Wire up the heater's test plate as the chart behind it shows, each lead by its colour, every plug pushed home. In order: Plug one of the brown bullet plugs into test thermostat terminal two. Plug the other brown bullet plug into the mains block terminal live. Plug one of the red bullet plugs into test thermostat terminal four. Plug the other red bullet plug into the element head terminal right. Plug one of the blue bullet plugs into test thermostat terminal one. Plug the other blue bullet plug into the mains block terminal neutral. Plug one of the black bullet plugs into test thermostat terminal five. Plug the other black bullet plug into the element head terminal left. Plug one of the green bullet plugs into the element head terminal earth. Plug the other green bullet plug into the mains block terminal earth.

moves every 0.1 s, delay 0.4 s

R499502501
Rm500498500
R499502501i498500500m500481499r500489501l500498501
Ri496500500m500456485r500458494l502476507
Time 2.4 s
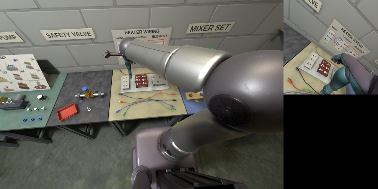C557 R483610370500600500493500600096t515488623i521606624m504606625r487607622l472604602e534532273

Ri495500500m502444462r502436467l506446496
Rm502458456r503448447l507438468
Ri498500500m502481468r502475456l504462454
Rr501496479l502488462
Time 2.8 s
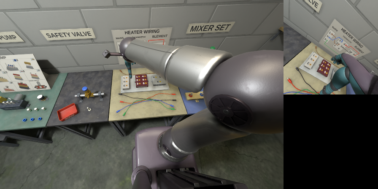C557 R483610370500600500493500600092t515488623i519606624m504585623r487591622l472598605e534532273

Rm500499494r500500495l500500484
Rt500501500i500499500m500500495r500501495l501500494
R496506506501503501500t500511501i499489501
R493512513502507504500t500514501i500488501
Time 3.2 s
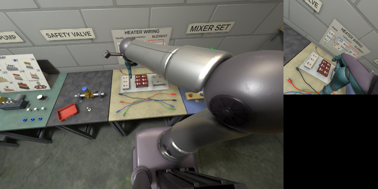C557 R483610370500600500493500600071t515488623i516605624m506543579r490539571l478539565e534532273

R487521523502511506500t500514499i500485495
R483529533502513507500t500511493i500487488
R479535541503514508500t500513485i500486483
R477539545503514508500t501511485i501489488
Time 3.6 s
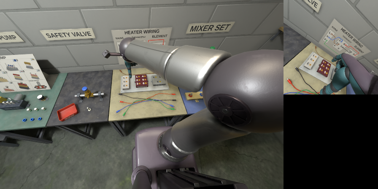C557 R483611370499600501495499600062t515494624i515598625m506543574r490540567l479539559e534532273

R475541546504514508500t501511489i501490494
R475542547504514508500t501512495i501490499
R475542547504514508500t501510498i501496499
R476542547504514508500t501507498i501496498m500500499r500501498l500500499
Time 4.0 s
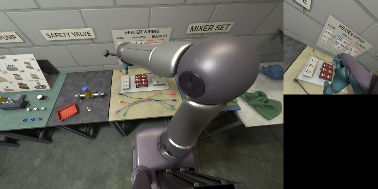C557 R476622384490599505512497599032t516514612i516577609m506543574r490540567l479539559e524535288

R476542546503514508500t500500499i501495500m500500501r500500499l500500501
R475543546504514507500t500505500i500496501l500500501
R476543545503514507500t500500501i500496501m500500501r500500501l500500501
R475543545504514508500t500502500
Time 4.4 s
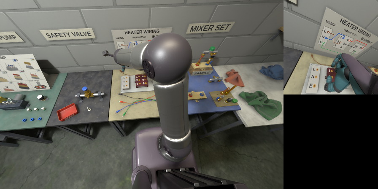C557 R468636400481598511529495596016t517525606i517569607m506543574r490540566l479539559e509543303

R476543545504514508500t500502500
R476545544504514508500t500505498i501493497m500500498r500500499l500500499
R477546543504514508500t501511495i502488494m500500497r500500497l501500497
R477547542503514508500t500502499i500498499m500501500r500500499l500500499
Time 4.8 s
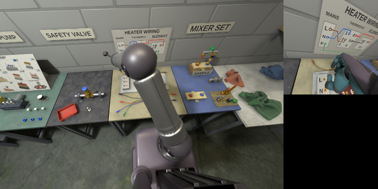C557 R460648414476596517543495590012t517527607i517565608m506543575r490540566l479539560e498553312

R479547540503514508500t500498502i499505503r500500501l500500501
R480548536503514508500
R484545528503512507500t500497502i499504502m500500501
R489539519503509505500
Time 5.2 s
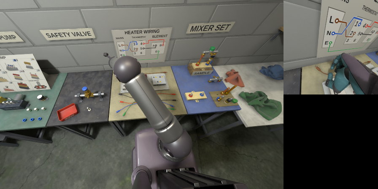C557 R451665431470592526560497580000t518535603i519556604m506543572r490540564l479539558e485577326

R494527511502506503500
R497515505
hold
hold
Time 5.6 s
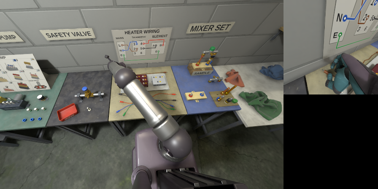C557 R446679441467589533570500571008t517531606i518563608m506544574r490540566l478539560e482594333

hold
hold
hold
R498502500
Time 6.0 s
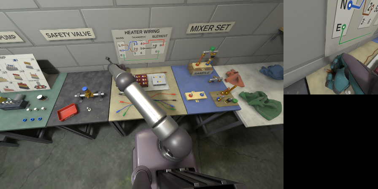C557 R445684443467588535573500568008t517530607i518564608m506544574r490540566l478539560e480603335

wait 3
R500502501500499500500
R502507504500496500500
R505512506501494500500
R505515506
R502515503500497500500
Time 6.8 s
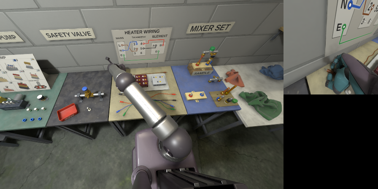C557 R444684443467588535573500569008t517530607i518564608m506544574r490540566l478539560e480603335

R499513501
R499512500
R499509500
R499507501
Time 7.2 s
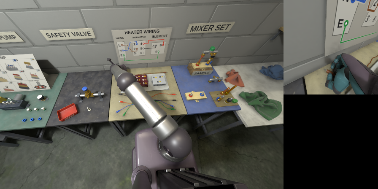C557 R446687445465587534569500572008t517530607i518564608m506544574r490540566l478539560e481604336

hold
R499503500
hold
hold
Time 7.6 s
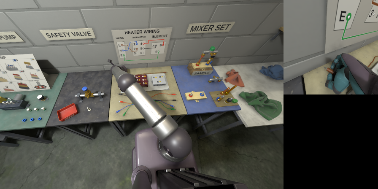C557 R446690445465588533569500573008t517530607i518564608m506544574r490540566l478539560e482607337

hold
Rt500505500i501495500
R500502499
Ri501495500
Ri500495500
Rt500499499i500497499
Rt500505496i501492495m500500497r500500498l501501498
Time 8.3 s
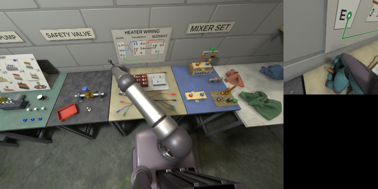C557 R446691445465588533569500573007t517531607i518563608m506544574r490540566l478539560e482608337

Rt501512493i502488492r500500497
Rt501509495i502492495m500500497l501501497
Rt501506498i501494498m500500497r500500497
R499500500500500499500t501505498m500500497r500500497l500500498
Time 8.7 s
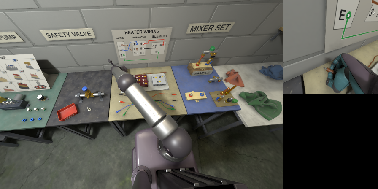C557 R446691445465587533569500573002t518534607i518558609m506544574r490540566l478539560e482607337

R501494499499499496500m500500497l500500498
R503487497498497493500t501506498i501493497m500500497r500500497l500500498
R506482495496494488500e506476500
R509482493494493483500m500500497r500501497l500501498e508477500
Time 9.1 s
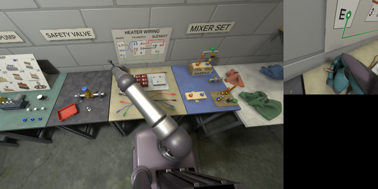C557 R446691445465588533569500573000t517535605i519557607m506544571r490540563l479540557e482607337

R512483491493492480500
R515482489492492479500t501507497m500500497r500501498l500501498
R517483487492491479500
R519484485492491480500
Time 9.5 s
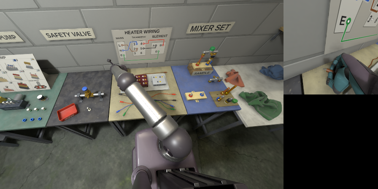C557 R448687443472592529565496576000t517535606i519556608m506544567r490540559l479540554e483603337

R519486484492491480500m500501499r500501499l500501499
R520486484493491480500
R520487484493492479500
R521489483493492479500r499501499
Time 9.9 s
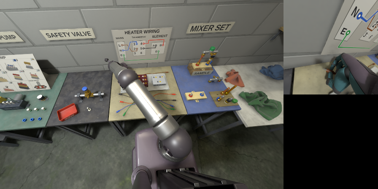C557 R453681440490598520557489582000t518535606i518556608m506544564r490541557l478541552e484598336

R520489483492492479500
R521490483492491479500
R522490483492491479500
R522492483493491479500
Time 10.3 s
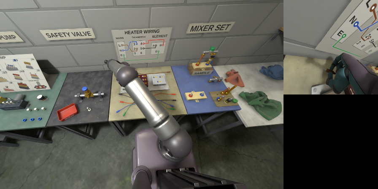C557 R462675433515598511543484589001t518535606i518556608m506545563r490542556l478542551e483590333

R521492483493491480500
R522494482493492479500
R522494482492492479500
R522495481492492479500
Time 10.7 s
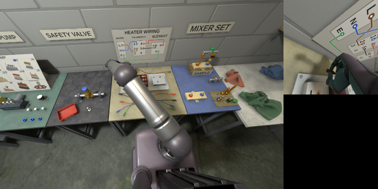C557 R470672428536593505530483594001t518535606i518556608m506545563r490543556l478542551e483587331

R523496482492491480500
R523497481493491480500
R523500481493491480500
R523502482493492479500
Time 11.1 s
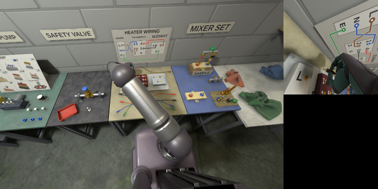C557 R480668421560580502515486598001t518535606i518556608m506545563r490543556l478542551e481582326

R521505483493492479500
R519509485493492480500
R515514487494494484500
R511518491496496490500e497503499
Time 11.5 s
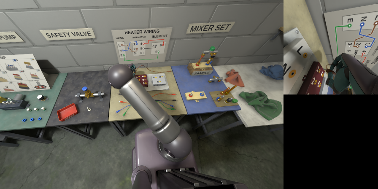C557 R488666415575566503503492600001t518535606i518556608m506545563r490543556l478542551e479580323

R506515495498498495500
R502509498
hold
hold
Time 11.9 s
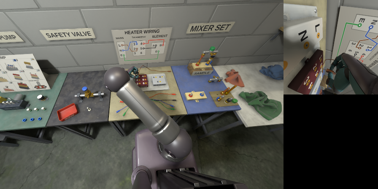C557 R496668409588546506492501600001t518535606i518556608m506545563r490543556l478542551e475582320

hold
hold
hold
hold
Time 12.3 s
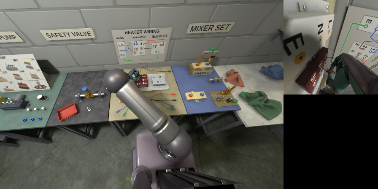C557 R497671408590544507491503600001t518535606i518556608m506545563r490543556l478542551e475583321

R499504500503500500500
R499506500505500500500
R499508500
R499507501
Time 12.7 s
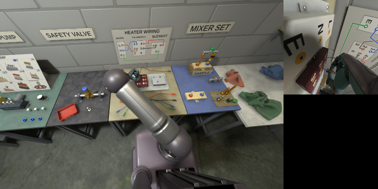C557 R497671408590544507491503600001t518535606i518556608m506545563r490543556l478542551e475583321

R499507501501500500500
R498506500
R498505500
hold
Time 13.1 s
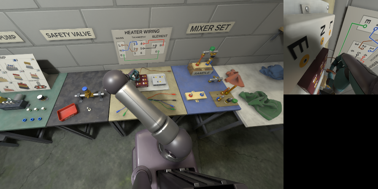C557 R497672408590544509491499600001t518535606i518556608m506545563r490543556l478542551e474585320

hold
hold
R499504500t501508496i502492496
R498505500t501509495i502492495
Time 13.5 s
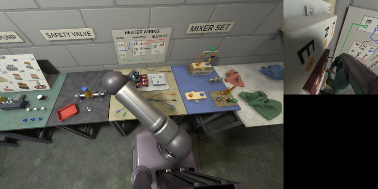C557 R497674409589544509491498600001t518535606i518556608m506545563r490543556l478542551e473586320

R498508500t501510495i502490495
R499509500t501512494i502488493
R499510499t501514493i502486492
R499510499t502516491i503485490
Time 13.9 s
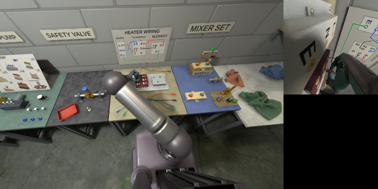C557 R497674409589544509491498600001t518535606i519556608m506545563r490543556l478542551e473587320

R499511499t503517490i504483489
R500511499t504518489i504481487
R500510499t504519488i504480486
R500510499
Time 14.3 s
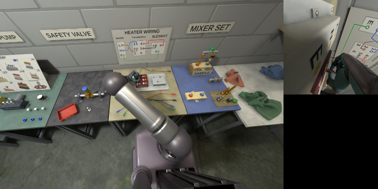C557 R497676409589544509491498600000t516536606i518557609m506545563r490543556l478542551e472588321

hold
hold
hold
R499506500t505516491i504483488
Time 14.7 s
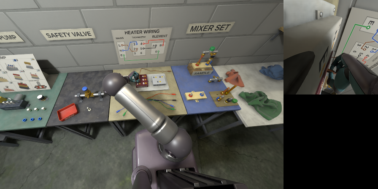C557 R497677409589544509491497600000t515536605i518557609m506545563r490543556l478542551e472589321

R499503500t504513493i503485490
R499501501t504512494i503486491
R499499501t504510495i503488492
Ri502489493
Rt502509495
Rt502506497i502493496
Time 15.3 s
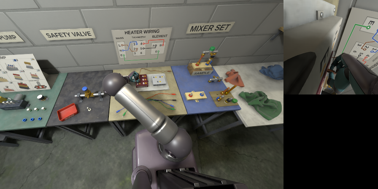C557 R496677409589544509491497600000t515536606i518557609m506545563r490543556l478542551e472589321

Rt501503498i501495497
Rm500500501
Rt500503499i500496498
R498500500t500501500i500499500m500500501
R496499500t500499500i500501500m500500499
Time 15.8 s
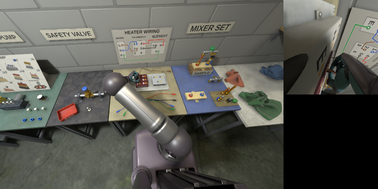C557 R497677409589544509491498600000t516536606i518556609m506545563r490543556l478542551e472589321

R488495499t500497501i500504500m500500499
R479489498t500495501i500505500
R470474498t500496500i499507499m500499505r500500503l501498503
R469460500m500499506r500499504l500499503
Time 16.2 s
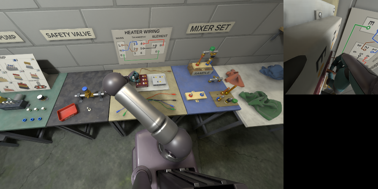C557 R496677409589544509491498600001t517535606i518556609m506545563r490543556l478542551e472589321

R482447505499500501500t501499499m500500506r500498507l500499504
R501444510499499503500m500500506r500499504
R526451517498499504500m500500506r500500504l501498504
R545464521498498505500i500499500r500500502e536456501
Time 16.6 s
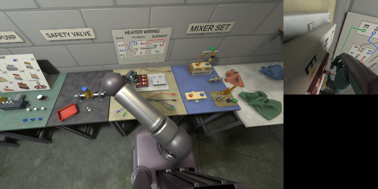C557 R491673408590544509491498600007t517531607i518562609m506544564r490542556l478542552e472587319

R558480525498498506500r500500502l501499503e538464507
R563491526498497506500r500500502
R564502526498497506500r500500502
R564509525498497506500
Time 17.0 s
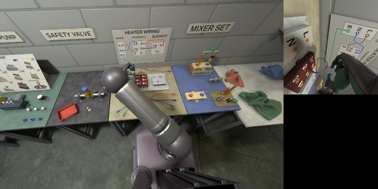C557 R491653412588547509490499599009t518530606i518565608m506544573r490541563l478540557e480572317

R564515524498498506500r500499501
R564518524498498506500
R563521524498498507500
R562524523498497507500
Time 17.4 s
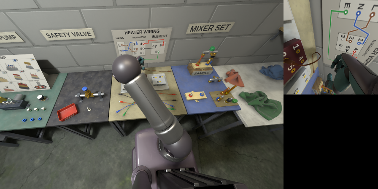C557 R512650421584553511487501599009t518530606i518564608m506544574r490541566l479539559e490566322

R561526523498497506500
R560528522498497506500
R559531522498498506500
R558533521498498507500
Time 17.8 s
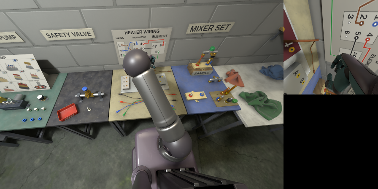C557 R535656429579560511484503599009t518530606i518564608m506544574r490540566l479539559e499568330

R554536520498497506500e542518526
R550538518498497506500e542520524
R538537514499498505500
R525533509499499503500
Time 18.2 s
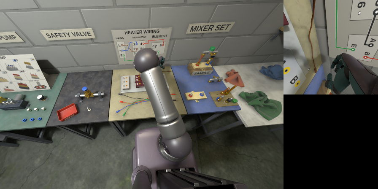C557 R555666437574566511481504598009t518530606i518564608m506544574r490540566l479539559e509575340

R511522504500499502500
R504511501
hold
hold
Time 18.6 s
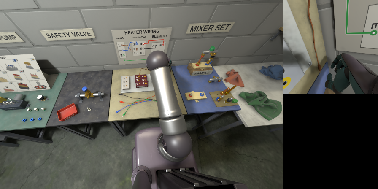C557 R570677443570571511479505598009t518530606i518564608m506544574r490540566l479539559e518583347

hold
hold
hold
R500502497
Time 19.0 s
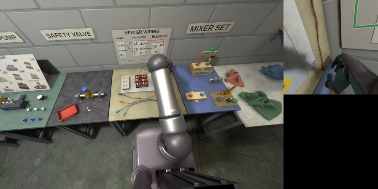C557 R573682444568572512478505597009t518530606i518564608m506544574r490540566l479539559e519588349

hold
hold
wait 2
R499503500501507497500
R498506501502513495500
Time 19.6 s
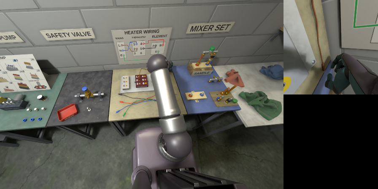C557 R574682444568572512478505597009t518530606i518564608m506544574r490540566l479539559e518588349

R497508502503518494500
R497509501503519493500
R497508502503520493500
R496509502503519493500
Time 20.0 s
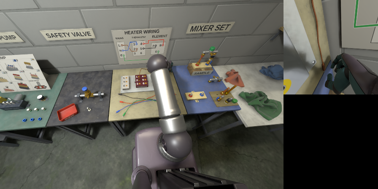C557 R574682444570571510482505598009t518530606i518564608m506544574r490540566l479539559e518588349

R497510501502513495500
R498512500501507497500
R499511500
R499511500
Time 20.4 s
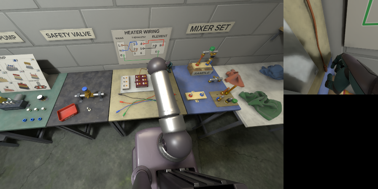C557 R573685444576564494508501600009t518530606i518564608m506544574r490540566l479539559e519596352

R499508500
R499506500
R499504500
hold
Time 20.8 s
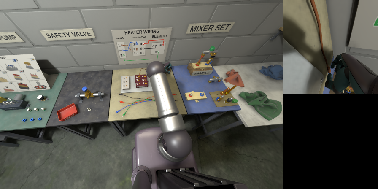C557 R573688444577563489514500599009t518530606i518564608m506544574r490540566l479539559e518602353

hold
Rt500505501i500495500
R498502500
Ri501495500
Ri501495500
Ri501495500
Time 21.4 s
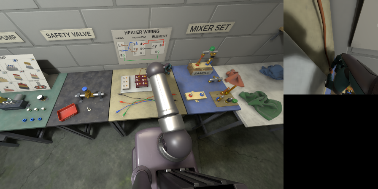C557 R573690444577563489514500599009t517530606i518564608m506544574r490540566l479539559e518603354

Rt501497500i501494500
Rt501501498i501497498r500500499
Rt501508495i501492495m500500497r500500497l500500498
Rt501515492i502489492
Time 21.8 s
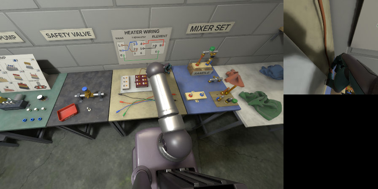C557 R572689444577563490514500599002t517534607i518559608m506544574r490540566l479539559e518603354

Ri502488492m500500497r500500497l501500497
Rt502516492i503486492m500500497r500500497
Rm500500497r500500497l501501498
Ri500485491m500500497r500500497l501501498
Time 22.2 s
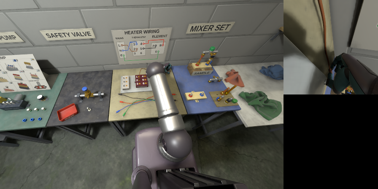C557 R572690444577563489514500599001t518534606i518557608m506544573r490540565l478539558e518603354

Rm500500497r500500497l500501498
hold
Rm500500497r500501497l500500498
hold
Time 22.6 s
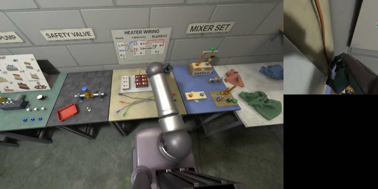C557 R572690444577563490514500599001t517535606i519557608m506544569r490540561l479540555e518603354

R498502499m500500497l500501498
R493496497499499502500
R486488495499498504500m500501498r500501499
R476481493498496510500t502513493i501487492l500501499
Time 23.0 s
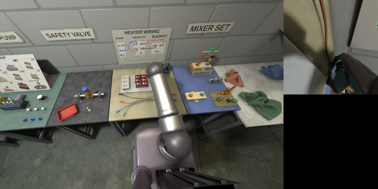C557 R572689444577563490514500599000t517535606i520557608m506544565r490540558l479540553e518603354

R467478491497494515500t502508495i500491494r500501499
R460479489495493519500t501506497i500493496r500501499
R456481487495492521500t502508496i502492495
R453483486495492521500t501510494i502490494r499501499
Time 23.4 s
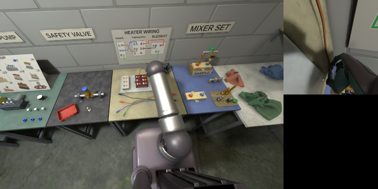C557 R569686443574566490512501599001t517535606i520557608m506545563r490541557l478542551e517597352

R452485486495491521500t501512494i502489493
R452486486495491521500t501513493i502488492e537465484
R452487487495491522500t502515492i503486491r500501500
R452488487495492522500t502516491
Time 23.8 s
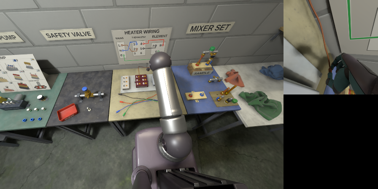C557 R556680439560579492503508600001t518534606i519557608m506545562r490542556l478542551e521584348

R452489487495492522500i502485490
R452491486495492521500
R452491486495492521500
R451492486495492521500
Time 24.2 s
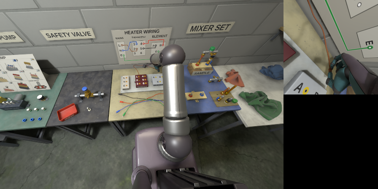C557 R536675434537593493488513598001t518535606i519557608m506545562r490543556l478542551e534571343

R451493487494491522500
R452494487494491522500
R452495487495491522500
R452496487495492521500
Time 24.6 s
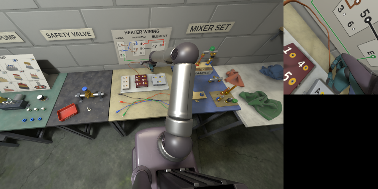C557 R521672430517598490477514596001t518535607i518557608m506545562r490543556l478542551e542569341

R451497487495492521500e530523506
R451498488495492521500e528528507
R451499488495492522500e524532509
R451501487495492522500e520536510
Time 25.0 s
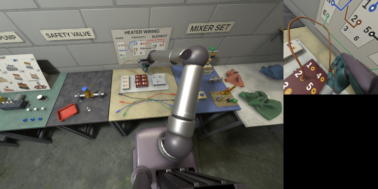C557 R503670425493599484463512592001t518535607i518557608m506545562r490543556l478542551e553572341

R451502487495492522500
R452505488495492520500
R455509489496493518500t501512494i503488493
R463515491497495512500t501513493i503487492
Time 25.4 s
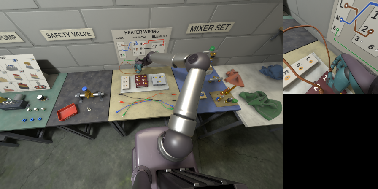C557 R484668420468592476450506587001t518535607i518557608m506545562r490543556l478542551e563586346

R473519492t500509496i502491495
R484515495t501508497i502492496
R492509498500500501500
hold
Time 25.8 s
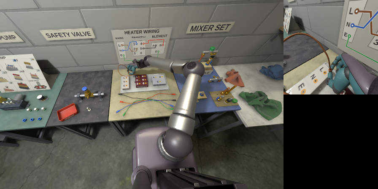C557 R468670415452582468443499582001t518535607i518557608m506545562r490543556l478542551e565601350

Rt500507496i501492495
hold
hold
hold
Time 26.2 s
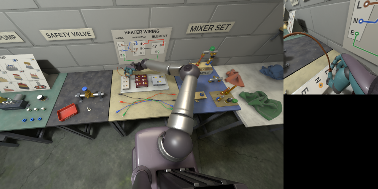C557 R464673414451580467442498581001t518535607i519557609m506545562r490543556l478542551e564604351

hold
R499502501
hold
hold
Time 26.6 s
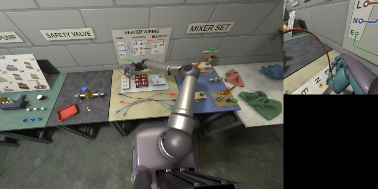C557 R464674414450580467442498581001t518535607i519557608m506545562r490543556l478542551e564605351

R499501500
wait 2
R499503500500500501500
R498505501499500502500
R499506501
R499506501
R499506500
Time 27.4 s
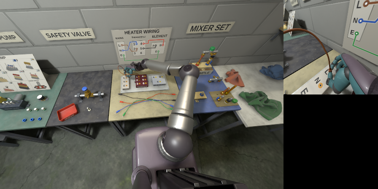C557 R464674415450580467442498581001t517535607i519557608m506545562r490543556l478542551e564605352

R499506500
R499505500
hold
hold
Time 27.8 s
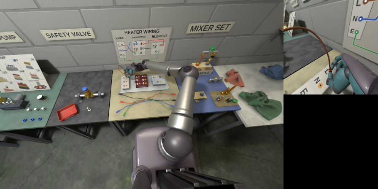C557 R464675415449579466442498581001t517535607i519557608m506545562r490543556l478542551e564607352

hold
hold
hold
hold
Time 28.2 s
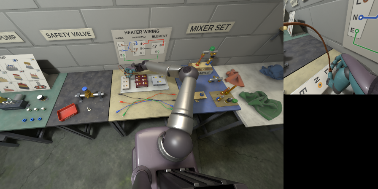C557 R464676415449579466442497581001t517534606i519557608m506545562r490543556l478542551e564608352

hold
R499502500500500499500
R499503500
R499504500
R499506499t501507497
R499507499t501509496i501491494
Rt501510496i501490494
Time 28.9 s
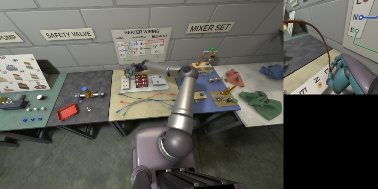C557 R464676415450579466442498581001t517534606i519557608m506545562r490543556l478542551e563608352

Rt501512494i502489493
Rt502513494i503487493
Rt502514493i503486492
hold
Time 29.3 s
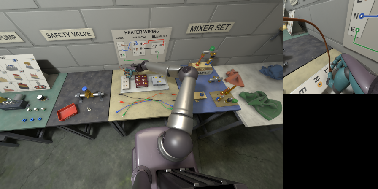C557 R464677415450580466442498582001t518534607i518557608m506545562r490543556l478542551e563608352

Ri503486491
hold
hold
Rt501513493
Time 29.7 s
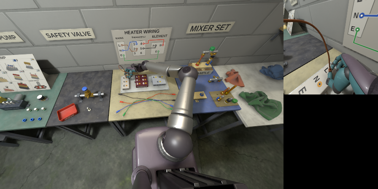C557 R464678415450580466442498582001t518535607i518557608m506545562r490543556l478542551e563608352

R498502500502500497500t500506497i501493496
R498501500504500494500t500499500i499500500
R498498499507500489500t500497500i500502500
R498493498508500486500t500495501i500505500
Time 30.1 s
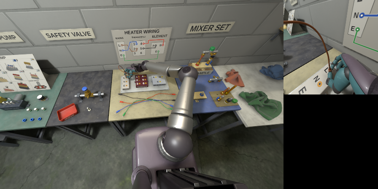C557 R464678415450580466442498581001t518535607i519557608m506545562r490543556l478542551e563608352

R498487498510500483500t500495502
R499483499510500484500t500499500i499504500m500500501
R499487500508500488500m500499505r500499502l500500503
Rm500498507r500498506l500499504
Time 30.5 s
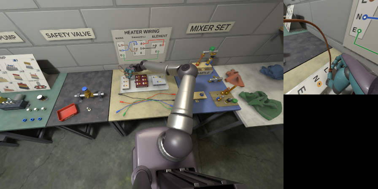C557 R464678415456585470442499581004t518533607i518558608m506545562r490543556l478542551e561604352

Rm500498508r500498504l501497506
R499501500m500500506r500498506l501498503
Ri500500499m500501504r500499505l500500502
Rt500505500i501494500m500501503r500499505l501499503
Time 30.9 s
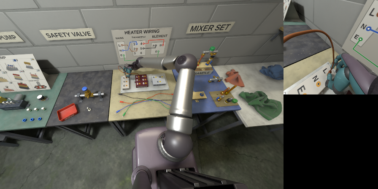C557 R464673415472594480442500581008t518531607i518563608m506544567r490542558l478542553e551586349

R499502499r500500503
R499503499i501495500
Ri501494500l500500501
R499503499i500494500
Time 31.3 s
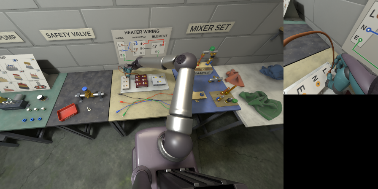C557 R464673415472594480442500581007t518531607i518563608m507543573r490540564l478540557e551586349

R499505499t499501499i500495499
R499507499i500500499
R499510499t500502499i501496498r500500499
R500512499t500504498i501493497m500500497r500500497l500500498
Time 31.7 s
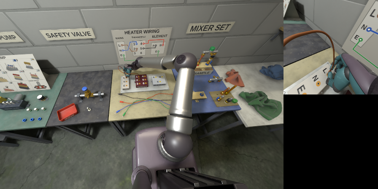C557 R464673415472594480442500581000t518536607i519556609m507544574r490540566l479539559e551586349

R500515499t501506497i502491496l501500497
R500517499m500500497r500500497
R500517498m500500497r500500497l501501497
R499514497i499492497m500500497r500500497
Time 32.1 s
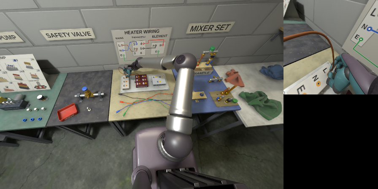C557 R464674415472594481442499581000t518536606i519554608m507544574r490540565l478539559e551587349

R499514496499500499500
Rm500500497r500500497l500500498
R500511497
R500508498m500500497r500501497l500500498
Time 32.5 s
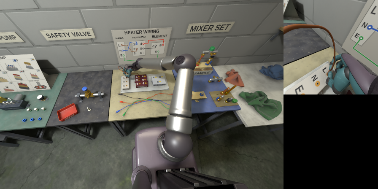C557 R464675416472594481442499582000t519536604i522554607m507544569r490540561l479540555e551588350

R500505498
R500502498m500500497r500501498l500501498
R500502498
R500502498m500501498r500501499
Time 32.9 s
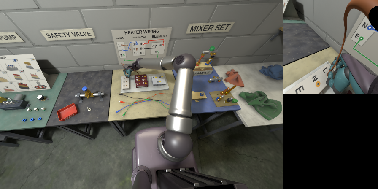C557 R464675416472594481442499582000t517536604i519554607m507544566r490540559l479540553e550587350

Rl500501499
Rr499502499
hold
hold
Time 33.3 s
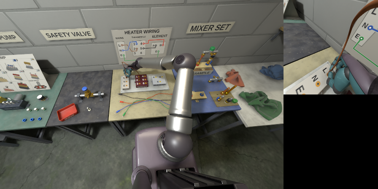C557 R464674415472594481442500582000t517536606i519554608m507544563r490541557l478541551e550587350

R500503499t501503498i501496497m500500502r500499502l500499501
R502502501t501498502i500504499m500498507r500499503l501498505
R509498505t500494502i498509500m500499507r500498508l500499506
R519493511t500493502i498510500m500500506r500499505l501498507
R532485517m500500506
R542481520t500498499i500502500m500499503r500500502
R543481516t500500499m500500503r500500502
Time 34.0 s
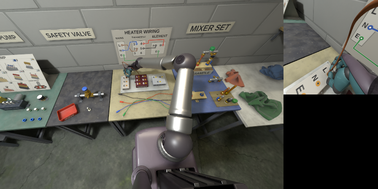C557 R465675415472594480442500581001t518534607i519558608m507543569r490541560l478540555e551587349

R536486511r500500502
R522492505r500500502e518497493
hold
hold
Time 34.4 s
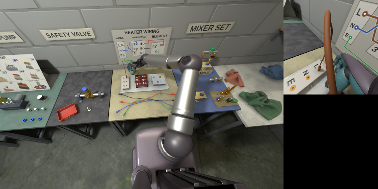C557 R478669421472594480442500582009t517530607i518564608m507543573r490541564l479539559e560587348

hold
hold
hold
hold
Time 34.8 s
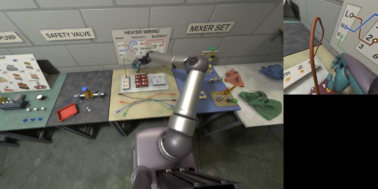C557 R484666423472594480442500582009t517530606i518564608m507544574r490540566l479539559e564588346

hold
hold
hold
hold
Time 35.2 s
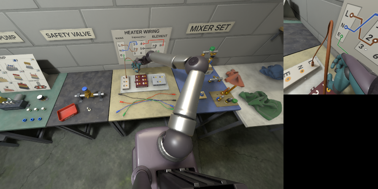C557 R484666423472594480442500581009t517530606i518564608m507544574r490540566l479539559e564588346

hold
hold
hold
R509498501501502496500
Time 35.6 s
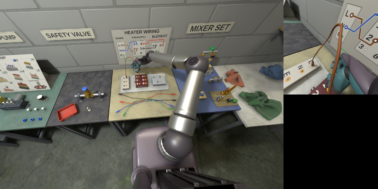C557 R484666423472594480442500582009t517530606i518564608m507544574r490540566l479539559e564588346

R521494502502504492500
R537489500504507486500
R548487496505508482500
R555488491506509479500
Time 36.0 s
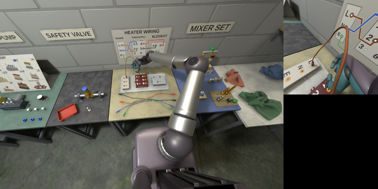C557 R484666423473594481442500582009t517530606i518564608m507544574r490540566l479539559e564587346

R557491485506510478500
R557495480506510478500
R556499476506510478500
R554502472506510478500
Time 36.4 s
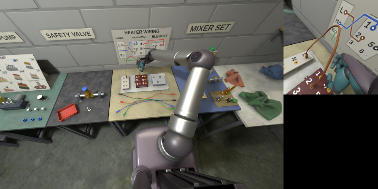C557 R500662422490599487451506587009t517530606i518564608m507544574r490540566l479539559e561572339

R552505469506510478500
R550507466505510478500e450469469
R549510465505510478500e444477473
R546511465505510479500e443485477
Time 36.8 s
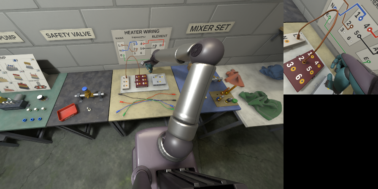C557 R518661416511599494462510592009t517530606i518564608m507544574r490540566l479539559e554559331

R542513465505509480500e444493482
R539515465505509480500e447500487
R538517465505509480500e458504493
R538520464506509480500e475506500
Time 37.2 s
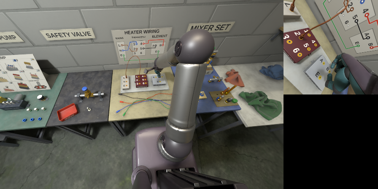C557 R540663403538592498478512597009t517530606i518564608m507544574r490540566l479539559e531548320

R540523462506509479500
R540527461506509479500
R537530463506509478500
R531531468506508480500
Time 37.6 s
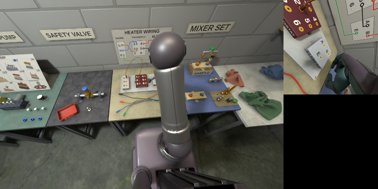C557 R552666393556583498489510599009t517530606i518564608m507544574r490540566l479539559e517549318

R522532476504506485500
R513526485502504491500
R506517493
hold
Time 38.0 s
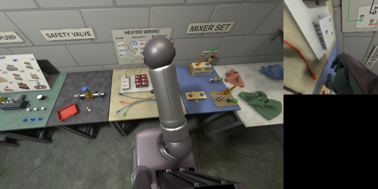C557 R567674380574567496502504600009t517530606i518564608m507544574r490540566l479539559e513556325

R500503500500500499500
hold
hold
R500507501500499500500
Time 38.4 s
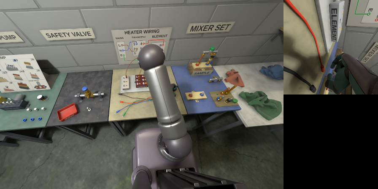C557 R572682374580559494507500600009t517530606i518564608m507544574r490540566l479539559e509567334

R501513501500498500500
R501517501
R500516500
R499514500
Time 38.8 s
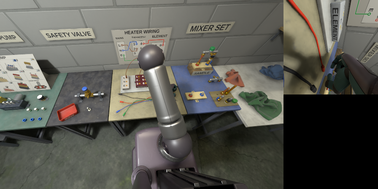C557 R572682374581559494507500600009t517530606i518564608m507544574r490540566l479539559e508568335

R499511500e497502500
R499509501
R499506501
hold
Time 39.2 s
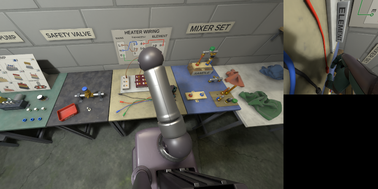C557 R573687374581559495505500600009t517530606i518564608m507544574r490540566l479539559e509573338

hold
R499502500
hold
hold
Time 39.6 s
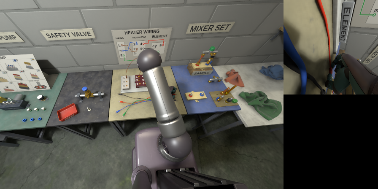C557 R573689374581559496505500600009t517530606i518564608m507544574r490540566l479539559e507575339

Rt500505500i500495500
R498502500
Ri501495500
Ri501494500
hold
Rt500497500i500496499
Rt501503497i501495496m500500499r500500499
Rt502510494i502490493m500500497r500500497l501501498
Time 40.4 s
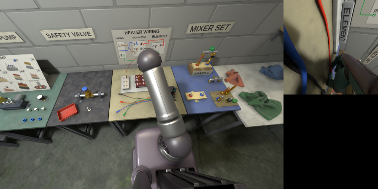C557 R572689374581559496505500600002t517534606i518560608m507544574r490540566l479539559e507575339

Rt502515492i503487492
R498500500m500500497r500500497l501500497
R494492499498500502500t502515492i503486492m500500497r500500497l500500497
R488483499496500504500t502513493i503487493m500500497
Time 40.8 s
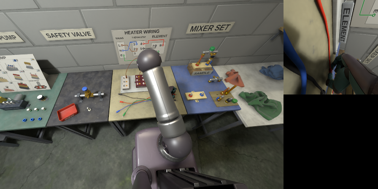C557 R572690374581559496505500600001t517534606i518557607m507544574r490541565l479539559e507575339

R476473501493501509500t501509496i502491496m500500497r500500497l500500498
R463470504490501514500t501507497i502493497m500500497r500501497l501501498
R453471509488500518500m500500497l501501498
R449475515489498520500i501493495m500500497r500501497l500501498
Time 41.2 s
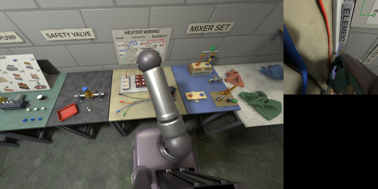C557 R572689374580559495505501600001t517535606i518557608m507544570r490540562l479539556e507574339

R450479521490496521500t501509495i501491494m500500497
R453483525491495522500t501507496i500493495r500501498l500501498
R458486526492494522500t501509495i501491495m500501498l500501499
R461488527493494522500t501511495i501490494r499501499
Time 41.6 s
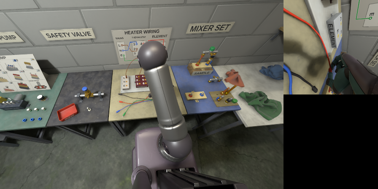C557 R559678375569571487505514599001t518535606i520557609m507544566r490541559l479540553e510556323

R464490527495493522500t501512493i502489493r499501499
R467492528495493523500t502514493i503487492
R470494527496492523500t502515491i503486491
R472496527496492523500
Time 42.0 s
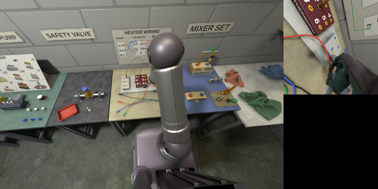C557 R542672383550585482494524597001t518535606i518557608m507544563r490542556l478541551e523549319

R473497527497492523500
R475498527497492523500
R477499527498492523500
R478501526498492523500
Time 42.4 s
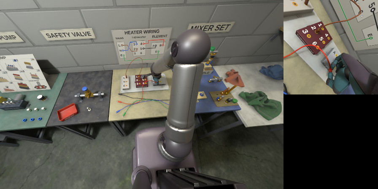C557 R530669393528594480479526594001t517535606i519557608m507545563r490543556l478541551e541550323

R479502526499492523500
R481503526499492522500
R482504525500492522500
R483506525500492523500e545559513
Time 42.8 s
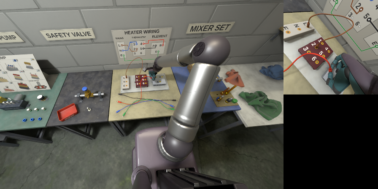C557 R522668401507598479466522591001t517535606i519557608m507545563r490543556l478541551e556557327

R485507523500492523500e540563511
R488509521501493522500
R489514519501495516500
R489518516501497509500t502511495i502489494
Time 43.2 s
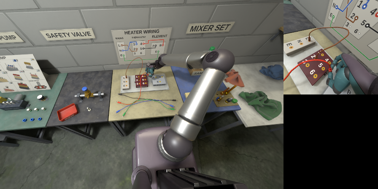C557 R514668410484596477452512587001t517535606i519557608m507545563r490543556l478541551e574573333

R491515511500499504500t502509496i501491495
Rt502506497i500493496
hold
hold
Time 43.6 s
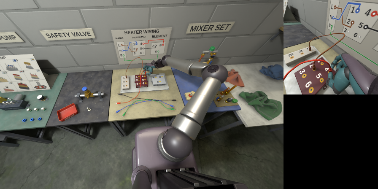C558 R512668415461589475443498582001t517535606i519557608m507545563r490543556l478541551e588595336

Ri501494496
hold
hold
R499502500497500504500
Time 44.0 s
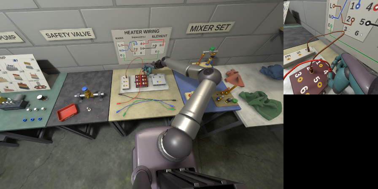C558 R510671417459588475442497582001t518534606i519557608m507545563r490543556l478541551e588598337

R499502500494500508500
R500503501492500511500
R500503501492500511500
R500504501495500508500
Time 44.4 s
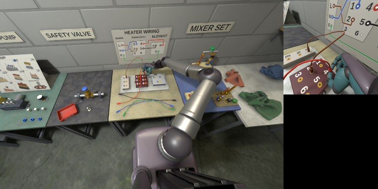C558 R510671417460588475442497582001t518534606i519557608m507545563r490543556l478541551e588598337

R499505500
R499506500
R499506500
R499506500
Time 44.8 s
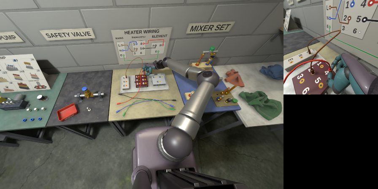C558 R510671417451581468442497582001t518534606i519557608m507545563r490543556l478541551e589604338

R499506500
hold
Rt499508496i501493496
Rt500509496i502492496
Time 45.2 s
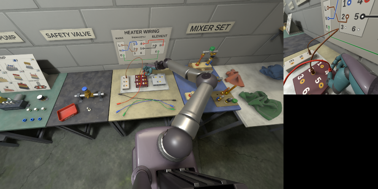C558 R509673417448578467443496582001t518534606i519557608m507545563r490543556l478541551e589608338

Rt500511495i502490495
Rt500513494i502489494
Rt500514492i502488492
Rt501516491i503486491
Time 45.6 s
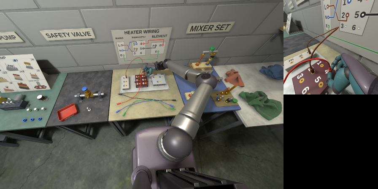C558 R510673417448578467443496582001t519534606i518557608m507545563r490543556l478541551e589608338

Rt501515491
R499502500500500501500i503487492
R500502500501500502500t500514492
R500503500
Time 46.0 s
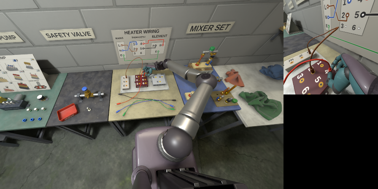C558 R509673417448578467443496582001t519534606i518557608m507545563r490543556l478541551e589608338

R500505500
R499507500
R499508500i502488493
hold
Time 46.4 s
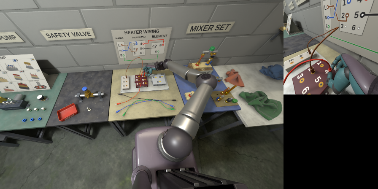C558 R510673417446578467443495582001t518534606i518557608m507545563r490543556l478541551e590609338

hold
Rt501513493
Rt503513493i494491494
hold
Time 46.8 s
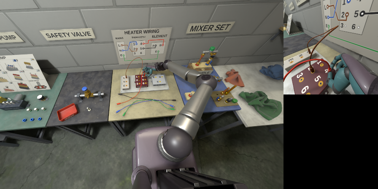C558 R510675417446578467443495582001t518535606i523556608m507545563r490543556l478541551e590610338

hold
Rt504514492
hold
Rt504514493
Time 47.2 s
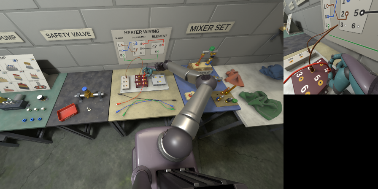C558 R510675417446578467443495582001t516534607i523555608m507545563r490543556l478541551e590610338

R499502500501500498500t502507496i499494497
R499502500502500495500t499500500i500500501
R498499500505500490500t500498500i501502500
R498495499507500485500t499495501i501505500
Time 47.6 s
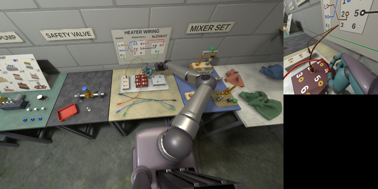C558 R510675417446578467443495582001t517534607i522556608m507545563r490543556l478541551e590610338

R497488498509501481500t500495500
R497482498510501480500i500505500m500500501r500500501l500500501
R498484499508501484500t500501499i498503500m500499505r500500503l500500503
R499491500505500490500i497502500m500498507r500499503l500499503
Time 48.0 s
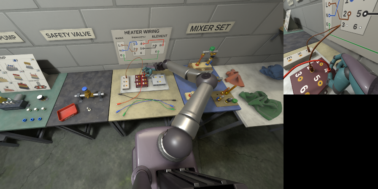C558 R510675417452583470442496582003t517533607i522557608m507545563r490543556l478541551e589607338

Rt501502499i497501500m500498508r500498507l501498505
Rm499500506r500499504
Ri498500500m499501504r500500504l500500502
Rt500501500i498499500m500501503r500499504l500499503
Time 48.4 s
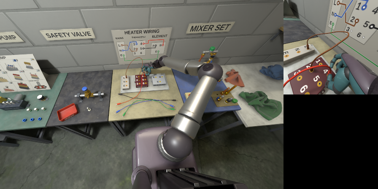C557 R507673420470593480443500582009t517530607i522562608m507544566r490542558l478541553e580593340

R499501499t500505500i500495500
R498502499i500495500m500500501
R498503499i501495500l501500501
Rt500502500i500495500
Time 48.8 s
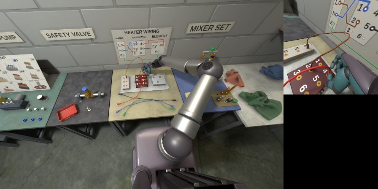C557 R507673420472594481443500582007t518531606i519563608m506543573r490541563l478540557e579590340

R499504500i501495500
R499505500t500496500i501495500
R499508500t500498500i500499499
R499511499t500502498i500498498m500500498r500501498l500501499
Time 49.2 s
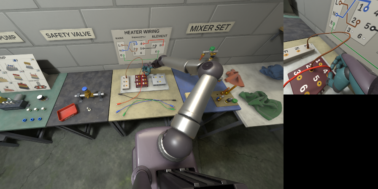C557 R507673420472594481443500582000t518536606i519557608m506543574r490540566l479539560e579590340

R500514499t500504499i500498499m500500497r500500497l500500498
R499515499m500500497l501500497
R499516498t500503500i500497500m500500497r500500497l501500497
R499515498i500496499m500500497r500500497
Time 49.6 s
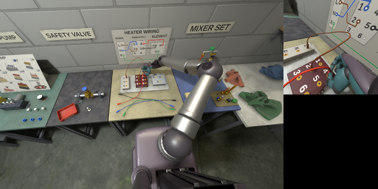C558 R510671417472594481443500582000t518534605i519553606m506543574r490540566l479539559e582588337

R497512497t501504500m500500497r500500497l500500498
R498512497t501504499i501495499m500500497r500500497l500500498
R497510497
R497507497t501505499i501494499m500500497r500501497l501501498
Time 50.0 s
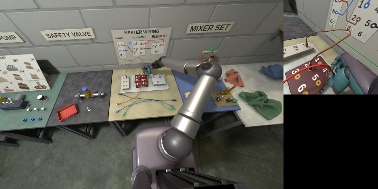C558 R510673417472594481443499582000t517536604i519554606m506544571r490540563l479539556e582589338

R497504497
R497501498m500500497r500501498l500501498
R497500498
hold
Rt501506498i501493497m500501499r500501499l500501499
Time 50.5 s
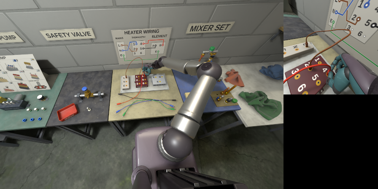C558 R511673417472594481443499582000t518536604i519554606m506544566r490540559l479540553e582589338

Rt501507497m500501499
Rm500501499
hold
Rt501503498i501497498
R498501498t500499500i500501500
R503498502t500497500i500502500
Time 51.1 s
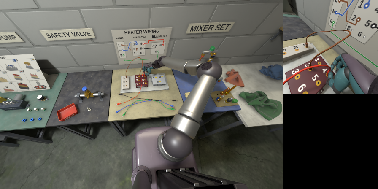C558 R511672417472594481443500582000t517536606i519553608m506545563r490542557l478541551e582589337

R511494507t500495501i499504500
R520484513t500493502i498510500m500499504r500499502l500499502e509498494
R527472516t501496500i499509500m500498507r500499504l500499503e510494491
R521460508500501500500i499506500m500498508r500499503l501497504
R507452494500501501500m500500506r500499506l501499505
R488454476499503501500m500501504l500500503
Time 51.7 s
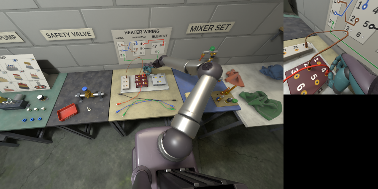C557 R509673422472594481443500582003t517533606i519556608m506545563r490542557l478541551e579592341

R474463462499504502500m500501503l500500503
R465476454499505502500r500500502
R461486450499505502500t500500501l500500502
R458494450498505502500r500501501
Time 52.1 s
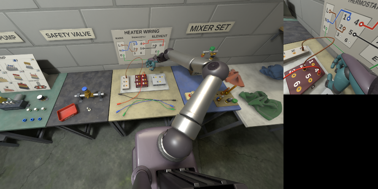C558 R518654418471594481444499583009t518530606i518564608m506543572r490540563l479539557e586581332

R458500449498505503500
R457506450498506503500l501500501
R457510450499506503500
R457513451499506502500
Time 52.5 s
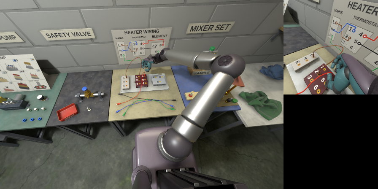C558 R505647402468593482449499586009t518530607i518564608m506544574r490540565l478539559e583566323

R458517451499505502500
R459520452498505502500
R459523452498505503500
R459526453499506503500
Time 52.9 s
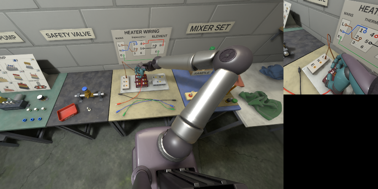C557 R489652390464592483455499589009t518530607i518564608m506544574r490541566l479539560e573561323

R460529454499506503500
R461532456499506502500
R463536458499505502500
R466539461499505502500
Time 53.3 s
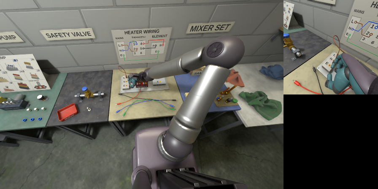C557 R473659371460590484461499592009t518530607i518564608m506544574r490541566l479539560e555552322

R469542464499506502500
R475540471499505502500
R482536479
R490527489
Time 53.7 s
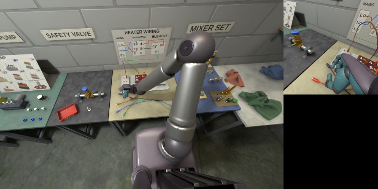C557 R462669358456589485467499594009t518530607i518564608m506544574r490541566l479539560e540551325

R495515495500501500500
R498507499
hold
hold
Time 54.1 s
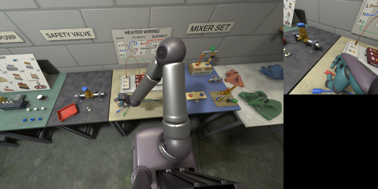C557 R454682348454588487472500596009t518530607i518564608m506544574r490541566l479539560e525560333

hold
hold
hold
R498502501
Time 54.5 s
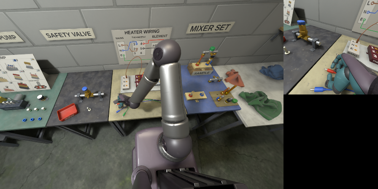C557 R453684348453588487473500596009t518530607i518564608m506544574r490541566l479539560e523563335

hold
hold
hold
hold
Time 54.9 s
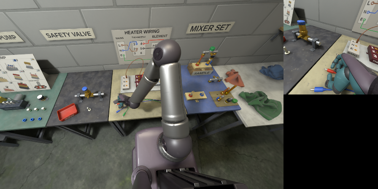C557 R453684348454588487473500596009t518530607i518564608m506544574r490541566l479539560e523563335

hold
hold
R498507507
R497512512
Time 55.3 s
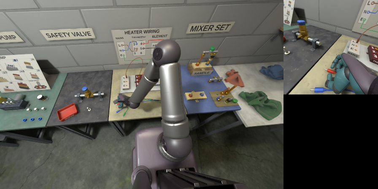C557 R453684348454588487473500596009t518530607i518564608m506544574r490541566l479539560e522563335

R497516512
R498515507
R499513502
R499511500
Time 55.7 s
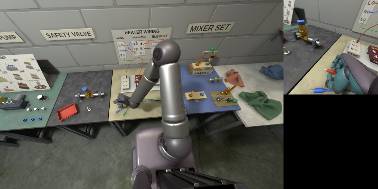C557 R453685349454588487472500596009t518530607i518564608m506544574r490541566l479539560e522564336

R499509500
R499508500
hold
hold
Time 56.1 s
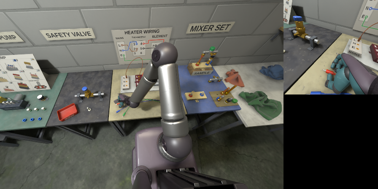C557 R453689351453588487472500596009t518530607i518564608m506544574r490541566l479539560e522569340

hold
R500502501t500505500i501495500
R501502501
Rt499504500
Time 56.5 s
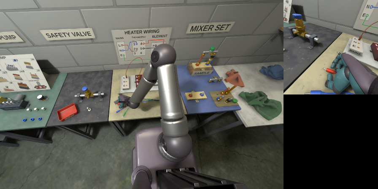C557 R453691351453588487472500596009t518530607i518564608m506544574r490541566l479539560e521570341

Rt499502500i500495500
Ri500495500
Rt499497500i500499500
Rt500503497i501496497m500500499r500500499l500500499
Rt501510494i502491494m500500497r500500497l500500497
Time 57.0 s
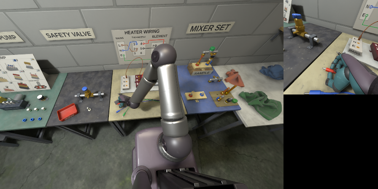C557 R453691351454588487473500596002t518534607i518559608m506544574r490541566l479539560e522570341

Rt502514492i503487492
Rt501508496i501492496m500500497r500500497l501500497
Rt501506498i501494498m500500497r499500497l501500498
R500500501m500500497l501500498
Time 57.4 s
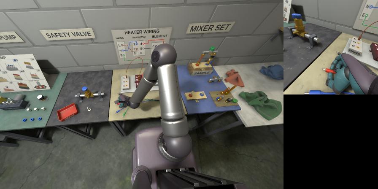C557 R453691351454588487473500596000t518535605i519557607m506544573r491541565l479539559e522570341

R504494505500500499500m500500497r500500497l500500498
R511486509501500496500m500500497l500500498
R521480516503500489500m500500497r500501497l500500498
R530478522505500483500
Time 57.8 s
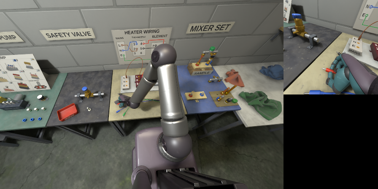C557 R453691351454588487473500596000t518535606i519557607m507544569r490540561l479539555e522570341

R536478528506500478500m500500497r500501498l500501498
R541480531506500477500m500501498
R542481533507500476500t501507496i502493496m500501498r500501499
R544483533507500476500t501509495i502491495r499501499l500501499
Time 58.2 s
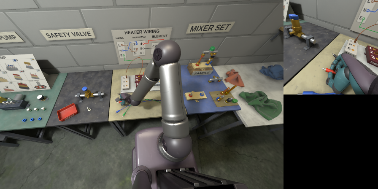C557 R460685356463592490472500596000t518535606i519556608m507544565r490541558l479540553e522560333

R544485533507500476500t501511494i502490494
R544486534507501476500t501512494i502488493r499501499l500501499
R545488534507501476500t501513493i502487492
R545488535507500476500t502514492
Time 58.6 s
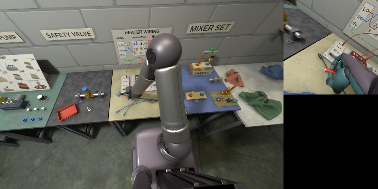C557 R476678367489599497472500596000t518535606i519556608m507545563r490542557l478541552e513549317

R546490535507500475500t502515492i503486492
R546490535507500475500
R545491535507500475500
R546492535508500475500
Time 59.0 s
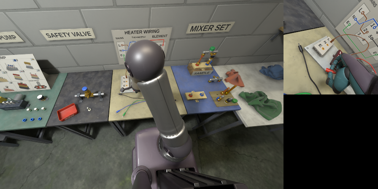C557 R492673379517598505473500596000t518535606i519556607m507545563r490543556l478542551e498550305

R546494535508500475500
R546495534507500475500
R546496534507500476500
R546498534507500476500
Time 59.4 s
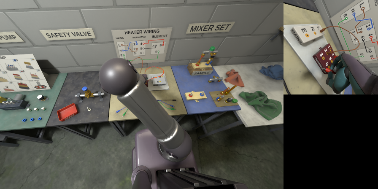C557 R507670389541591511473500596000t518536606i519556608m507545563r490543556l478542551e485557302

R547500534507500476500
R547502535507500476500
R546504534507500477500
R544508532506500480500
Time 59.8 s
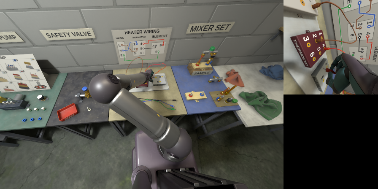C557 R525667401564574518473500596000t518536606i519556608m507545563r490543556l478542551e471572304

R536514526504500486500
R526518519
R514516511t501514493i503487492
Rt501509495i502490494
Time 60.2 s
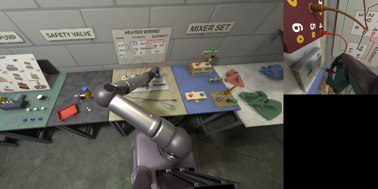C557 R544666415584550523473499596000t518536606i519556608m507545563r490543556l478542551e462602313

Rt500506497i501493496
hold
Rt501507497
hold
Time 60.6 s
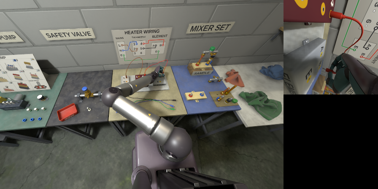C557 R551670419587544524474499596000t518536606i519556608m507545563r490543556l478542551e464611318

hold
hold
R498502500502500500500
R497502500503500500500
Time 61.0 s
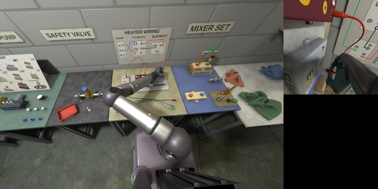C557 R551671420586544524473499596000t518535606i519556608m507545563r490543556l478542551e464611319

R497503499503500500500
R498504500
R499506500
R499506500
R498507500
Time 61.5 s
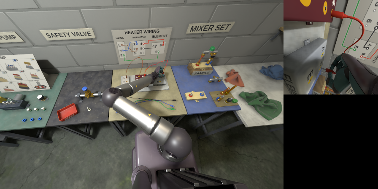C557 R551671420586544525473498596000t518535606i519556608m507545563r490543556l478542551e464613318

R498506500
hold
hold
hold
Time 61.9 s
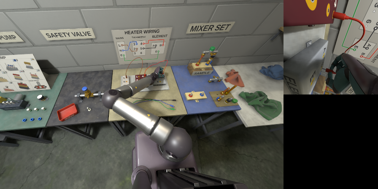C557 R550672419586543526473496596000t518535606i519556608m507545563r490543556l478542551e463616318

R499504500t501509496i502492495
R499506500i502491495
R499508500
R499509500t502511494i502489493
R499511500t502513493i502487492
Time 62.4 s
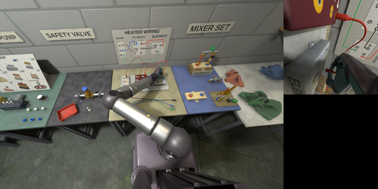C557 R550673419586543526473496596000t518535606i519556608m507545563r490543556l478542551e463616318

R499511500t503515492i503486491
R499512500t503517491i503484490
R500512500t504519489i504483488
R500512500t505519489i504482487
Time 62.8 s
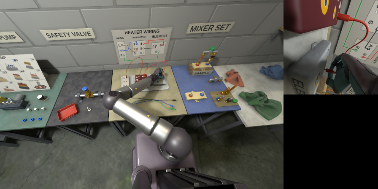C557 R550675419586543526473496596000t517535606i519556608m507545563r490543556l478542551e463618318

R499510500
R499510500
Rt504519488
hold
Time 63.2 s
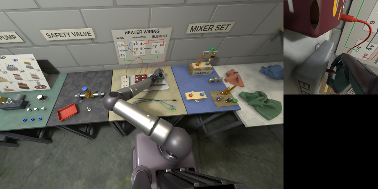C557 R550677419586543526473496596000t516536606i519556608m507545563r490543556l478542551e463620318

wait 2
R499506501t504516492i503484490
R499503501t504513493i503486491
R499501501t504512494i503488493
R500499501t503510495i502489494
Ri502490494
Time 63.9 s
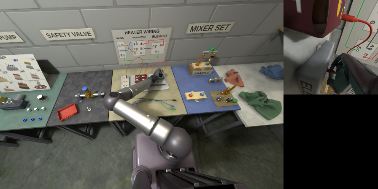C557 R550677420586543526473495596000t515536605i519556608m507545563r490543556l478542551e463620318

R499500500500500500500t502509496i502491495
R499501500t501506497i500493496
Rt501503499i501496498
Rm500500501l500500501
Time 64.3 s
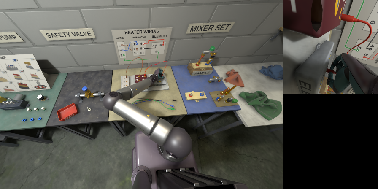C557 R550677419586544526473496596000t516536606i519556608m507545563r490543556l478542551e463619318

Rr500500501
Rl501500501
hold
R500501500
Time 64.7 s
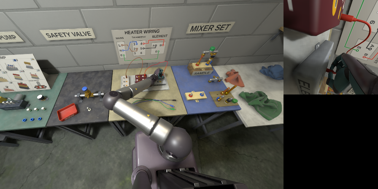C557 R551676419586544526473496596001t517535606i519556608m507545563r489543556l478542551e463619318

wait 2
R499501500t500503498i500497498m500500501
R497500499t500501500i500499500
R490497496t500499500i500501500m500500499
R482494492t500496501i500503500m500500499
R475490479500501500500t500494501i500505499
R475487466500503501500t500496500i499507499m500499505r500500503l500500502
R484488453499508503500i499505500m500498507r500500504l501498505
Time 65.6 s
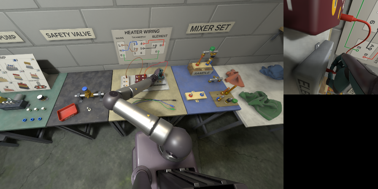C557 R551676419586544526473496596001t517534606i518557608m507545564r490543557l478542552e463619318

R496490445498514505500i499502500m500498507r500500504l500499504
R507494441497517505500m500500506r500498506
R513497441496519506500r500498504l500498503
R517499441496519506500r500498503l501498503
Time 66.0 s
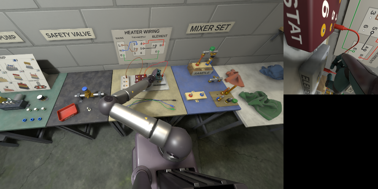C557 R543672411586544524475496597009t517529607i518563608m507544566r490542558l478542553e456618305

R520501442496519506500m500500501r500500502l501499503e495490478
R522503442497519506500r500500501
R523506443497519506500
R524508444497519506500
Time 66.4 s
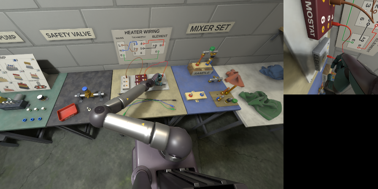C557 R545670393586550509492498600009t517529607i518564608m507543573r490541564l478540557e453617295

R524511445496518506500
R524515448496518506500e501489502
R522520453496518506500e502493508
R517523466497515504500
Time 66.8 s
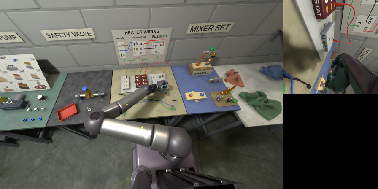C557 R552671372582556488514501599009t517529607i518564608m507543574r490540566l479539560e451615289

R510524478498512503500
R505518490
hold
hold
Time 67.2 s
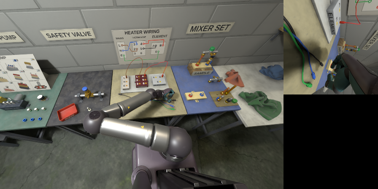C557 R561676350571562466537508593009t517529607i518564608m507543574r490540566l479539560e451614290

hold
hold
hold
hold
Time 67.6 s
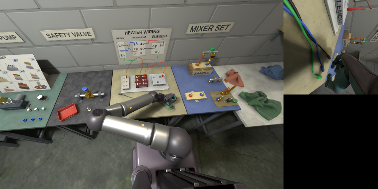C557 R563682346567562460544510589009t517529607i518564608m507543574r490540566l479539560e452616292

hold
R498502501
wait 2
R499501501
hold
R500502501
R500508500
R501514499
R500516499
R500515500500500501500
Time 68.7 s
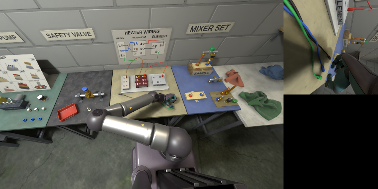C557 R563682346567562460544510589009t517529607i518564608m507543574r490540566l479539560e452616292

R500513501
R500511501
R499509501
R498507501
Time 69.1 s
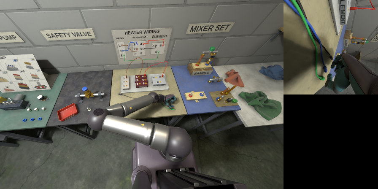C557 R564685346567563460544510589009t517529607i518564608m507543574r490540566l479539560e452618294

hold
R499503501
hold
hold
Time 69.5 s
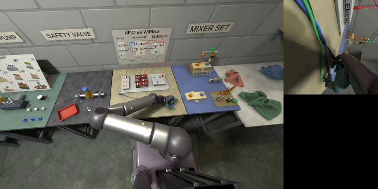C557 R564689346566563460544510589009t517529607i518564608m507543574r490540566l479539560e452619295

hold
hold
R498501501t501505500i501495500
hold
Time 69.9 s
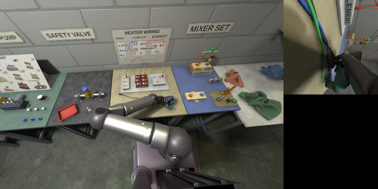C557 R564689346566563460544510589009t517530606i518564608m507543574r490540566l479539560e452620295

Rt500504500i500495500
Rt500502500i501495500
Ri501495500
Rt500498500i500499500
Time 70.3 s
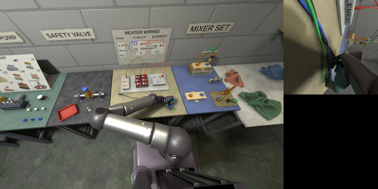C557 R564689346566563460544510589004t518533607i518561608m507543574r490540566l479539560e452620295

Rt500502497i500496497m500500499r500500499l500500499
Rt501508495i501492495m500500497r500500497l500500497
Rt502513493i503489493l501500497
Rm500500497r500500497
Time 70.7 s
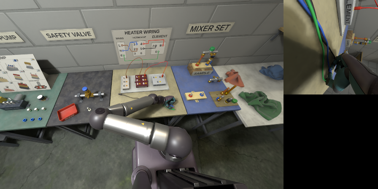C557 R563689346566563460544510589002t518533607i519557609m507543574r490540566l479539560e452620295

Rt502514493i501486492m500500497r500500497l501501497
Rt501515492m500500497
Rt502515492m500500497r500500497
Ri501486491m500500497r500501497l500500498
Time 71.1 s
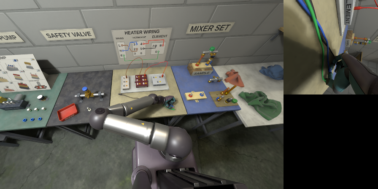C557 R564688346567563460544510589000t518534606i523556607m507543571r490540563l479539557e452620295

R499502501t502511494i502490494m500500497l500500498
Rt502512493i502488493m500500497r500501497l500501498
Rt502513493m500501498
Rt503514492i500486491m500501498r500501498l500501499
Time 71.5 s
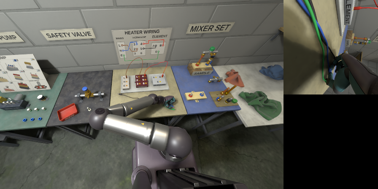C557 R564689346566563460544510589000t517534606i519556608m507543567r490540560l479540554e452620295

Rt503515491i500486490m500501499l500501499
Rm500501499r500501499
Rr499501499
hold
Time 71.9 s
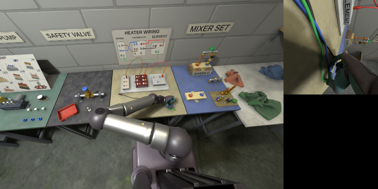C557 R563689346566563460544510589000t517534606i521556608m507544564r490541557l478541552e452620295

R499502501
R499495502500499501500
R498484503500498503500
R496472505500496508500
R493465508499494513500
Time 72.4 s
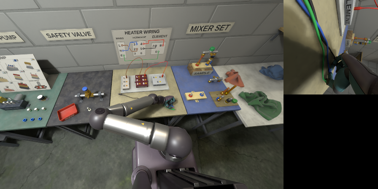C557 R563689346566563460544510589001t517534606i519556608m507545563r489543556l478542551e452620295

R489462515499491518500e538389512
R486462521500490520500e548393504
R482465528500490521500e553406497
R479469532500490521500e553422494
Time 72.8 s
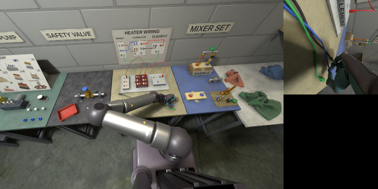C557 R562683347564567462540513591001t517534606i519556608m507545563r489543556l478542551e454610297

R476474536500490520500e552436495
R475478538500490520500e551448497
R474481540500490521500e549458501
R474484541500490521500
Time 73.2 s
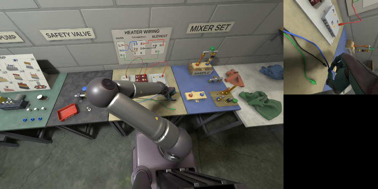C557 R557670355550580468526521594001t517534606i519556608m507545563r489543556l478542551e468575301

R473486541500490521500
R472489541500490521500
R471491542500490522500
R471492542501490522500
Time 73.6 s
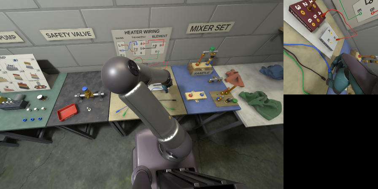C557 R547662368533591473508526596001t517534606i519556608m507545563r489543556l478542551e486556302

R470494542501490522500e527501523
R470496541500490521500
R468498541500490521500
R468500540500490521500
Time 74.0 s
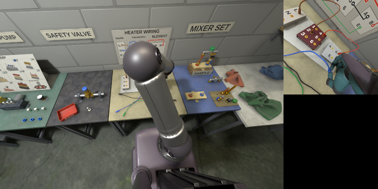C557 R536658384509596475488526596001t517534606i519556608m507545563r489543556l478542551e503549310

R467501539500490522500
R466503538500490522500
R464506537500490522500e518525533
R462509535500490522500e516529533
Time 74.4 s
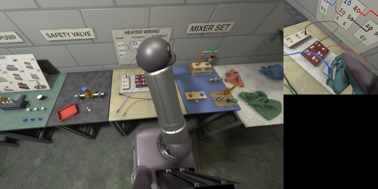C557 R526656396491596475472522594001t517534606i519556608m507545563r489543556l478542551e508552318

R461513532500490522500
R460517528500490522500
R460524522500492519500
R461532515499493516500
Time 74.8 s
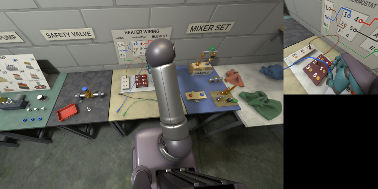C557 R512656410468590472455511588001t517534606i519556608m507545563r489543556l478542551e517563333

R469537508500496511500
R479537502500498506500
R489529500e498513506
R495517499500500501500e497505502
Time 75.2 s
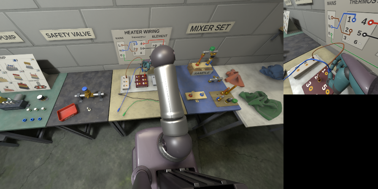C557 R500661418453582468445501583001t517534606i519556608m507545563r489543556l478542551e521573342

hold
hold
hold
hold
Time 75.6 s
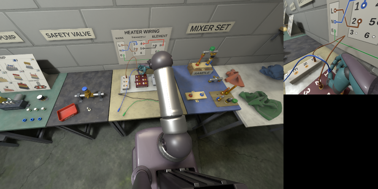C557 R493672419447578466442497582001t517534606i519556608m507545563r489543556l478542551e522584348

hold
R499501499
hold
hold
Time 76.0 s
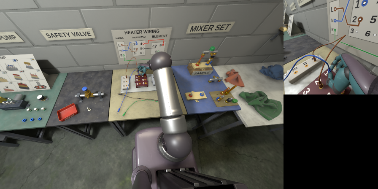C557 R493673419447578466442496582001t517534606i519556608m507545563r489543556l478542551e522584349

R499501499
hold
hold
R499502500
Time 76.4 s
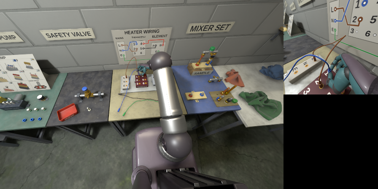C557 R493673419447578466442496582001t517534606i519556608m507545563r489543556l478542551e522584348

R499504500499500501500
R499507501498500501500
R500508501
R500507501
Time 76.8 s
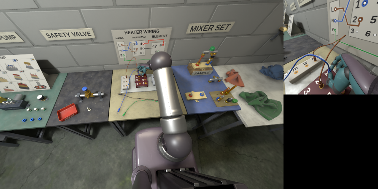C557 R493673419447578466442496582001t517534606i519556608m507545563r489543556l478542551e522584348

R499507500
R499506500
R499505500
hold
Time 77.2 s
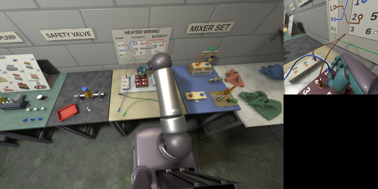C557 R493675419446577465442497582001t517534606i519556608m507545563r489543556l478542551e522586349

hold
hold
hold
hold
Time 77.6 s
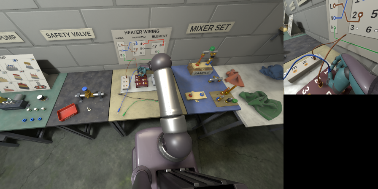C557 R493676419446577465442497582001t517534606i519556608m507545563r489543556l478542551e522587350

hold
R499501500
R499501500500500499500i502487491
R499503500t501514492i502487492
R499504500
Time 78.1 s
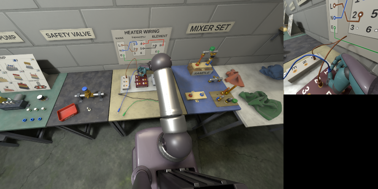C557 R493676419446577465442497582001t517534606i519556608m507545563r489543556l478542551e522587350

R499506500
R499507500
hold
hold
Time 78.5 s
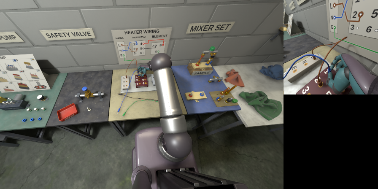C557 R493676419447577465442498582001t517534606i520556608m507545563r489543556l478542551e522587350

hold
hold
Rt501513493i501488492
hold
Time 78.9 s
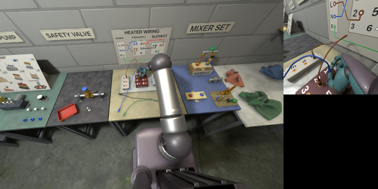C557 R493677419447577465442498582001t517534606i520556608m507545563r489543556l478542551e522587350

R498503500500500498500t500508496i500492495
R498503500502500495500t500501499i499498499
R498501499505500491500t500498500i499502500
R498498498508500487500t500496500i500504500
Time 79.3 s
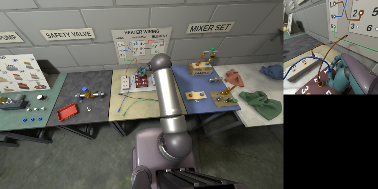C557 R493677419447577465442498582001t517534606i520556608m507545563r489543556l478542551e522587350

R497492497510500484500t500494501i500505500
R497486497512500481500t500496500i500504500
R498485498511500483500t500501500i499504500m500499505r500500503l501498502
R498489499507500489500t500502500m500499506r500499504l501498505e482477480
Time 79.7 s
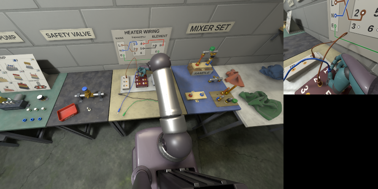C557 R493677419451580467443499582001t518534606i520556608m507545563r489543556l478542551e521586349

Rm500500506r501498507l500499504
Ri499500500m500500506r500499504l500499503
Rm500500505r500501503l500500502
Rm500499504r500500502
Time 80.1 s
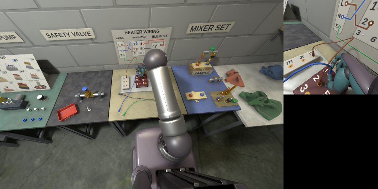C557 R493674419468592478442500582009t517529606i519562608m507545564r489542556l478541551e513576342

Rr500500502l501500502
hold
R499502499t500505500i500495500r500499502l501499503
R500503499
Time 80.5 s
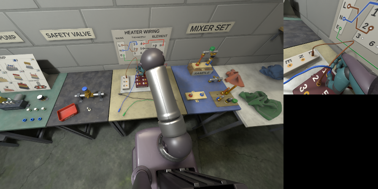C557 R493672419472594480443500582008t517531607i518563608m507544573r490541563l478540556e511575340

R500503499i501495500
Rt500502500i501495500
R499503499i501495500
R499505500t500499500i500495500
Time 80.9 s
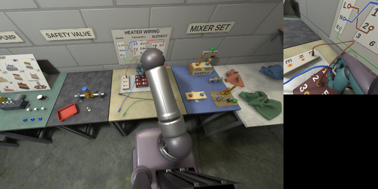C557 R493673418472594480442500582002t517534607i518560608m507543574r490540566l479539559e511575340

R499507500t500498499i500499499
R499510500t501503498i501496498m500500499r500500499l500501498
R499513499t501505498i501495498m500500497r500500497l500500497
R499515499i500496499
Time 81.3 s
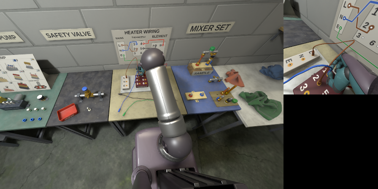C557 R493673418472594480442500582000t517536607i519554608m507543574r490540566l479539560e511575341

R499516498500500499500t500504499m500500497r500500497l501500497
R500514498m500500497r500501497
R500514498
Rl500501499
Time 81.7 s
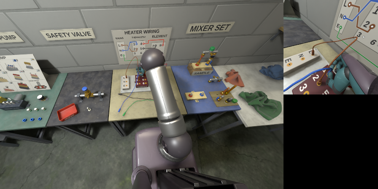C557 R493674419471594480442500582000t518535606i519554607m507543572r490540564l479539558e511575341

R500512498
R500509499
R500506499
R500503499
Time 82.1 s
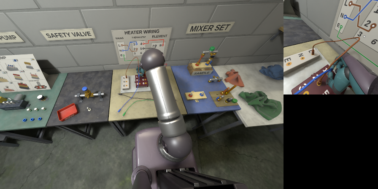C557 R493675419472594481442499582000t518535605i519555607m507543569r490541561l479539555e511576342

R500501499
Rm500501499
Rt500504499i501495498r500501499l500500499
Ri501494497m500501498r500501498l500501499
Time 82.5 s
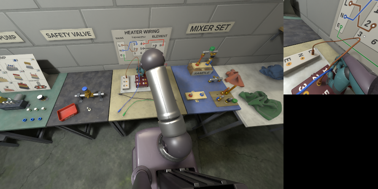C557 R493675419472594481442500582000t518535605i519555607m507543568r490541561l479540555e511576342

Rt500505498m500500498l500501498
Rt501506497i502493496m500500497r500501498
Ri501493496m500500499
R500501500t500501499i500499498m500500502r500499502l500500501
R503499502t500496500i499506499m499499507r499500504l501498503
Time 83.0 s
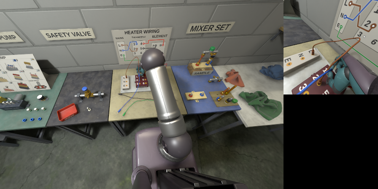C557 R493675419472594480442500582000t518536606i519554608m507544566r490542559l478541553e511575341

R509493505t500493502i499509500m499500504r500498506l501498506
R516482507i499509501m500498504r500500504l500499505
R520467505t500496501m500499503e507481490
R521458494500499500500t500499499r500500502l500500502e506472482
R515457476499498500500t500500499m500501503
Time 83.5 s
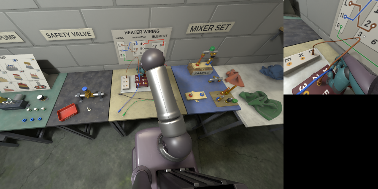C557 R494674419472594480442500582000t518535605i519557607m506543569r490542561l479540555e512575341

R506464458498496501500
R494476446498493501500m500501501r500499501
R485488440497491501500e497464463
R479498438497491501500e495470465
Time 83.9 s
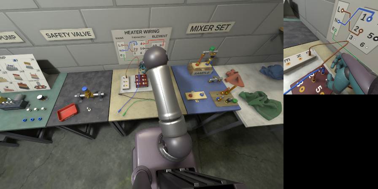C557 R501663419472594480442500582009t518530607i518564608m506542573r490541565l479539559e514568337

R474504438496491501500e494474467
R472509439496491501500e495477469
R469511441497490501500e496480471
R468514442497490501500e496483474
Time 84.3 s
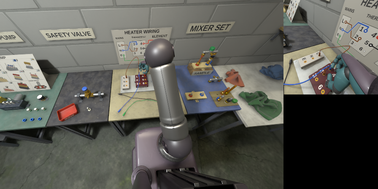C557 R500655404473593477437501578009t518530606i518565608m506543574r490540566l479539560e514558328

R466515444497490501500e496486476
R465517445496491501500e495488478
R464519446497491501500e494491481
R464520447497491501500e492493483
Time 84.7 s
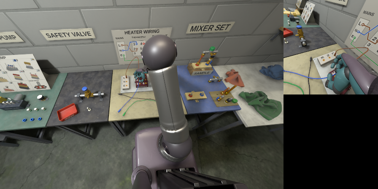C557 R490657380474592470428503570009t518530606i518565608m506543574r490540566l479539560e512550317

R463523448497491501500
R463526450496491501500
R464531453497491501500
R466535457497491502500
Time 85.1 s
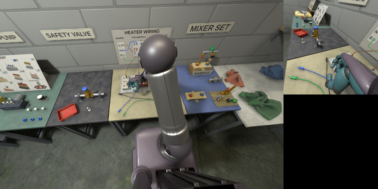C557 R480661363477591465422504562009t518530606i518565608m506543574r490540566l479539560e510548313

R471538464497492501500
R479537476498494501500e482517510
R488531487499496501500
R494520495
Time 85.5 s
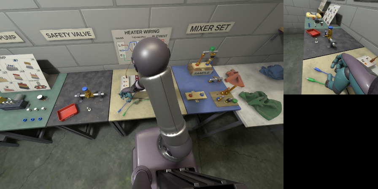C557 R466671343480589458415505552009t518530606i518565608m506543574r490540566l479539560e503551313

hold
hold
hold
hold
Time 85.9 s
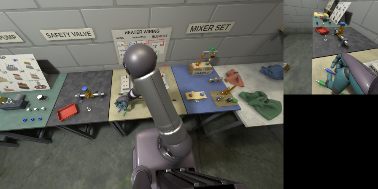C557 R460681335482587455411505546009t518530606i518565608m506543574r490540566l479539560e498557317

hold
hold
R499502501
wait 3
R497505501500505499500
R494508503500511499500
R491511504500515499500
R490512504500515500500
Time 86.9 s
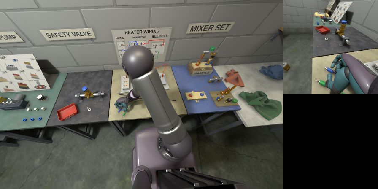C557 R459683334482587455411505545009t518530606i518565608m506543574r490540566l479539560e497559319

R493513502500510500500
R496513501
R498513501
R499512500
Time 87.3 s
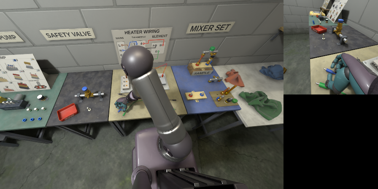C557 R458685335478587457416505554009t518530606i518565608m506543574r490540566l479539560e496559319

R499509500
R499507500
hold
hold
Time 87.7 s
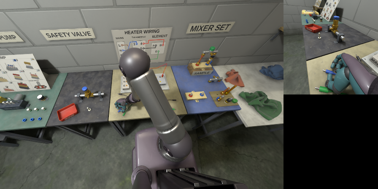C557 R456689336474587459421505561009t518530606i518565608m506543574r490540566l479539560e494563321

hold
Rt500505500i500495500
R500503501
Ri501495500
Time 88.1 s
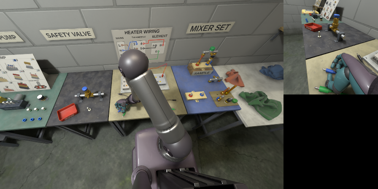C557 R456691336474587459421505561009t518530606i518564608m506543574r490540566l479539560e493564321

Ri501495500
Ri501495500
Rt500497500i500499500
R499502500t501505497i501494497m500500499r500500498l500500498
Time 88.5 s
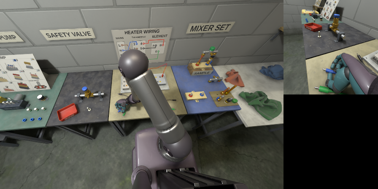C557 R456691336474587459421505561004t518533606i518561608m506543574r490540566l479539560e493564321

Rt501512493i502489493m500500497r500500497
Rt501514493i502488493r500500497l501500497
Rt501508496i501492496m500500497r500500497l501501497
Rt500506497i500494497m500500497r500500497
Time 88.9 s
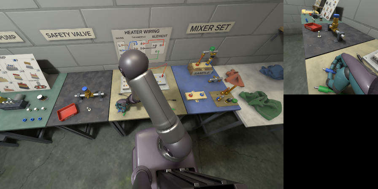C557 R456691336474588459421505561002t518533607i519557608m506543574r490540566l479539560e493564322

R499501501m500500497r500500497l501500498
R499495503502501498500m500500497r500500497l500500498
R500488506505501495500m500500497l500500498
R500482511509502491500m500500497r500501497l500500498
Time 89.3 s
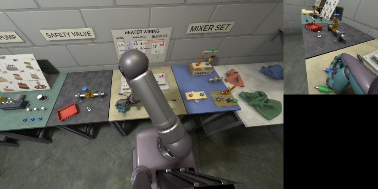C557 R456691336474587459421505561000t518535606i520556608m506543571r490540562l479540556e493564322

R500480516513502487500
R500481522515503485500m500500497l500501498
R501481526516503483500
R502483530517503483500m500501498r499501499
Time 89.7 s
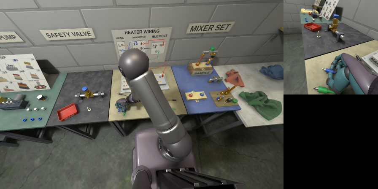C557 R457688337477590462422506562000t518535606i519556608m506544567r490540559l479540554e494559317

R502484531517502483500l500501499
R503486531517502483500t501507496i501492495m500501499
R502488532516502484500t500506497i500494496r500501499
R503490532517503484500e521490503
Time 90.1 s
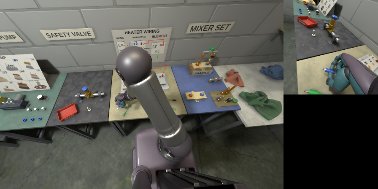C557 R458681346493597479425509566000t518535606i519556608m506544564r491541557l479541552e495551306

R503491533517503484500i501494497r500502499e522493510
R504492533518503484500
R505495531517502483500i501493496
R504495531516502483500
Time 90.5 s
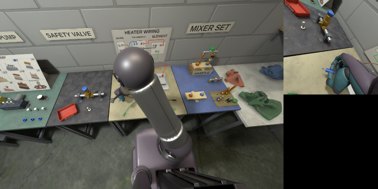C557 R459675356510599496428510569001t518535606i519556608m506545563r490542557l478541551e496549301

R504494533516503483500
R504495535516503483500
R503496535517503483500
R503496536517502483500
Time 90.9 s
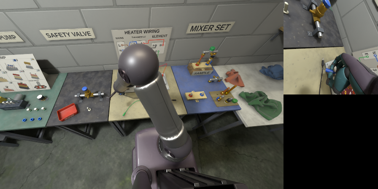C557 R461671369528595516432508573001t518535606i519556608m506545563r490543556l478542551e497549304

R503497536517502484500
R504499536517502484500t501508496i502491495
R504501536517502484500t501509495i502490494
R503504534517502483500t501511494i503489493
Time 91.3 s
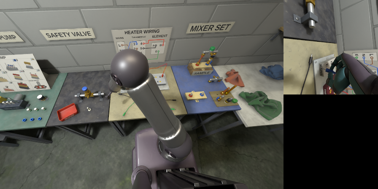C557 R464667383549580533437507577001t518535606i519556608m506545563r490543556l478542551e489555305

R503508532516503484500t501513493i503487492
R502514526513502487500t501514492i503486491e476531504
R502519520509501492500t501513493i503487492
R501516512t500511494i502489493
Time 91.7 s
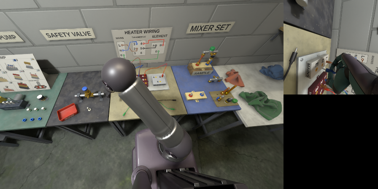C557 R466666396564561546440503580000t518535606i519556608m506545563r490543556l478542551e480565308

Rt500506497i502493496
R499504502t500505497i501494496
hold
hold
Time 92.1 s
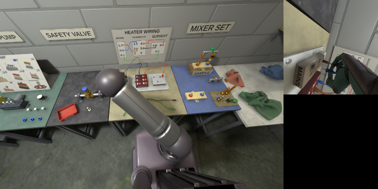C557 R467669404573545552442500582000t518535606i519556608m506545563r490543556l478542551e472576311

hold
hold
hold
R499503500501500501500
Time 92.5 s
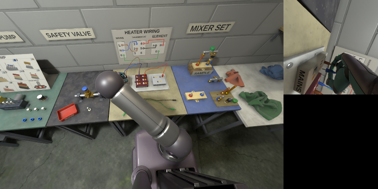C557 R467670405573544552442499582001t517535606i519556607m506545563r490543556l478542551e472577311

R499505500503500503500
R499507500
R499507500
R499507500
R499506500
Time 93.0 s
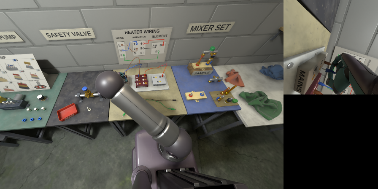C557 R467671405573544552442499581001t517535606i519556607m506545563r490543556l478542551e472577311

R499505500
hold
hold
hold
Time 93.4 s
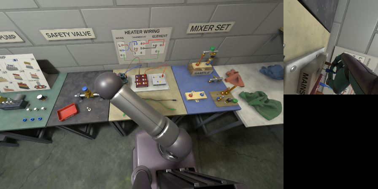C557 R467673405572545554442495581001t517535606i519556607m506545563r490543556l478542551e471579311

R500504500t500507497i501492496
R500506500
R500508500t501509496i502491495
R500509500t501510496i502490495
R500511500t502512494i502488493
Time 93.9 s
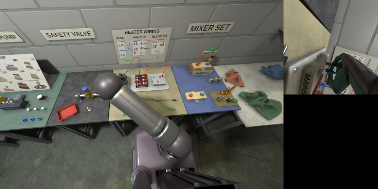C557 R467673405572545554442495581001t517535606i519556607m506545563r490543556l478542551e471579311

R500511500t502513493i502486491
R500512500t503515492i502484490
R501512499t504516491i501482488
R500511499t505518490i504481487
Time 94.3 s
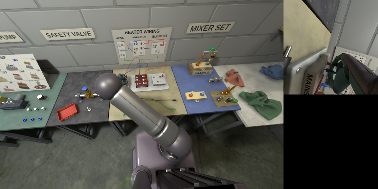C557 R467675405572545554442495581000t517536606i519557608m506545563r490543556l478542551e470581311

R500510499
hold
hold
hold
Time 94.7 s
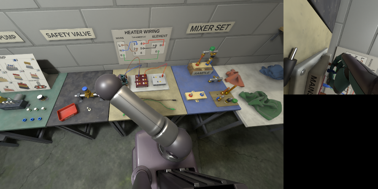C557 R467677405572545554442495581000t515536605i519557608m506545563r490543556l478542551e470582312

hold
hold
hold
R500505500t505515492i504484489
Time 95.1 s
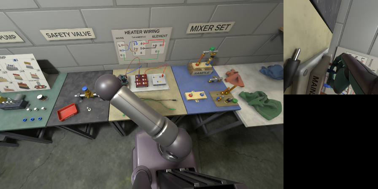C557 R467677405572544554442495581000t515536605i518557608m506545563r490543556l478542551e469582312

R499503501t504512494i503486491
R499501501t505510495i503487492
R499499501t504509496i502488493
Rt504509496i502489493
R499501501t502508496i500490493
hold
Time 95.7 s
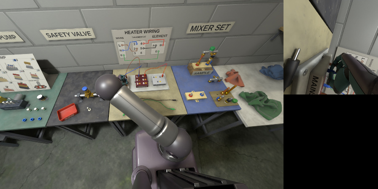C557 R467677405572545554442495581000t515536605i518557608m506545563r490543556l478542551e469582312

Rt502508496i498490493
Rt502505498i501494496
Rt502504499i501495497
Rt502505498i501494497
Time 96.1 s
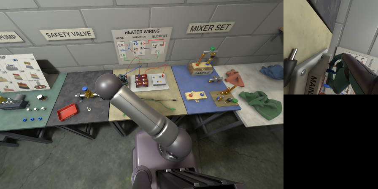C557 R467677405572545553442495581000t517535606i519556608m506545563r490543556l478542551e470581312

R499501500t501503499i501497498
Rt499500500i500499500
R495499495t500498500i500502500
R489496488t500496500i499504500
R491492476t500494500i499508499m500499503r500499502l500499501
R502489462t500497500m500499507r500500504l501497503
R519489453500502501500i499504500m500499509r500499504l500498505e507465470
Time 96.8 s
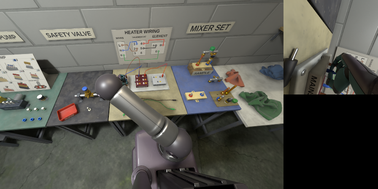C557 R467676405572545554442496581001t517534606i519556608m506545563r490543556l478542551e470581312

R536491451500504501500i500501500r500497504
R547494454499507501500m500500505r500497504l500500502
R554496459498510502500t501500500m500500502r500500503l501500502
R558498464498512502500m500500502r500501504
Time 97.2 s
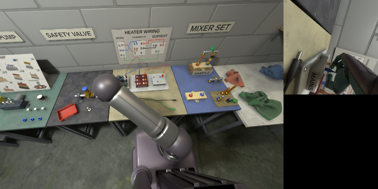C557 R466673396572545554442495581010t517529606i518564607m506544567r490543559l479539553e470575305

R560500467498513502500r500500502l501500502
R562500470498513502500r500500502l500500502
R563501473498513502500r500499501e518478495
R564501476498513502500l500500502
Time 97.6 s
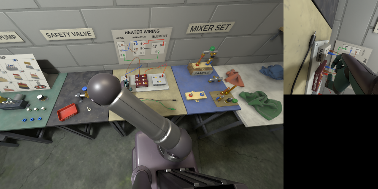C557 R480670382574546549447495585009t517530606i518565607m506543573r490540563l478539556e473568300

R565503478498514502500
R565503480498513503500
R566504483498513503500
R567505486498513503500
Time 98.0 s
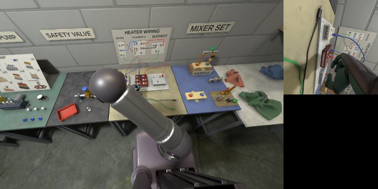C557 R504670369579550535462495592009t518530606i518565607m506543574r490540566l478539559e478561299

R568506489498513502500
R568508492498513502500
R568509495498512502500
R567512499498512502500
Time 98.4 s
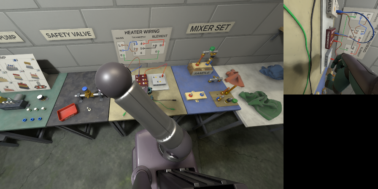C557 R527671362582554521477496597009t518530606i518565607m506543574r490540566l479539560e483559304

R565516502498512502500
R556520504499511502500
R541524505499508502500
R525521504500505501500
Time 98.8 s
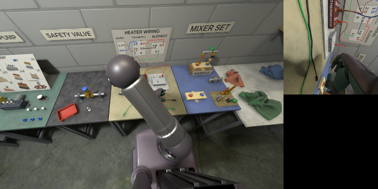C557 R548673359582556509490498600009t518530606i518565607m506543574r490540566l479539560e487561312

hold
R503506502
hold
hold
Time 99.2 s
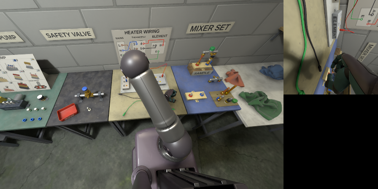C557 R569680359581559496504500600009t518530606i518565607m506543574r490540566l479539560e495569329

R499501500
hold
hold
hold
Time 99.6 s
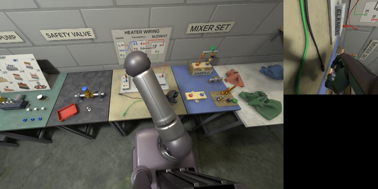C557 R571682359581559496506500600009t518530606i518565607m506543574r490540566l479539560e496571330

R499500500
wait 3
R499509501
R500515501499499500500
R500519501
R500517501
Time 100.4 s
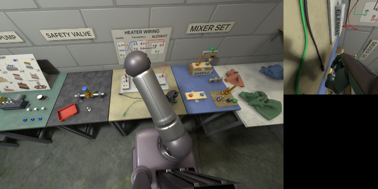C557 R571681359581559496506500600009t518530606i518565607m506543574r490540566l479539560e496570330

R499514501
R499511501
R499509500
R499507500
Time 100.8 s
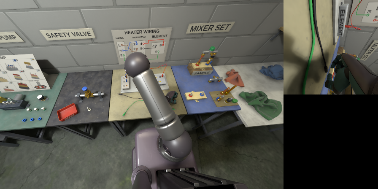C557 R571686359581559496505501600009t518530606i518565607m506543574r490540566l479539560e495575333

hold
hold
hold
Rt500505500i500495500
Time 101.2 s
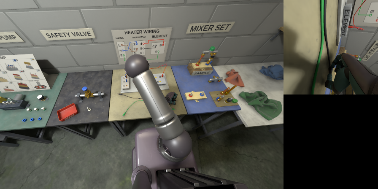C557 R571689359581559496505501600009t518530606i518565607m506543574r490540566l479539560e495578335

R498502501
hold
Ri501495500
hold
Rt500497500i500495500
Ri500499499
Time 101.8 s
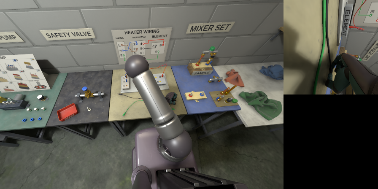C557 R571689360581559496505500600004t517534606i518561608m506543574r490540566l479539560e495578335

Rt501504498i501495497m500500499r500500499l500500499
Rt501512495i502489494m500500497r500500497l501500497
Rt502516493i503486492
Rt502514493m500500497r500500497l501501497
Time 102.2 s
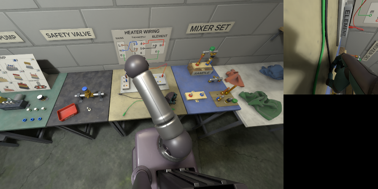C557 R571689360581559496505500600003t517533606i518559608m506543574r490540566l479539560e495578335

Rt502515492i503486492m500500497r500500497l501500497
Rm500500497
Rm500500497r500500497l500500498
Rm500500497r500500497l500500498
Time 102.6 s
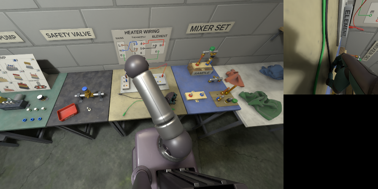C557 R571689360581559496505500600001t517535606i518557607m506543571r490540563l479539557e495578335

hold
Ri503485491m500500497r500501498l500501498
hold
R499501500
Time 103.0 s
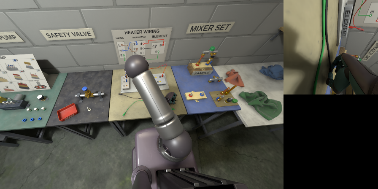C557 R571689360581559496505500600000t517535606i518558608m507543567r490540560l479539554e495578335

R497495499499501503500m500501498r499501499l500501499
R495489499497502507500
R494484500496504513500t501512493i502487492m500501499r499501499l500501499
R493485501494505518500t501508496i501491495m500501499r500501499l500501499
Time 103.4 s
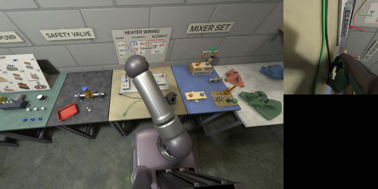C557 R571689360581559496505500600000t518535606i519557608m507543564r491540558l479540552e495578335

R491487502493506521500t501506497i501493496
R489488502493506522500r500502499
R487488503493507522500
R485488504493508522500
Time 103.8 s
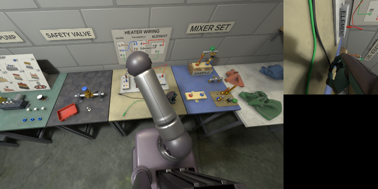C557 R569685359574566492507504600001t518535606i519557608m507544563r490541557l478541551e501566330

R483488507494508522500
R481489509495508523500
R480490510495508523500
R480491510496509522500
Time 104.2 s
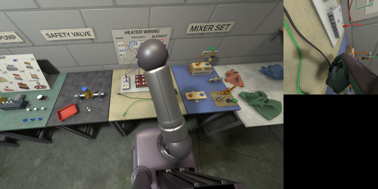C557 R565682359557580482512514598001t518535606i519557608m507545562r490543556l478542551e509556323

R479492512496510521500
R479493513496511521500
R478493515497513521500
R477493517498514520500
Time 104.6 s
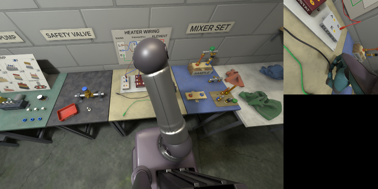C557 R557677362528591470516526595001t518535606i519557608m507545562r490543555l478542551e502554316

R475494519500515519500
R474494521501516517500
R473494523502518515500
R472494525503519513500
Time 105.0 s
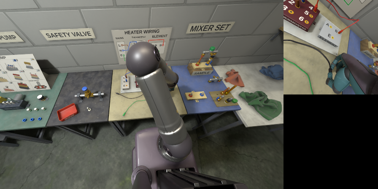C557 R549674366500594465522534591001t518535606i519557608m507545562r490543555l478542551e501555317

R472496525504520511500
R472496526505521508500
R472497526506522505500e477504487
R472497527507523502500
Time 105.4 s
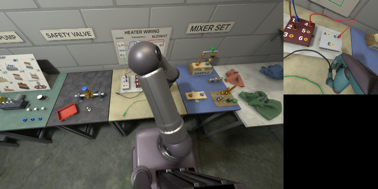C557 R540671373477592468531538587001t518535606i519557608m507545562r490543555l478542551e502556318

R473498527507523499500
R475499526507523496500
R477500525507522493500
R477501524507522492500
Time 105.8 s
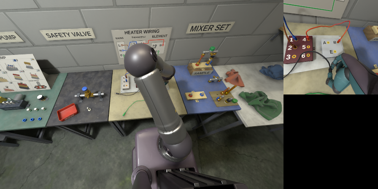C557 R529669383460590482550538578001t518535606i519557608m507545562r490543555l478542551e495558316

R478502524507521490500
R479502523507521489500
R479503521507520488500
R481504520507520487500e456571480
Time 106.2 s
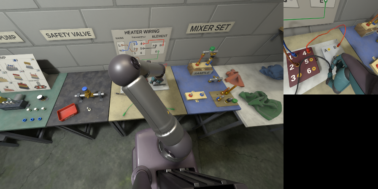C557 R522668391461592498569530566001t518535606i519557608m507545562r490543555l478542551e484564313

R483506518506520486500
R484508517505519486500
R486513516504514490500t500507496m500500501
R489517516502509494500t500509495i501491495
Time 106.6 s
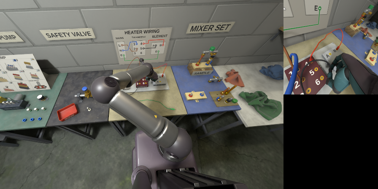C557 R515668400474596514586516549001t518535606i519557608m507545562r490543555l478542551e466583306

R493514511t500510494i501490494
Rt500506496i501493496
R498503502
hold
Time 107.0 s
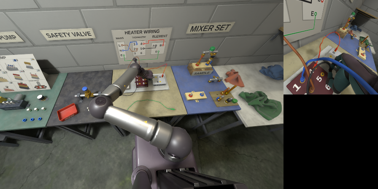C557 R510671407495597524596498529001t518535606i519557608m507545562r490543555l478542551e456610303

hold
hold
hold
hold
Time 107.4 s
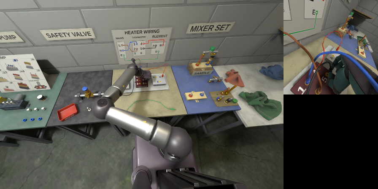C557 R509674409497597524596497526002t517535606i518557608m507545563r490543555l478542551e456612304

hold
hold
R499502500506500501500
R499502500513500503500
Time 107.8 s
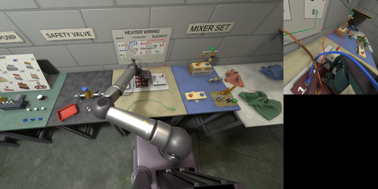C557 R509674409497597524596497526001t517535606i518557608m507545563r490543555l478542551e456612304

R499503499517500504500
R499502499519500504500
R500502500519500504500
R499502500518500504500e494504482
R500503500512500503500
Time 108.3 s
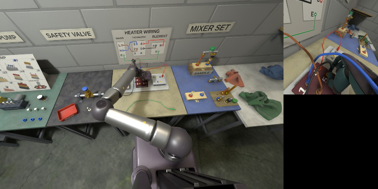C557 R509674409494593535597497526001t517535606i518557608m507545563r490543555l478542551e455613301

R499505500
R499506500
R499507501
R499506501
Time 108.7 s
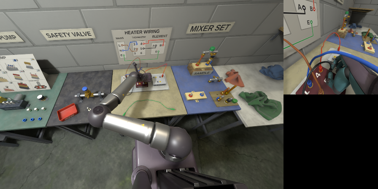C557 R509674410490585552597496525001t517535606i518557608m507545563r490543555l478542551e453615296

R499506501
hold
hold
R499503500
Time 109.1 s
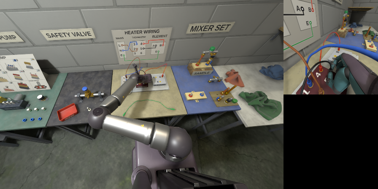C557 R509676410489583555597496525001t517535606i518557608m507545563r490543555l478542551e453617295

hold
hold
hold
hold
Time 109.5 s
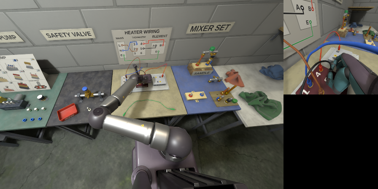C557 R509676410489583555597496525001t517535606i518557608m507545563r490543555l478542551e453617295

hold
hold
Rt500505498
R499503501
R499505501i501494497
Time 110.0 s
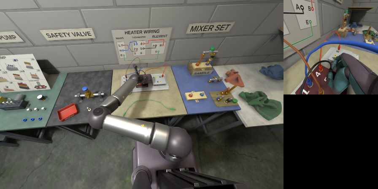C557 R509676410489583555597496525001t518535606i518557608m507545563r490543555l478542551e453617295

R499506501
R499507501t500507497i501493496
Rt501508496i502492495
R499505501t501509496i502491495
Rt501511495i502490494
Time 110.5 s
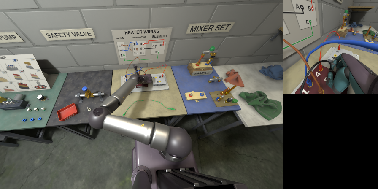C557 R509677410489583555597496525002t517534606i519557607m507545563r490543555l478542551e453617295

Rt501512494i502489493
Ri502488493
hold
hold
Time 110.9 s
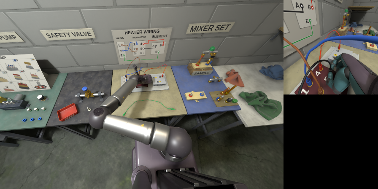C557 R509678410489583555597496525002t518534606i519557607m507545563r490543555l478542551e453618295

R499503501498500500500t501510495i500490494
R499502501494500499500t501504498i500496498
R499499501490500499500t500499500i500501500
R498494502486500498500t500497500i502503500
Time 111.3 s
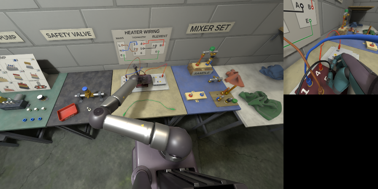C557 R509678410489583555597496525001t517535606i520557607m507545563r490543555l478542551e453618295

R498488502485500498500t500495502i501504500e506479513
R498484502485501498500t500496501e507480514
R499487501489501499500t500499500i500503500m500499502r500499502l500499501e505484509
Rt500501499i499502500m500499506r500498504l500498504
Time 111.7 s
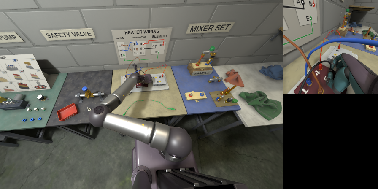C557 R509677410490588546597498525003t517533606i520558608m507545563r490543555l478542551e454615298

Ri498502500r500497505l501497504
Rm500500506r500499506l501498505
Rm500500505r500499504l501500503
Ri499500500m500499505l500500503
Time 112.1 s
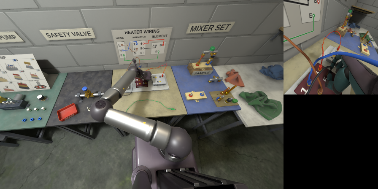C557 R509673410492594534597500525008t518530607i520562607m507545564r490543556l478542551e455611301

Rr500500502l500500503
Rr500500502l500500502
R499502501r500500502l501500502
Rr500500502
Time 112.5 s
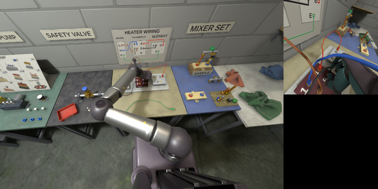C557 R509673410492594533597500525007t518531606i518563607m507544572r490540563l478539557e455611302

hold
R499502500
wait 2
R499503501t500505500i500496500
R498503501
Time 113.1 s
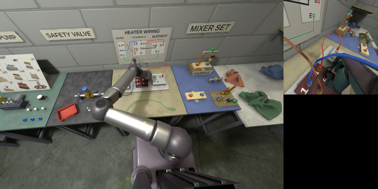C557 R508673410492594533597500525007t518531606i518563607m507543574r490540566l479539560e455611302

R498504501i501495500
Ri501495500
R499504501t500501500i501495500
R500506500t500496500i499500500
R500510500t500500499i500499499r500500499l500500499
R500513500t500502499i500499499m500500498r500500497l500500498
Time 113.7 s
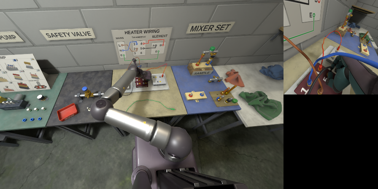C557 R508673410492594533597500525000t518536606i518559608m507543574r490540566l479539560e455611302

R499513500i500498500m500500497l500500497
R500512500i501496499m500500497r500500497
R499510500t500503499i501495498m500500497r500500497l501500497
R499508500t500504499i501494498m500500497r500500497
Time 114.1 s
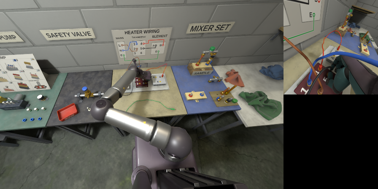C557 R508675410492594533597500525001t518534606i519557607m507543574r490540566l479539559e455612302

hold
Rt501505498i501493497m500500497r500501497l500501498
R498501501
R498498501t501506498m500500497r500501497l500501498
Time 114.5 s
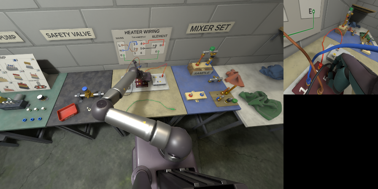C557 R509677410492594533597500525000t518535605i519557607m507543571r490540562l479539557e455613303

R498495501
R498493502m500500497r500501498l500501498
hold
hold
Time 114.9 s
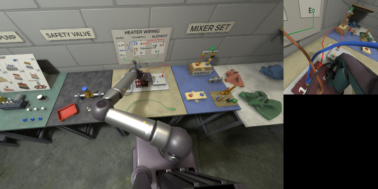C557 R509677409492594533597500525000t517535606i519556608m507543567r490541559l479540554e455613303

Rm500501499r499501499l500501499
R498499501
hold
hold
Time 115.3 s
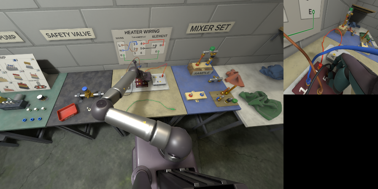C557 R509676409492594533597500525000t517535606i519556608m507543564r490542557l478541552e455612302

Rt502507497i502492496m500501500r500501500
hold
Rt502506497i501493496
Rt501502499i500497498
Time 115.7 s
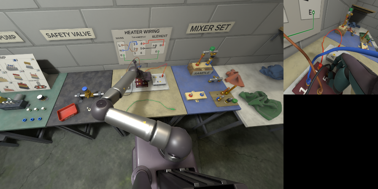C557 R509676409492594533597500525000t517535606i519556608m507544563r490542556l478542551e455612302

Rt500499500i500501500m500499500r500499500
Rt500497500i500503500
Rt500495500i499505500
Rt500495500
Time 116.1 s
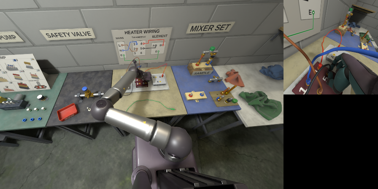C557 R509676409492594533597500525000t517535607i519556608m507545563r490543556l478542551e455612302

Rt500498500
Ri500502500m500499505r500499504l500498504
Rm500499507l500499503
R499500501t501500500m500500509r500499507l501498506
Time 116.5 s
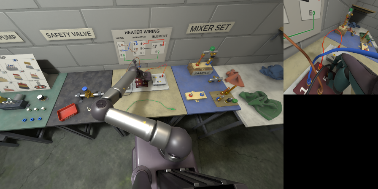C557 R508675410492594533597500525005t517532607i518560608m507544563r490542556l478542551e455612302

R499499501t501500500r500499505l500500503
R499497501m499500504r500499505l500500503
R499496500r500500502l500500502
R499496500r500500502
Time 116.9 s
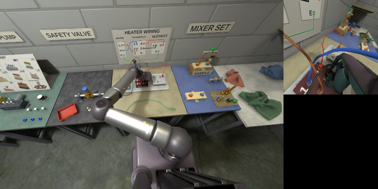C557 R509675410492594533597500525007t517531607i518562608m507543568r490541560l478541554e456612302

hold
Rl501500501
hold
Rl500499501
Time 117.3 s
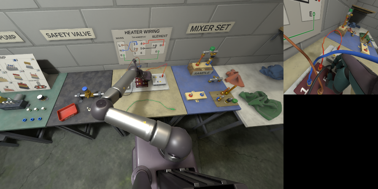C557 R508674410492594533597500525007t518531607i518563608m506543573r490540565l478540558e456611302

Rt500504500i500496500m500501501l500499501
R499502501t500505500i500494500
R499503502
Ri501494499
Rt500501500i501494499
Rt500498499i500498499
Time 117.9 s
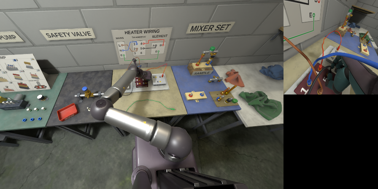C557 R508673410492594533597500525006t518531607i518562608m506543574r490540566l478539559e456611302

Rt501502497i501496497m500500498r500500499l500500499
Rt501506496i501495496m500500497r500500497l501500497
Rt501507496i501494496m500500497
Rt500508496i501492496m500500497r500500497l501501497
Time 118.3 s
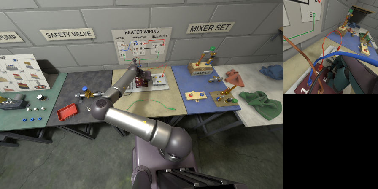C557 R509673410492594533597500525000t517535607i519556609m506544574r490540566l478539560e456611303

Rt500507497i501493497r500500498l501500498
Rt500503499i500497499m500500499r500500499l501500500
Rt500499500i500501500m500500502r500500502l500499502
Rt501497500i500503500r500500502
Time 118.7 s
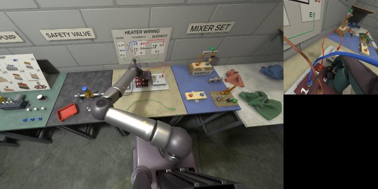C557 R508674410492594533597500525001t518534606i519556608m506544571r490540563l479539557e456611303

Rt501495500i500505500
Rt500497500i499506500
Rm500500501r500500501l500500501
Rm500500502r500500502
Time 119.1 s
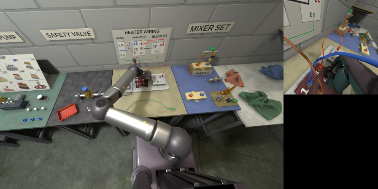C557 R508673410492594533597500525001t517534606i518556608m506544570r490540562l479539556e456611303

Rt500501500
R499499500l500500501
R499498500
R500497500
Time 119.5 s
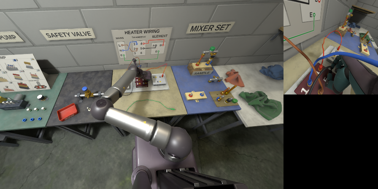C557 R508674410492594533597500525008t518530606i518563608m506544573r490540565l479539558e456611303

hold
hold
hold
Rt500503500i501496499
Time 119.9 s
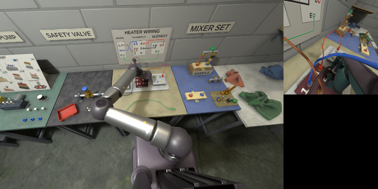C557 R508673410492594533597500525007t518531606i518563608m506544574r490540566l478539559e456610302

Rt500505500i501494499
hold
Ri500495500
Ri500495500
Rt500501500
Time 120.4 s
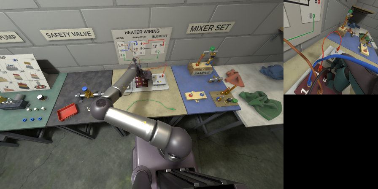C557 R509672410492594533597500525005t518532606i518561608m506544574r490540566l478539559e456610302

Rt500497500i501495500
Rt500500499i500498499
Rt500504498i501495498m500500498r500501498l501501498
Rt500508497i501494496m500500497r500500497
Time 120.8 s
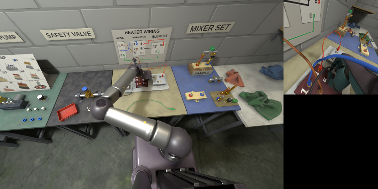C557 R509672410492594533597500525000t518536606i519555608m506544574r490540566l478539559e456610302

Rm500500497l501501497
Ri501493496m500500497r500500497
Rt501508497m500500497r500500497l500500498
Rm500500497r500500497l500500498
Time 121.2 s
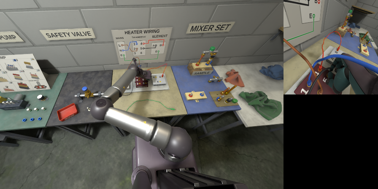C557 R509672410492594533597500525000t518536606i519553608m506544572r490540564l479539558e456610302

Rm500500497r500500497l500500498
hold
Rt501508496m500500497r500501497l500501498
hold
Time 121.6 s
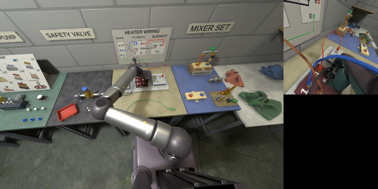C557 R509672410492594533597500525000t518536606i519553608m506544569r490540561l479540556e456610302

Rm500500497l500501498
R499505500m500501498r499501499
R499509500
R499513500
R499516499m500500499r500501499l500501499
R498518500
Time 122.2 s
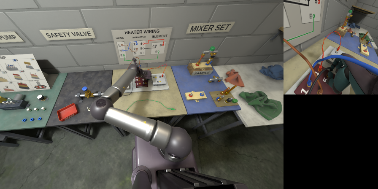C557 R509672410492594533597500525000t518536606i519553608m506544564r490541557l479541552e456610302

R498519500e499506499
R498519500
hold
R497512502
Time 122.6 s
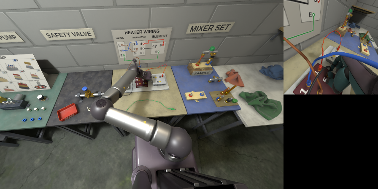C557 R509674410492594534597499525000t518536605i519554607m506545563r490542556l478542551e456611303

R497509502
R497505502
R497503502
R497502502
hold
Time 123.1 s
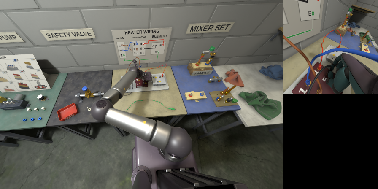C557 R509675410492594534597500525000t518536604i519554606m506545562r490542556l478542551e455613303

hold
R497502502
R498501502
Ri502491495r500501500
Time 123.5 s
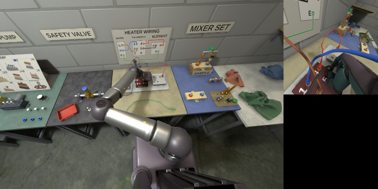C557 R509675410492594533597500525000t518537606i519554608m506545562r490542556l478542551e455612303

R499500501
Rt501508496
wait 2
Rt500507496i500492495m500500501l500500501
R499501499t500501499i499499498m500499505r500498504
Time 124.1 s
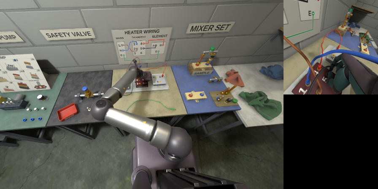C557 R509675409492594533597500525000t518537606i520554608m506545562r490543556l478542551e455612302

R502504491501500496500t500496500i499507499m500499509r500497508l501499504
R505506483502501491500t500493502i498510500m500501508r500498506l501498505
R511506482504504486500t500493502i498510501m500500506
R517503487505506482500t500496500m500500504r500500502
R523501493505508480500r500500502l500500502
R527500498506508479500r500500502e502552491
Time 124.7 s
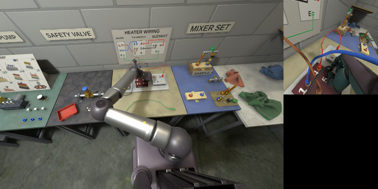C557 R510675408494594533597498525000t518535606i519557607m506544569r490540562l478541553e454613299

R529500499506508479500r500500502l500500502e506552495
R529500497506507479500e507542497
R525499484504503484500e501521486
R518500467503498489500l500499501e494506468
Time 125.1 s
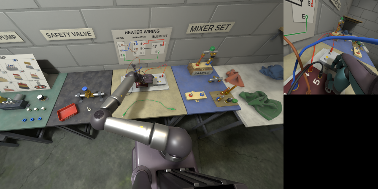C557 R517675403516591538596476517009t518530607i518564608m507544574r490540564l479540557e453630294

R510500452501491495500e488491449
R503501446500485499500
R492500451498481503500
R481499459496480506500
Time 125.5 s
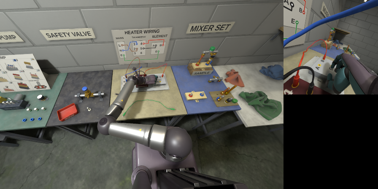C557 R527674402536583542590456509009t518530606i517564608m507544574r490540566l478540559e455642292

R468498469494479507500
R459497475493479508500
R452497479493480508500
R448497482492480509500
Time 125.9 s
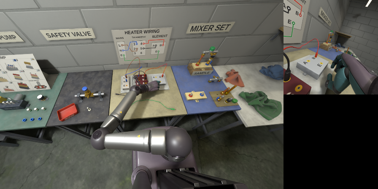C557 R528674384530582548586455525009t518530606i517564608m507544574r490540566l478539559e450632270

R446497486492480508500
R444498490491479507500
R444499493491479505500
R444501496491479504500
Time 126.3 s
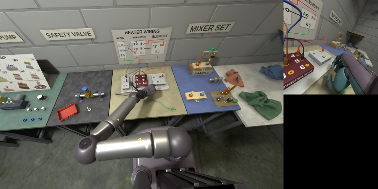C557 R513672375510588546580466549009t518530606i517564608m507544574r490540566l478539559e450608260

R444502499491479503500
R443503501491478502500
R442504502491478501500
R441505502492478501500
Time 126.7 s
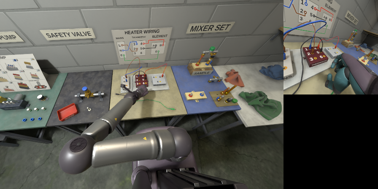C557 R494671370492593537568478570009t518530607i517564608m507544574r490540566l478539559e456586259

R439507503492478501500
R438509504493478501500
R441517506495481500500
R447524507497485500500
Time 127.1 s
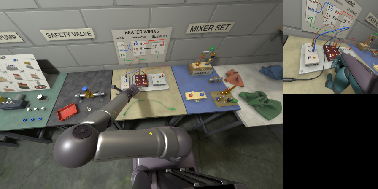C557 R474672369483596523548487587009t518530607i517564608m507544574r490540566l478539559e463573266

R460530506499489500500
R473530506500493500500
R486522504
hold
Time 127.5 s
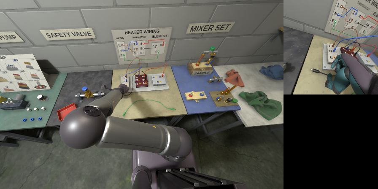C557 R455675370478597512527494596009t518530607i517564608m507544574r490540566l478539559e465569273

hold
hold
R506506506500501500500
R511510511500502500500
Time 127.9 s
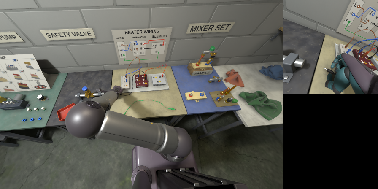C557 R444684371478597509517495598009t518530607i517564608m507544574r490540566l478539559e462575279

R511513511
R507514507
R502513502
R500512501
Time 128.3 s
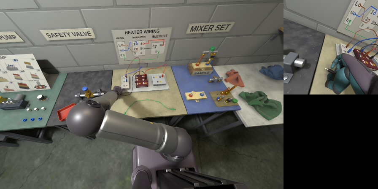C557 R445686373477597510518495598009t518530607i517564608m507544574r490540566l478539559e462576282

R499509501
R499507501
hold
hold
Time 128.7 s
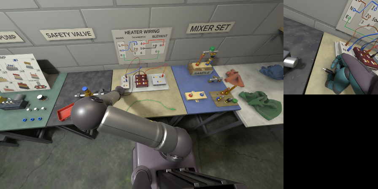C557 R447690374478597510519495598009t518530607i517564608m507544574r490540566l478539559e461578285

hold
R500503500t500505500i501495500
R501503500
Ri501495500
Ri501495500
Ri500495500
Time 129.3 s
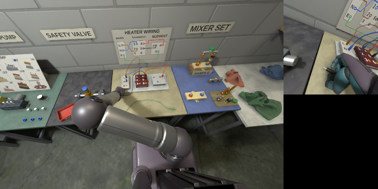C557 R447691374477597510519495598009t518530606i518564608m507544574r490540566l478539559e461579285

Rt500499499i500498498
Rt500505496i501493495m500500498r500500498l501500498
Rt501511493i502489492m500500497r500500497
Rt501513493i502488493m500500497l501501497
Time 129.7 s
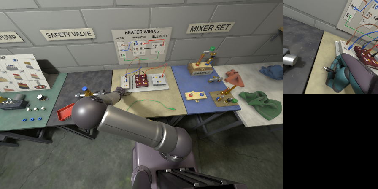C557 R448691374477597510519495598002t518534606i519559608m507544574r490540566l478539559e461579286

R499499501t501509496i502491496m500500497r500500497
R501491501500500499500t500505498i500494498m500500497r500500497l501500498
R504480500500499496500i497495498m500500497r500500497l500500498
R512468499500498490500t501506498m500500497r500500497l500500498
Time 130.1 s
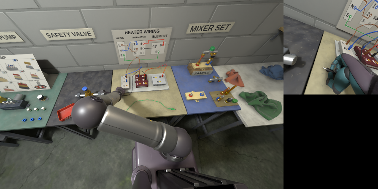C557 R448691374478597510519495598000t518535605i519556607m507544572r490540565l479539558e461579286

R522461498500496484500m500500497r500500497l500500498
R534461500500495479500
R543465502500494477500t501507496i501493496m500500497r500501498l500501498
R549472506500494477500t502509495i502491495m500500497
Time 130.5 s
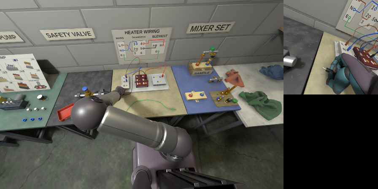C557 R448688374479597510519494598000t517535605i519556608m507544569r490540561l479540555e461577284

R552478509500494477500t502510494i502490494r499501498
R554483513500495477500t501506497i501494497m500501498r499501498l500501499
R555487516500495477500l500501499
R554490520500495477500t500505498r500501499
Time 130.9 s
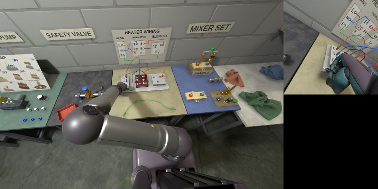C557 R459675374500600509511491599000t518535606i519556608m507544565r491540558l479540553e463573274

R554492523500494477500t500506497r500502499
R553495526500494477500t501508496i502492495
R552496529501494477500t501510495i502491494
R550499532501494477500t501511495i502489494
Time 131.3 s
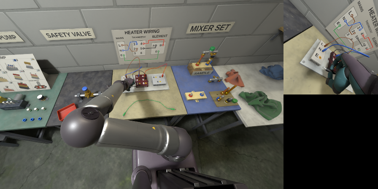C557 R481667378529595510501489599000t518535605i519556608m507545562r490541556l478542551e463572274

R549500534501494477500t501512494i502488493
R548502536500494477500t502514493i503487492
R547504538500494477500
R546507540500494477500t502515492i503485491
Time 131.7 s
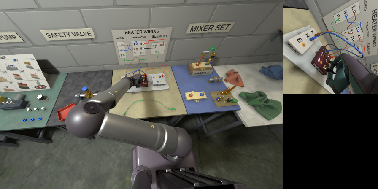C557 R499664386550586513492490599000t518535605i519556608m507545562r490543556l478542551e461576280

R544509541501494478500
R541513541501495478500
R536516539501495481500
R528520532500496487500
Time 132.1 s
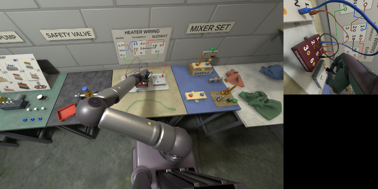C557 R517663398570569517483493598000t518536606i519556608m507545562r490543556l478542551e458588291

R519521523
R510516513500499498500t501514493i503486492
Rt500509496i501490495
Rt500507497i502492496
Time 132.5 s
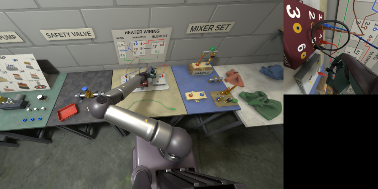C557 R532666412584549522475498597000t518536606i519556608m507545562r490543556l478542551e457608304

hold
hold
hold
hold
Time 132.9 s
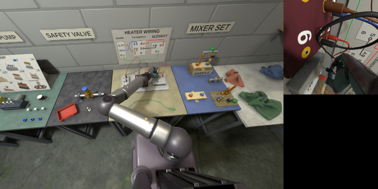C557 R538671418586544524473500596000t518535606i518556609m507545562r490543556l478542551e459617310

R498501500
hold
hold
hold
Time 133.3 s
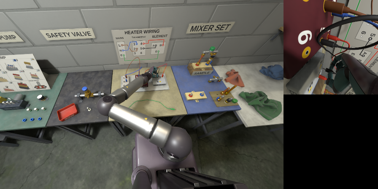C557 R538671419586544524473500596000t518535606i520556609m507545562r490543556l478542551e458617310

R499502501505500501500
R499502501509500501500
R499504501508500501500
R500504501
R499505501
R498506500
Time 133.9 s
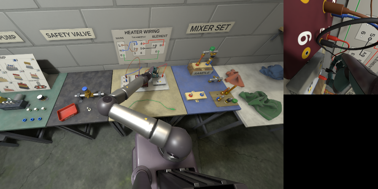C557 R537671419586544525473498596000t518535606i520556609m507545562r490543556l478542551e458618309

R498507500
R498507500
R498505500
hold
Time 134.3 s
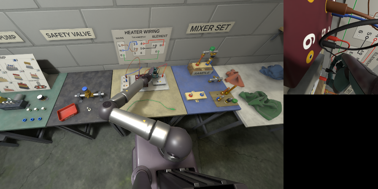C557 R538672419586543528473491596000t517535606i520556609m507545562r490543556l478542551e457626307

hold
hold
Rt502510495i501490494
R498502500t502512494i501488493
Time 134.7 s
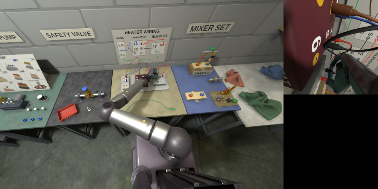C557 R537673419586543528473491596000t517535606i520556609m507545562r490543556l478542551e457627307

R496502499t502513493i500487492
R494502499t502515492i500486491
R493501499t502511494i501489493
R494501499t502512494i502488493
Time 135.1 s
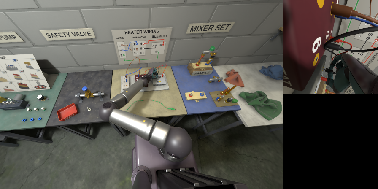C557 R537674419586543528473491596000t517535606i521555609m507545562r490543556l478542551e457627307

Rt503513492i501487491
R498502499t503515491i497485489
Rt504514492i501486490
Rt504512494i502488493
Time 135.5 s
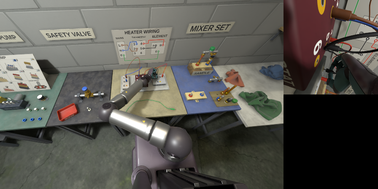C557 R536674418586543528473491596000t516535607i520555609m507545562r490543556l478542551e457627306

Rt504513493i502487492
Rt505517490i504484489
R498503501t505520487i504481486
R499505500t504516490i502484489
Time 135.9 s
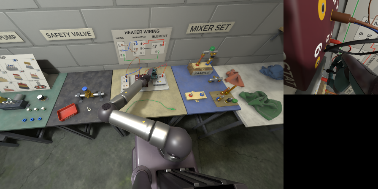C557 R535674418586543528473491596000t515535607i519555609m507545562r490543556l478542551e457627305

R498507501t505517490
R499509501t505519489i504482487
R499510501t505520487i504481485
R499511501
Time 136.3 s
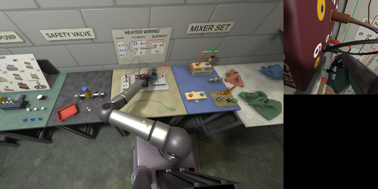C557 R535674418586543528473492596000t515535607i519555609m507545562r490543556l478542551e457628305

R498511501
R498511501
R499511501
R499509501
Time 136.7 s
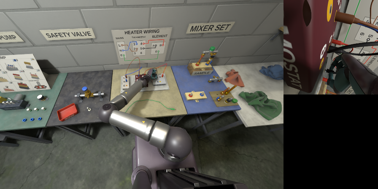C557 R535675418586543528473491596000t515535606i519555609m507545562r490543556l478542551e457630305

R499509501
hold
hold
R499506501t507517491i504483489
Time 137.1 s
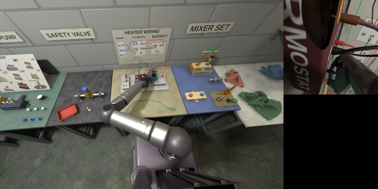C557 R535677418586543528473491596000t514535606i519555609m507545562r490543556l478542551e457631305

R499503501t506515492i503486490
R500501500t506513494i503487492
R500500500t506512494i503488492
R500500500t505511494i502489493
Rt504511495i502490494
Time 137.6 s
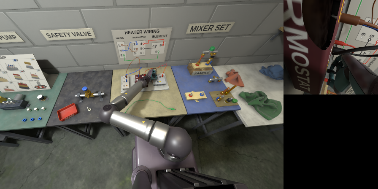C557 R535677418586543528473491596000t514535606i519555609m507545562r490543556l478542551e457631306

Rt504510495
hold
Rt503509496i501492495
Ri502491495
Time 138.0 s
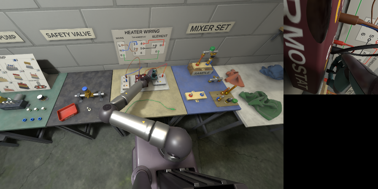C557 R536676418586543528473491596000t516535606i520555609m507545562r490543556l478542551e457630305

hold
Rt502505498i501495498
R499501500t499500500i499500500
R495497499t500498500i499502500
R489490496t500495501i499504499
R484480489t500492501i499509499m500499503r500499502l500499501
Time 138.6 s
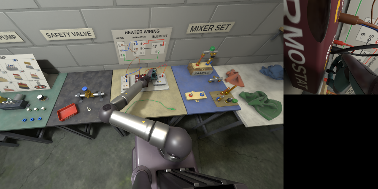C557 R536676418586543528473491596000t517535607i519555609m507545562r490543556l478542551e457630305

R481471478t501496500i499508499m500499506r500496503l500500503
R486468465500502501500t501500499i499504499r500499505l500499503
R495470453499505502500m500500506r500499504l501498506
R506476445499508502500i500499500m500500506r500502505
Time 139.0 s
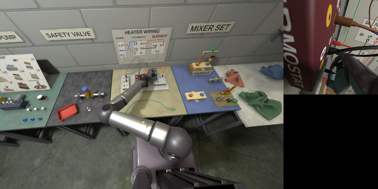C557 R533673416586543528473491596008t516530607i518560608m507545563r490543556l478542551e456627303

R514482441498510503500r500499505l500500503
R518488440498512503500m500500503r500499504l500500502
R521492441498512503500
R523495441498512503500
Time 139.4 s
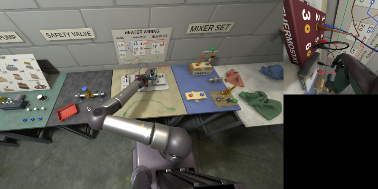C557 R530663404586545525476491597010t517529606i518564608m507544570r490541561l478540556e452617294

R525497442498512503500
R527499443498513504500
R528502444498513504500
R530506444498513504500
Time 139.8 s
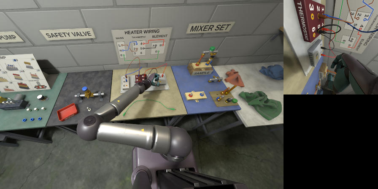C557 R538658381587549512491493599009t517530606i518564608m507544574r490540566l478539559e451605279

R532510446498512503500
R533516449498512503500
R534525454498512503500
R531535463498512503500
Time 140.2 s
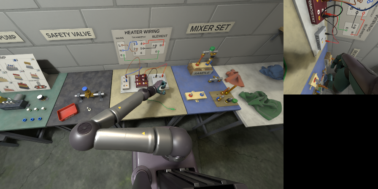C557 R547658363585553499504494600009t517530606i518564608m507544574r490540566l478539559e451600273

R526545475498512503500
R518547486498510503500
R510544494498508503500
R504532499499505502500
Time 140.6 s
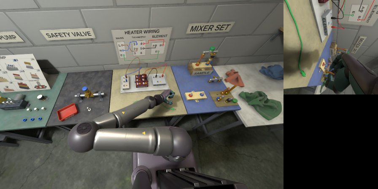C557 R558664344582556487518497598009t517530606i518564608m507544574r490540566l478539559e452598272

R500519501
hold
hold
hold
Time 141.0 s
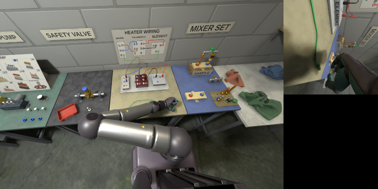C557 R565679338578558476530500595009t517530606i518564608m507544574r490540566l478539559e451607283

hold
hold
hold
R499501502
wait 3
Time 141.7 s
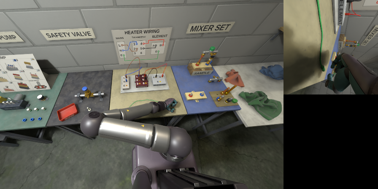C557 R565682338577559475531500595009t517530606i518564608m507544574r490540566l478539559e451610286

R499508501500501500500
R500514500500502500500
R500517500500502500500
R500516500
R499514501
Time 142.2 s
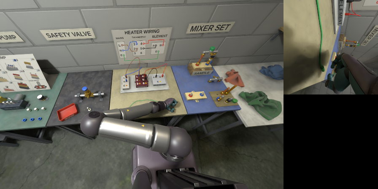C557 R565682339577559475531500595009t517530606i518564608m507544574r490540566l478539559e451610286

R499512501
R499509501
R499506501
R498504501
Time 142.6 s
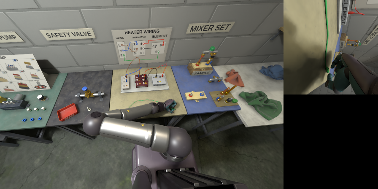C557 R565687338576559473533500594009t517530606i518564608m507544574r490540566l478539559e451614287

hold
Rt501500500
R499502501
hold
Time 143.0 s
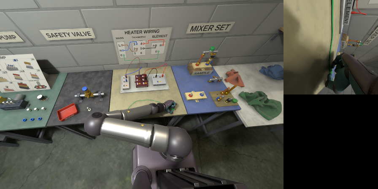C557 R565689339576559473533500594009t517530606i518564608m507544574r490540566l478539559e451617288

Rt501505500i501495500
R498502501
Ri501495500
Ri500495500
Ri500495500
Ri500497499
Rt501503498i501495497m500500499r500500499
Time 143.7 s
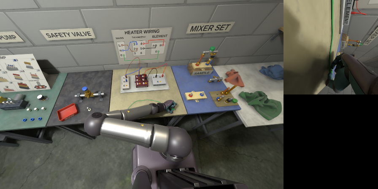C557 R565689339576559473533500594003t517534606i518561608m507544574r490540566l478539559e451617287

Rt501509494i502490493m500500497r500500497l501500498
Rt502513492i503486491
Rm500500497r500500497l501501497
R498501501t501513493i503485491m500500497r500500497
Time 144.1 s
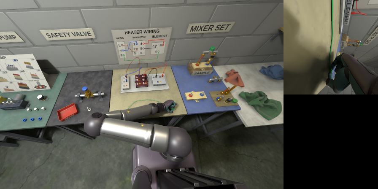C557 R565689339576559473533500594002t517535606i518559608m507544573r490540565l478539559e451617287

R497495504500499503500m500500497l500500498
R496488508500498508500t501513493m500500497r500500497l500500498
R496482513500496514500t501512494i502487492m500500497l500500498
R496480517501494518500t501507497i501491495m500500497r500501497l500501498
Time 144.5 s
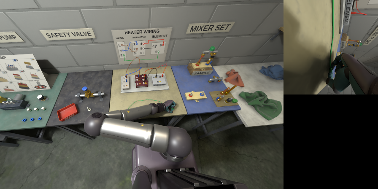C557 R565689339576559473533500594000t518536605i519558608m507544570r490540562l479540556e451617287

R494481522501493521500t500505498i501493496m500500497l500501498
R493481527501493522500m500500497r500501498l500501498
R491483531501493522500m500501498r500501498l500501498
R491484533502493522500
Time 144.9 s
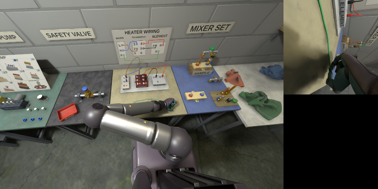C557 R563684342568569476529504596000t518535606i518558608m507544566r490540559l479540553e456597297

R491486533502493522500
R491486533502493522500r499502500
R492488531501494520500
R493489528501495518500t500507497i501491495
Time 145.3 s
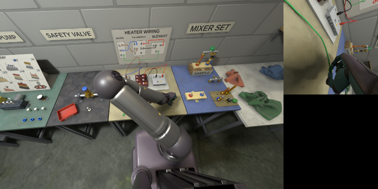C557 R559679352550585482519510598001t518535606i519558608m507545563r490541556l478542551e480566310

R493491525501495516500t501508496i502490494
R493493522501495514500t501510495i502488493
R494494520501496513500t501511494i502487492r500500499
R494496519501497512500t501513493i502486491
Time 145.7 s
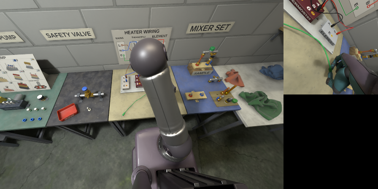C557 R556675362529595486509512599001t518535606i519558608m507545563r490543556l478542551e512547312

R494496518501497512500t501514492i502485490
R493497519501496512500t502515492i499485490
R493497519501496512500
R493497519501496512500
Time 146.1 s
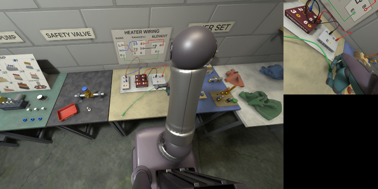C557 R553672370514598488502512599000t518535606i523557608m507545563r490543556l478542551e535542310

R492497522501496514500t502512493i503487492
R491497527501495518500t501508496i502491495m500501499
R490497533501494521500
R490496536502494523500t500509495i502490494
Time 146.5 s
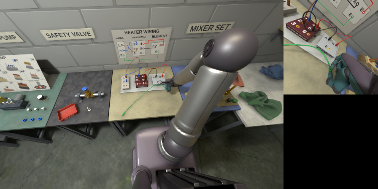C557 R551671375503599489497511599001t518535606i519557608m507545563r490543556l478542551e551543309

R490496537502494523500t501511494i502489493
R490498537502494524500t501512493i502487492m500499501
R490502536502493524500t501512494i502488493
R491506533502493524500i500487492
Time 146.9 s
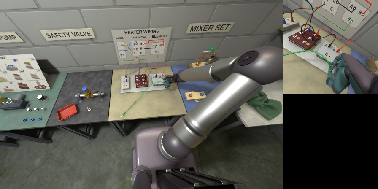C557 R548669384483598489488510599001t518535606i519557608m507546562r490543556l478542551e578552307

R492512528501494520500t502514493i502486491
R493518521501496514500t502513493
R494519515501498508500t501508496i500491494m500501499
R495514508500499504500t501507497i502492496
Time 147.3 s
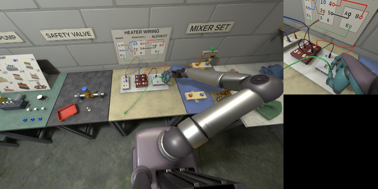C558 R547665395455588488477502597001t518535606i519557609m507545563r490543556l478542551e610581304

Ri502492496
hold
Rm500499501
hold
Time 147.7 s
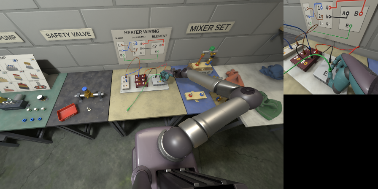C558 R545670401444582486473498596001t518535606i518557608m507546562r490543556l478542551e615598308

hold
hold
R500501500
hold
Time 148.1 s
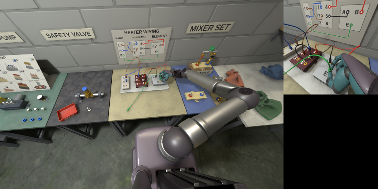C558 R544671401444582486473498596001t518535606i520557609m507545563r490543556l478542551e615599308

hold
R499501500
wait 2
R500504500500500502500
R500506500500500504500
R500508500
R500508500
R499507500
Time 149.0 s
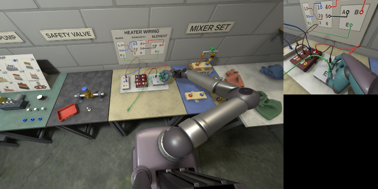C558 R544671401444581486473498596001t518535606i520557609m507545563r490543556l478542551e615599308

R499507501
hold
hold
Rt501508496i501492494
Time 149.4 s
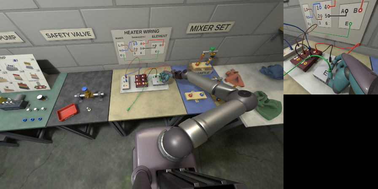C558 R545672401441579486473497596001t518535606i520557609m507545563r490543556l478542551e616602307

R499502500t501510495i501490493
Rt501511495i501489493
Rt501513493i502488492
Rt501508496i502492495
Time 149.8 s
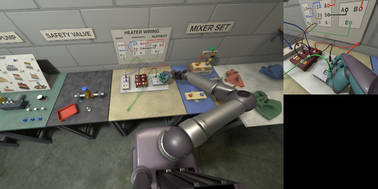C558 R545673401441579486473497596001t519535606i520557609m507545563r490543556l478542551e616603308

Rt500507497i501493496
hold
R500501501499500501500
R500503501
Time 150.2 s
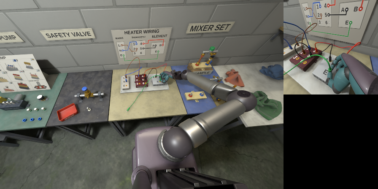C558 R545673401441580486473497596001t519535606i518557608m507545563r490543556l478542551e616603308

R499504501i501494496
R499506500
R499506500t500508496i501493496
R499506500t501509495i502491495
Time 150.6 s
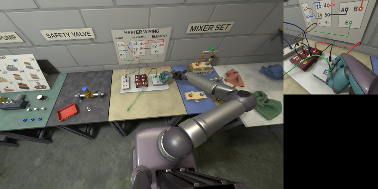C558 R545673401440579485473498596001t518535607i518557608m507545563r490543556l478542551e616604308

Rt501510495i502490495
Rt501512494i502489494
Rt501513493i502488493
Rt501514493i503487493
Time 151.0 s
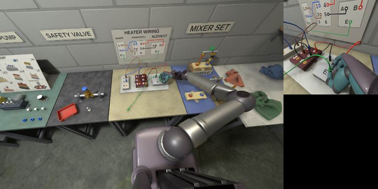C558 R545674401440579485473498596001t518535606i518557608m507545563r490543556l478542551e616604308

Rt501512494i502489494
R499502501501500497500t500505498i499495497
R499502500501500494500t500499500i500501500
R498498500502500488500t500497501i499503500
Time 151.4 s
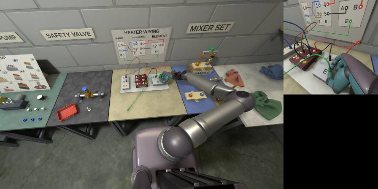C558 R545675401440579485473498596001t519535606i520557608m507545563r490543556l478542551e616605308

R497494499503500484500t500495501i499505500
R497488499504500481500
R497484499504501480500t500499499i500503499m500499503r500499502l500499502
R498486500503501485500i500502500m500499507r500499504l500499503
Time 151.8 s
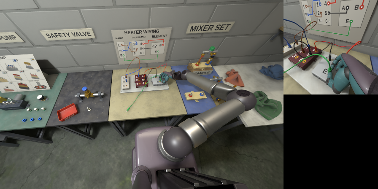C558 R545675401444581486473498596002t518534606i518557608m507545563r490543556l478542551e615603308

R498492500502500491500m500498507r500497505l501498506
Rm499500506r500499506l500499504
R499501500500500499500t499500500m499500505
Rr500501503l500500502
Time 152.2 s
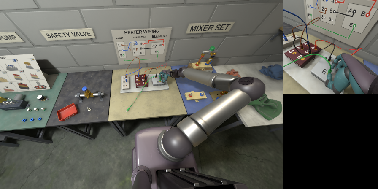C558 R545671400463592490473499596007t518531607i518562608m507544564r490542557l478541552e608585311

Rr500500502
Rt500503500i500496500r500499503l501499503
Rt500505500i500495500
R498502501i500495500
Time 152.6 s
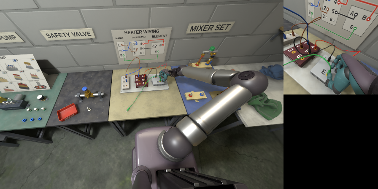C558 R545670400467594491473500596007t518531606i518563608m506543572r490541563l478540556e603578312

R498503501i501494499
Ri501494499
R499504500t500501500i501495500
R499505500t500496500i500495500
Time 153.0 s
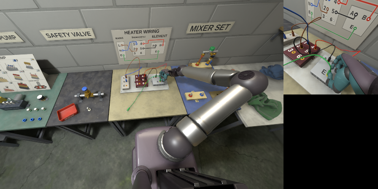C558 R545670400467594491473500596002t518535606i518560608m506543573r490540566l478539559e603577312

R499508499t500499499i500499499r500500499
R499511499t501504498i501496498m500500498r500500498l500501498
R499513499t501508497i501495497m500500497r500500497l501500497
R499514499r500500497l501501497
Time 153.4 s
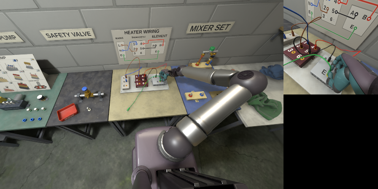C558 R545670400467594491473500596000t518535606i519554608m506543573r490540566l478539560e603578312

R499514499m500500497r500500497l501501497
R498513498m500500497r500500497
Rm500500497r500500497l500500498
Rm500500497r500500497l500500498
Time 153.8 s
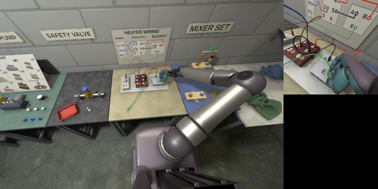C558 R545672401467594492474499596000t518536605i519554607m506543571r490540564l479539557e603579313

R498508498
R498506498m500500497r500501497l500501498
R498503498
R498501499
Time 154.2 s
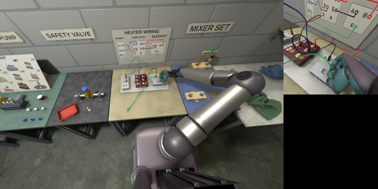C558 R545672401467594492474499597000t518536604i519554606m506543567r490540560l479540554e604579314

R498501499m500501498r500501499l500501498
R498501499
Rr500501499
Rm500501499r499501499
Rt501506497i502493496r499501499
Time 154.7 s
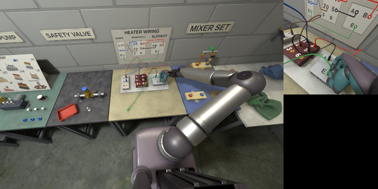C558 R545672401467594491474500596000t518536605i519554607m506543565r490541557l478541552e603579313

hold
Rt500504498i500496497m500500502r500500501l500499501
R500501498t500498501i498503499m500499507l501498505
R507498497t500494501i498509500m500500508r500499506l501497506
R515494494t500492502i499510500m500499508r500499505l501498507
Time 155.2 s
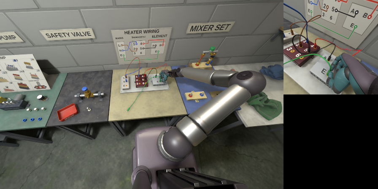C558 R545672401467594491474500596000t518537605i520554608m506545563r490542556l478542551e603579313

R517487481t500494501i499507501r500497505
R511483464t500498500m500499504r500498504
R497482450500497501500m500500502l500500502
R483485444499493501500r500500502
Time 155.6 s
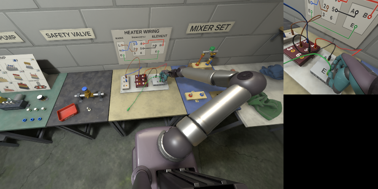C558 R547671400467594491473500596003t518533606i518560607m506544569r490541560l479539555e605579311

R470490443498488502500r500501501
R462493445498486502500r500501501
R456496448497485503500
R453498451497485503500
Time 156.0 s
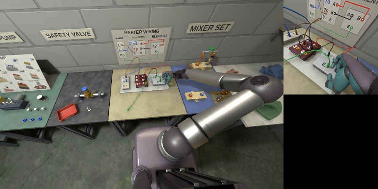C558 R550666390467594491473499596009t518530607i518564608m506543574r490539564l479539559e607574301

R450501454497485503500
R447502457498485503500
R444504460498485503500
R443506462498485503500
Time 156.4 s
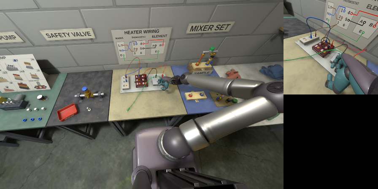C558 R537662368467593483457501590009t518530606i518565608m506543574r490540566l478539560e609569292

R442509464498485503500
R441511466498485503500
R439515469498485503500
R439519473498486503500
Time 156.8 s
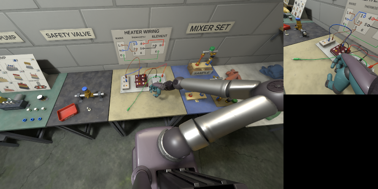C558 R519662353467591475441501581009t518530606i518565608m506543574r490540566l478539560e606568297

R441526477498486502500
R447532482498486502500
R460535489498488502500
R474534495499491502500
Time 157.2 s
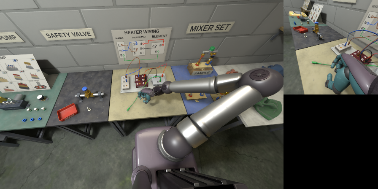C558 R502665342469590468429501571009t518530606i518565608m506543574r490540566l478539560e600569308

R487525498
R494515499
R498506500
R499502501500500500500
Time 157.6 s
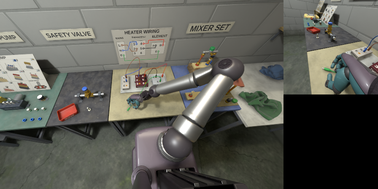C557 R479679337473588461418500557009t518530606i518565608m506543574r490540566l478539560e582582334

hold
hold
R492507503500502500500
R487513506500504500500
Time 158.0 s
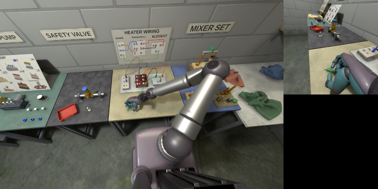C557 R477684337473588460416500555009t518530606i518565608m506543574r490540566l478539560e581585337

R487517506500504500500
R492516504
R497513502
R499511500
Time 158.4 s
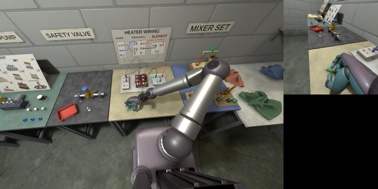C557 R476684338473588460417500556009t518530606i518565608m506543574r490540566l478539560e578586339

R499509500
R499507500
hold
hold
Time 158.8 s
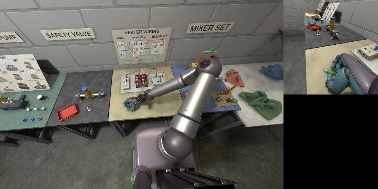C557 R474689339472588461418500558009t518530606i518565608m506543574r490540566l478539560e576588341

hold
Ri500499500
hold
R499503500
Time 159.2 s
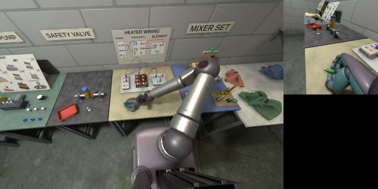C557 R474691339472588461418500558009t518530606i518564608m506543574r490540566l478539560e575589342

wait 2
R499503501t500505500i501495500
R500503501
Ri500495500
Ri500495500
R499503501i500495500
Rt499499499i500498499
Rt500505496i501493496m500500498r500501498l501501498
Rt501511493i502489493m500500497r500500497
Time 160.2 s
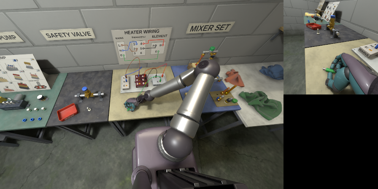C557 R474691339472588461418500558003t518534606i519560608m506543574r490540566l478539560e575589342

Rt501513493i502488493m500500497r500500497l501500497
Rt501510496i502491496m500500497r500500497l501500497
R499501501t501512495i502489495m500500497r500500497
R498495502502501497500t501514493i498487493m500500497r500500497l501500498
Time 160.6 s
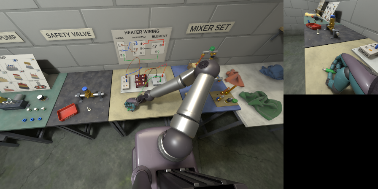C557 R474691339472588461418500558001t518534606i519557607m506543574r490540565l478539560e575590342

R498489504505502494500i498487492m500500497r500500497l500500498
R496484506510502489500i496489494m500500497l500500498
R496483509513503486500t503509496i500492496m500500497r500501497l500500498
R495482514516503484500t502507497i500494497m500500497l500501498
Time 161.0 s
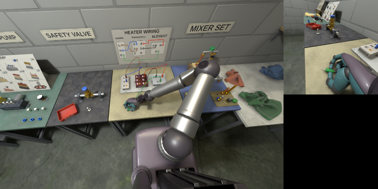C557 R474691339472588461419500558000t518535606i525555607m506544569r490540561l479540556e575588342

R495482519516504484500l500501498
R494482523517504484500m500501498r500501499
R494482524516504484500l500501499
R493483524516503485500t502509495i502492495m500501499r499501499
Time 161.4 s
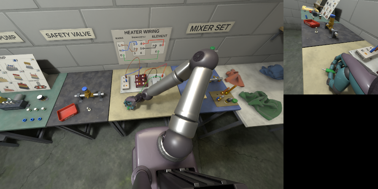C558 R477684338481593470420503560000t516535606i520555608m506544566r490540558l479540554e564569336

R493485524515503486500t502510494i502490494r499501499l500501499
R494488523514503486500t502512494i502489494r499502499
R495490523513503486500t501513493i502488493
R495490523513503486500t502515492i503487492r500501500
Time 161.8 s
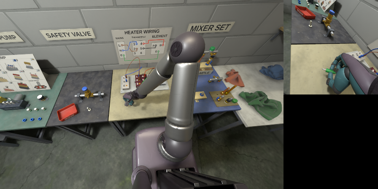C557 R473681349498599489424506564000t517535606i519556608m506544563r490541557l478541552e531551324

R495491524514503486500t502515491i503486491
R494491525515503485500
R494492527516503484500
R494491529517503483500
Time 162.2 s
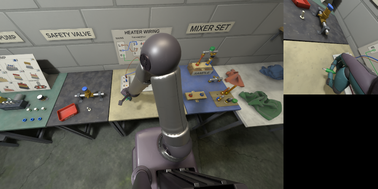C557 R472675357515599505427507568000t517535606i519555608m506545563r490543556l478542551e509546308

R495492530517503483500
R494493530517503483500
R494495531517504483500
R494496531517504483500
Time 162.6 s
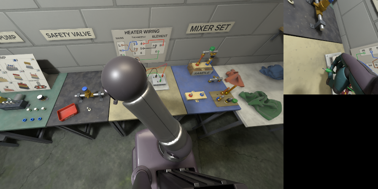C557 R472671366531593520431507572000t517535606i519555608m506545563r490543556l478542551e488550291

R494498531517504483500
R494500531517503483500
R495504529517503483500
R495508526516503483500
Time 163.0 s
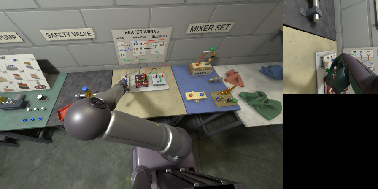C557 R471668377549580536435505576000t517535606i519555608m506545563r490543556l478542551e466568274

R496515520513503487500
R497520515509502490500t500511494i502489493
R499517509505501495500t500506497i502493496
hold
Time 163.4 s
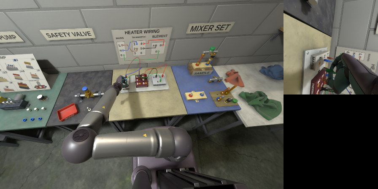C557 R470666389566557548440502580000t517535606i519555608m506545563r490543556l478542551e451605262

R500505502i498494497
hold
hold
hold
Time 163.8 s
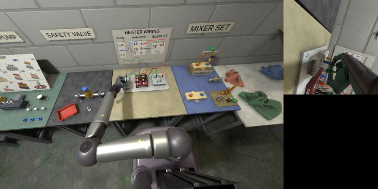C557 R469670394573544552442500582000t516535606i521555607m506545563r490543556l478542551e450623261

R499502501504500502500
R498503502507500504500
R498504502507500504500
R498505502
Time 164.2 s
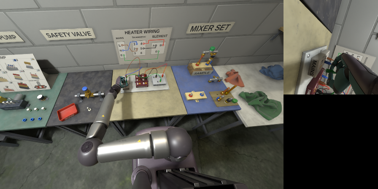C557 R469671394573544552442499582000t516535606i519556608m506545563r490543556l478542551e450623261

R499506501
R499507501
R499507501
R499507501
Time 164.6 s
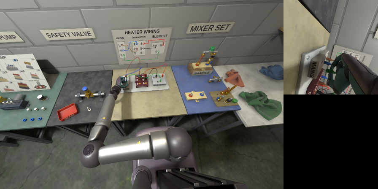C557 R469671395571543555442492581001t516535606i519556608m506545563r490543556l478542551e450630259

R498505499
R498504498
R498503498
hold
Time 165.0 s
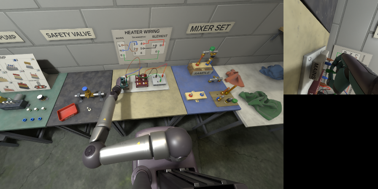C557 R469673395571543555442491581001t516535606i519556608m506545563r490543556l478542551e451632259

Rt501508496i502492495
Rt501509495i502491494
Rt501511495i502489494
Rt502512494i502488493
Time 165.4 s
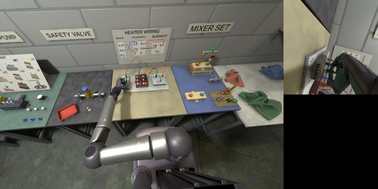C557 R468674394571543555442491581001t516535606i519556608m506545563r490543556l478542551e451633259

Rt502511495i502489494
R499504500t502509495i502491494
R499506500t502509496i502491495
R499508500t501510495i502490494
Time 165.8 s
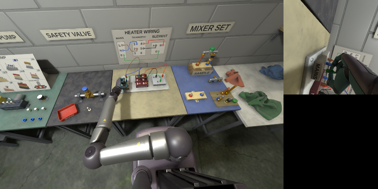C557 R468674394571543555442491581000t516535606i519556608m506545563r490543556l478542551e451633259

R500509501t502512494i502488493
R500510501t502514493i502487492
R500511501t503516492i504485490
R500512501t503517490i503483488
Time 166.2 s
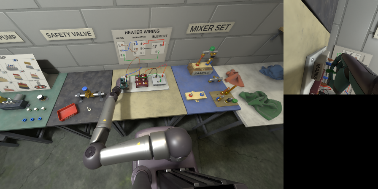C557 R468674394571543555442491581000t516535606i519556608m506545563r490543556l478542551e451633258

R500512501t505518489i504482487
R501512501
R500510500
hold
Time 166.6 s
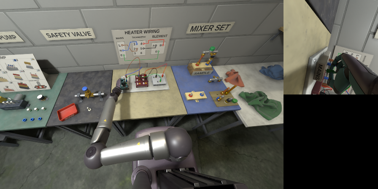C557 R468676394571543555442491581000t514536606i519556608m506545563r490543556l478542551e451635259

hold
R500506501t506516491i504483488
R499503501t506514492i503486491
R499501501t506512494i503488493
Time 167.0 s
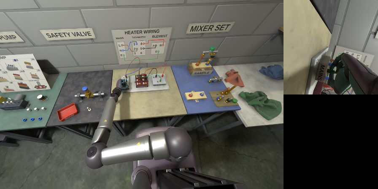C557 R468677394571543555442491581000t514536605i519556608m506545563r490543556l478542551e451636259

R499500501t505511495i502489494
Rt504510495i502490494
Rt503509495i502491495
hold
Rt502506497i501494497
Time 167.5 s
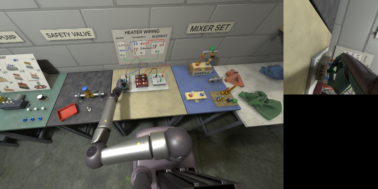C557 R468677394571544555442491581000t514536606i519556608m506545563r490543556l478542551e451635259

Rt502503498i500497498
Rm500500501l501500501
Rr500499501e498486500
Rt501503499e496477503
Re496474504
Re496472505
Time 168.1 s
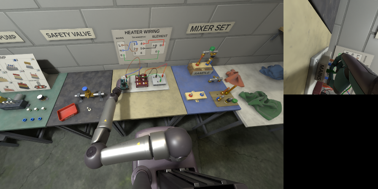C557 R469677394571543555442491581001t516535606i519556608m506545563r490543556l478542551e451635259

Re497473505
Re497472507
Rm500500501r500500501l500499501e498474505
Re498473506
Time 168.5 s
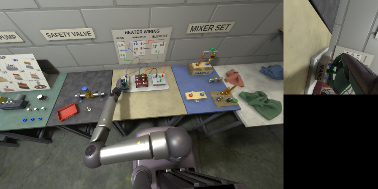C557 R469676394571543555442491581001t516535606i519556608m506545564r490542557l478542552e450631260

Rt501504498i501496498
hold
hold
hold
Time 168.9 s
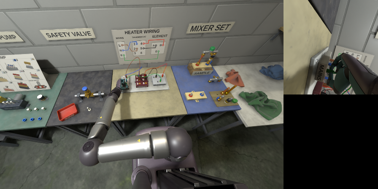C557 R469676394571543555442491581001t516535606i519556608m506545564r490542557l478541552e450625262

Ri500496499
Rt501503499
hold
R500502501
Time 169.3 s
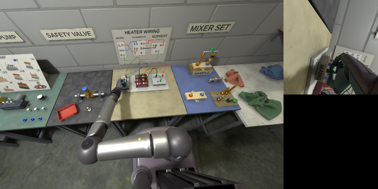C557 R468676394571543555442491581001t515535606i519556608m506545564r490542558l478541553e449622263

Rt500502499i500498499
R499501500t500500499i500500499
R494499497t500498500i500502500
R487494492t500495502i499504500
R479485485t500491501i499511500m500500502r500500502l500500502
R474473478t501493501m500499505l500499504e510411505
R472461472i499506499m500499507r500497504e527363534
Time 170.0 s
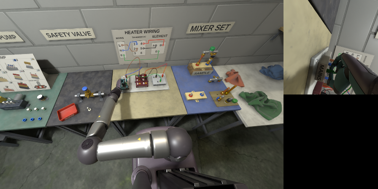C557 R469676394571543555442491581001t515534606i518557608m506545564r490542558l478541553e449622263

R472450469t502500499m500499507r500498504l500500503e537358532
R466438466r500499504l501500502
R467436464r500501503
R479453467m500500501r500500502l501500501
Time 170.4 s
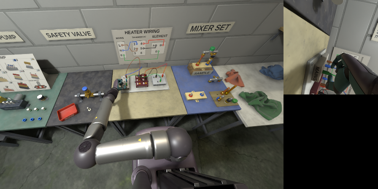C557 R464672389572543555443492582014t515526607i517566608m506544567r490542559l478540554e450615260

R485465472r500500502l500500501
R490478481
R494489490
Rl501499501
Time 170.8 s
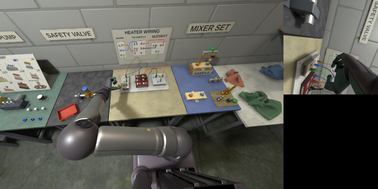C557 R455654378571544555442491581014t517526606i517568607m506543573r490540564l478540558e460577266

hold
hold
hold
hold
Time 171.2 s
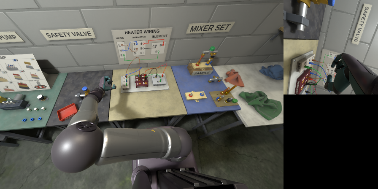C557 R451644370571544555442491581014t517526606i517568607m506543574r490540566l478540559e466568262

R499502502
hold
hold
hold
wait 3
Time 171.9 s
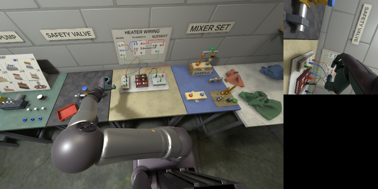C557 R451644370571543555442491581014t517526606i517568607m506543574r490540566l479539560e466568262

hold
hold
hold
hold
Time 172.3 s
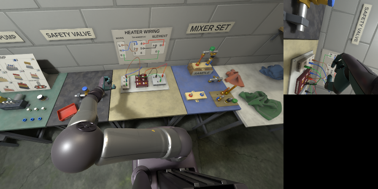C557 R451644370571543555442491581014t517526606i517568607m506543574r490540566l479539560e466568262

hold
hold
hold
hold
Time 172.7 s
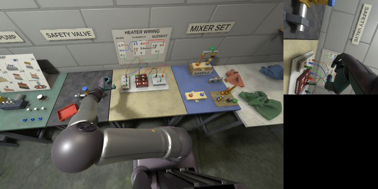C557 R451644370571543555442491581014t517526606i517568607m506543574r490540566l479539560e466568262

done
